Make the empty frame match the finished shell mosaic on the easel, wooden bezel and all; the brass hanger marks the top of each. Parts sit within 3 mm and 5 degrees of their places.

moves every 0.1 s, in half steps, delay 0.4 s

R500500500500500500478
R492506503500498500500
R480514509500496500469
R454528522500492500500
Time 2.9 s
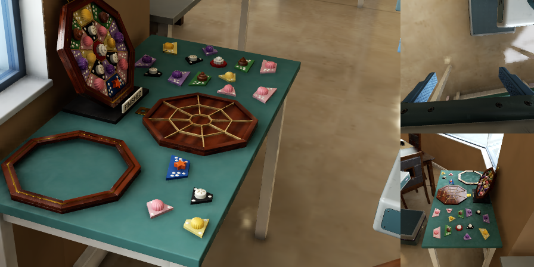C529 R638631620500600500455499411110e659538541

R426538534500488500478
R403546542500482500500
R390546548500480500500
R385546552500478500500
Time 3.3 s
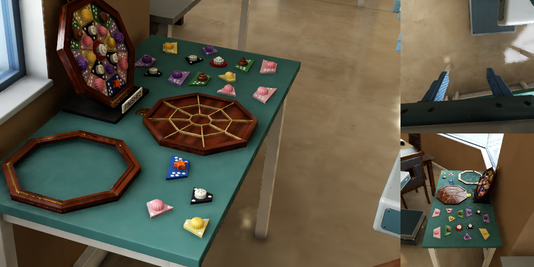C529 R634633622499600500458499409067e656538545

R384546553503478501500
R384548553503478501500
R384546553501478502500
R381548552501478502500
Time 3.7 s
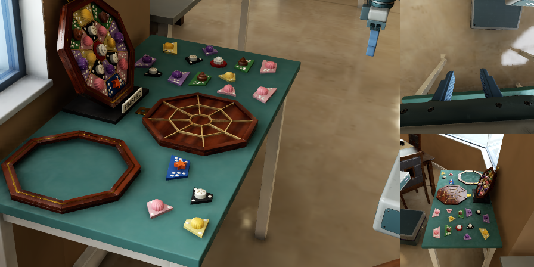C529 R616641629500600499468499405045e644538556

R381548552501478502500
R382546551501478502500
R384546553500478500500
R382546554501478502500
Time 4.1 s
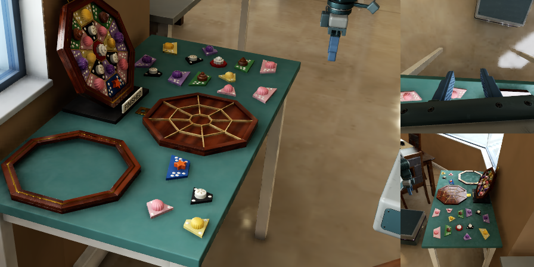C529 R593651640500600499483499401045e626545570

R381548552501478502500
R384548553503478501500
R384548553503478501500
R387554551501480502500
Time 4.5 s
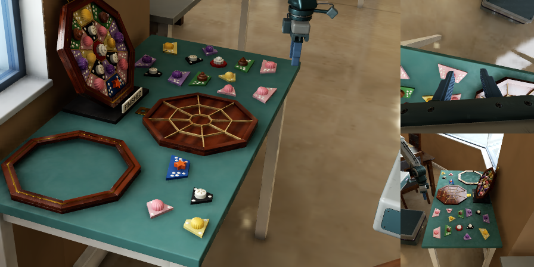C529 R569661650501600499498499400045e610556583

R395560548501482502500
R417560538501484502500
R443548527501488502500
R471528515
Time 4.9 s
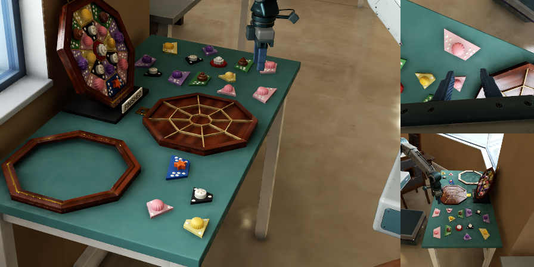C529 R545671660500600500513500401045e596574594

R488510508
hold
hold
hold
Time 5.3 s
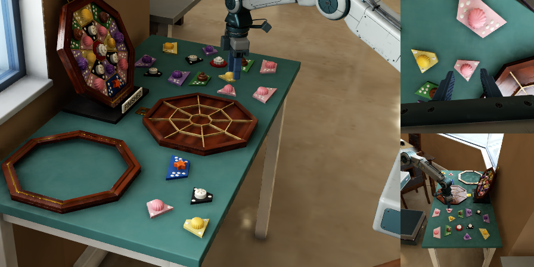C529 R530682666500600499523499403045e586595603

R496516498
R491532497502500499500
R489546495
R493546497
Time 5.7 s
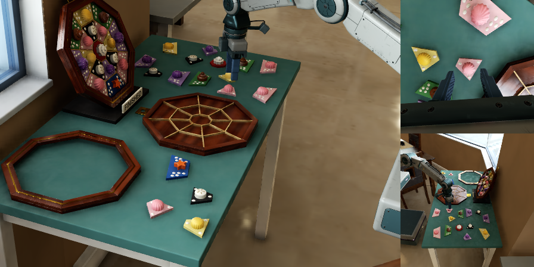C529 R530682667499600500523500403045e586597604

R499538498500498500500
R500528500
R500514500
hold
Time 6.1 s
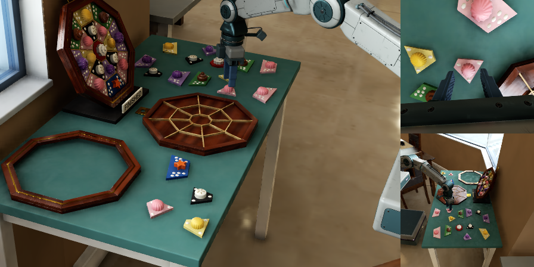C529 R528690666500600500523500403045e584602604

hold
R500500500500500500460
R500500500500500500460
R500500500500500500460
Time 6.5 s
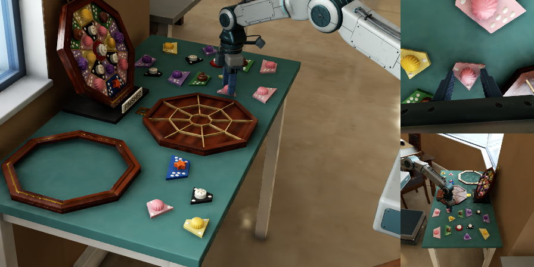C529 R528694666500600500524500403045e583604605

R500498500500500500490
R500498500500500500490
R500500500500500500490
hold
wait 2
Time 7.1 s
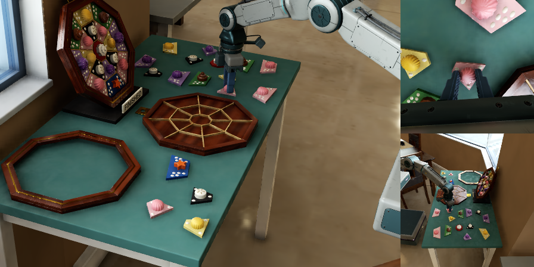C529 R528694666500600500524500403027e583604605

hold
R500468500
R499438498500502500500
R495416493500512500500
R492426484500528500500e496466476
R479452469500552500500e485476467
R470480455500576500500e476486461
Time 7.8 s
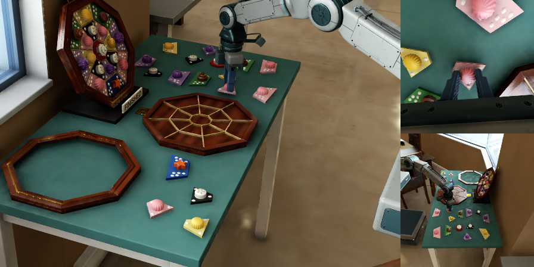C529 R528690666500600500524500403027e584603605

R462500444500594500500e468494457
R457500440501602502500
R454500437501606502500
R456498438499608503500
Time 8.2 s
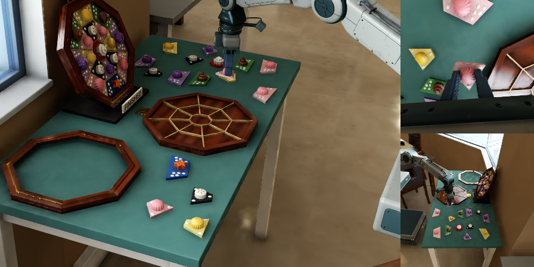C529 R524678660500600500490500401027e582596598

R456500438499610503500
R456500438500610500500
R456500436500608500500
R456500438501606502500
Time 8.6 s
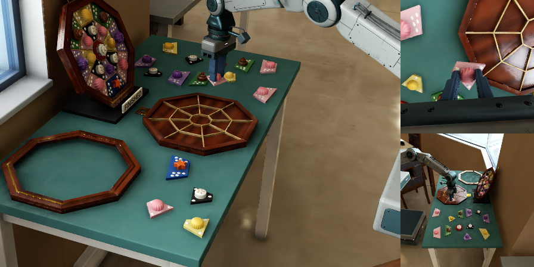C529 R515678648500600500426500432027e575595588

R459502441499602503500
R462508448499592503500
R472526463501568502500
R483540475500542500500
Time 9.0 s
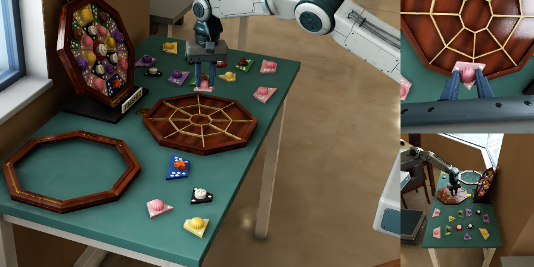C529 R507678635500600500400500501027e570596579

R492546488500520500500
R496534498
R500520500500502500500
hold
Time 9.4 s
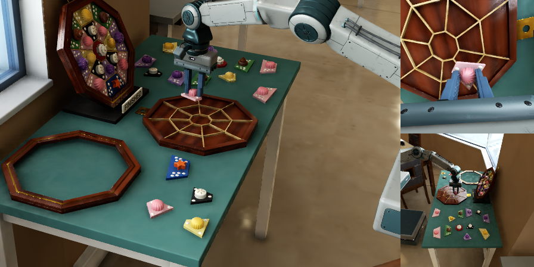C529 R501682627500600500413500549027e566600573

hold
hold
R502504499498500501500
R502510499496500501500
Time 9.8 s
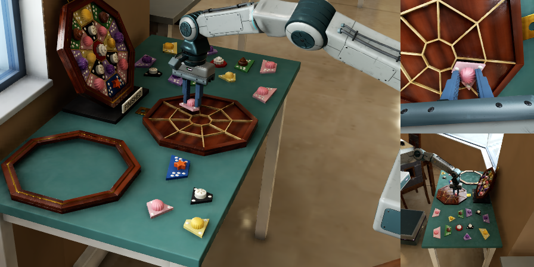C529 R500687627500600500415500552027e565603573

R501518502
R501522502
R500518500
hold
hold
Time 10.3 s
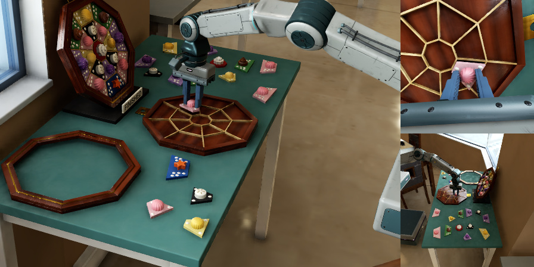C529 R501688626500600498415501552027e565604574

hold
R500500500500500500510
R500500500500500500508
hold
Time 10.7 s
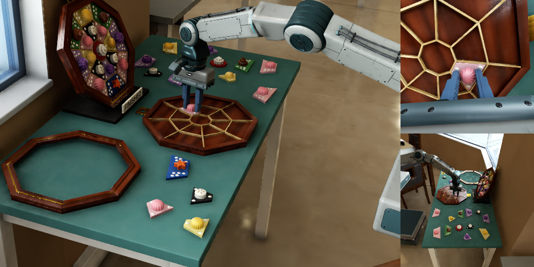C529 R501691627500600498415501552027e565605574

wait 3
R501474502e500492493
R502450499500500500506
R501434484500498500500
R504442466500494500504
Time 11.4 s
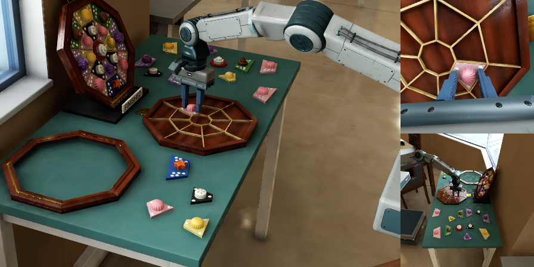C529 R500691627500600498415501552035e565605574

R504462435500490500500
R505484405500484500500
R505498380500480500500
R506500370502478499500
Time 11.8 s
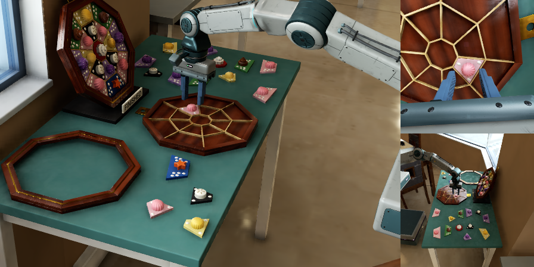C529 R501682625500600498414501551045e566598570

R508500366502478499500
R508500366502476499500
R508500366500476500500
R507500365500478500500
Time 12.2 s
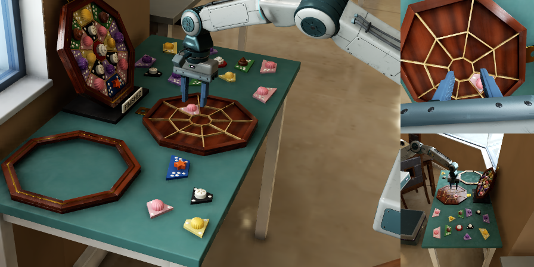C529 R502679605500600498409501541045e568587555

R507500365500478500500
R508500366500478500500e524480425
R508502366500476500500
R506506367500476500500
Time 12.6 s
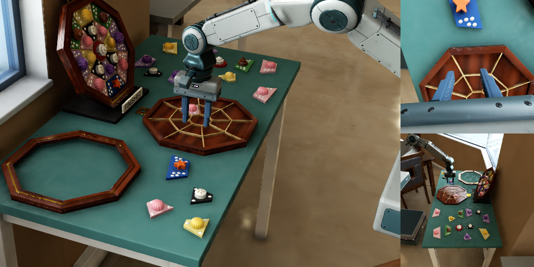C529 R504679578500600499403500526045e572578539

R506520375500478500500
R507534389500482500500
R504536417502486499500
R503528447500492500500
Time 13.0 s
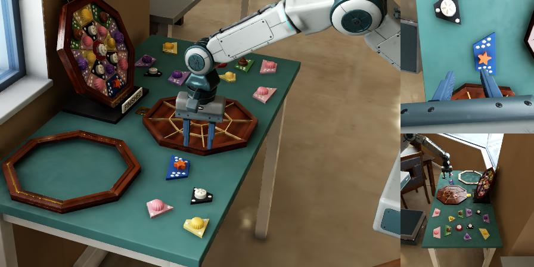C529 R505679551500600500400500510045e577575525

R501514477500496500500
hold
R500500500
hold
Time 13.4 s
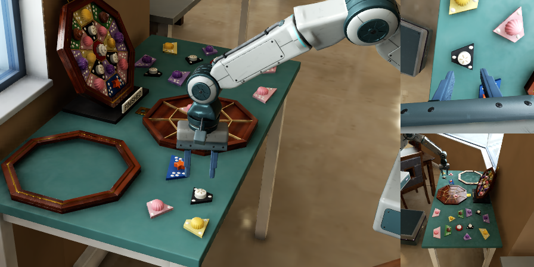C529 R507684532500600500400500499045e578577517

hold
R504510502
R508522502
R508530502
R503532501
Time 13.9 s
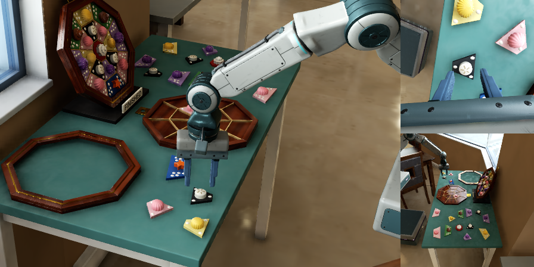C529 R507686529500600500400500497045e578577516

R500526500
R500518500
R502508499
R500504500
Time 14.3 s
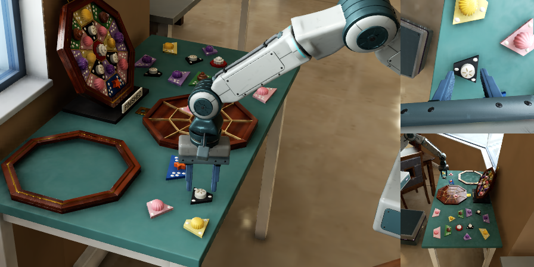C529 R508691529500600500400500497045e577579516

hold
R500500500
hold
hold
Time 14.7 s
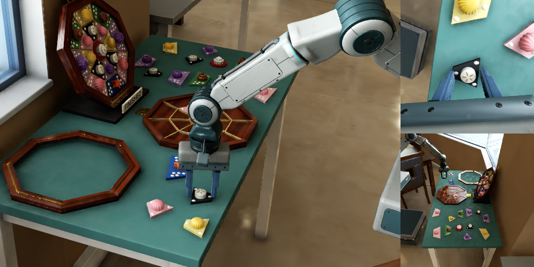C529 R508694529500600500400500497045e576581516

R500500500500500500460
R500500500500500500460
R500500500500500500470
hold
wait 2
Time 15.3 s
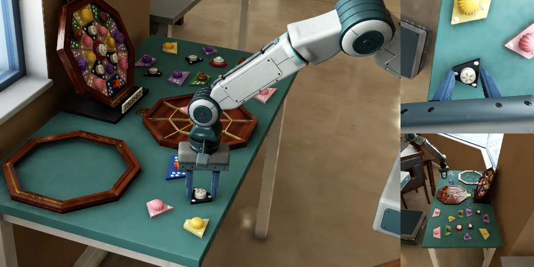C529 R508694529500600500400500497025e576581516

R501470502
R499440503500498500500
R502422513500490500500
R504430527500476500500
R505454557500454500500
R506480580500432500500
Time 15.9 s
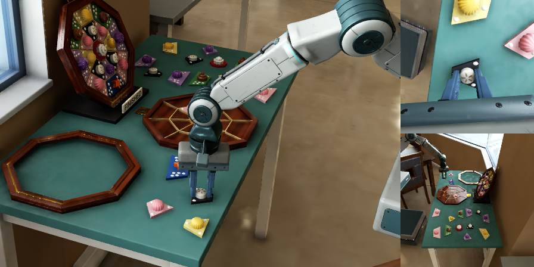C529 R508690529500600500400500497025e578578516

R509498603501414497500
R509502610501406497500
R510500614501402497500e494492584
R510500614500402500500e498494582
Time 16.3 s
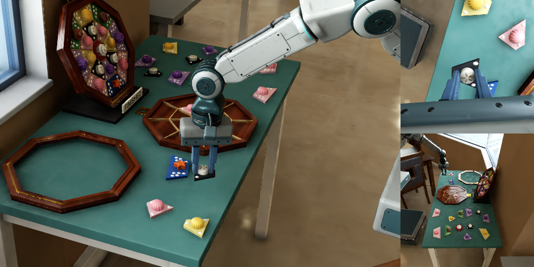C529 R508679534500600500402500480025e581572521

R512500613500402500500
R512500613502402499500
R510500614502402499500
R509500613501402497500
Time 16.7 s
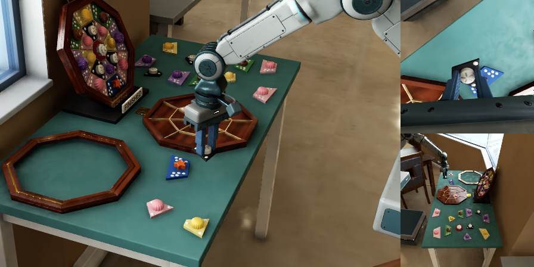C529 R510679559500600500439500421025e580569541

R509502605499408498500
R508508594500418500500
R506526569500440500500
R504542545502460499500
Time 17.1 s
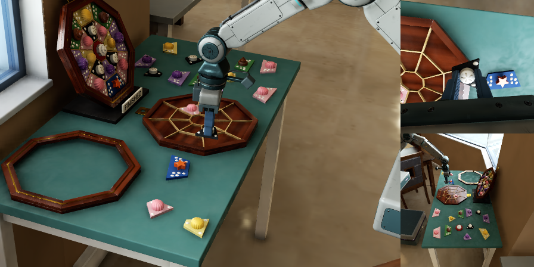C529 R512679581500600500503500400025e580570559

R502544521500480500500
R501534504
R500518500
R500508500
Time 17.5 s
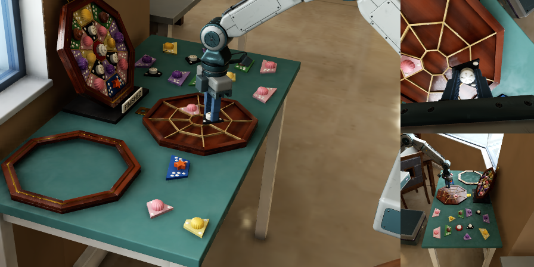C529 R513681597500600500548500412025e581573570

hold
hold
hold
R502504499
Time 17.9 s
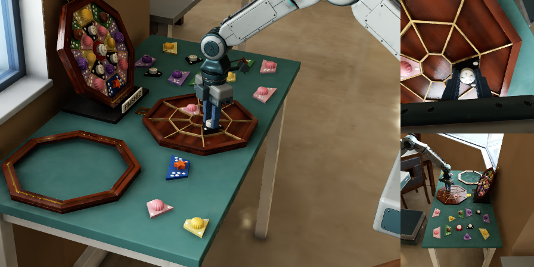C529 R514688600500600500556500417025e579577573

R503508501
R503512501
R500514500
R500512500
hold
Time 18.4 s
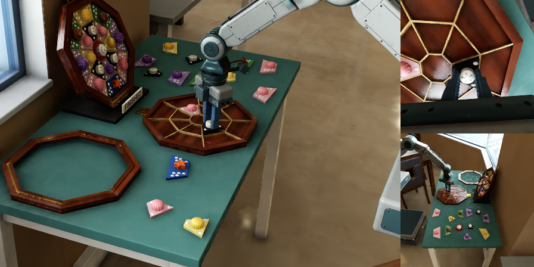C529 R514689600500600500556500417025e579577573

hold
hold
R500500500500500500510
R500500500500500500508
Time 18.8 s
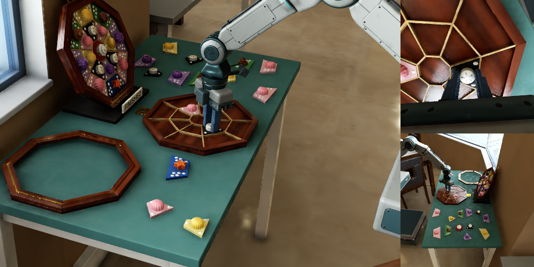C529 R514691600500600500556500417025e578578574

hold
hold
hold
hold
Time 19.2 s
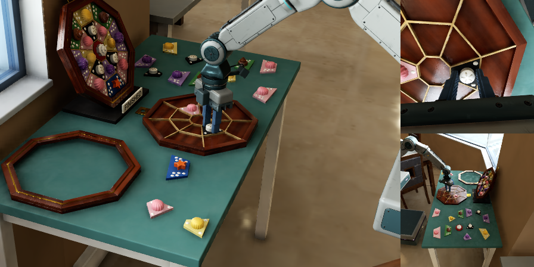C529 R514691600500600500556500417035e578578574

R500476500
R501452497500500500508
R494436485
R489442466500500500510
R475464435
R465486406
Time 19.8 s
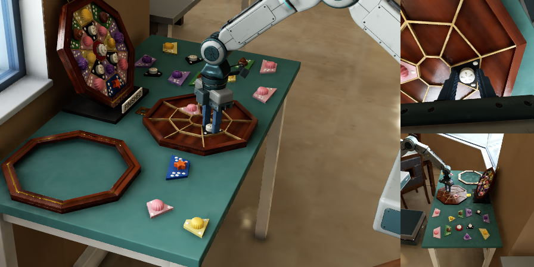C529 R514690600500600500556500417033e579578574

R455498381
R451500371
R450500367
R452502366e474520426
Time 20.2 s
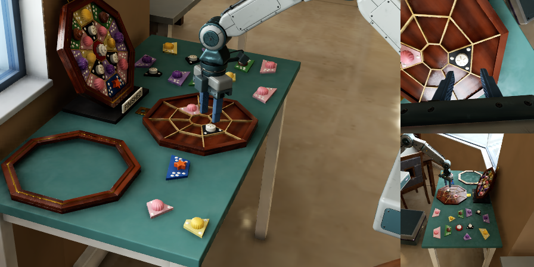C529 R511679591500600500556500417045e581572566

R452500366
R450500367
R450502367
R450508367
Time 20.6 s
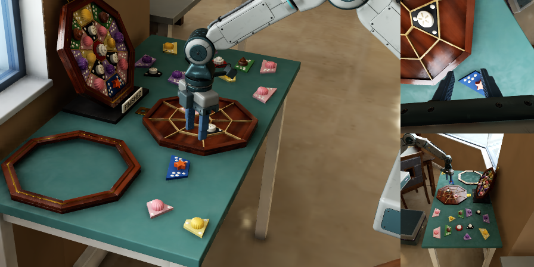C529 R501679565500600500556500417045e575575553

R455520373
R461534389
R469536419
R479528449
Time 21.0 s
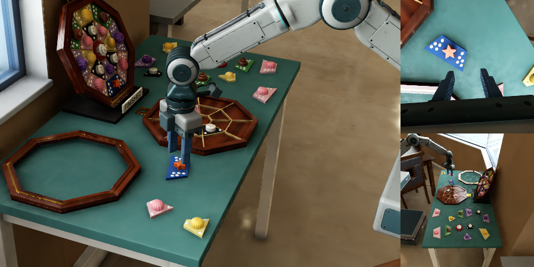C529 R493679541500600500556500417045e571580542

R491514477
hold
R500500500
hold
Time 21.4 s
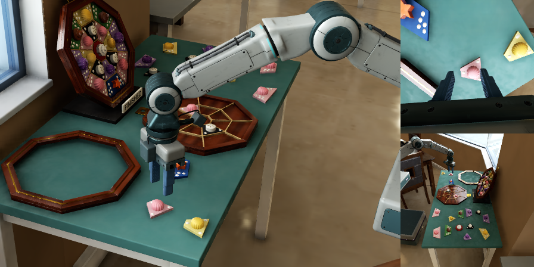C529 R485684519501600500556500417045e565592531

hold
R501520502
R501536502
R501540502
R501528502
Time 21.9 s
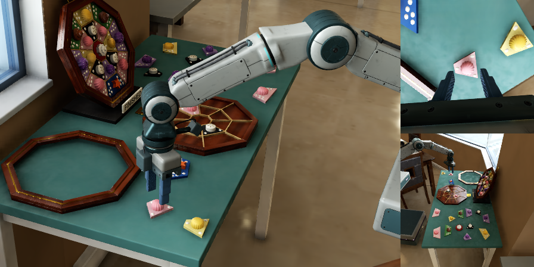C529 R484686516500600500556500417045e564595530

R503514501501498502500
hold
hold
hold
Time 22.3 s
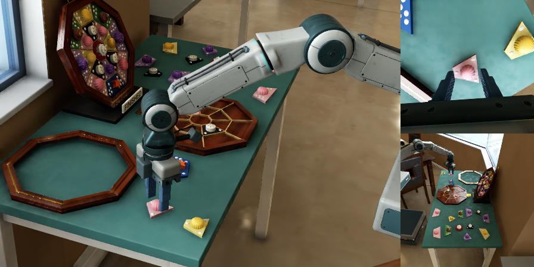C529 R484692516500600500556500417045e563598530

R498500501
hold
hold
R500500500500500500460
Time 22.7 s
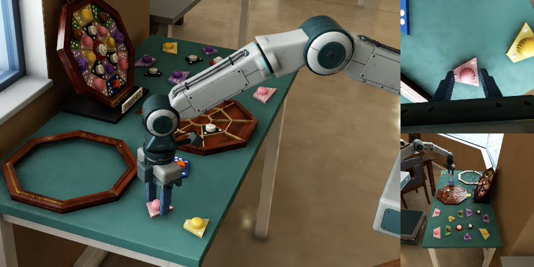C529 R484693516500600500556500417045e563598529

R500500500500500500460
R500500500500500500460
hold
hold
hold
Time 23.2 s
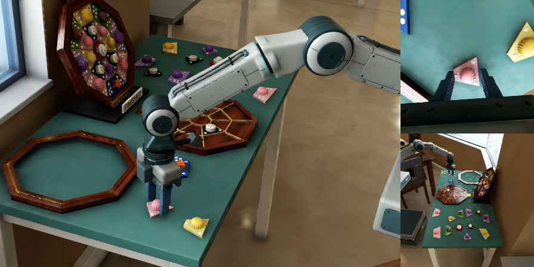C529 R484694516500600500556500417040e563598529

R500470500
R502442503500502500500
R504424517500510500500
R506432537500520500500
R507456570499540498500
R512482603499556498500
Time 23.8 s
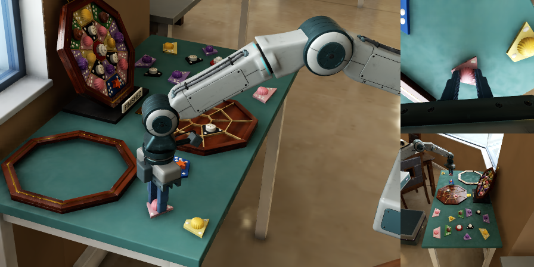C529 R484690516500600500556500417026e564595530

R516498630500570500500
R518500640500578500500
R519498645500582500500
R518500647500582500500
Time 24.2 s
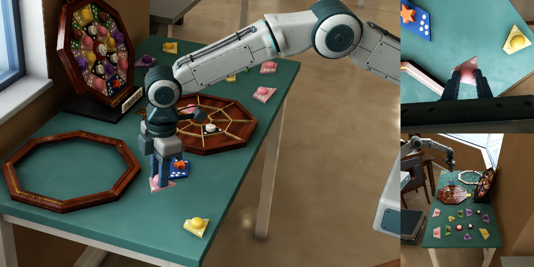C529 R485679526500600500539500408026e567588535

R517500646501580502500
R517498646501580502500e498506547
R519500645501580502500e495514549
R518500643501580502500e494522555
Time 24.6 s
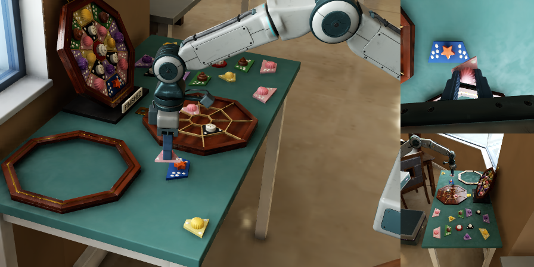C529 R488679554501600500486500401026e568585546

R518504636500576500500e493530558
R513508622500568500500
R510526590500550500500
R507542556501530502500
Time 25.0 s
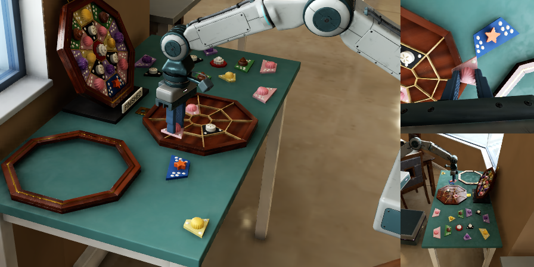C529 R491679583500600500435500424026e568587556

R502542525501514502500
R501534509
R500518500
hold
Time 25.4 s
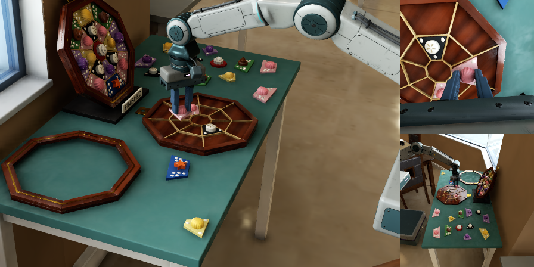C529 R494681604501600500410500456026e566593564

hold
R500500500
hold
hold
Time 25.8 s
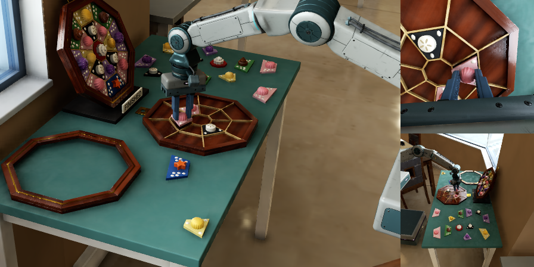C529 R494688607500600500408500462026e565597566

R499502498499500498500
R499504498496500498500
R499508498
R500510500
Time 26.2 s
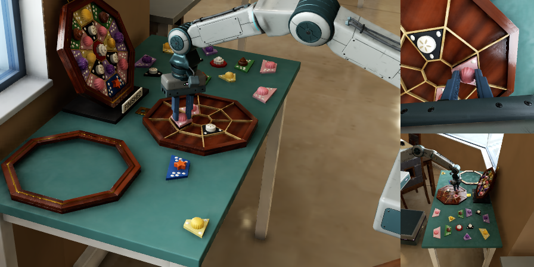C529 R494688607500600500408500461026e565597566

R500512500
R500512500
hold
hold
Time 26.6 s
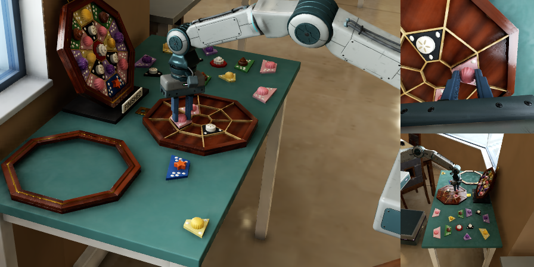C529 R494689607501600498408500461026e565599567

hold
R500500500500500500510
R500500500500500500507
hold
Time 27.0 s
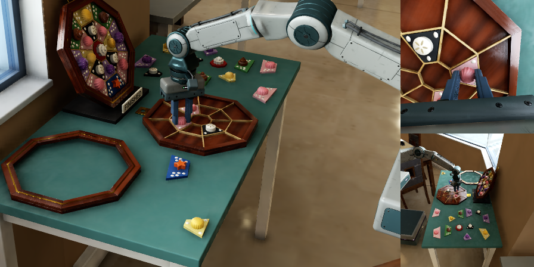C529 R494691607501600499408500461026e564600567

hold
hold
hold
R500476500
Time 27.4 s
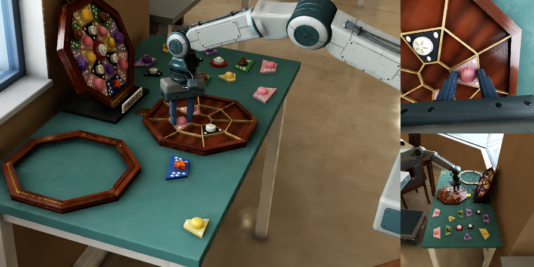C529 R494691607501600498408500461033e564600567

R501452497500498500508
R503436486500492500500
R505444465500482500512
R508464429500462500500
R512486397500444500500
R515498373502432499500
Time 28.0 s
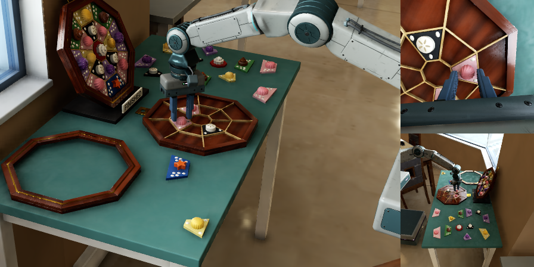C529 R494687607501600499408500461033e565597567

R515500362502424499500
R516498356500422500500
R516500356500422500500
R516500356500422500500
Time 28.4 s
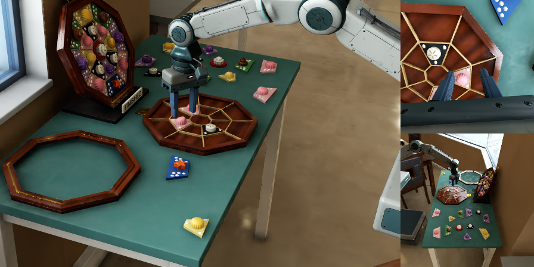C529 R495679594501600499420500440045e568587560

R516500356500420500500
R516500356499422498500e516482445
R516500356499422498500
R516502356500422500500
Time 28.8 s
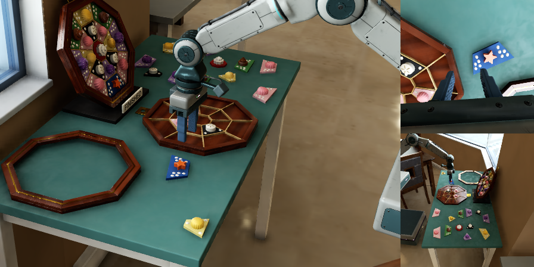C529 R499679566500600500462500408045e573577547

R515506359500422500500
R515520366500428500500
R513534380500436500500
R510536411500452500500
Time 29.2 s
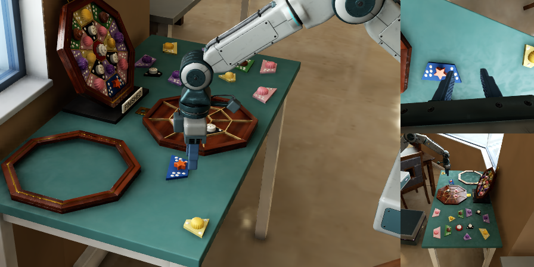C529 R502679537500600500516500401045e576573537

R506526445500468500500
R502514474
R502504492498496501500
R500500500
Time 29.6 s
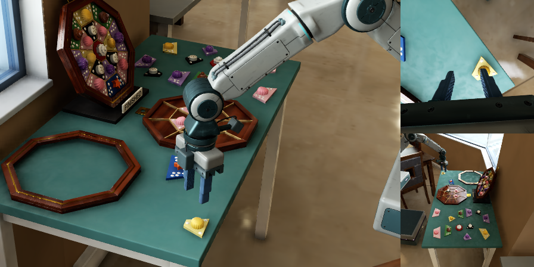C529 R506684507500600500566500425045e576576526

hold
hold
R500518500
R501536502
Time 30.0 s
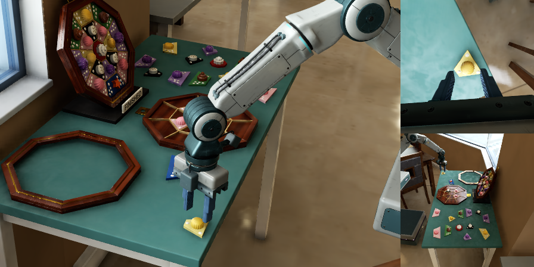C529 R506686502499600500573500432045e575577525

R499542503
R498530501
R500512500500500500500
hold
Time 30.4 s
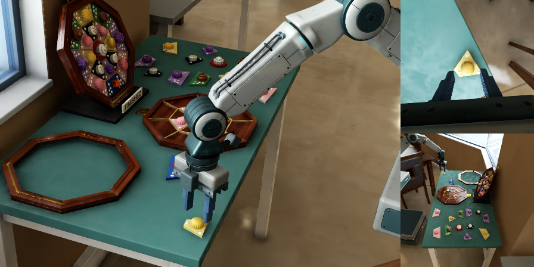C529 R506688502499600500573500432045e574579525

R500500500
hold
hold
R501500502500500500460
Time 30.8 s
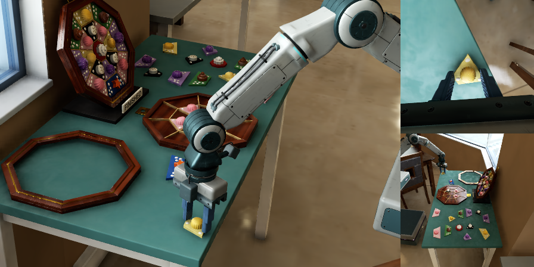C529 R506694502500600500573500432045e573581524

R501500502500500500460
R500500500500500500467
hold
hold
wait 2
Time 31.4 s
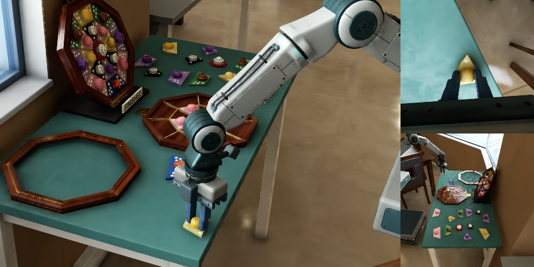C529 R506694502500600500573500432026e573581524

hold
R500470500
R499442503
R501424516500506500500
R501432533500516500500
R498456564500532500500
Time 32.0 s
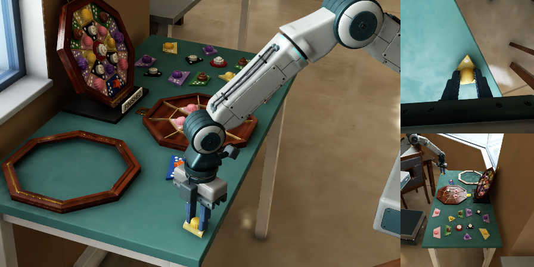C529 R506694502500600500573500432026e573581524

R497482594499546498500
R496500619499556498500
R496500629500562500500
R498500632500564500500
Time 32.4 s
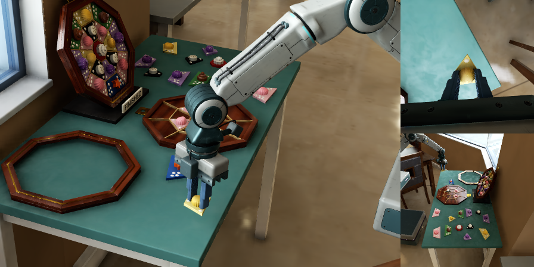C529 R506679509499600500565501424026e578573528

R496500633500564500500
R496500636500564500500
R495500634501564502500e493510539
R496500633501564502500e490514538
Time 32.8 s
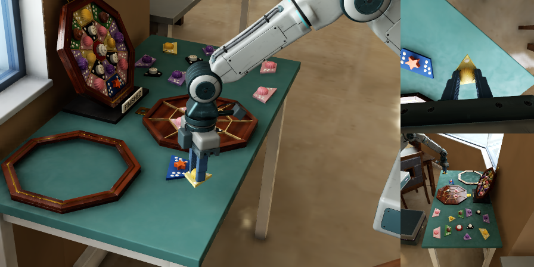C529 R505679533500600500529500404026e578571537

R496500633500564500500
R496498633500564500500
R496500633500564500500
R497502623501560502500
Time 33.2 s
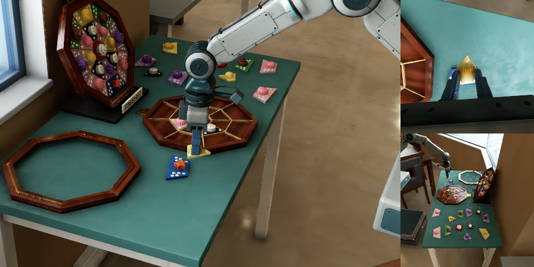C529 R504679561500600500484500401026e577573546

R498510610501552502500
R498526582500538500500
R499542552500524500500
R499544523500512500500
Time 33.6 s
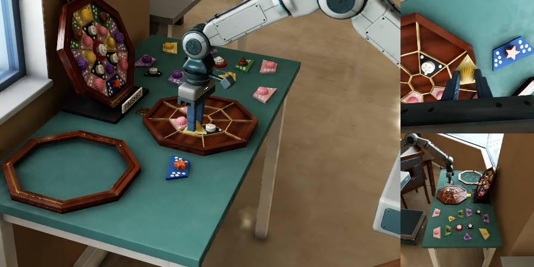C529 R503679584500600500447500415026e574576554

R499534506
R500518500
hold
hold
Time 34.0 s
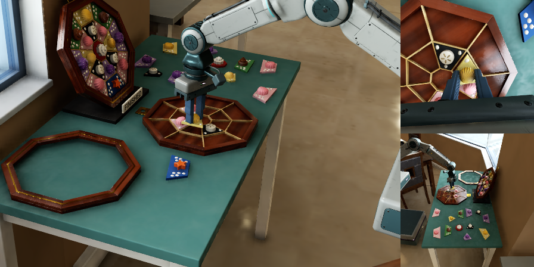C529 R502686599500600500428500431026e570585562

hold
R500502500
R500506500
R500512500
R500514500
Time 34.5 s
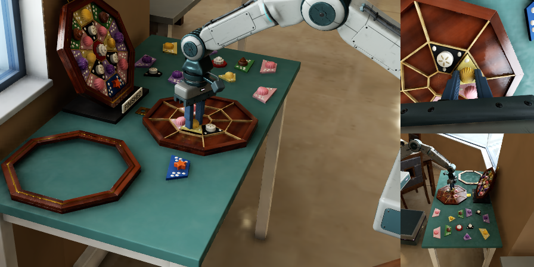C529 R502689599500600500428500431026e569586563

R500510500
hold
hold
hold
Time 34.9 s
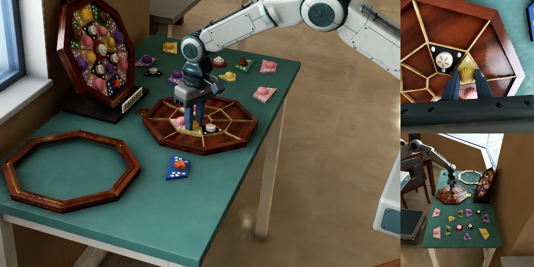C529 R502690599500600500428500431026e569587563

R500500500500500500510
R501500502500500500507
hold
hold
R500500500
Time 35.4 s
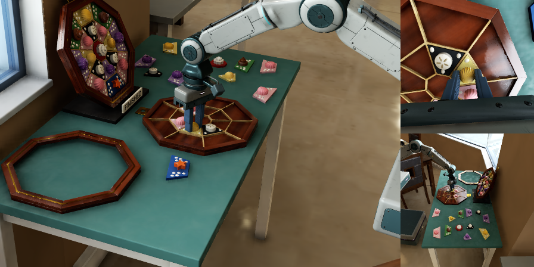C529 R502691599500600500428500431027e569588563

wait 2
R500476500
R501452497500502500512
R497436485500506500500
R495444467500512500515
R488464436500524500500
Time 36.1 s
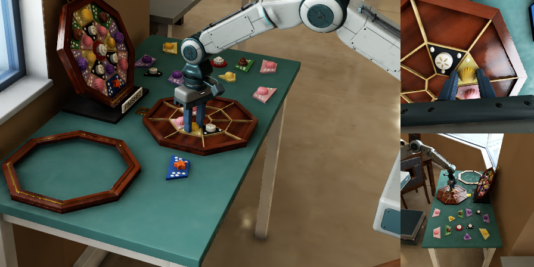C529 R502691599500600500428500431033e569587563

R483486408500536500500
R479500384500544500500
R478508375500546500500
R478520379500546500500
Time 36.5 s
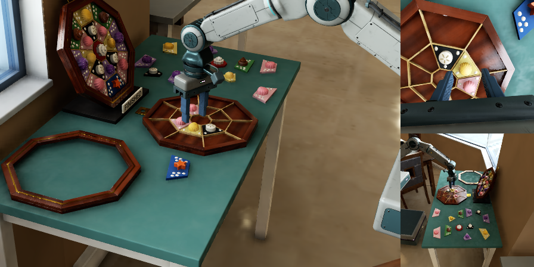C529 R502681596500600500425500434050e571582560

R480532393500542500500e488522426
R485534421501530502500
R489526449501518502500
R496514476498510501500
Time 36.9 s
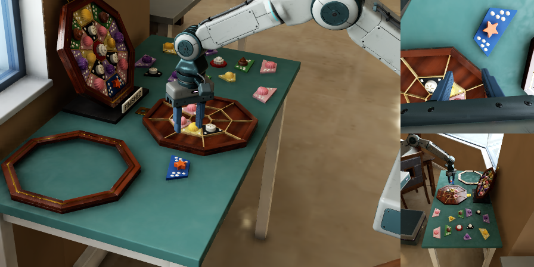C529 R498679575500600500409500458050e571580546

hold
hold
hold
R500520500
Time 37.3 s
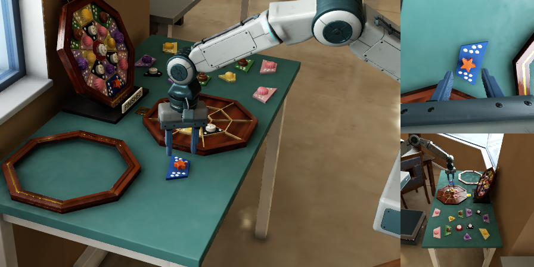C529 R495686557500600501402500480050e569585534

R500538500
R500542500
R500528500500502500500
R503514501
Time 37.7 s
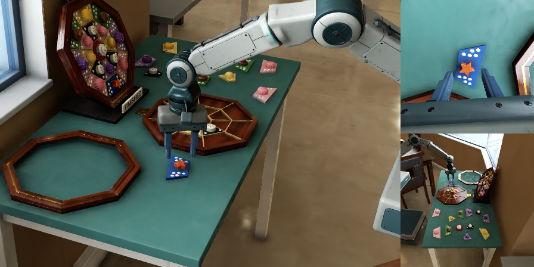C529 R495686557500600500402500481050e569585534

hold
R500500500
hold
hold
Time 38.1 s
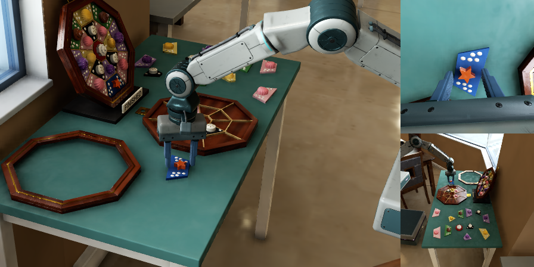C529 R495693557500600500402500481050e567588535

R500500500500500500460
R500500500500500500460
R500500500500500500460
R500500500500500500490
R500500500500500500490
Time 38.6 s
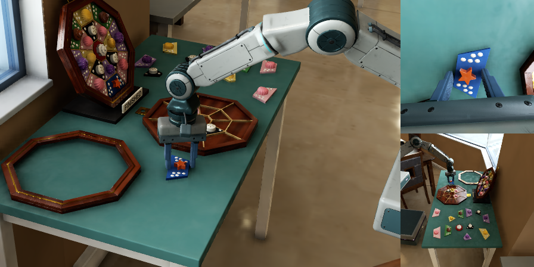C529 R495694557500600500402500482048e566589535

R500500500500500500490
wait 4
R500470500
R501442502500498500500
R505424507501488502500
R513432515500476500500
R524456527501452497500
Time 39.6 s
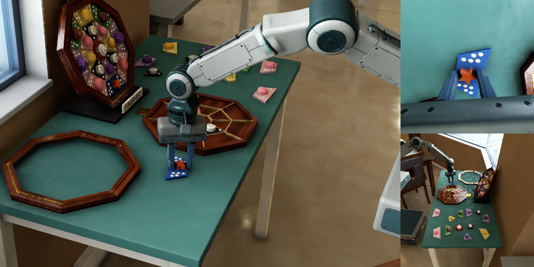C529 R495694557500600500402500482034e566589535

R534482542501430497500
R539498551500412500500
R543500556499404498500
R547500558501400497500
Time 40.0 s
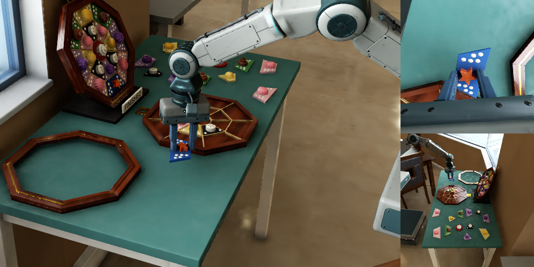C529 R497679560500600500406500465034e572579537

R545500559501400497500
R547500558500400500500
R547498558500400500500
R546500556501400497500e529480553
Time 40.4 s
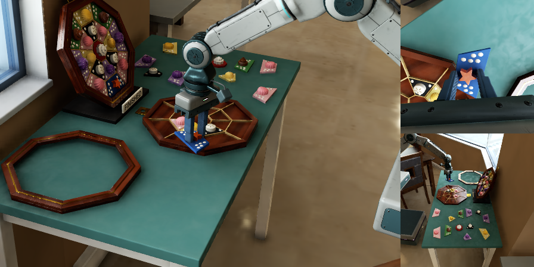C529 R504679569500600500440500420034e575574545

R544500557501400497500e528484551
R544502557501400497500
R545500559500398500500
R547498558500398500500
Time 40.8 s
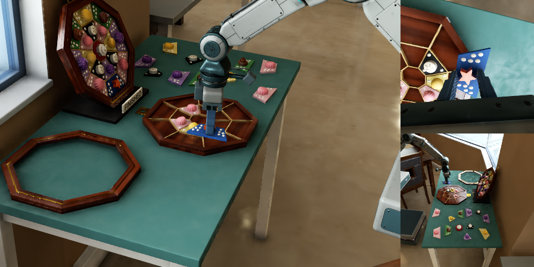C529 R515679582500600500514500401034e582568560

R546500556499400498500
R543502553499408498500
R537510547500416500500
R526526535500438500500
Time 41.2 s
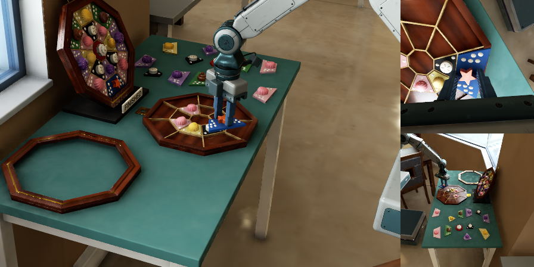C529 R524679594500600500575500434034e589565571

R517542522500460500500
R507544510502480499500
R504534502
R502518499
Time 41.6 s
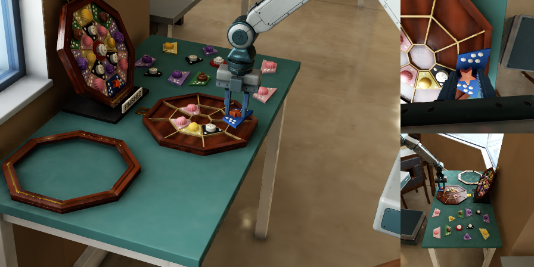C529 R531681603500600500599500485034e595565582

hold
hold
hold
R499500503497500499500
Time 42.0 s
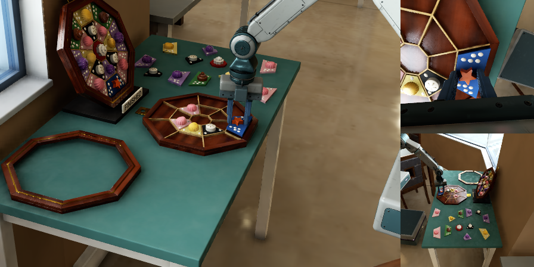C529 R532688604500600500600500494034e593569584

R498502504
R499506503
R500508500
R500508500
R498510501
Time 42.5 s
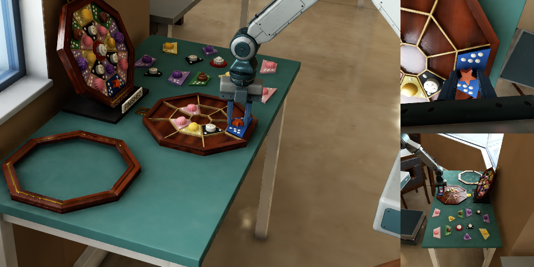C529 R532689605500600500600500494034e593569585

hold
hold
hold
R500500500498500501510
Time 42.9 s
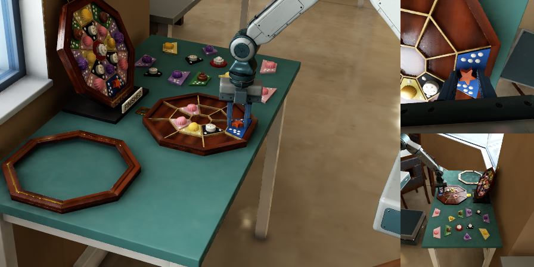C529 R532690605500600499600500494034e592570586

R500500500498500501508
R500500500500500500500
hold
hold
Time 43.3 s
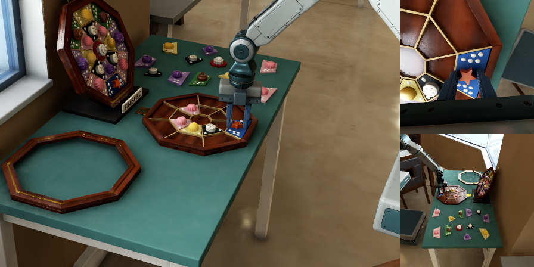C529 R532691605500600499600500494034e592571586

hold
hold
hold
R502476499
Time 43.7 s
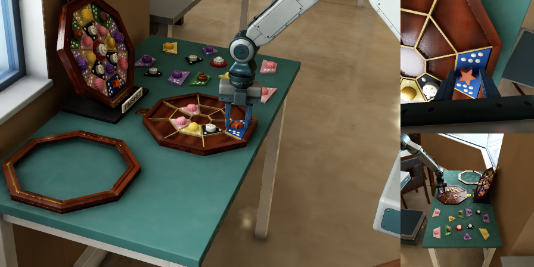C529 R532691605500600499600500494042e592571586

R502452503500502500505
R507436517500512500500
R515444536500526500503
R527464568500550500500
R540486598500574500500
R550498623500592500500
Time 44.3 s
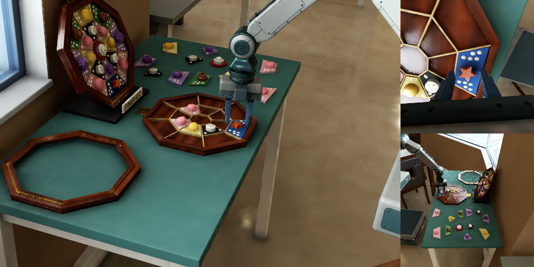C529 R532685605500600499600500493047e595567585

R554502635500602500500
R554502640500606500500e498528536
R556508639502604499500e493538539
R553520631502598499500
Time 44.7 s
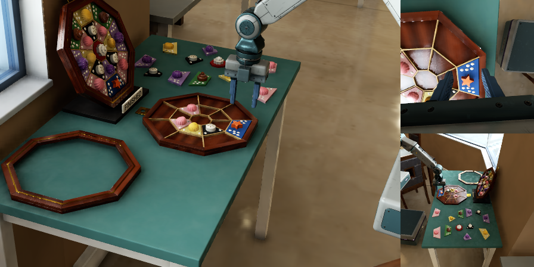C529 R538679621500600499589500455050e599566588

R548534617502588499500
R534536586502564499500
R520528554503540501500
R509514523501520502500
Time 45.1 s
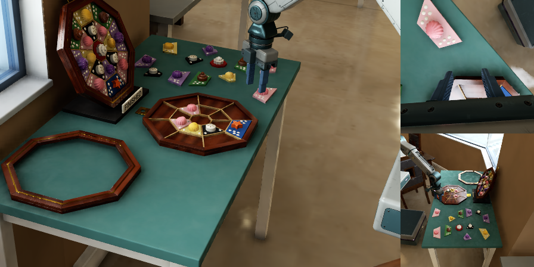C529 R547679645500600499544499410050e599571594

hold
hold
hold
R500500500
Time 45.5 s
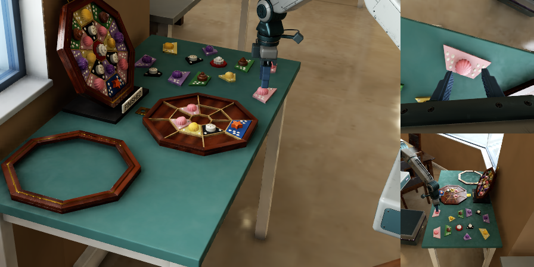C529 R555686664500600500496500400050e597581603

R500510500
R500530500
R499540498
R500534500
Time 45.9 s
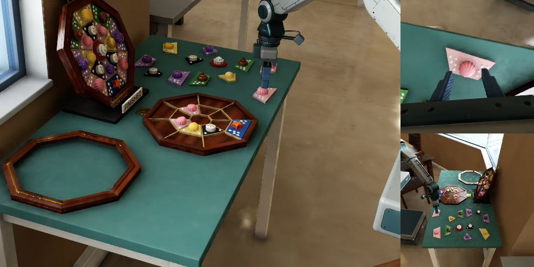C529 R555686665500600500494500400050e597581603

R500520500
hold
hold
hold
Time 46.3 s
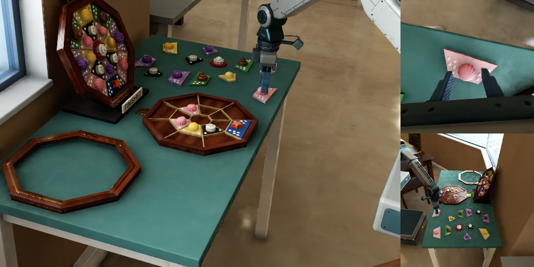C529 R555691665500600500494500400050e596583604

hold
hold
R500500500500500500460
R500500500500500500460
R500500500500500500460
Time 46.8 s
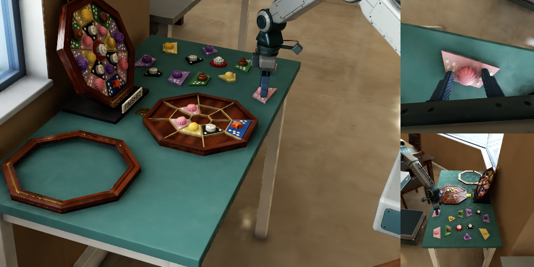C529 R555694665500600500494500400050e596585605

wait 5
R500470500
R499442498500498500500
R493422486502490499500
R483432468500480500500
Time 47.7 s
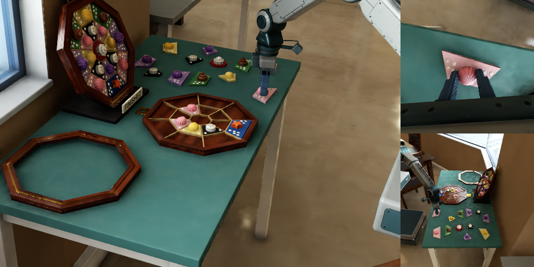C529 R555694665500600500494500400031e596585605

R464456440499462498500
R447482415499446498500
R431498392499432498500
R427500385500424500500
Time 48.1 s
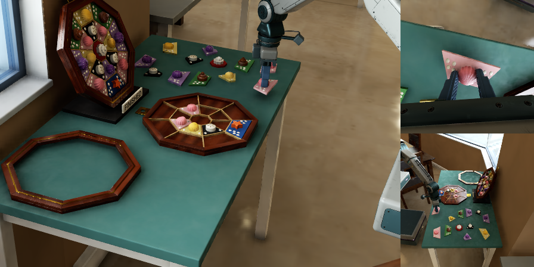C529 R554682663500600500499500400031e598577601

R431502388500426500500
R437508400500434500500
R454526425498452501500
R470542453498468501500
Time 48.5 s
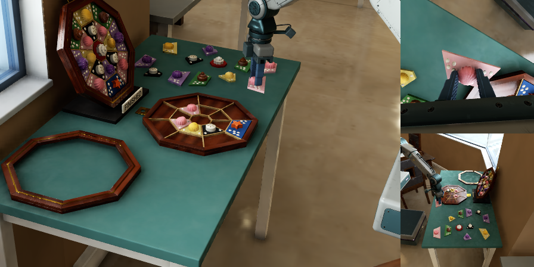C529 R543679645500600500537500407031e596572593

R488546479
R494534492500494500500
R500518500
hold
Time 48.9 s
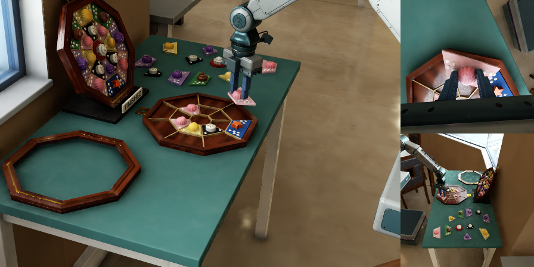C529 R532682627500600500572500430031e592573589

hold
R500500500
R500500500
R500502500
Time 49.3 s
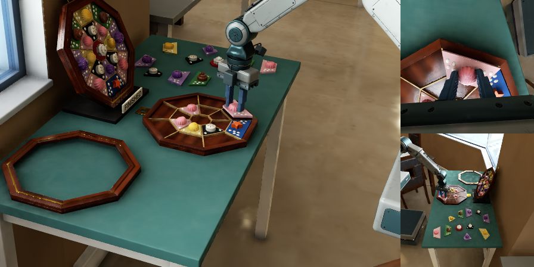C529 R531688625500600500575500434031e590575589

R499504498
R499510498
R499514498
R500514500
hold
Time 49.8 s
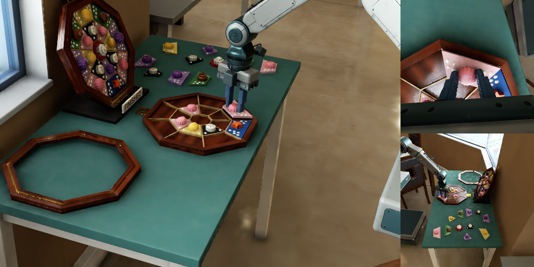C529 R531688625500600500575500433031e590575590

hold
hold
R500500500500500500510
R500500500500500500508
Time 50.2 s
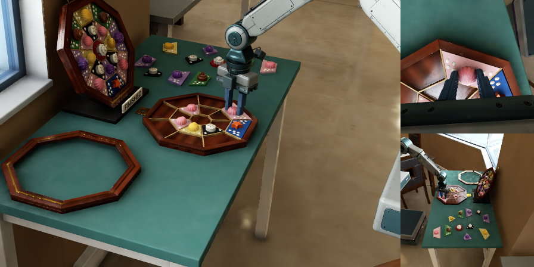C529 R531691625500600500575500433031e589576590

hold
hold
hold
hold
R500468500e505482487
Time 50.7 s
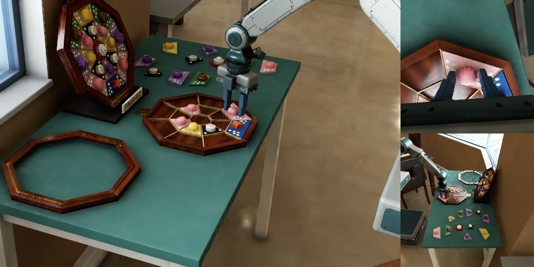C529 R531691625500600500575500433039e589576590

R500434500500500500513
R500412500
R501418502
R501448502
R500478500
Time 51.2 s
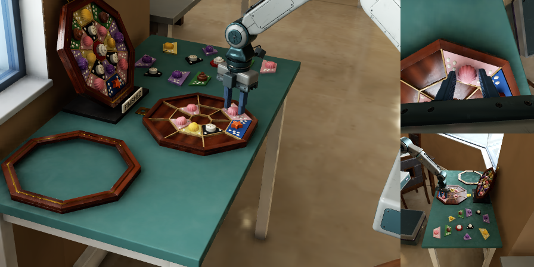C529 R530685625500600500575500434052e591573588

hold
hold
hold
B500500499
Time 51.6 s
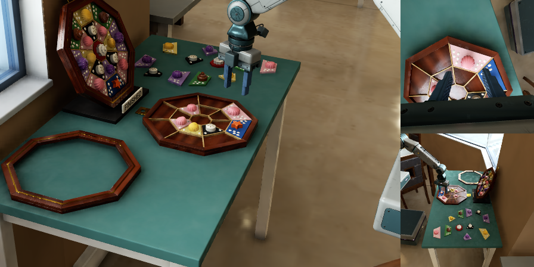C529 R531673625500600500575500434052e594568586

B500500489
B500500472
R501500502500502500500 B500500455
R502500503 B500500452
B500500464
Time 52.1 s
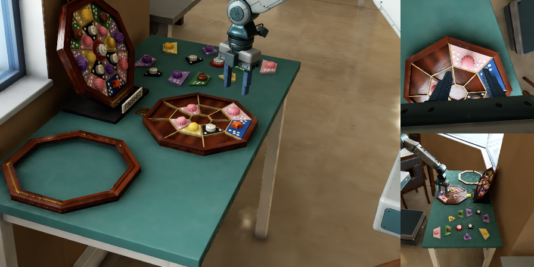C529 R531674626500600500574500433052e594568586

B500500484
R499500496
B500500501
R499500499 B500500498
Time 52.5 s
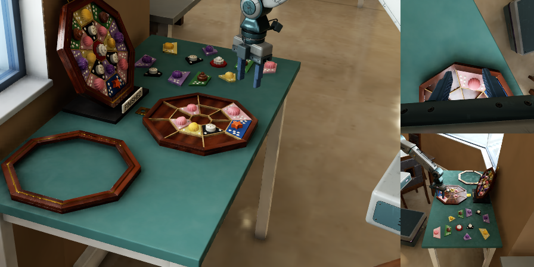C529 R543674642500600500565500424052e601568594

B500500494
B500500491
B500500489
B500500488
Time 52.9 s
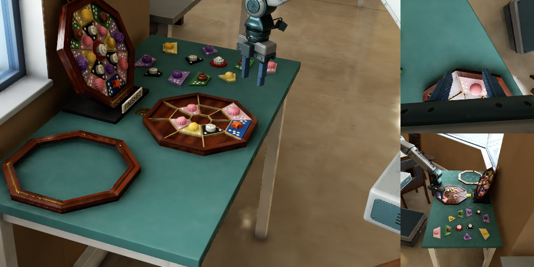C529 R543674642500600500565500424052e601568594

B500500486
B500500485
B500500484
B500500484
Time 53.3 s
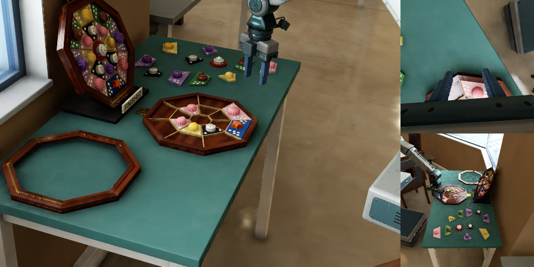C529 R546674645500600500563500422052e603568596

B500500483
B500500482
B500500481
B500500481
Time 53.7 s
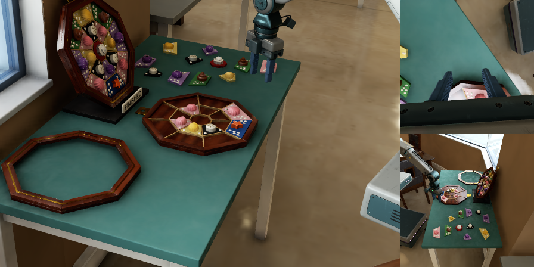C529 R551674650500600500559500419052e605568599

B500500481
B500500481
B500500481
B500500482
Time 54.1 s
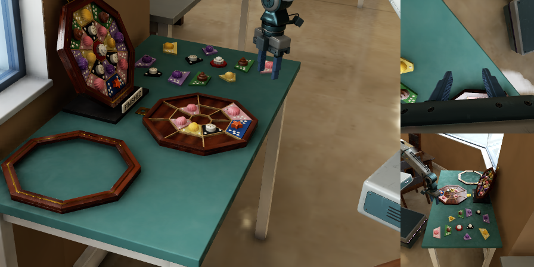C529 R556674655500600500556500417052e608568601

B500500482
B500500483
B500500484
B500500485
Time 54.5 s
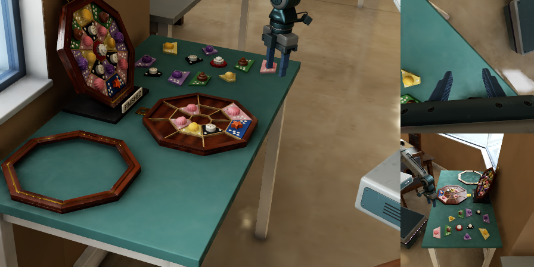C529 R563674661500600500551500414052e612568604

B500500486
B500500487
B500500489
B500500491
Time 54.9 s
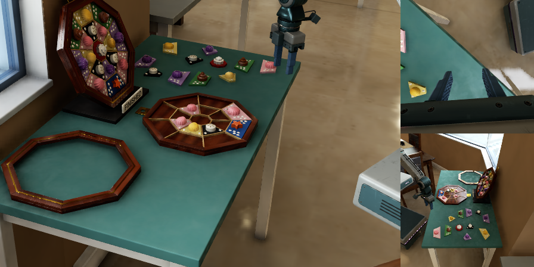C529 R569674666500600500547500412052e615568607

B500500492
B500500494
B500500496
B500500498
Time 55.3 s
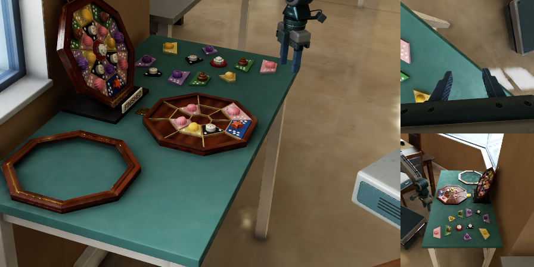C529 R573674669500600500544500410052e617568608

hold
hold
B500500499
hold
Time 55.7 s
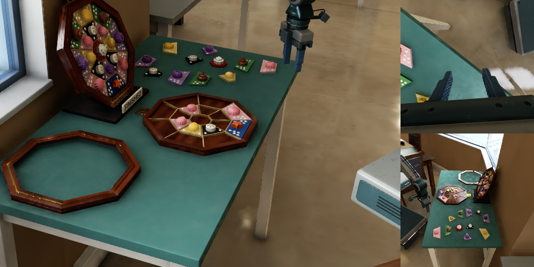C529 R575674670500600500542500409052e618568609

B500500497
B500500497
B500500496
B500500495
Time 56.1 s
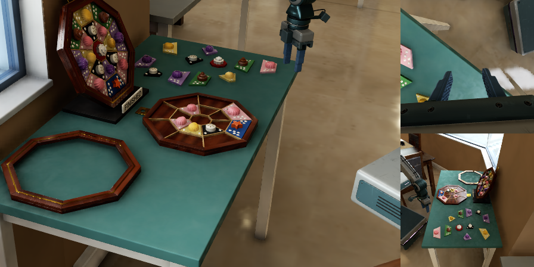C529 R575674670500600500542500409052e619568609

B500500494
B500500494
B500500494
B500500494
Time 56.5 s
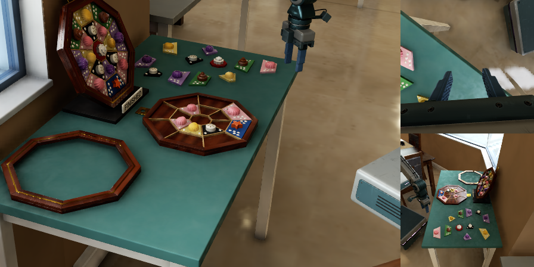C529 R577674671500600500541500409052e619568609

B500500493
B500500493
B500500492
B500500492
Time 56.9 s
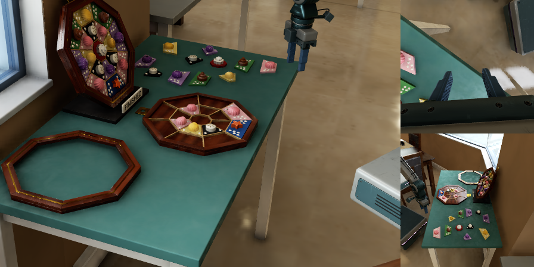C529 R579674672500600500540500408052e620568610

B500500491
B500500491
B500500491
B500500491
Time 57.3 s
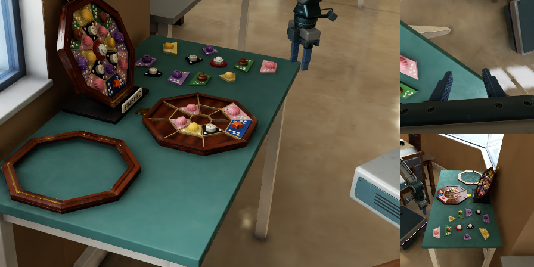C529 R582674674500600500538500407052e622568611

B500500490
B500500501
hold
hold
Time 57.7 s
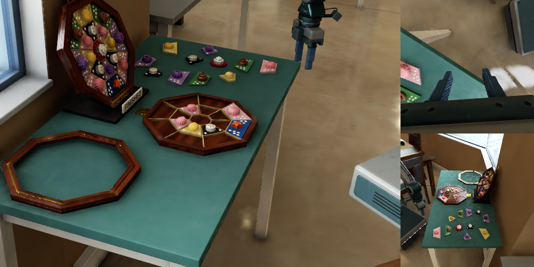C529 R585674676500600500536500407052e624568612

hold
hold
hold
hold
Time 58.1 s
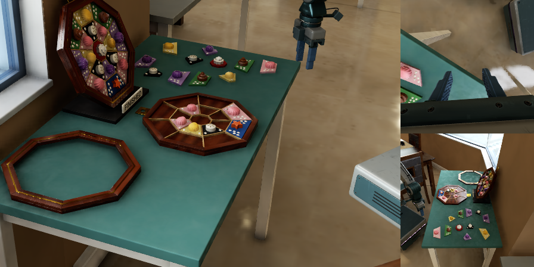C529 R585674676500600500536500407052e624568612

hold
hold
hold
hold
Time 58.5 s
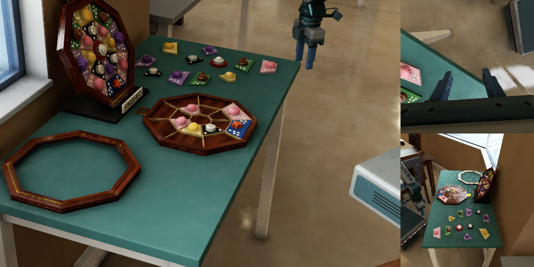C529 R585674676500600500536500407052e624568612

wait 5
B500500502
B500500506
B500500510
B500500510
B501500498
B508500494
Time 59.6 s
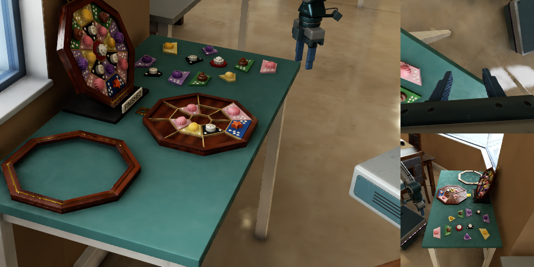C529 R585674676500600500536500407052e624568612

B520500495
B535500503
B548500505
B558500506
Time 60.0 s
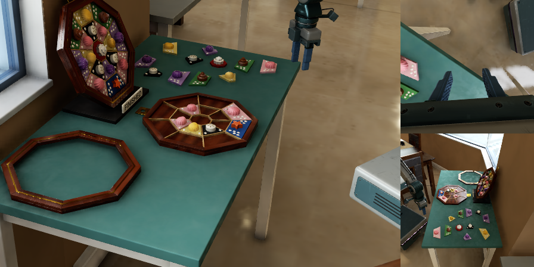C529 R583673675500600500537500407052e622568612

B564500507
B566501508
B563501507
B556500505
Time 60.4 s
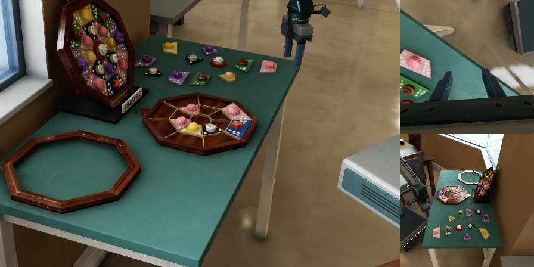C529 R573673686500600500537500407052e611568626

B546500502
B533500503
B518500503
B507500505
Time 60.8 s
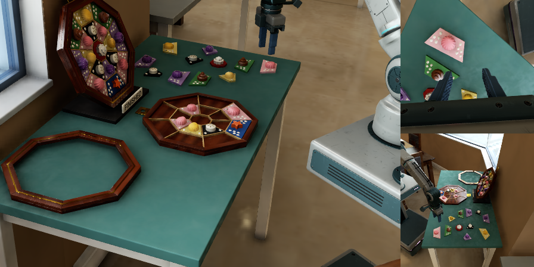C529 R554674705500600500540500408052e594568645

B505500516
B511500533
R496502500 B517501551
B522501564
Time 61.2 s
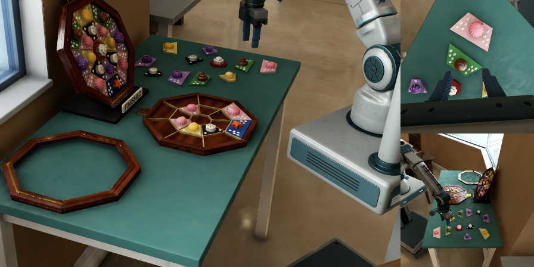C529 R546674714500600500540500408052e588568652

R497500498 B525502572
B527502575
R499500499 B527502575
B526502570
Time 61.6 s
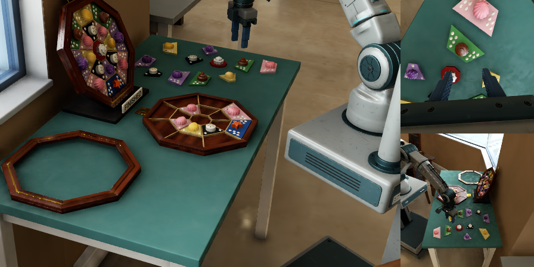C529 R530674708500600500549500413052e575568650

B523501562
B518501550
R501500502 B512501535
B506500519
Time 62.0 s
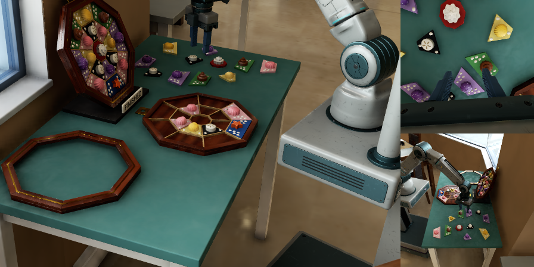C529 R501674694500600500564500423052e559568646

R502500503
R505498504
hold
R500500500
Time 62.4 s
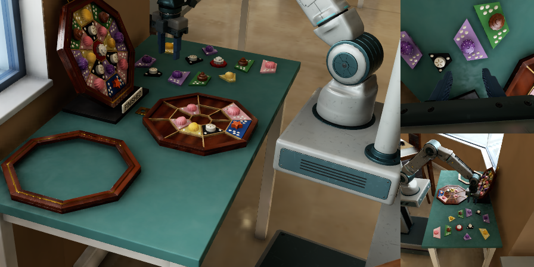C529 R480674679500600500575500434052e544568640

hold
hold
hold
R511502510500508500500
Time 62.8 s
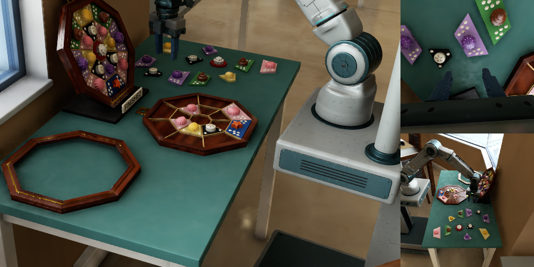C529 R479673678500600500575500434052e543568640

R525504524500520500500
R552506547500538500500
R572508565500554500500
R589510580500566500500
R598510587500574500500
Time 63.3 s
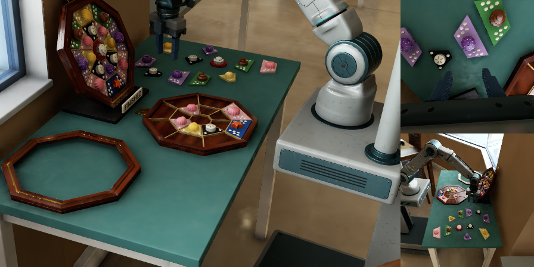C529 R481674680500600500571500430052e544568640

R601512592500576500500
R601516592500576500500
R595530586500572500500
R584542577500564500500
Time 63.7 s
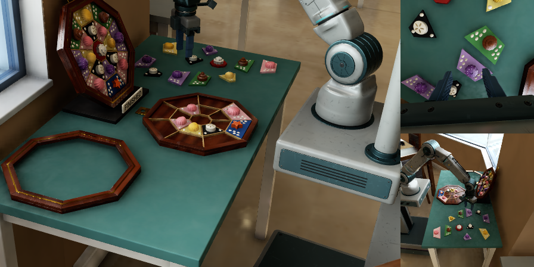C529 R497676695500600500535500406052e549567645

R562542555500546500500
R540532536502530499500
R518516517502514499500
hold
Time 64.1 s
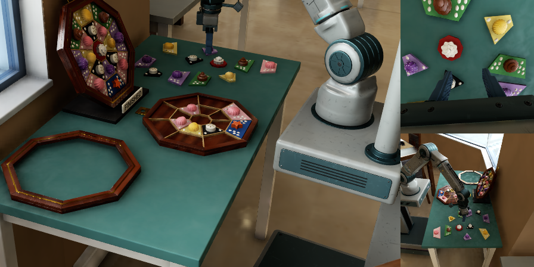C529 R516682713500600499486499401052e553570653

hold
hold
R500520500501500502500
R500540500
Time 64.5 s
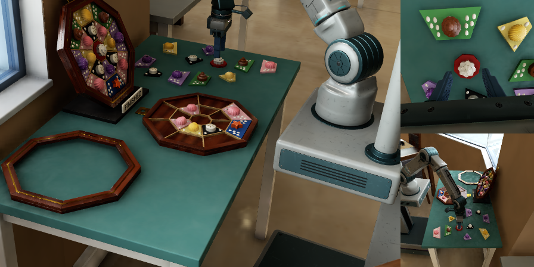C529 R522686718500600500472500404052e554573656

R500544500
R499530498
R501514497
hold
hold
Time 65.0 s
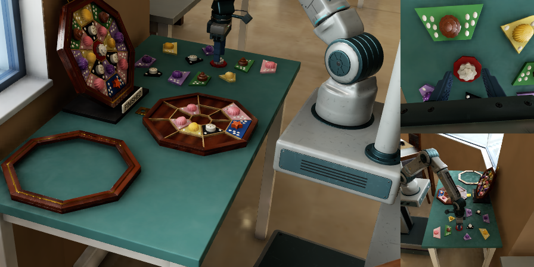C529 R522691718500600500472500404052e553575657

hold
R500500500500500500460
R500500500500500500460
R500500500500500500460
R500500500500500500490
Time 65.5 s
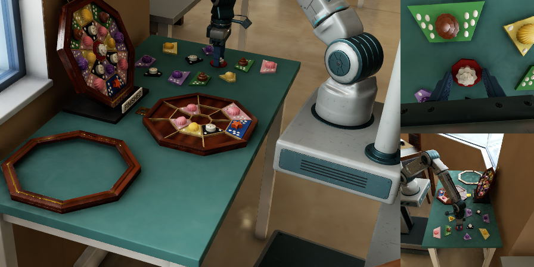C529 R522694717500600500472500404052e552577659

R500500500500500500490
R500500500500500500490
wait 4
R500468500
R499438498
R497418485
R496426464500498500500
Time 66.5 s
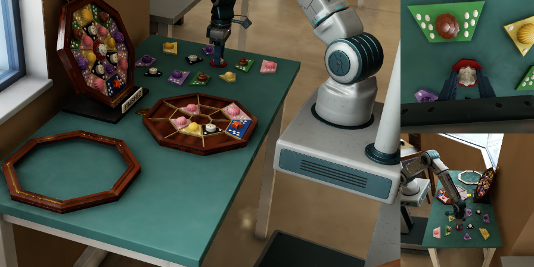C529 R522694717500600500472500404032e552577659

R491452432
R486480399499496498500
R481498373499494498500e493456428
R479500363500494500500e496456421
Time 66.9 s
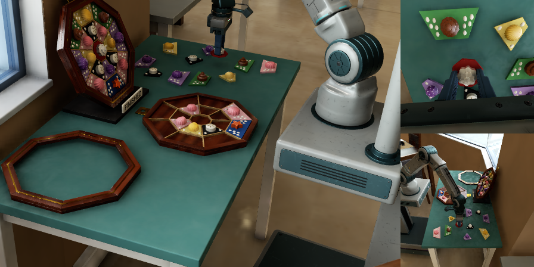C529 R521680714499600500472500404032e555568652

R481500357500496500500
R481500357498496501500
R479500358498494501500
R479500358498494501500
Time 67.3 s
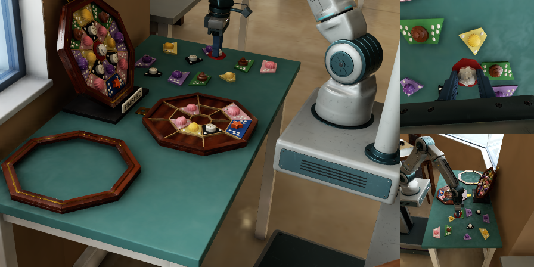C529 R518678695500600500475500403032e555561643

R479500358499494498500
R479500358499494498500
R479500358500494500500
R479500358498496501500
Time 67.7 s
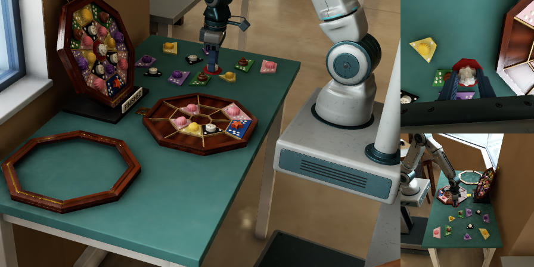C529 R515678666499600501479500402032e556553627

R480502367498496501500
R483510382498496501500
R489526414500496500500
R493540445
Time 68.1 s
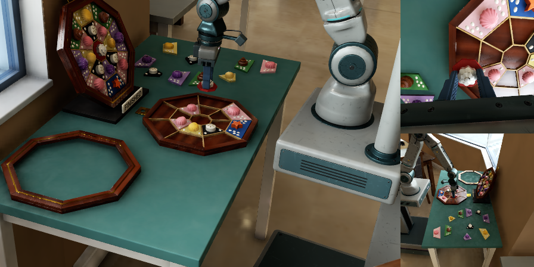C529 R511678637500600501482501402032e557549613

R495544474
R499534491
R502518499
hold
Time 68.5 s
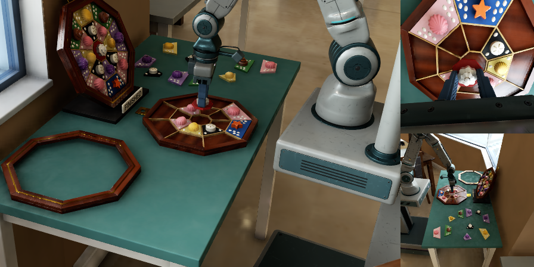C529 R508681616500600501485501401032e556549603

hold
hold
hold
R499504503
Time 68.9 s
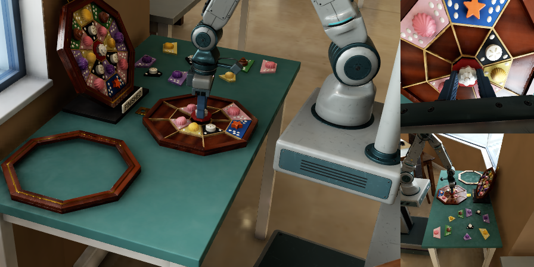C529 R508687614500600500485500401032e550552603

R499510503500502500500
R498518501
R498520501
R500516500
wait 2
R500500500500500500510
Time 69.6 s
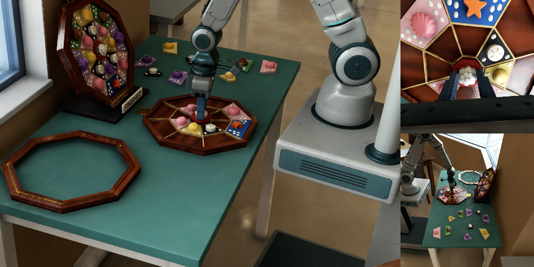C529 R508689614500600500484500401032e548553603

R500500500500500500508
hold
hold
hold
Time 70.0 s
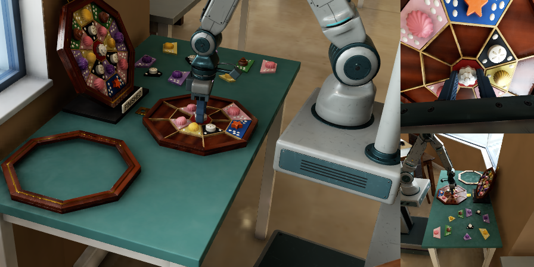C529 R507691614500600501484500401037e547554603

hold
R500476500
R501452502500500500503
R503438515500506500500
R503442534500514500504
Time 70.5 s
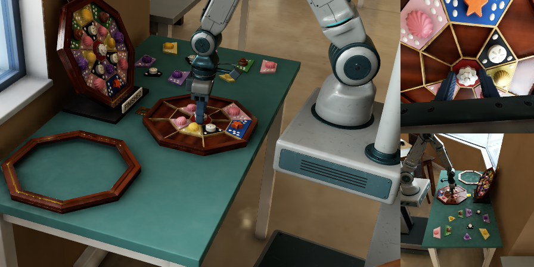C529 R507691614500600501484501401040e547554603

R503464567500528500500
R506486597500540500500
R508500622499550498500
R508500633500554500500e480516542
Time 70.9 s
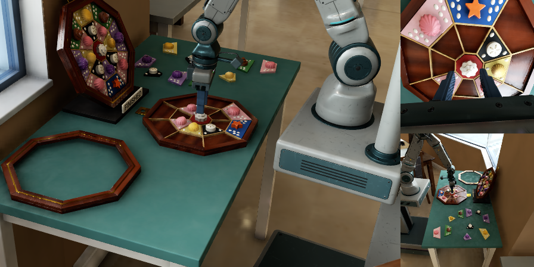C529 R508682616500600501481500402045e553550603

R510500639500556500500
R509500638500556500500
R508500640500558500500
R509498638501558502500
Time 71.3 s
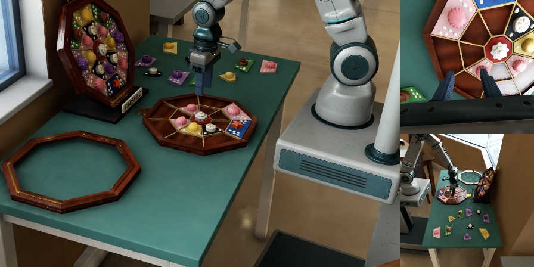C529 R509679639500600500450500414045e554550611

R509500638503556501500
R509500638502556499500
R509500638500556500500
R509500638501556502500
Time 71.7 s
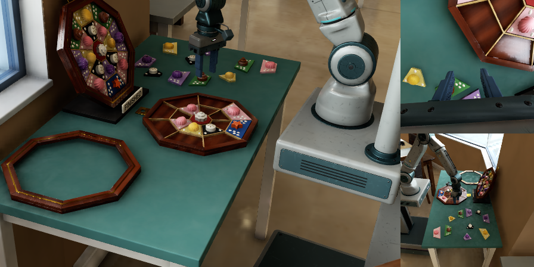C529 R510679664500600500423500436045e551554619

R509500638501556502500
R507500639500556500500
R506502637500556500500
R508508636503556501500
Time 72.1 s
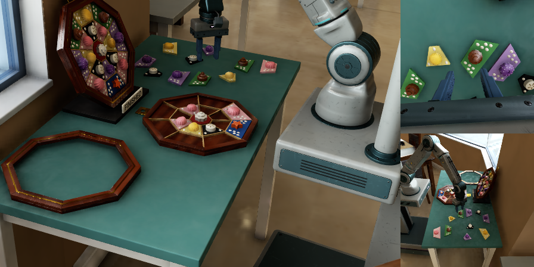C529 R512679692500600500404500471045e545562631

R509520626503554501500
R507532613501548502500
R505536585501534502500
R503530555501522502500
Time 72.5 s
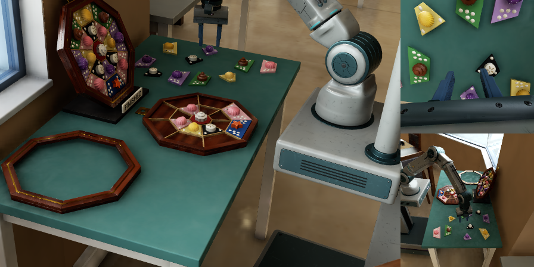C529 R513679723500600499401500515045e540580650

R499516524
hold
hold
hold
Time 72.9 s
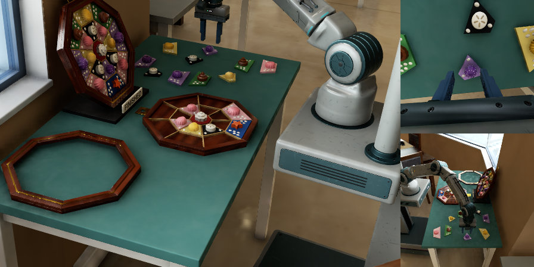C529 R514685741500600499408500540045e541596664

hold
R498520501
R498538501
R501544502
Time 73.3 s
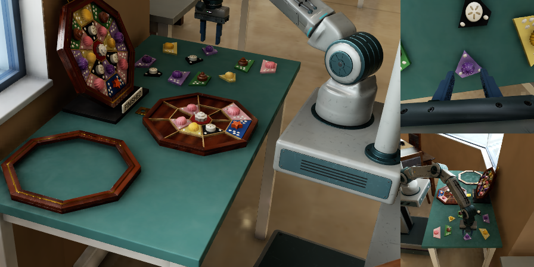C529 R514686742500600500409500541045e541597664

R501530502
R500514500
hold
hold
hold
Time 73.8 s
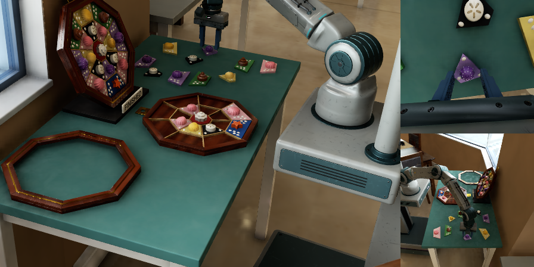C529 R514693742500600500409500541045e541601666

R500500500502500499460
R500500500502500499460
R502498499500500500460
hold
hold
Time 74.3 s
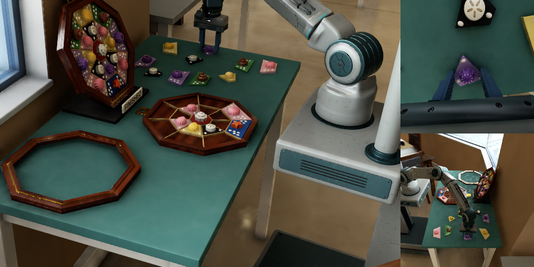C529 R514694742500600500409500541045e540601666

hold
R498472501
R499442498
R502420484500492500500e501450473
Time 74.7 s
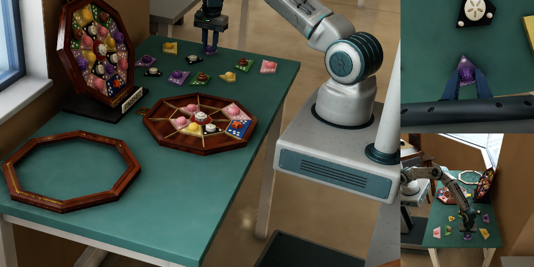C529 R514694742500600500409500541025e540601666

R502428463500482500500
R502454430500462500500
R505480399499444498500
R508496373499430498500
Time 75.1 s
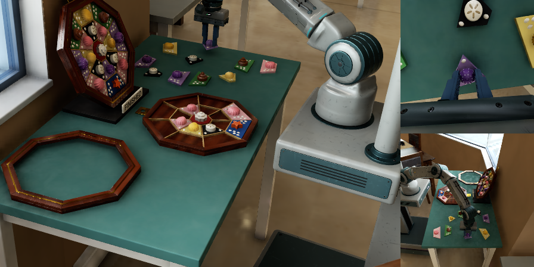C529 R514686742500600500409500541025e541598665

R507500361499424498500
R505500355499422498500
R506500355499422498500
R507500357499422498500
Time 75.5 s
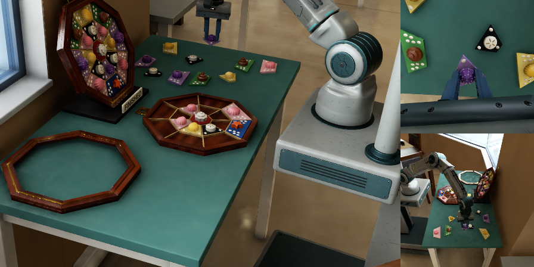C529 R515678727499600500401499512025e541583654

R508500356499422498500
R508500356497422499500
R507500357497422499500
R507500357499422498500
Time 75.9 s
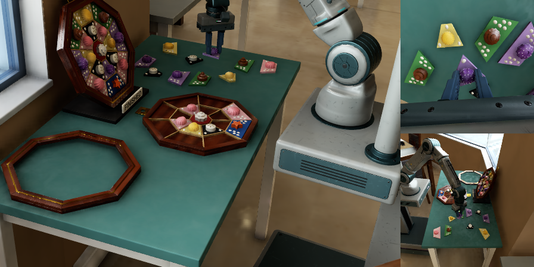C529 R516679698499600501409500459025e546565638

R507500357499422498500
R506500355499422498500
R507500357499422498500
R507500357500422500500
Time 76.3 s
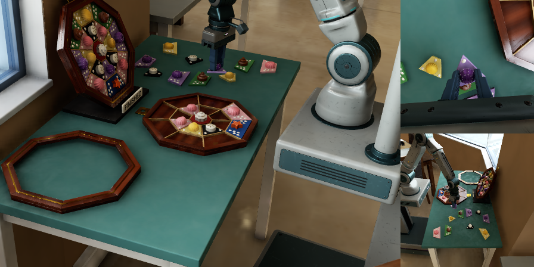C529 R519679665500600500450500413025e556552623

R507500357500422500500
R506502367497428499500
R506508381497436499500
R505526413497452499500
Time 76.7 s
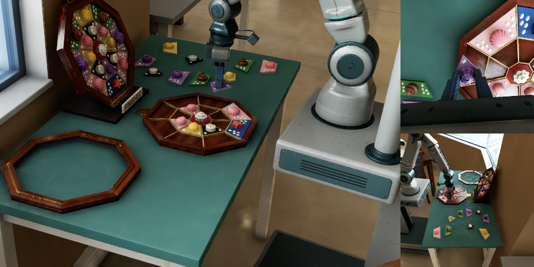C529 R520679636500600501503501400025e563546613

R502542444500468500500
R500544474500486500500
R499534491500496500500
R502518499
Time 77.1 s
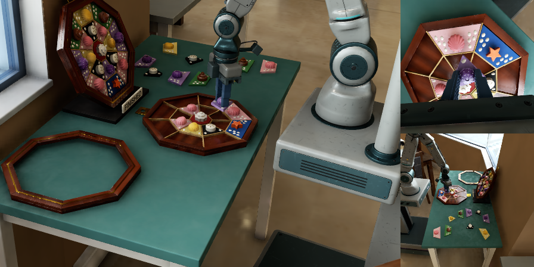C529 R522680614500600500543500410025e565545607

R501508502
hold
hold
hold
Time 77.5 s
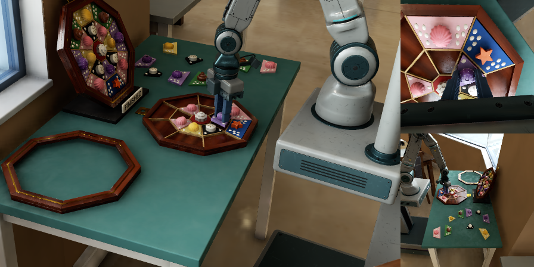C529 R522688609500600500552500415025e558548605

R498502501
R499506503
R499512503500498500500
R501516502
hold
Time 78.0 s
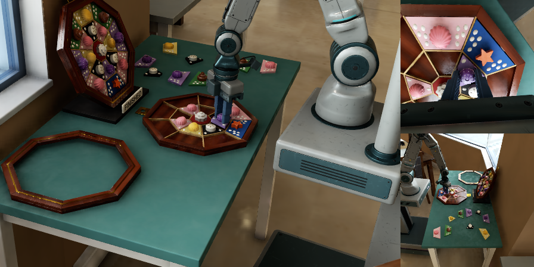C529 R522688609500600500552500414025e556548605

R500504500
hold
hold
R500500500500500500510
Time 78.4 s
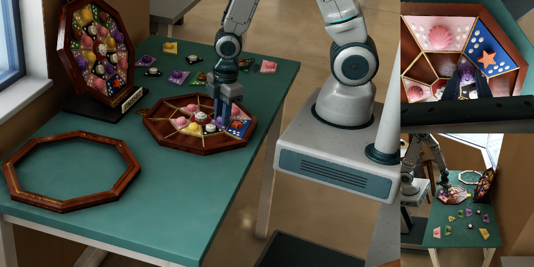C529 R522691609500600500553500415025e554550606

R500500500500500500507
hold
hold
hold
hold
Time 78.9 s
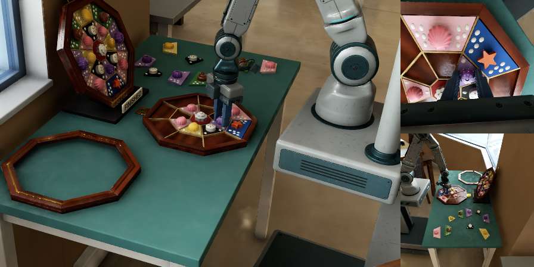C529 R522691609500600500553500415035e554550606

R500476500
R501454502500502500508
R503438515
R505444533500506500507
R506464563500510500500
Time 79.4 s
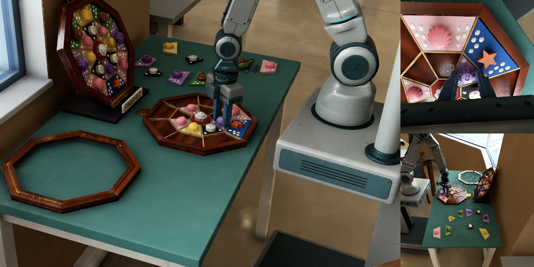C529 R522690609500600500553500415032e555549606

R510486592500516500500e512498526
R512500614500518500500
R515502624500520500500
R516500630502522499500
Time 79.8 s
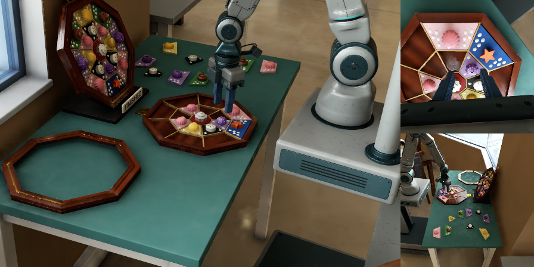C529 R522679614500600500550500413045e565545606

R515500632502522499500
R513500630500522500500
R516500630500522500500
R516502630500522500500
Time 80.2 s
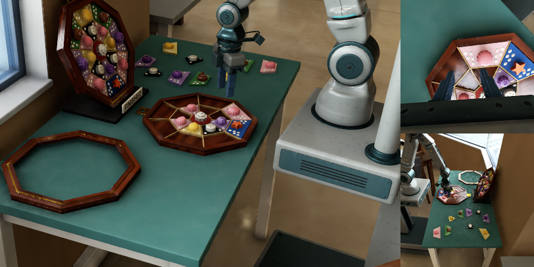C529 R525679640500600500536500407045e566546616

R514506627502522499500
R514520620502520499500
R511532608502518499500
R509536580500514500500
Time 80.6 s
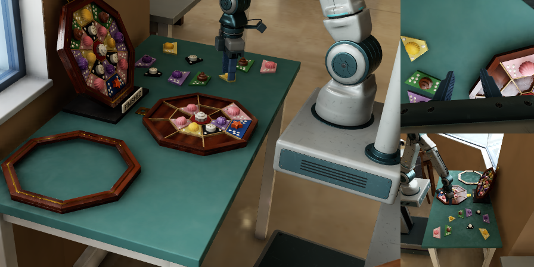C529 R528679666500600500522500402045e564550628

R505528552501508502500
R503514522
R500504507
hold
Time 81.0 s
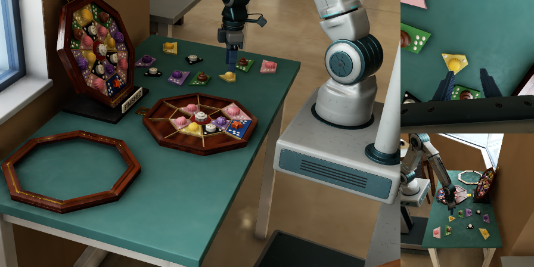C529 R530684688500600499509499400045e561557642

hold
R499520498
R499536498
R502540499
R500528500
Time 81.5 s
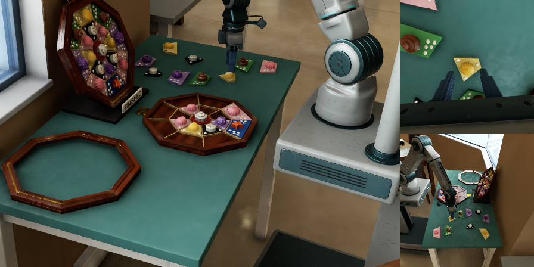C529 R530686691500600500508500400045e560559644

R502514499
hold
hold
hold
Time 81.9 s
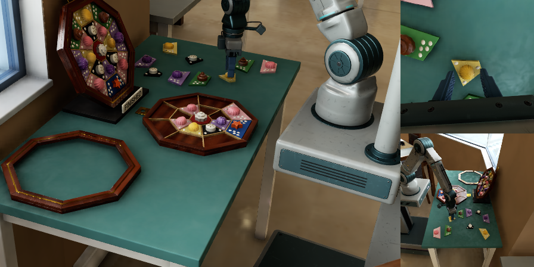C529 R530692691500600500508500400045e558562647

hold
R500500500500500500460
R500500500500500500460
R500500500500500500460
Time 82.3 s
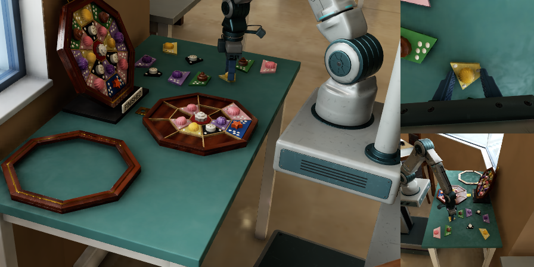C529 R530693691500600500508500400045e558563648

R500500500500500500490
R500500500500500500490
R500500500500500500490
hold
hold
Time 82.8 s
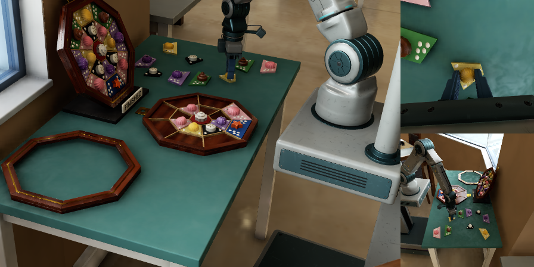C529 R530694691500600500508500400025e558563648

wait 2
R500472500
R499442498500502500500
R495424484500506500500
R490432463500512500500
R479458428500522500500
R471482397500532500500
R462498372500540500500
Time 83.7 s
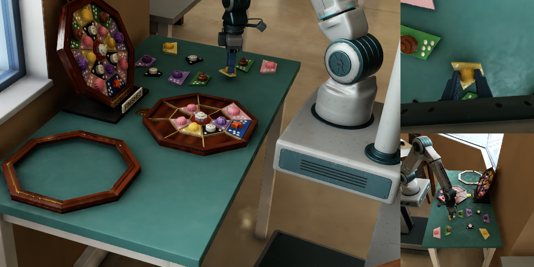C529 R530686690499600500507500400025e560560645

R458500360500544500500e479480413
R458500353498544501500
R457500354498544501500
R461504363498544501500
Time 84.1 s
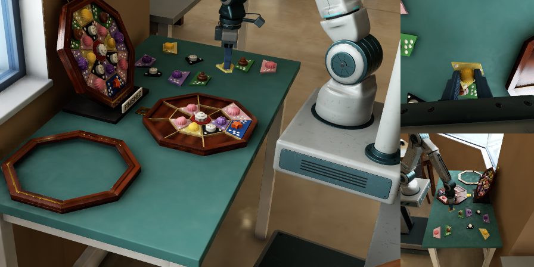C529 R524679671500600501486501401025e561551629

R466508379498540501500
R475526411498528501500
R484540443500518500500
R491544475
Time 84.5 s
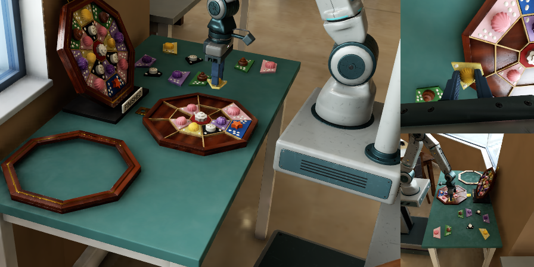C529 R517679645500600501460500408025e558549615

R496534491
R500518500498500501500
hold
R500500500
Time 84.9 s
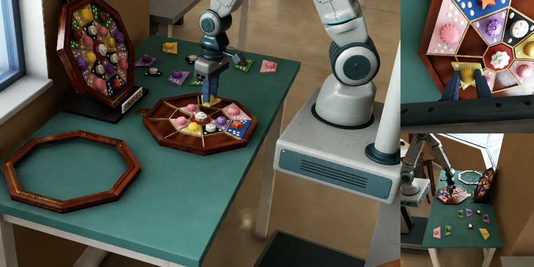C529 R513685629500600501444501417025e554550606

hold
hold
R500504500
R497508499
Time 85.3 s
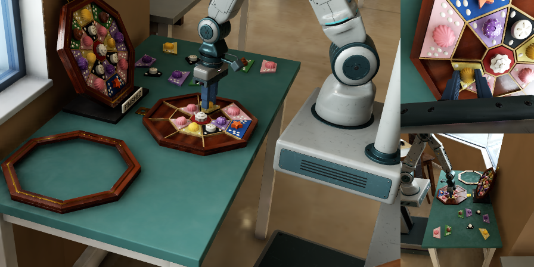C529 R513688628500600500444500417025e550552607

R497512499
R498514501
R500510500
hold
hold
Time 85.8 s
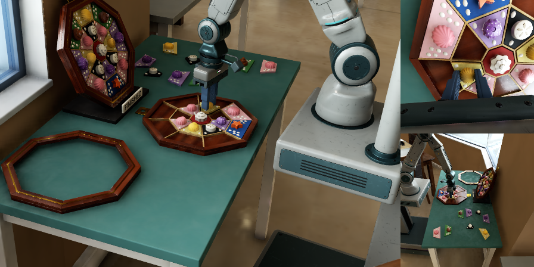C529 R513689628500600500444500417025e549553607

R502502499500500500510
R500502500500500500507
hold
hold
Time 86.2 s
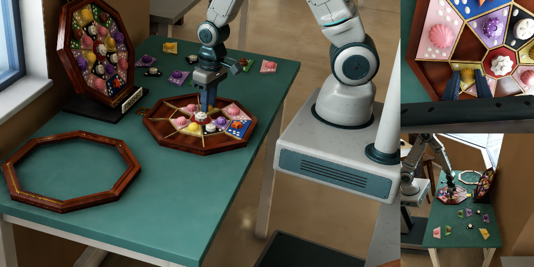C529 R512691628500600500444500417025e548554608

hold
hold
R500476500
R499452503500502500509
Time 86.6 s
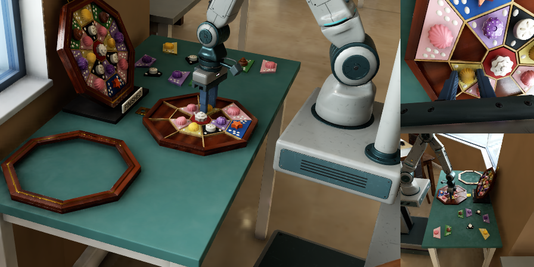C529 R512691628500600500444500417032e547554608

R495438515500506500500
R489444534500512500505
R473464568500524500500
R459486598500534500500
R443498621500544500500
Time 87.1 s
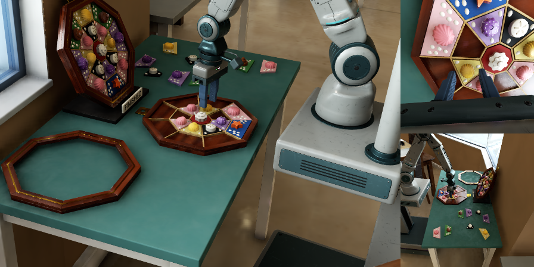C529 R512683629500600500442500418041e553550606

R433500628500548500500
R426500628500550500500
R421502624500548500500
R413504619500548500500
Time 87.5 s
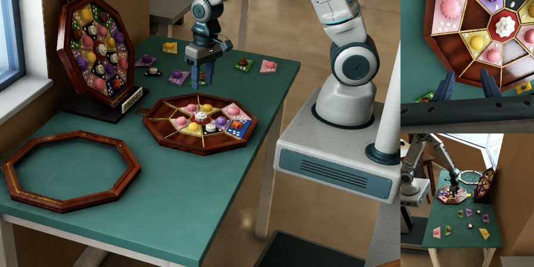C529 R506679643500600500429500430045e552551609

R409506613501548502500e430588546
R408520604503546501500
R412532589503540501500
R433536566501530502500
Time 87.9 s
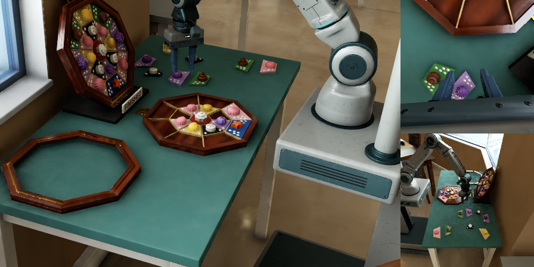C529 R488679672500600499408500462045e536566621

R457528540501520502500
R480516518501510502500
hold
R498500501
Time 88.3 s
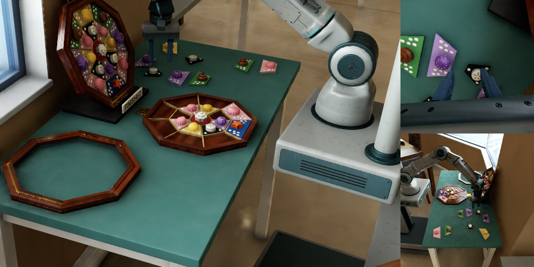C529 R472683688501600500401501487045e526582629

hold
hold
R500520500
R499538498
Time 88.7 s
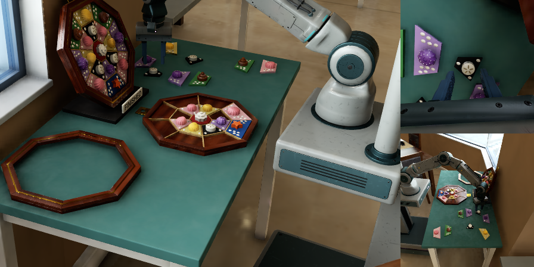C529 R469686692500600500400500493045e522590633

R499542498
R500528500
R501514502
hold
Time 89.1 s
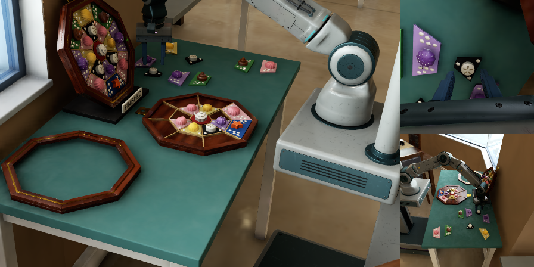C529 R468688692500600500400500493045e522591633

hold
hold
hold
R500500500500500500460
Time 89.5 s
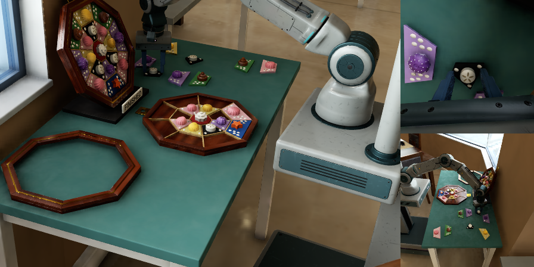C529 R468694692500600500400500493045e521594634

R500500500500500500460
R500500500500500500473
hold
hold
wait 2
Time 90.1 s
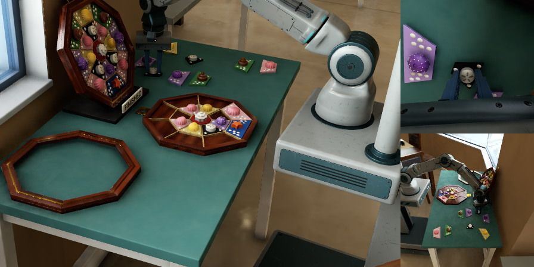C529 R468694692500600500400500493025e521594634

hold
R500470500
R503442498
R513422487
R528432470
R550456441500498500500
R570482413500496500500
R578496389500496500500
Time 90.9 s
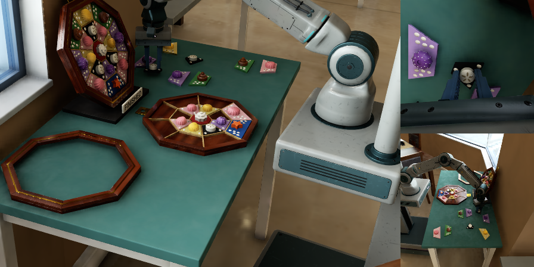C529 R469686692500600500400500493025e523588632

R575500374499496498500
R564500365499496498500
R550500362499496498500
R535500357499494498500e538456420
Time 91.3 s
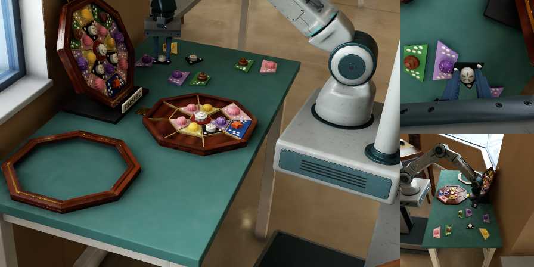C529 R480679679499600500400499492025e531571621

R523502356e534466420
R510504359500496500500e527476428
R499508371500496500500e519486437
R494526403e499502455
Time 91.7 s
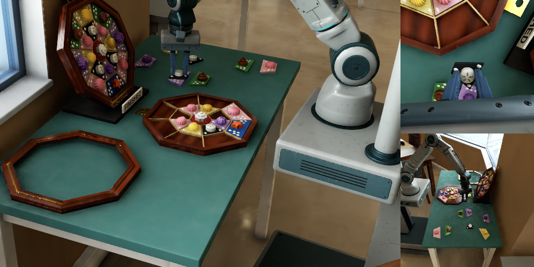C529 R491679655499600500401499489025e538561609

R493542438e481518474
R496544472e476520492
R498534489e479516502
R500520500498500501500e488510503
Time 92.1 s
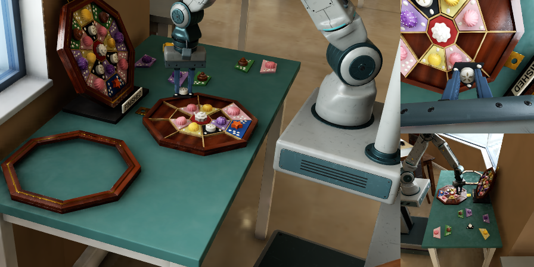C529 R494679627500600501401500486025e544556594

Re495504503
hold
hold
R502500499500498500500
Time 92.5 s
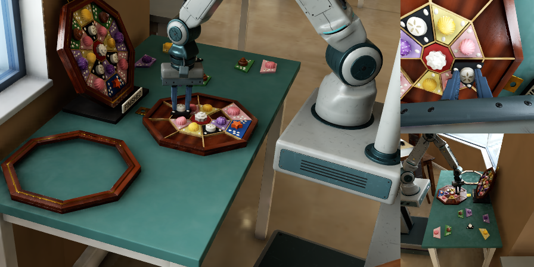C529 R493688619500600501401500486025e540560591

R502502499
R502506499
R502508499
R500512500
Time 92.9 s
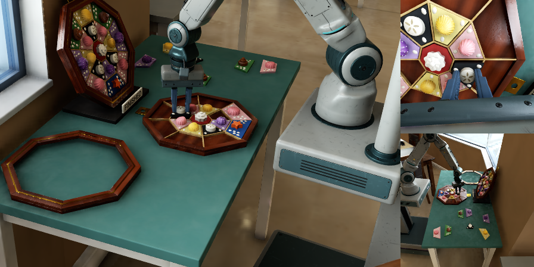C529 R493688619500600500401500485025e540560592

R501512502
hold
hold
hold
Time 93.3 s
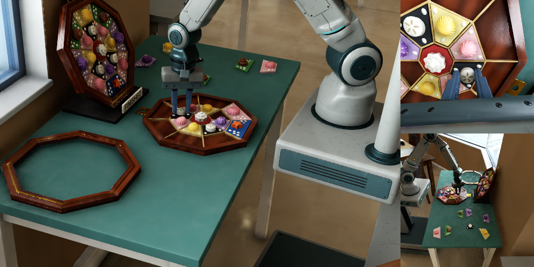C529 R493690618500600500401500485025e539560592

R500500500500500500510
R500500500500500500507
hold
hold
R500500500
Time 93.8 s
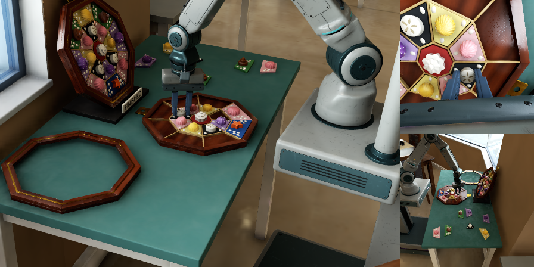C529 R493691619500600500401500485028e538561592

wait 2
R500476500
R501452502500500500509
R501438516
R503444534500498500511
R506464570500496500500
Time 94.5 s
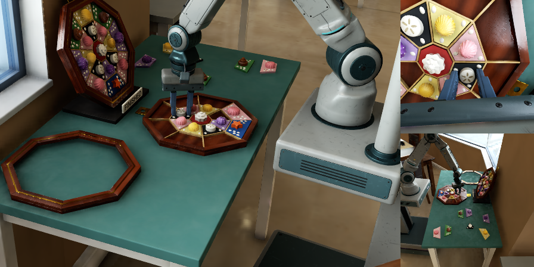C529 R493691619500600500401500485032e538561592

R508486600500494500500
R508498626499492498500
R509500638499492498500
R511500641502490499500
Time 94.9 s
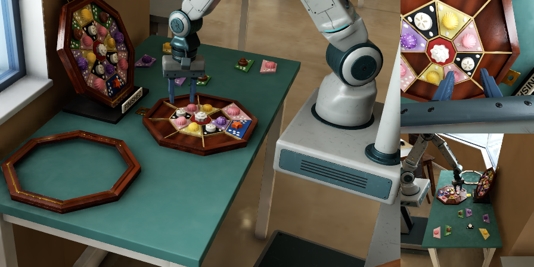C529 R494679623499600500401499484045e545555594

R511500641502490499500
R511500641500492500500
R510500642500492500500
R509500642501492502500
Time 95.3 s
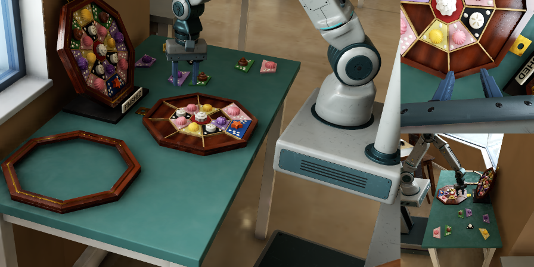C529 R495679645500600499402500479045e542557605

R508502640503490501500e485546579
R511502641502492499500
R511508641500492500500
R510520632500492500500
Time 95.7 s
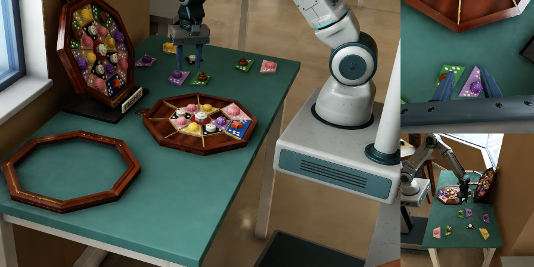C529 R497679674500600499404500473045e539563621

R509534619500492500500
R505536585501494502500
R505528554501496502500
R501514523
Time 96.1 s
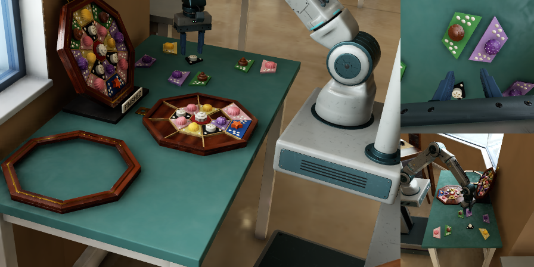C529 R499680705500600499406500467045e537577643

R498506508
hold
hold
hold
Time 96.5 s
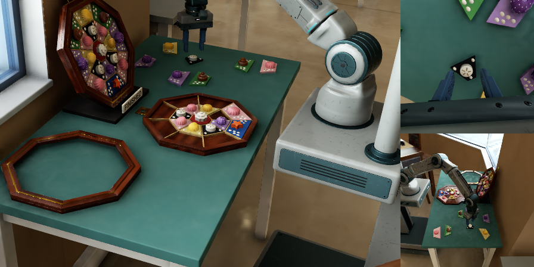C529 R500686721500600499407500463045e537587653

R499518498
R499536498
R500542500
R500530500
hold
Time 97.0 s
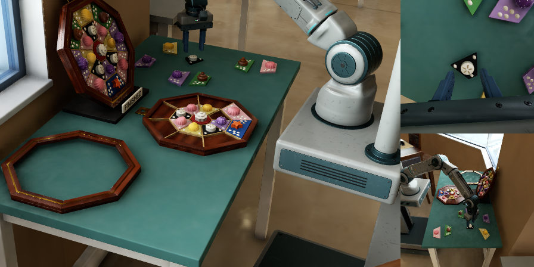C529 R500686722500600500407500463045e537587653

hold
R500500500
hold
hold
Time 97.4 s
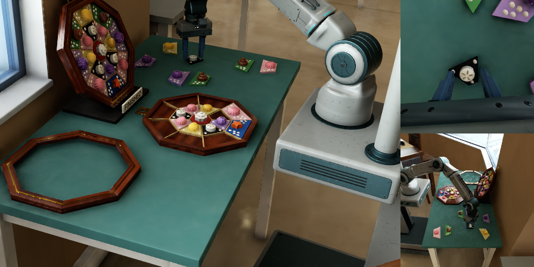C529 R500693722500600500407500463045e536591655

R500500500500500500460
R500500500500500500460
R500500500500500500464
hold
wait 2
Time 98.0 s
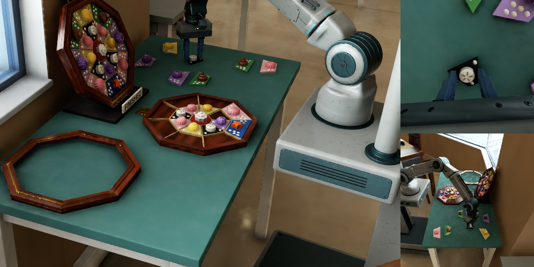C529 R500694722500600500407500463025e536591655

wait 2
R500472500
R501442497
R503422483500494500500
R507428464500488500500
R514454434500476500500
R520480403499466498500
R524498376499456498500e519426427
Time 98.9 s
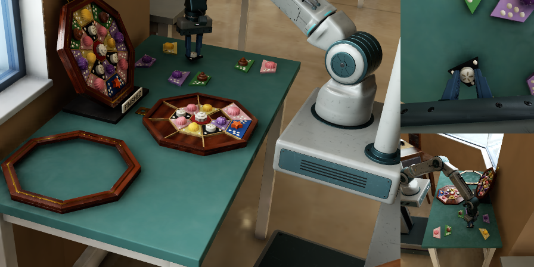C529 R500688722499600500407500463025e537588654

R526500365499452498500
R529500359499450498500
R528500360499450498500
R528500360500450500500
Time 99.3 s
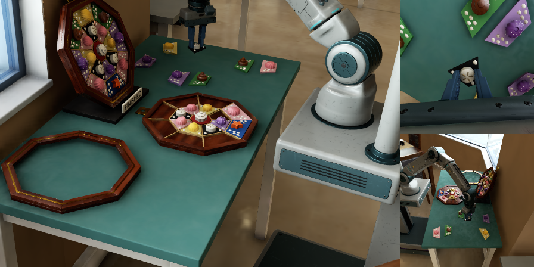C529 R502679709499600500414499449025e541574644

R528500360500450500500
R528500360499450498500
R526500361499450498500
R526500361499450498500
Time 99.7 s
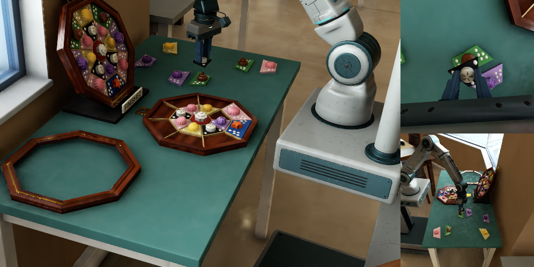C529 R509679678500600500439500421025e549557627

R529500362497452499500
R527502370497454499500
R522508385500458500500
R515526414500470500500
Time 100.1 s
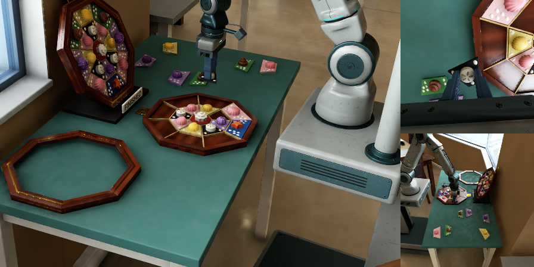C529 R514679653500600501466501406025e555551618

R510542446499482498500
R505546475497492499500
R502534492
R502518499
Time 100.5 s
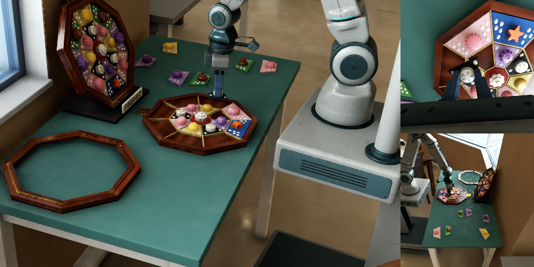C529 R520680625500600501501501400025e562546607

hold
hold
hold
R499502503
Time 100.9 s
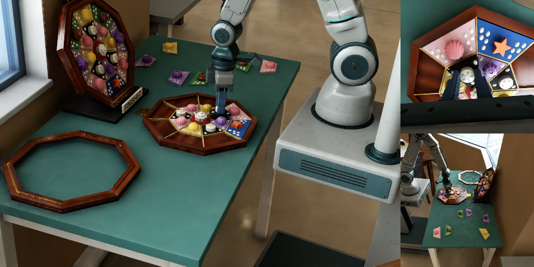C529 R521687620500600500507500400025e556549608

R498504504
R499506503
R500508500
R500510500
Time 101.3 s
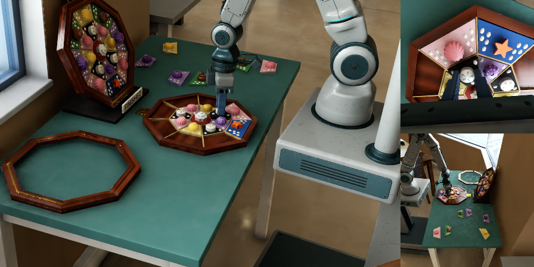C529 R521688620500600500507500400025e555549608

R500512500
hold
hold
hold
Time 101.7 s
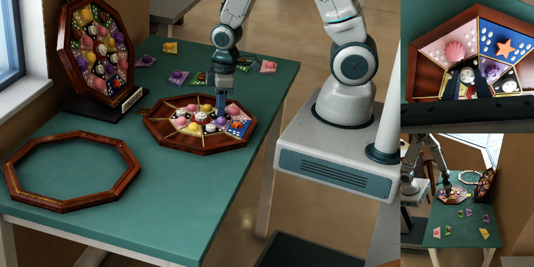C529 R521689621500600500507500400025e554550609

hold
R500500500500500500510
R500500500500500500508
hold
hold
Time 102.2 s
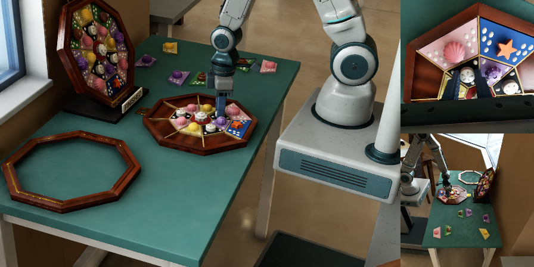C529 R521691621500600500507500400025e553551609

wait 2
R500478500
R502454503500500500511
R507440514500504500500
R516444532500510500512
R530464564500522500500
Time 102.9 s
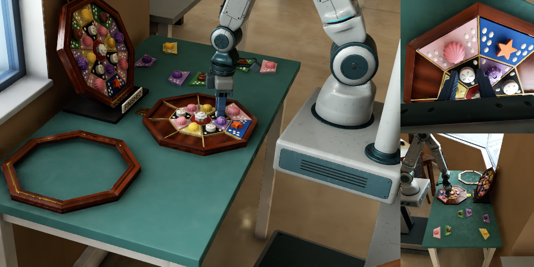C529 R521691621500600500507500400033e553551609

R544486593500532500500
R554500615500540500500
R561502625500542500500
R565500628502544499500
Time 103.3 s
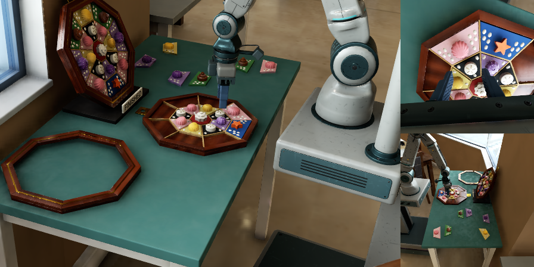C529 R522681623500600500504500400050e563545608

R564500630501544497500e500512548
R561500630501544497500e495516551
R561500630500544500500e497518557
R564498630501546502500
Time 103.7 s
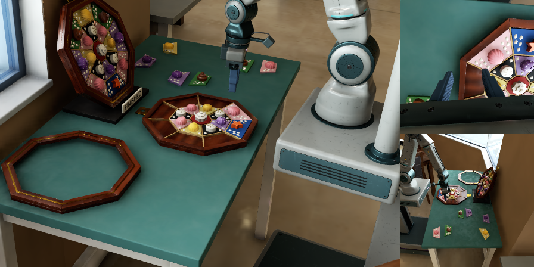C529 R532679645499600500479499402050e567545615

R564500630502544499500
R563502629502544499500
R560508628502544499500
R560520621502542499500
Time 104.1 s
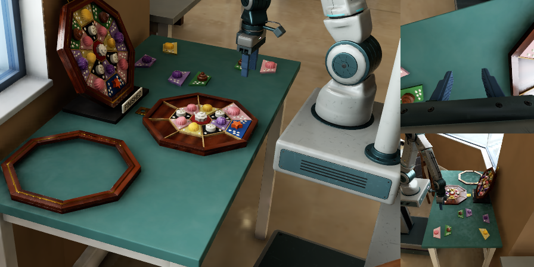C529 R546679674500600499446499416050e568549630

R551532607500536500500
R538534580500528500500
R524528551502518499500
R511514524
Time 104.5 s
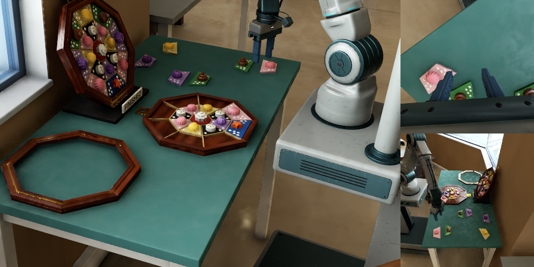C529 R558680700500600500423500436050e567556645

R502506506503502501500
R500500500
hold
hold
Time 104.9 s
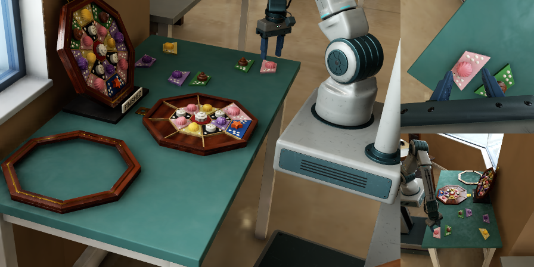C529 R565686715500600499413500451050e566564655

R500520500
R500536500
R500540500
R497528499
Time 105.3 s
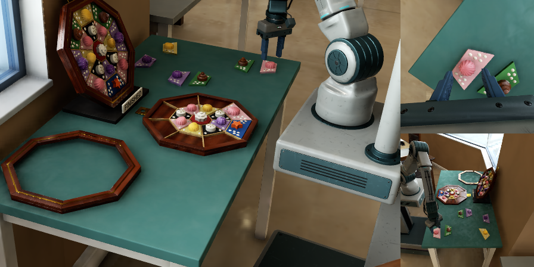C529 R565686715500600500413500451050e566564655

R499514498
hold
hold
R500500500
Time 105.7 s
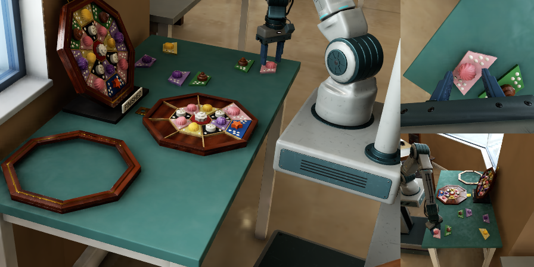C529 R565692716500600500413500451050e566566658

hold
R500500500500500500460
R500500500500500500460
R500500500500500500460
hold
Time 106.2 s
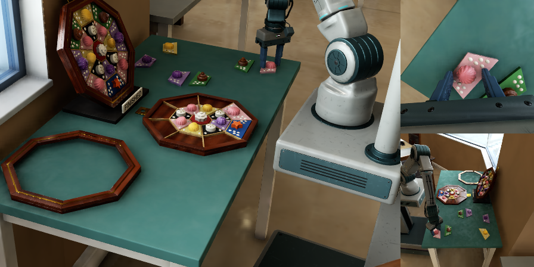C529 R565694715500600500413500451050e565567658

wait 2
R500470500
R499442498500498500500
R493424486500492500500
R482432469500484500500
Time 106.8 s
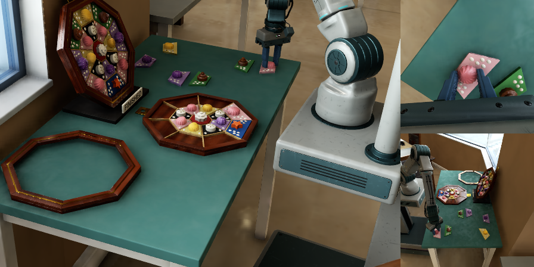C529 R565694715500600500413500451033e565567659

R467456438499468498500
R452482409499452498500
R440498386498440501500
R436500377498434501500
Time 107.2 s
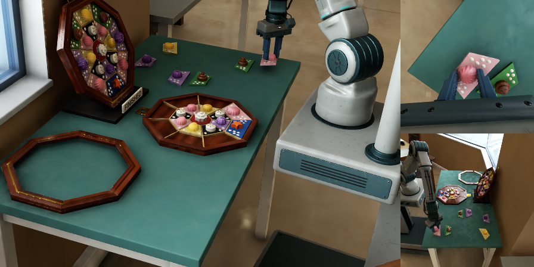C529 R564683714500600500415500448033e567560650

R437500371500432500500
R439500370500430500500
R440500369499432498500
R445500369497432499500
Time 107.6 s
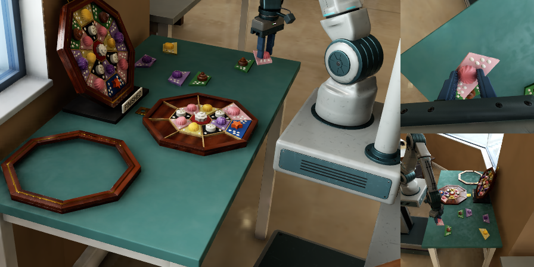C529 R556679698500600500433500426033e568554641

R446500366498432501500
R448500366498432501500
R450500365500432500500e494488444
R452500364500432500500e493492445
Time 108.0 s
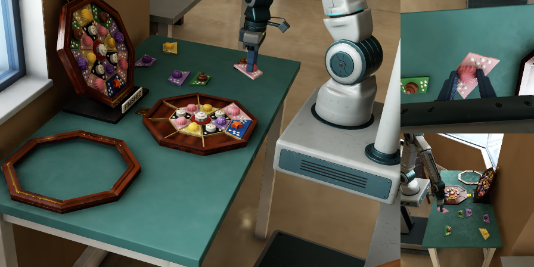C529 R544679672500600501475501403033e569548628

R453500363498430501500
R456500364498430501500
R459500364499432498500
R461500363499434498500
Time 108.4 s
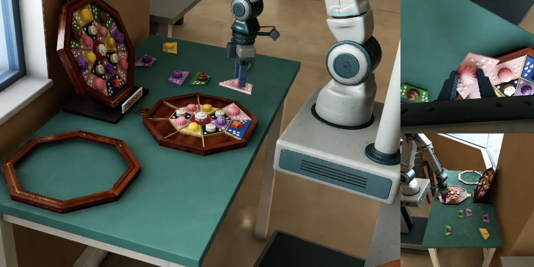C529 R533679641500600501528501404033e569544614

R465502370498438501500
R471508383498444501500
R479526413498458501500
R485542445500472500500
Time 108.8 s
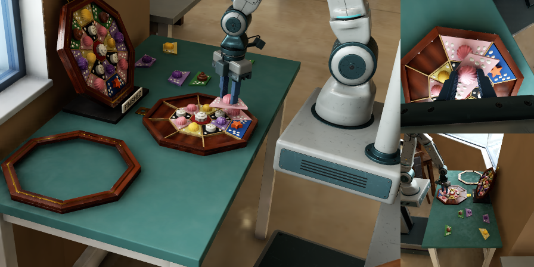C529 R524679614500600501570500429033e567544605

R494544476
R497534492
R500518500498500501500
hold
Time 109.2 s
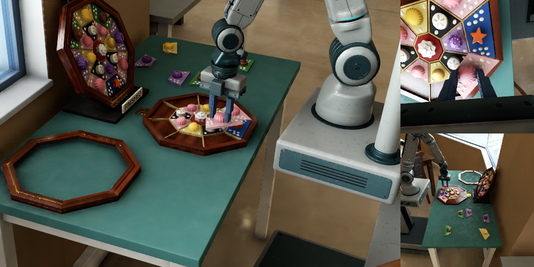C529 R519682592500600500590500457033e559547599

R501500502
hold
hold
R503500501
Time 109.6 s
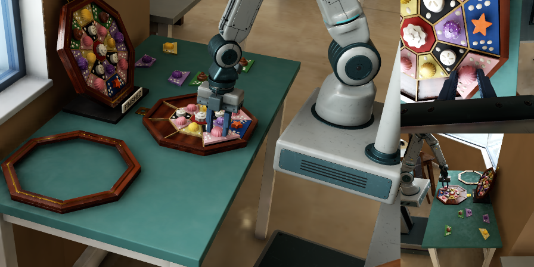C529 R518688590499600500592501461033e554549599

R503502501
R503506501
R500508500
R500510500
R500510500
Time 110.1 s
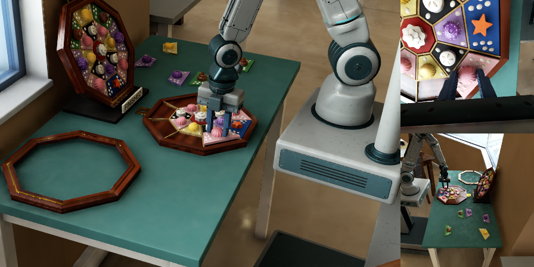C529 R519688591499600500592500460033e555549599

R500508500
hold
hold
hold
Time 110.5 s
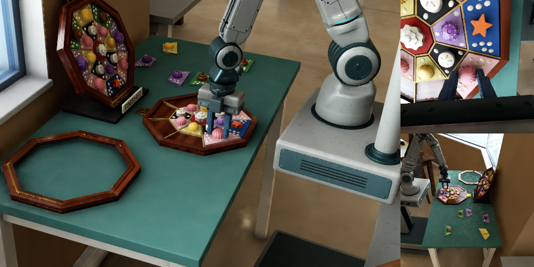C529 R519690591499600500592500461033e553550598

R500500500500500500510
R500500500500500500508
hold
hold
hold
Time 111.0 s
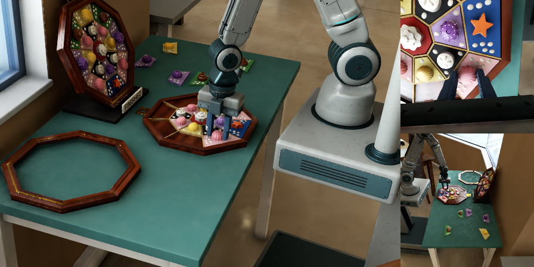C529 R519691591499600500592501460033e552550598

hold
R501476502
R501454504500500500506
R499440517500508500500
R497444535500518500509
R492464572500534500500
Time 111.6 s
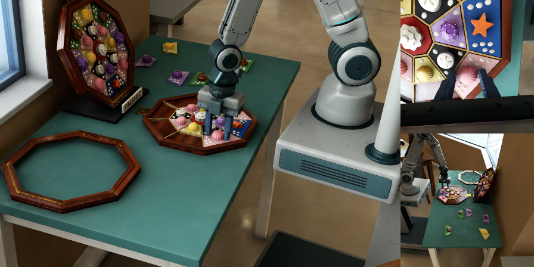C529 R519691590499600500592501460041e552550598

R490486605500550500500
R484500632500564500500
R482502644500570500500
R485500649500572500500
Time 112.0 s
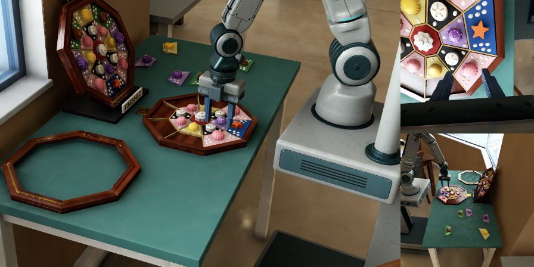C529 R519680594499600500590501455050e562545601

R486500650500572500500e476518544
R483500650502570499500
R482500648502570499500
R483502650500572500500
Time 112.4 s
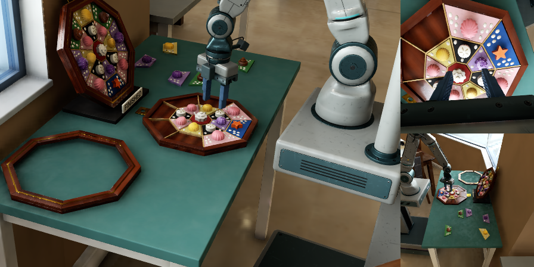C529 R515679622499600500560500420050e562547612

R485506649500572500500
R486516639503566501500
R486528624503558501500
R490530590501544502500
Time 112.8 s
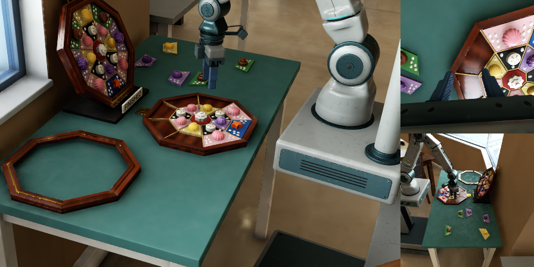C529 R512679648500600500520500402050e557550619

R493524559500528500500
R498512525500514500500
hold
R500500500
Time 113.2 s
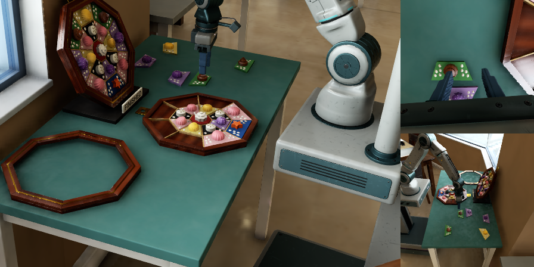C529 R508683679500600500469500405050e548561634

hold
hold
R499522498
R499542498
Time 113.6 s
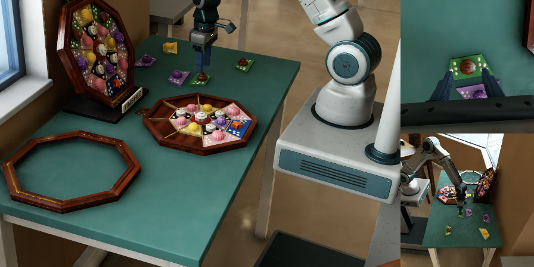C529 R508685684500600499460499408050e546564636

R499546498
R500532500
R502516499
hold
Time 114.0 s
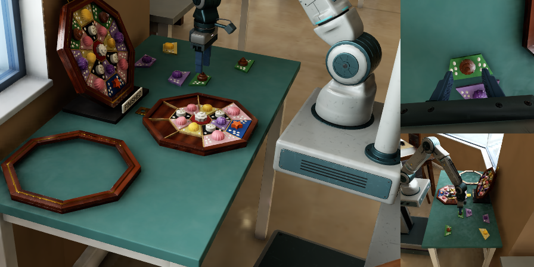C529 R508686684500600500461500408050e546564636

hold
hold
R500500500500500500460
R500500500500500500460
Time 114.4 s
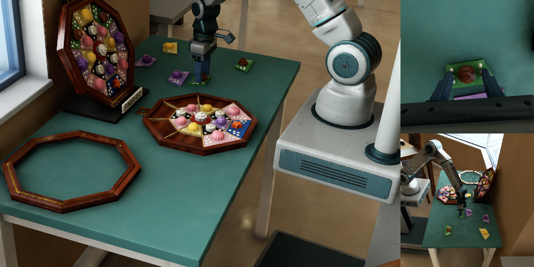C529 R508693683500600500461500408050e543568639

R500500500500500500460
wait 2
R500500500500500500460
R500500500500500500490
R500500500501500502490
R500500500501500502490
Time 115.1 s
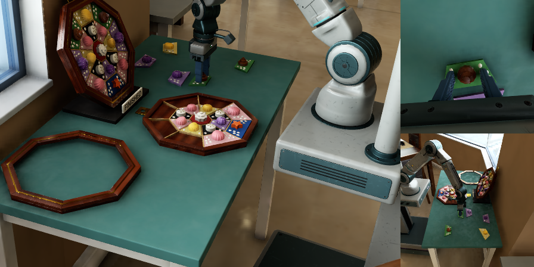C529 R508693684500600500461500408032e543568639

hold
R500500500
hold
hold
hold
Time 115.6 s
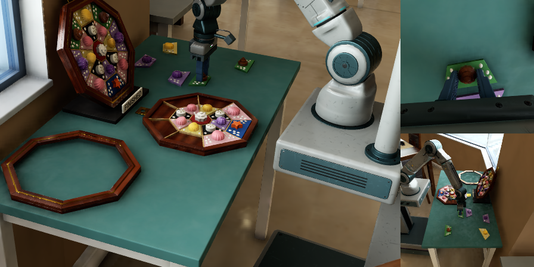C529 R508693684499600500461500408031e543568639

hold
R500470500
R499442498
R496424486500496500500
R491432468499490498500
R481456438499482498500
R474482409500476500500
R466500386500470500500
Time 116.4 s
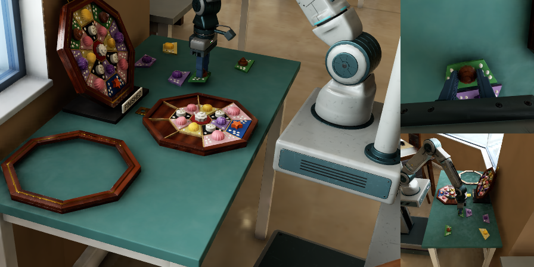C529 R508688683499600500461500408031e546565637

R462502377500468500500
R460500373500466500500
R462500372500466500500
R460500370500466500500
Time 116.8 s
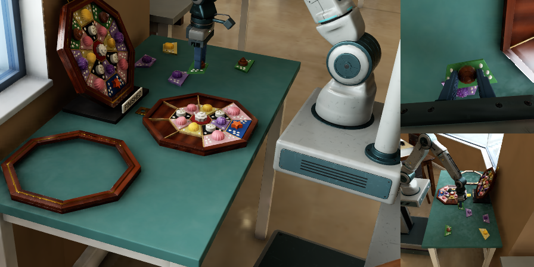C529 R504679669499600500474500404031e549557625

R460500370499466498500e489496440
R460500370499466498500
R463500374500466500500
R465502382498468501500
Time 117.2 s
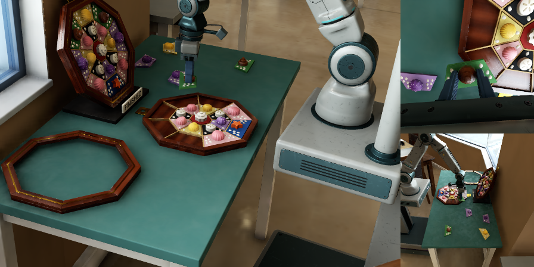C529 R497679647499600500494500400031e549555617

R469508394498470501500
R475526421500478500500
R483542449500486500500
R493544478
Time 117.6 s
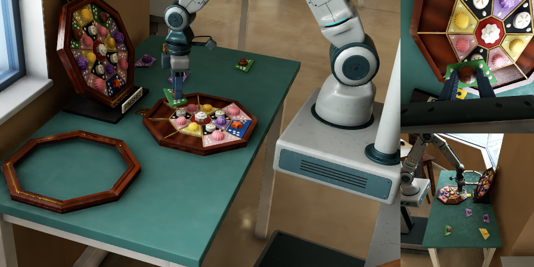C529 R488679618500600501521500402031e546555603

R498534494
R500518500
hold
hold
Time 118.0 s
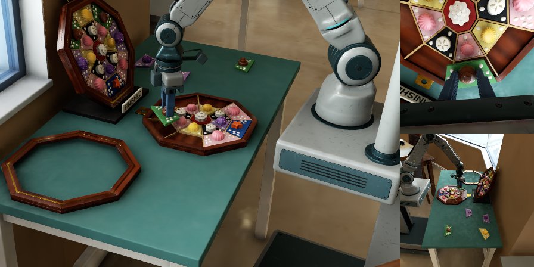C529 R484683604500600500534500406031e542558599

hold
R501502497
hold
R501506497
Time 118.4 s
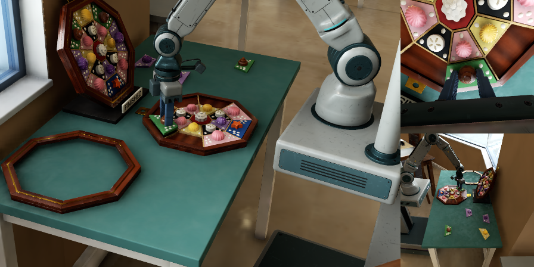C529 R484688603500600500534500406031e539560599

R499508498
R500510500
R500510500
R500508500
hold
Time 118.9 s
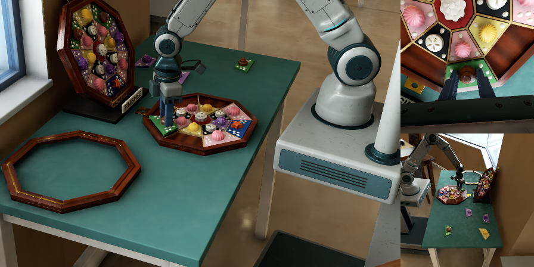C529 R484689602500600500534500406031e538561599

R500500500
hold
hold
R500500500500500500510
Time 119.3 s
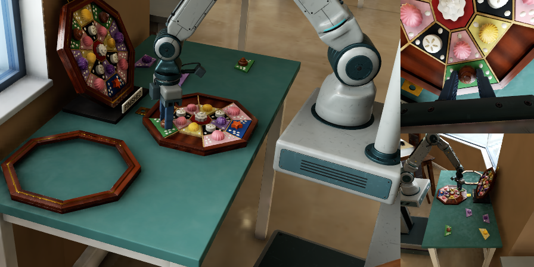C529 R484691602500600500534500406031e537562599

R500500500500500500508
hold
hold
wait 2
R500476500
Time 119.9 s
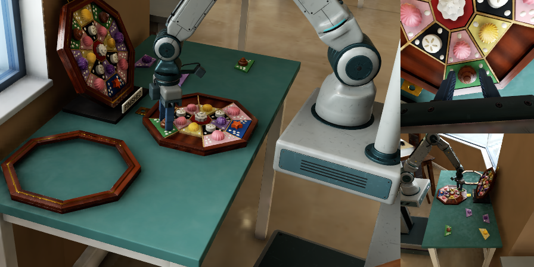C529 R484691602500600500534500406039e537562599

R499452503500500500507
R501438516500506500500
R503444534500516500504
R504464564500530500500
R507486594500544500500
R506500618500554500500
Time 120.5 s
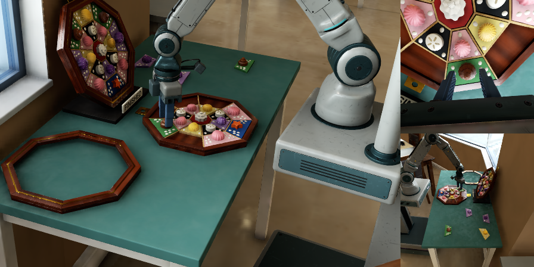C529 R484686602500600500534500406046e540559599

R508500629500560500500
R510500632500562500500
R510500635500562500500
R507500634500560500500
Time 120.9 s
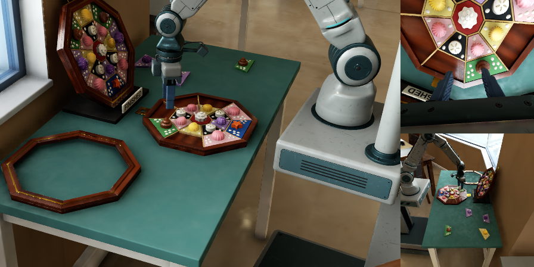C529 R485678614500600500516500401050e544556603

R508500633500560500500e480526542
R508502633501562502500
R507508632503562501500
R507520624500558500500
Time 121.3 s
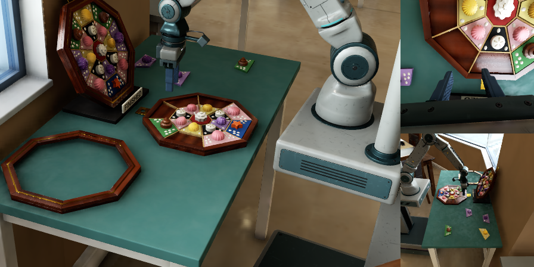C529 R486679644500600500468500405050e542560615

R508534610500550500500
R506536582500538500500
R502528551501524502500
R501514523501512502500
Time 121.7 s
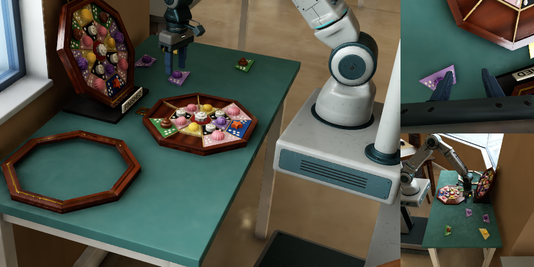C529 R487679667500600500435500424050e538565622

hold
hold
hold
hold
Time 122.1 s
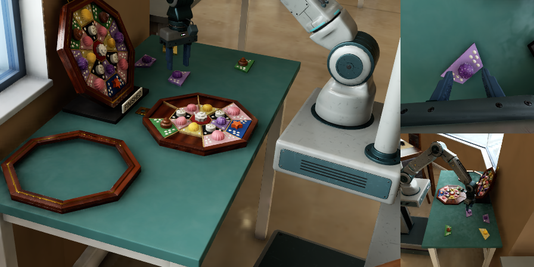C529 R488685685500600499417500445050e533574631

R500518500
R499538498
R500542500
R500530500
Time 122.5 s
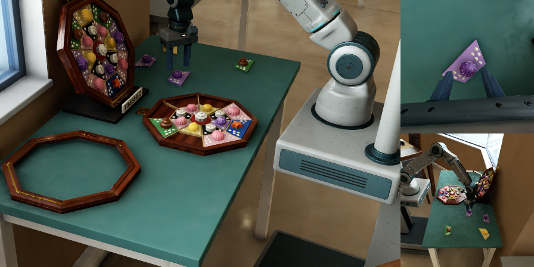C529 R488686686500600500416499446050e533574632

R500514500
hold
hold
hold
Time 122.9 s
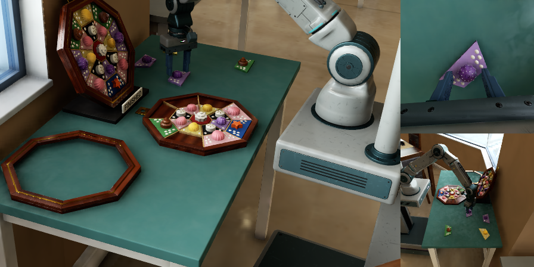C529 R488692686500600500416500446050e531578634

R500498500500500500460
R500500500500500500460
R500500500502500499460
R500500500500500500490
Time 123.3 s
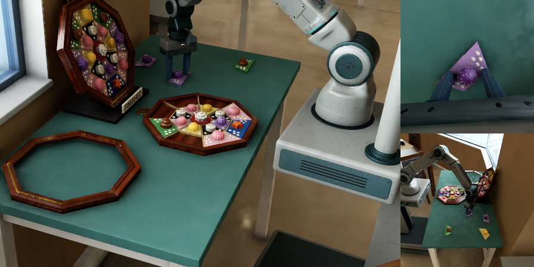C529 R488694686500600500416499446050e531578634

R500500500500500500490
R500500500500500500490
hold
hold
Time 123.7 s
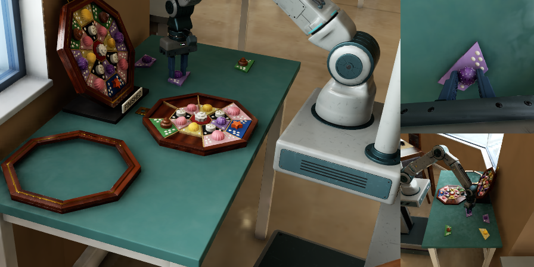C529 R488693686500600500416500446031e531578634

hold
hold
R500472500
R502442499500498500500
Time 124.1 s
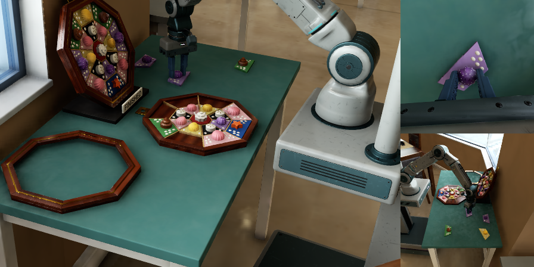C529 R488693686500600500416500446031e531578633

R508422487500488500500
R517428472500474500500
R531454446500452500500
R547482422499430498500
R560498401499412498500
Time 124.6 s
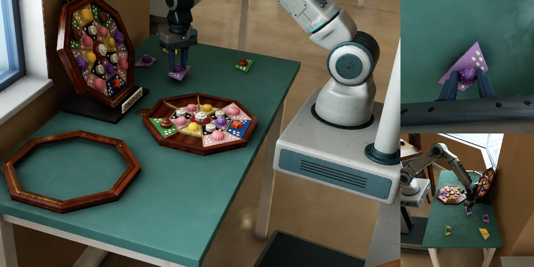C529 R488686685500600500416500445031e532575632

R564500393499402498500
R566500390499398498500
R566500390499398498500
R561502396499404498500
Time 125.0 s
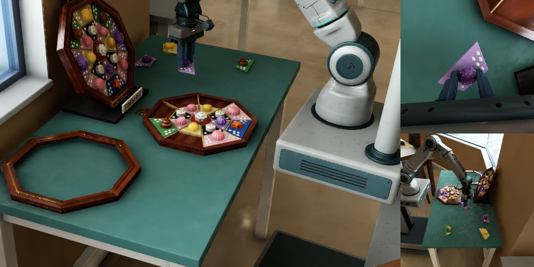C529 R495679673500600500443500418031e541564627

R556508406500414500500
R540526430500436500500
R526542456499460498500
R511544481499482498500
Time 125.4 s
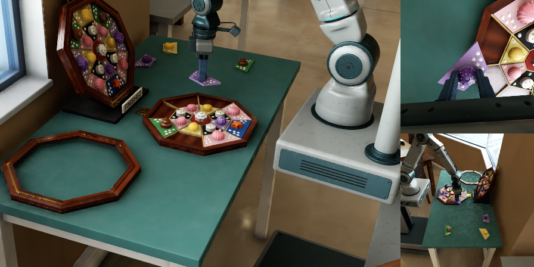C529 R509679651500600500510500401031e554553621

R503534493
R500518500
hold
hold
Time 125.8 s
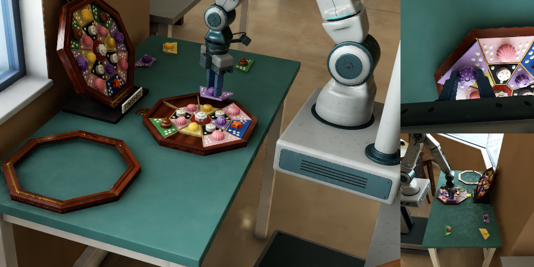C529 R517685639500600500549500413031e557551619

R500500500
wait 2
R497502502
R498506504
R498508504
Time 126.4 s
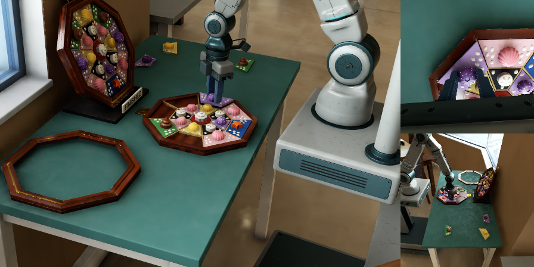C529 R517688639500600500549500413031e555552620

R498510501
R499510498
R500510500
hold
hold
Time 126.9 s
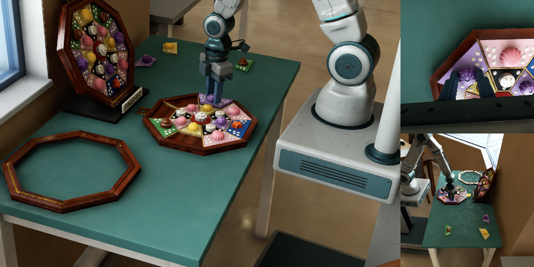C529 R516689639500600500549500413031e554553621

hold
hold
R500500500500500500510
R500500500500500500508
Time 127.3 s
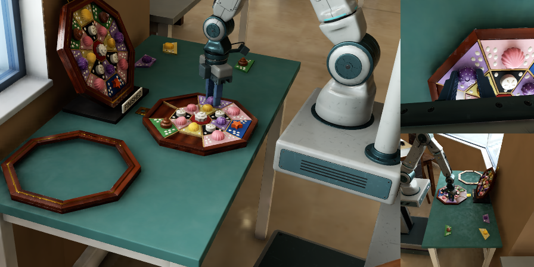C529 R516691639500600500549500413031e553554622

hold
hold
hold
hold
R500478500
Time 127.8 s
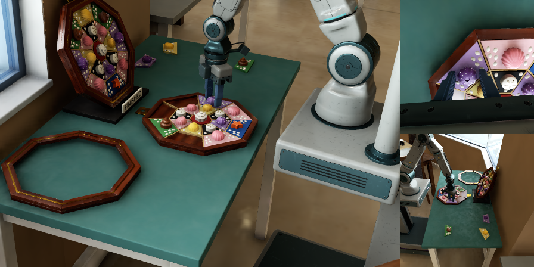C529 R516691639500600500549500413040e553554622

R501454502500502500507
R506438513500508500500
R513444530500518500504e541474483
R521464561500538500500
R530486586500554500500
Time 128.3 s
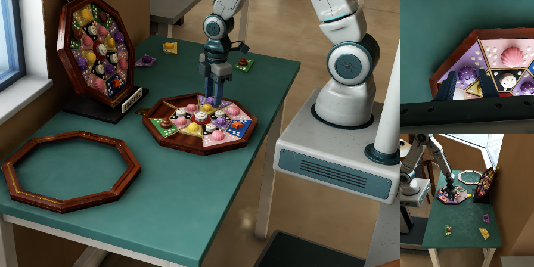C529 R516686639500600500548500413046e556551620

R539500611500568500500
R541502621500574500500
R543500625500578500500
R543498625500578500500
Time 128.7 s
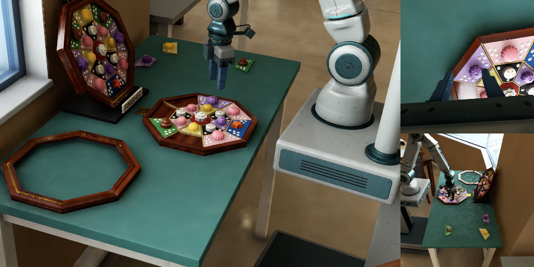C529 R520679650500600500527500404050e562548620

R545500623500578500500
R545500623500576500500
R543502625502576499500
R542506623502576499500
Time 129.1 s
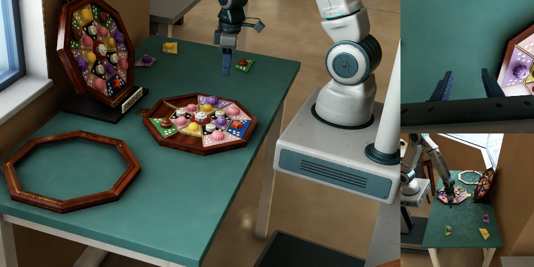C529 R527679671500600500481500402050e561551627

R540518615500572500500
R536528603501564502500
R528530575503548501500
R516524547502530499500
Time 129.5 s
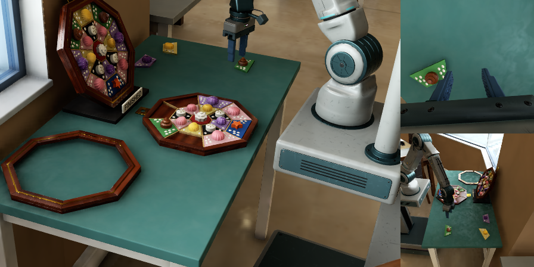C529 R536679700500600500428500431050e558559641

R507512522500514500500
hold
hold
R499500498
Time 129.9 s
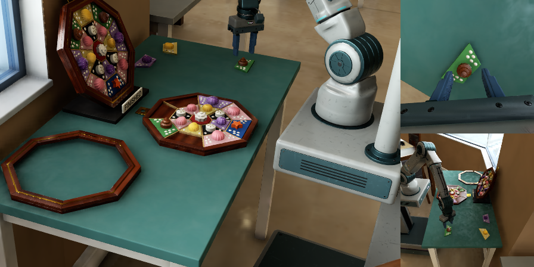C529 R542684716500600500408500460050e555567651

hold
R500512500
R499534498
R499546498
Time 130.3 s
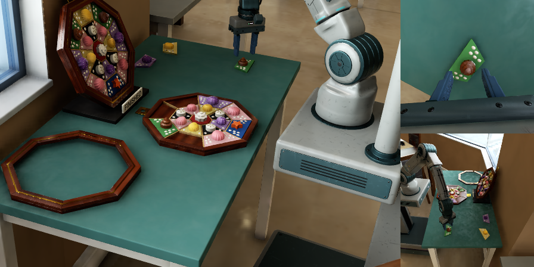C529 R542685717500600500407500462050e555568652

R498540501e486522512
R500524500
hold
hold
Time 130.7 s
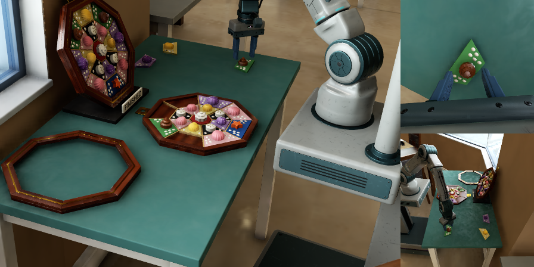C529 R542689717500600499408500462050e555570653

hold
hold
R500500500500500500460
R500500500500500500460
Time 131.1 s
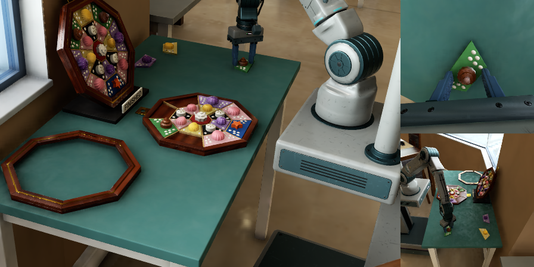C529 R542694717500600500408500462050e553573655

R500500500500500500468
hold
hold
hold
R500470500
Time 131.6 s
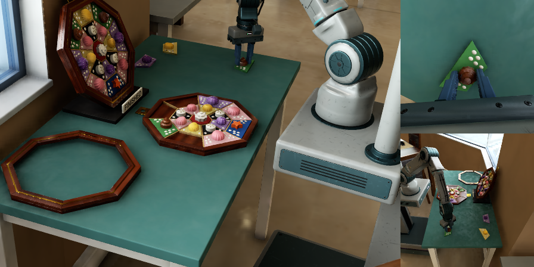C529 R542694717500600500408500462031e553573655

R499442498500498500500
R491424487502488499500
R482430469500474500500
R462454439500448500500
R449482411500426500500
R432500389499406498500
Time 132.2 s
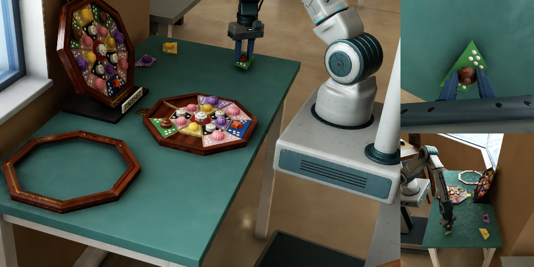C529 R542686717500600500408500461031e555568651

R428502380499398498500
R425500375499394498500
R425500375500394500500
R425500375500392500500
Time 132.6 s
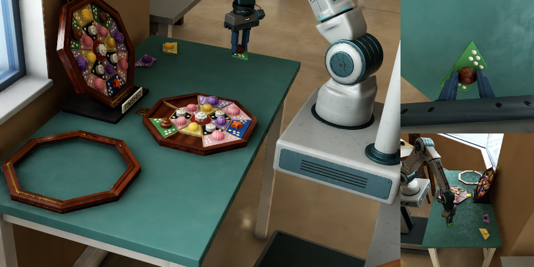C529 R536679706499600500425500434031e557561643

R425500375498392501500
R425498375499394498500
R424500377499396498500
R430504383500402500500e476502468
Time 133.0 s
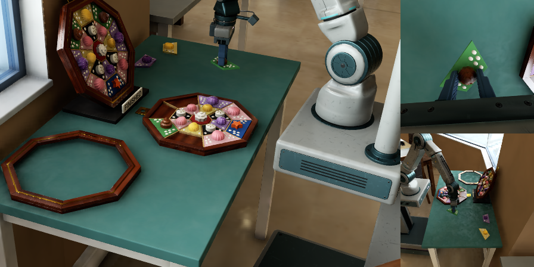C529 R521679681500600501489501401031e557555633

R438510397500412500500
R454526423500434500500
R470540450498458501500
R486544478498480501500
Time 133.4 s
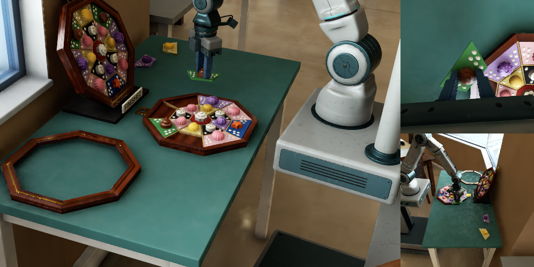C529 R504679652500600500567500425031e555553625

R496534493
R500518500
hold
hold
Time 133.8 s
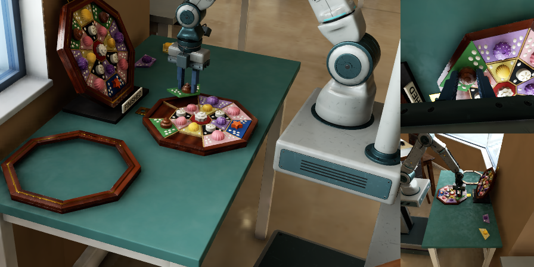C529 R496683639500600500590500457031e549556623

R502502499
R502504499
R502506499
R500508500
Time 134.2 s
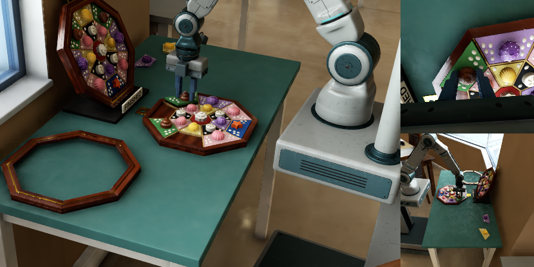C529 R496688638500600500592500460031e547558624

R500510500
R500512500
hold
hold
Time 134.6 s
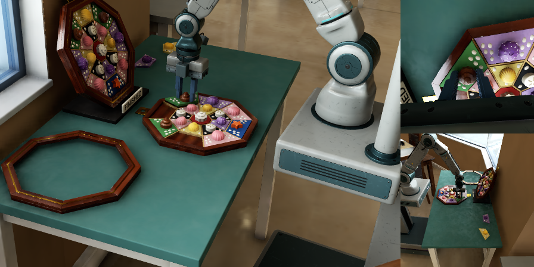C529 R496689638500600500591500460031e546559624

hold
R500500500500500500510
R500500500500500500508
hold
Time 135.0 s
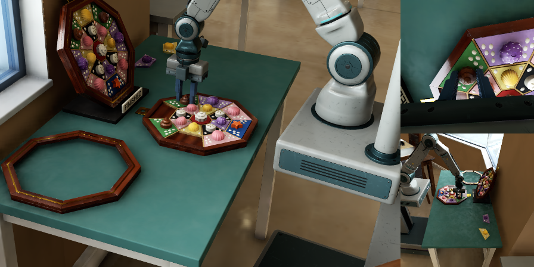C529 R496691638500600500591500460031e545560625

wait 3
R500476500
R499452503500502500507
R493438514500512500500
R484444534498526501504
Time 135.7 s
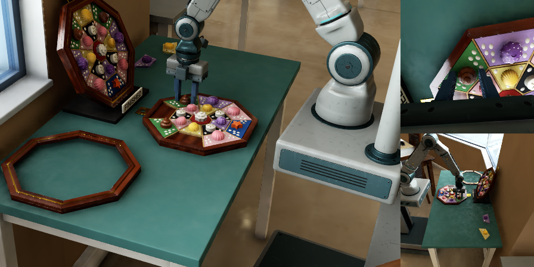C529 R496691638500600500591500460039e545560625

R468464569497550502500
R455484599495574503500
R442500624496592505500
R436502635496602508500
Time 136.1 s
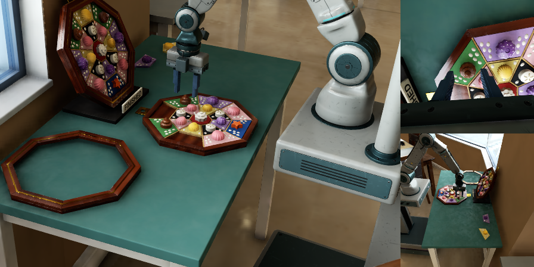C529 R496683639499600500590501457046e549556623

R435500641497606509500
R434500644498606508500
R432502645501606509500
R433506642503604508500
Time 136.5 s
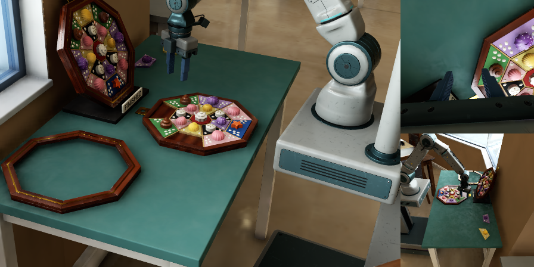C529 R485679660496600498554500416050e544563631

R437520634504600509500
R445534620504588507500
R460536588504566507500
R475528557503542505500
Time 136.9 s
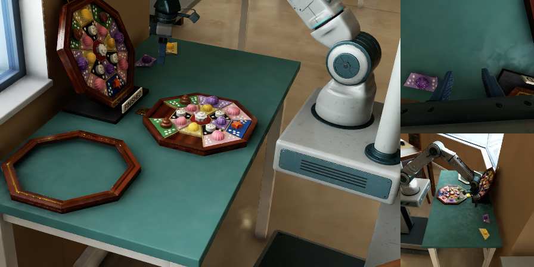C529 R473679685491600501492500400050e537574638

R489514527502520503500
hold
hold
hold
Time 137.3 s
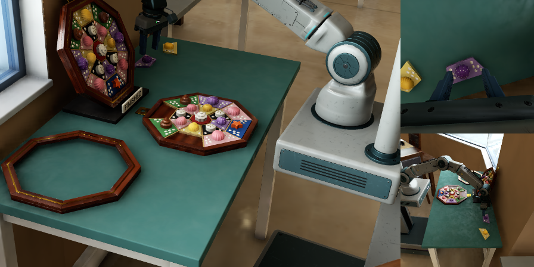C529 R462684709490599508436500423050e527595646

hold
R500520500
R501538502
R501542502
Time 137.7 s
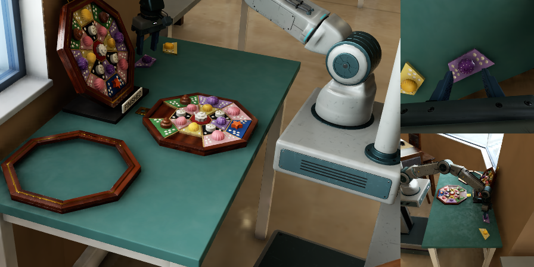C529 R461686712490599510429500429050e526599648

R501528502
R500514500
R500506500
hold
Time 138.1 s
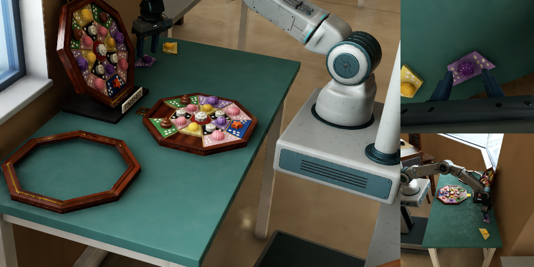C529 R461689712490599510430500429050e525601648

hold
hold
R500500500500500500460
R500500500500500500460
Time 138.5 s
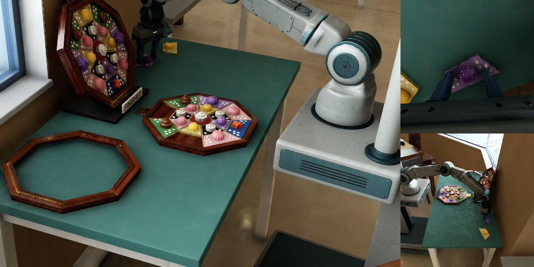C529 R461693712490599510430500429050e525603649

R500500500500500500468
hold
hold
hold
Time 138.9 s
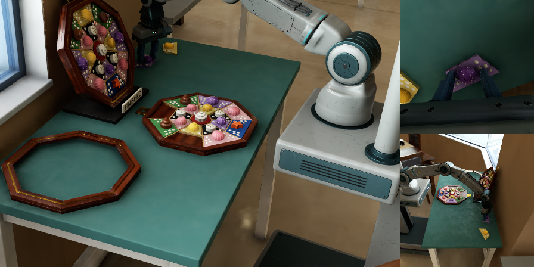C529 R461693712490599510430500429032e525603649

R500470500
R501440497
R507420486500496500500
R515430468500488500500e512432468
R527456439500476500500
R539482410499466498500
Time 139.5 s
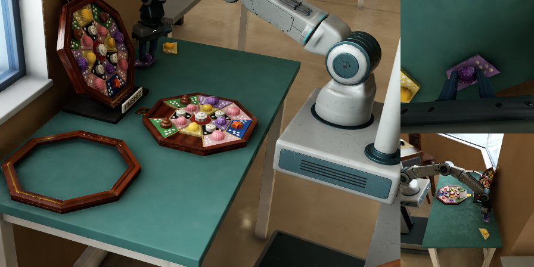C529 R461690713490599510430500429031e525602649

R550498386499458498500
R552500375499454498500
R551500371499450498500
R549500370499450498500
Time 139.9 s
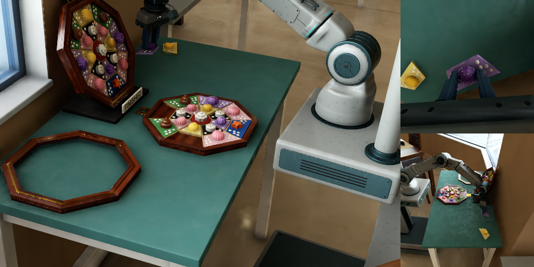C529 R466678701488599508441500419031e530584640

R546500369499450498500
R544500366499452498500
R542500367499452498500
R539500367500452500500
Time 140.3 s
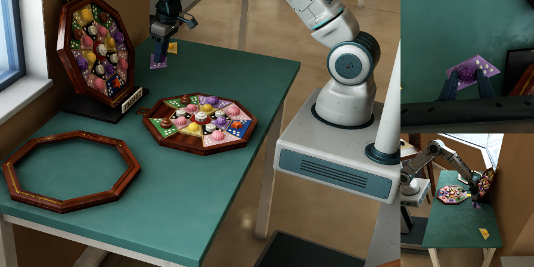C529 R475678679486599505467500406031e537570632

R538500368500450500500
R535500364499450498500
R534500365499452498500
R531500365499452498500
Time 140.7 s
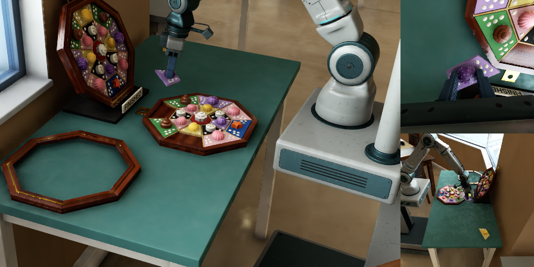C529 R485678649486599500504500400031e548556621

R530500363500452500500
R527502365500452500500
R524504372499454498500
R519508387499460498500
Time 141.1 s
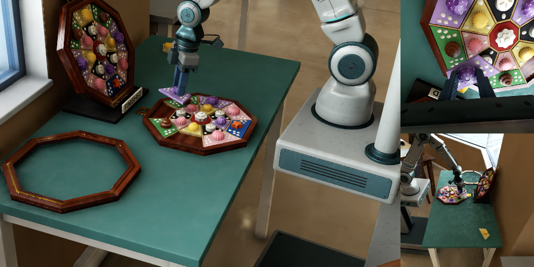C529 R491678625487599496534501406031e552552615

R512524416497470499500
R508540447498480501500
R504544476
R502536492
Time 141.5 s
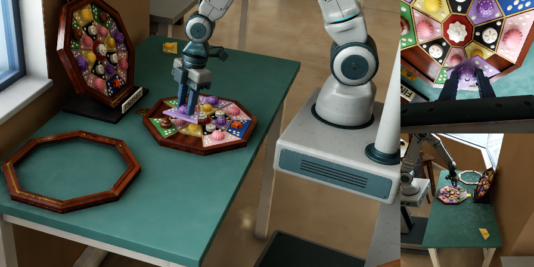C529 R497679599489599492563500422031e555549606

R502520499500500500500
hold
hold
hold
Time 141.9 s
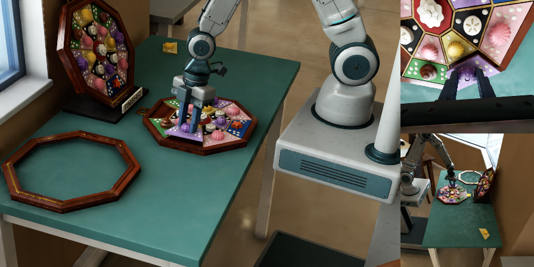C529 R499687589490599490571500430031e548553603

R500500500
R501502502
R503506501
R502508499
R500510500
R500510500
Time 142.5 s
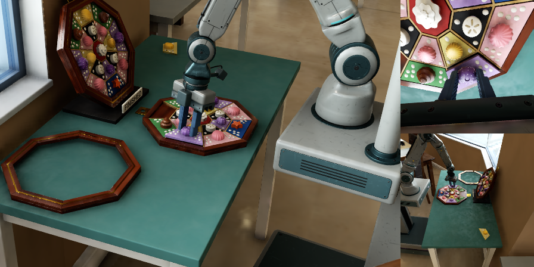C529 R499688589490599490572500430031e548553603

hold
R500502500
hold
hold
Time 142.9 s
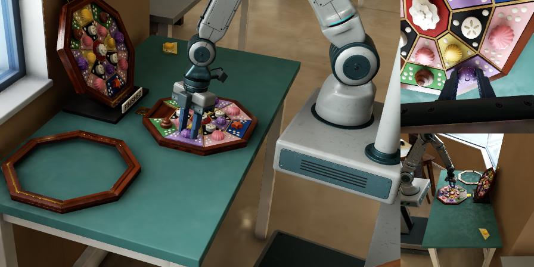C529 R499690589490599490572500430031e547554603

R500500500500500500510
R500500500500500500508
hold
hold
hold
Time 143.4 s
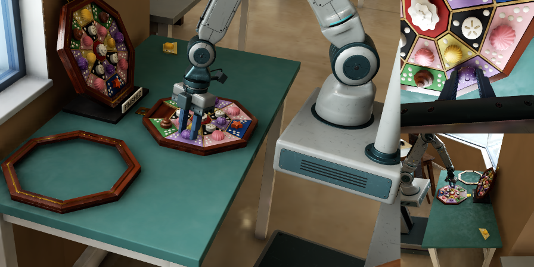C529 R499690589490599490572500430031e546555603

hold
R500478500
R501456502500502500507
R500440514502512499500
R497444535502526499508
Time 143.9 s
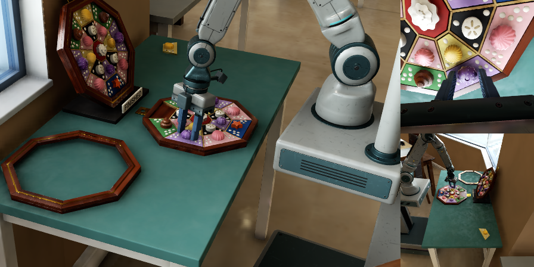C529 R499690589490599490572500430039e546555603

R491464570502550496500
R489486600503574493500e503498498
R487500623503592491500
R487502633502600489500
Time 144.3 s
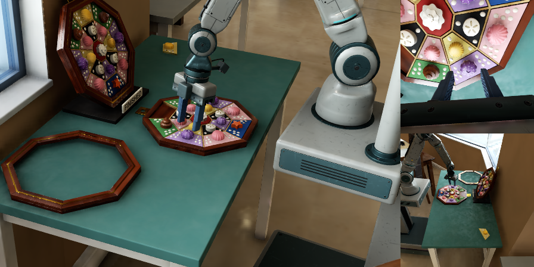C529 R498680592490599492566501425050e554549602

R488500639501604490500
R487500640501606490500
R487500637498606489500
R486500636496606491500
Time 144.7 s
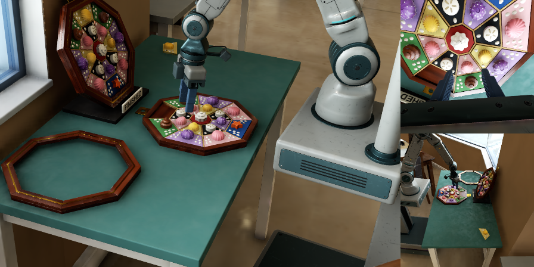C529 R496679611492600498521500402050e554549603

R486500636495604492500
R485500634494604494500
R485500634492606496500
R485500634492606498500
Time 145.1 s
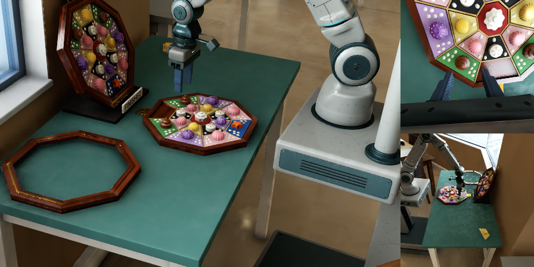C529 R493679643500600499442500419050e544557609

R484500632490604499500
R482500634489604502500
R481500635491606504500
R479500636492606505500
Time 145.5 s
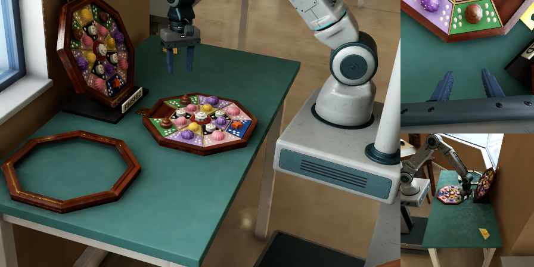C529 R490678670502600492402500479050e535567621

R479500636493604507500e490574576
R478500639494604509500
R478502639496606512500
R478506639499606513500
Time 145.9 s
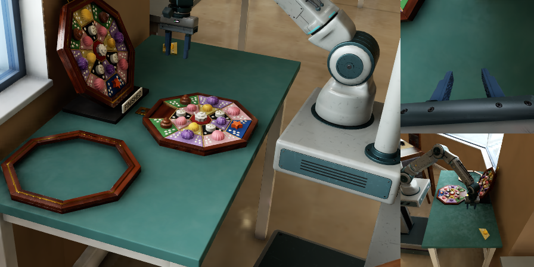C529 R486678693494599487409500542050e531577633

R480520633500598512500
R481532620500588512500
R486534588501566509500
R491526556502542506500
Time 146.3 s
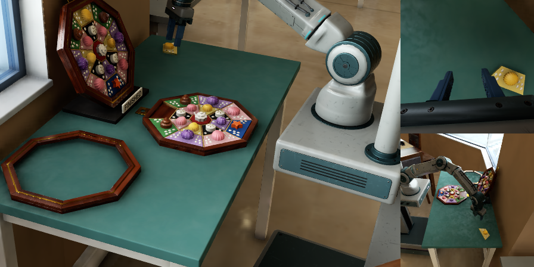C529 R482679721480598491461500592050e530593649

R493512526502520503500
hold
R499498503
R500500500
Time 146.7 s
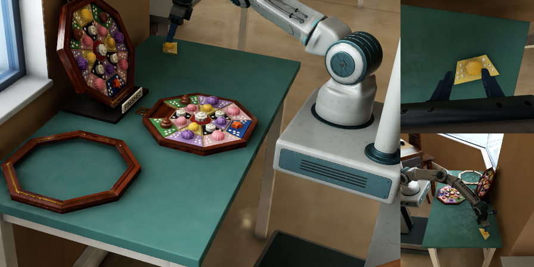C529 R479684742474596503515501599050e534610663

hold
R500510500
R500528500
R501540502
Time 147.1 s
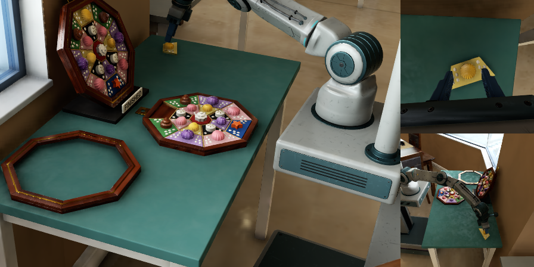C529 R478685744473596505520501598050e535614665

R501536502
R500520500
R499508498
hold
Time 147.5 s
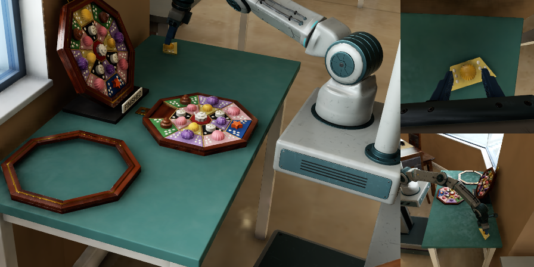C529 R478690745473596505520501598050e534616665

hold
hold
R500500500500500500460
R500500500500500500460
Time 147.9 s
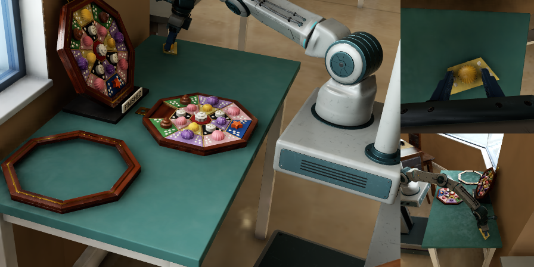C529 R478693745473596505520501598050e534618666

R500500500500500500462
hold
hold
hold
R500472500
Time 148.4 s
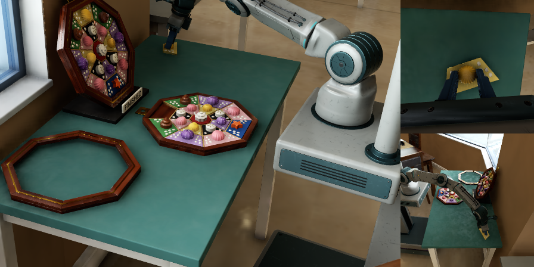C529 R478693745473596505520500598031e534618666

R501442497500498500500
R501422483500490500500
R502428463500478500500
R501454428500454500500e480426448
R501482392500432500500e477422436
R500498366499416498500
R503500352499408498500
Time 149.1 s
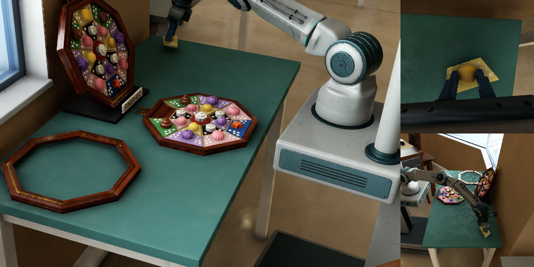C529 R478682743472596504516500599031e534608662

R506500348499404498500
R504500346499402498500
R504500349498402497500
R506500348498402497500
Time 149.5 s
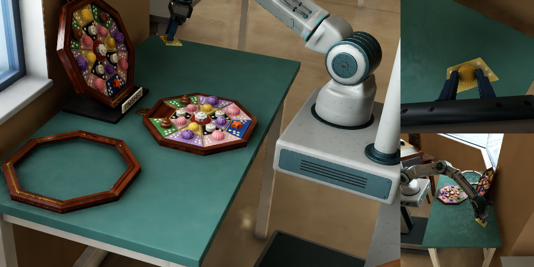C529 R478678721473596492468499595031e531592649

R507500350499402498500
R508500351499402498500e499460429
R506500352499404498500
R504500354501404497500
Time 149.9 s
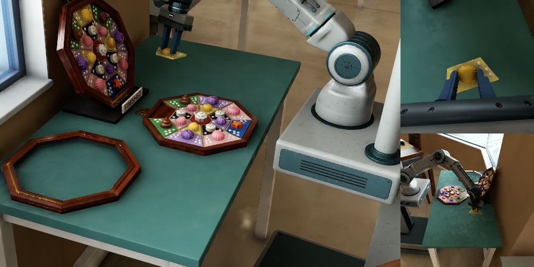C529 R479678694482596479421499561031e531582639

R506498355499402498500
R506500360499404498500
R505504370499410498500
R503508384500420500500
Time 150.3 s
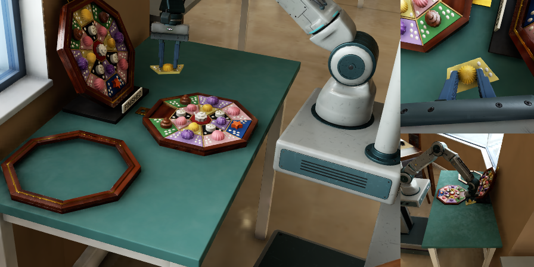C529 R481678664500596472400499498031e531574625

R502524412500442500500
R502540444500464500500
R501544476500482500500
R500536493
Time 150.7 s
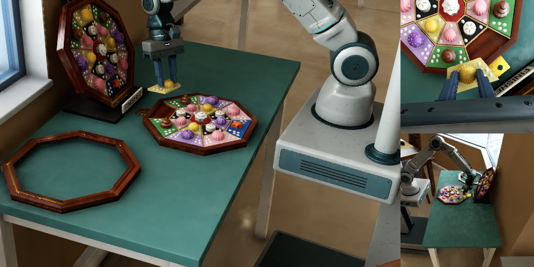C529 R483678636517596478422500437031e532568612

R500520500
hold
hold
hold
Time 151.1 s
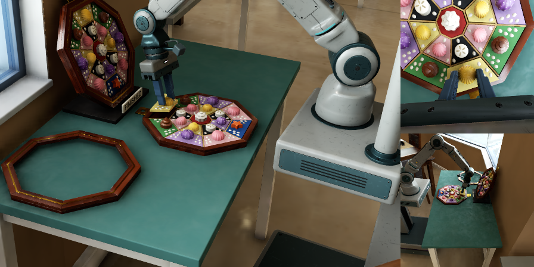C529 R483686622523596485445500416031e529570606

R500500500
R499502498499500503500
R498506497
R499508498
R497510499
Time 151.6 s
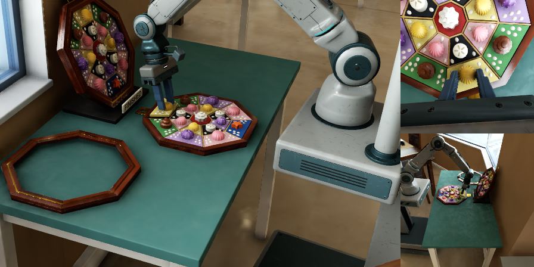C529 R483687622523596485445500416031e529570606

R498512501
hold
hold
hold
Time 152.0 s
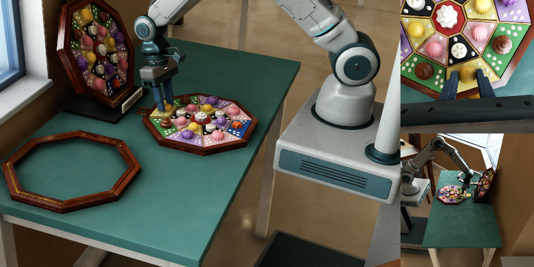C529 R483689622521596485445499416031e528571606

R502500499500500500510
R502500499500500500508
hold
hold
hold
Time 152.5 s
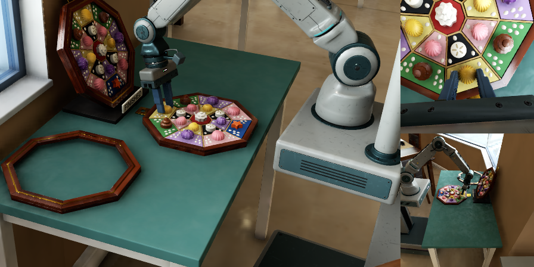C529 R483690622521596485445499416031e528572606

hold
R500478500
R499454498500500500504
R492440491501498502500
R480444477502496503505e521476474
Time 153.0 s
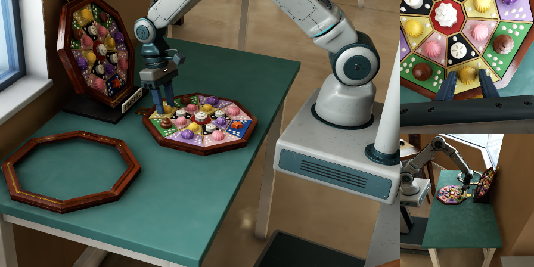C529 R483690622521596485445499416039e528571606

R462466453505492508500e508488461
R446486432508488512500
R431500416509484513500
R422502407509484513500
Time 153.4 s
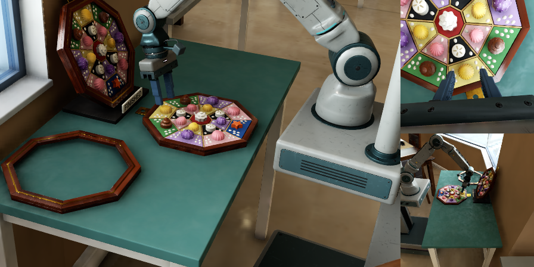C529 R482681621521597485446499416046e531568605

R420504404508482516500
R423508405508482516500
R426524410508484516500
R434538417505486516500
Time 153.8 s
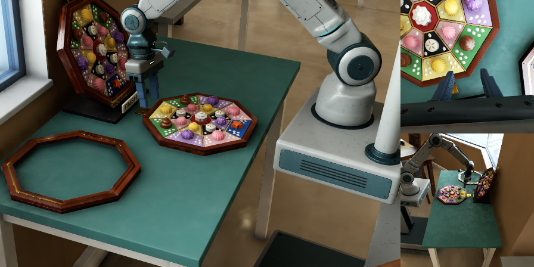C529 R470678607514599492454499411046e531567597

R451542439503490512500
R469532463503494508500
R486518485
hold
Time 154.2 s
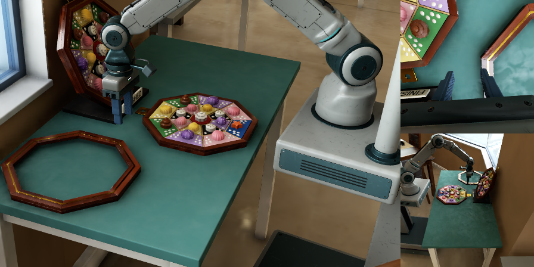C529 R455682588504600499464500407046e527573586

hold
hold
hold
hold
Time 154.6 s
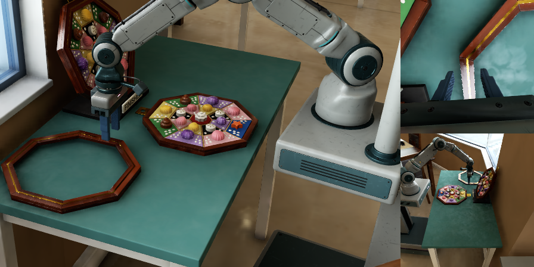C529 R450687581500600500468500405046e523580581

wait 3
R498516501
R498530501500502500500
R498534501
R499524498
R500512500
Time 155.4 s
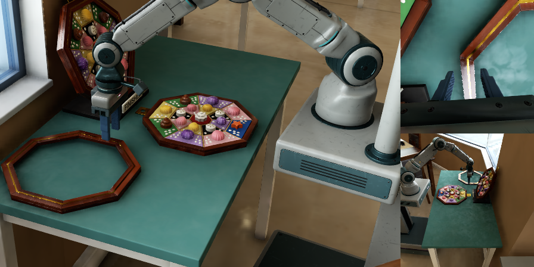C529 R450687581500600500468500405046e523580581

hold
hold
hold
R500500500500500500460
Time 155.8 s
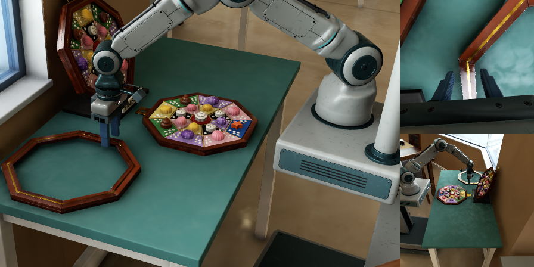C529 R449693581500600500467500406046e521583581

R500500500500500500460
R500500500500500500472
hold
hold
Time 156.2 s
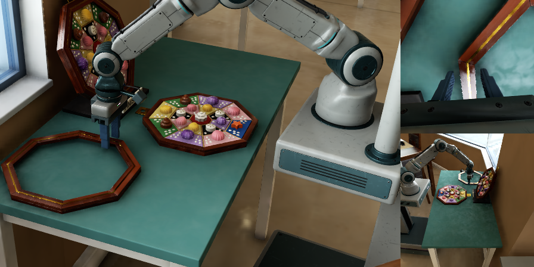C529 R449694581500600500467500406043e521583581

hold
R502466499
R503434501
R515410505
R535416513
R566446524
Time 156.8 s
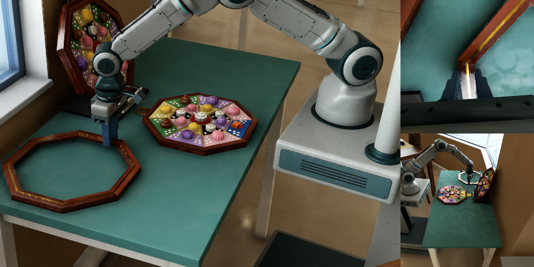C529 R449692581500600501467501406026e521582581

R595478536e561430513
R617498550497500499500e564432520
R624498558
R623498567
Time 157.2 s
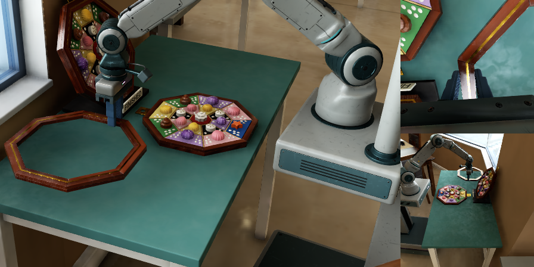C529 R454677583500600501467501406026e527574582

R619500572
R614500578
R610500583
R604498590
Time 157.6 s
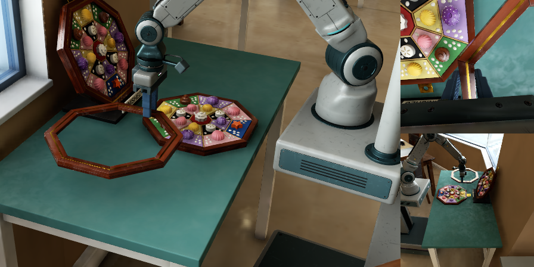C529 R480676595499600500467500406026e544557588

R599498596
R594498603
R589500607498500501500
R581500605
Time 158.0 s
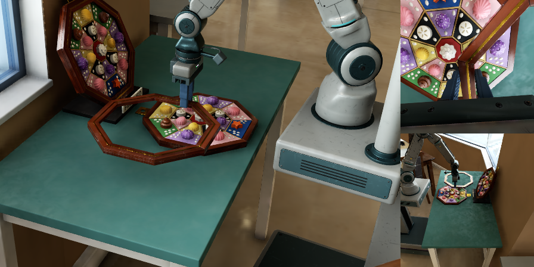C529 R502676612500600500467500406026e555549597

R568500596
R547502575
R529510548
R513530523
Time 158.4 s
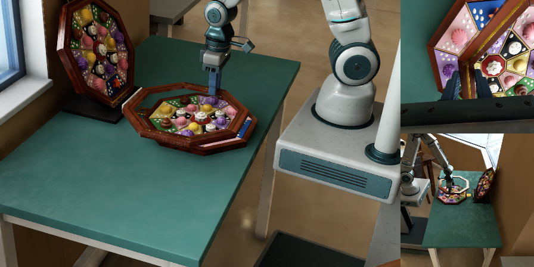C529 R518676630499600499468499405026e562546605

R504548507
R500550500
R499538498
R500520500
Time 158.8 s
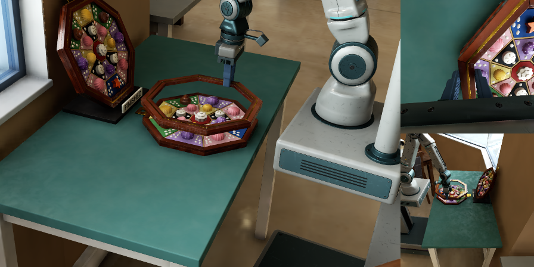C529 R527678644499600500467499406026e565545612

hold
hold
hold
hold
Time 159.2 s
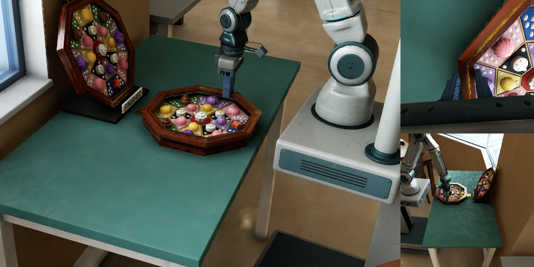C529 R527687644499600500467500406026e557550617

R498500501
R497500502
R496500501500502500500
R497500499
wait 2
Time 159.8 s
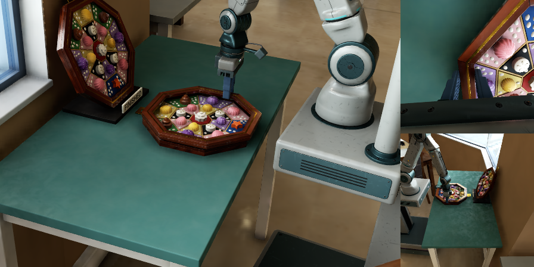C529 R527687644499600500467500406026e557550617

hold
hold
hold
hold
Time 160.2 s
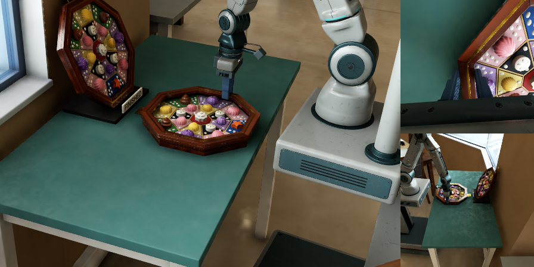C529 R526688645500600500466500406026e556550617

hold
R501498497500500500500
R499500496503500501500
R498500497504500499500
R500500500503500498500
R502502503
R502506503
R502510503497500502500
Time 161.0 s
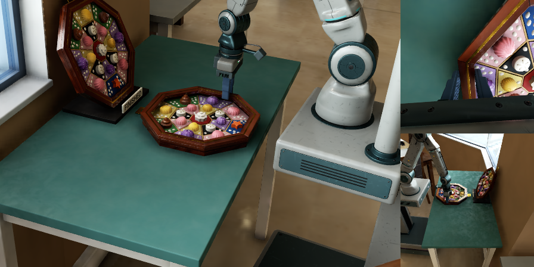C529 R526688644500600503466502406026e555550615

R501512502494500502500
R500512500
R499508498497500502500
R499504498
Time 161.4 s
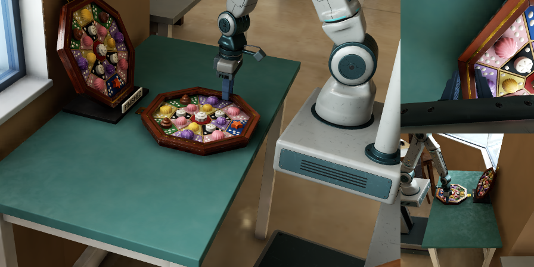C529 R527689644500600503467503406026e555551615

R500502500
hold
hold
R500500500
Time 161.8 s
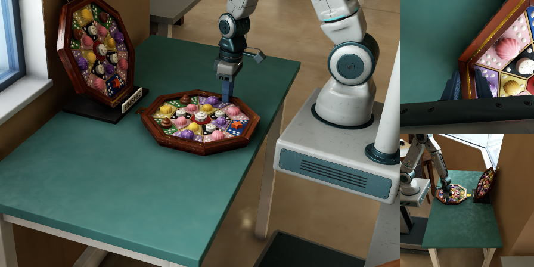C529 R527691645499600500466500406026e554552619

hold
hold
hold
R500500500500500500510
R500500500500500500508
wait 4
R500474500
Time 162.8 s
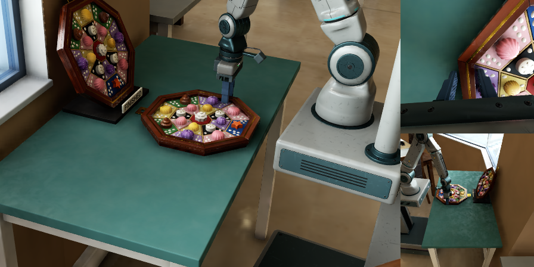C529 R527691645499600500467500406034e554552619

R500444500
R501420502
R504412507500500500540
R512406526500500500540
R523406542500500500540
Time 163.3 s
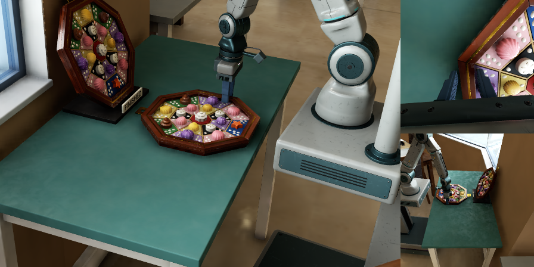C529 R527689645499600500467500406034e555551618

R530410560500500500536
R533420565
R526448555
R519480536
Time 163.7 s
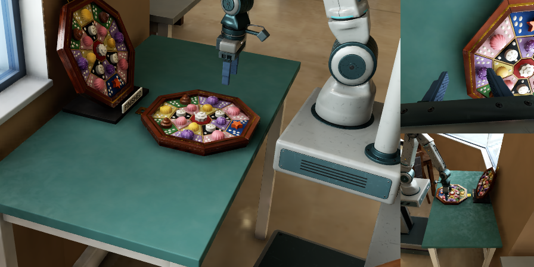C529 R528669648499600501467500406074e573542610

R507500517
hold
hold
hold
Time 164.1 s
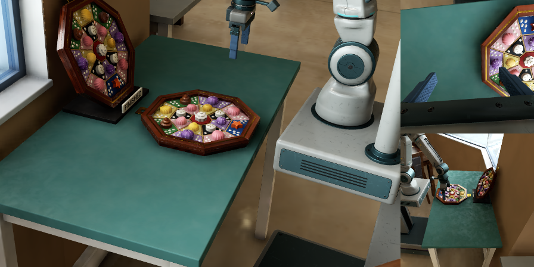C529 R533656658498600500467500406110e581540610

R500500500
hold
hold
hold
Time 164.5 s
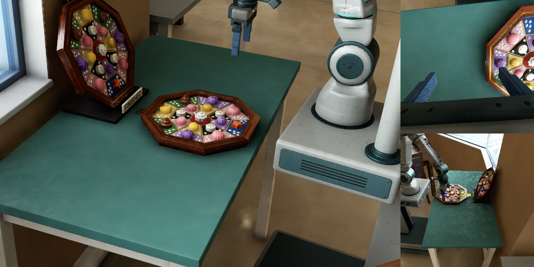C529 R534656660499600500467500406110e581540611

hold
hold
hold
hold
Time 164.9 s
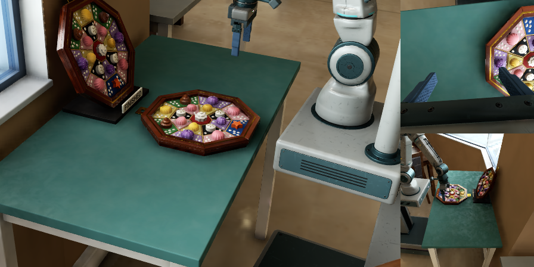C529 R534656660499600500467500406110e581540611

hold
hold
hold
hold
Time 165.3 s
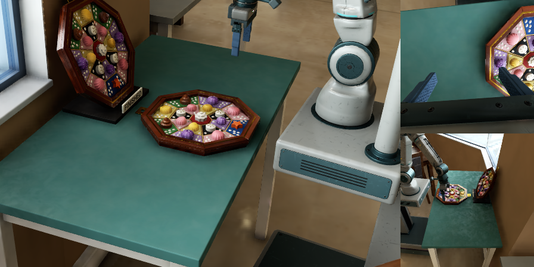C529 R534656660499600500467500406110e581540611

done
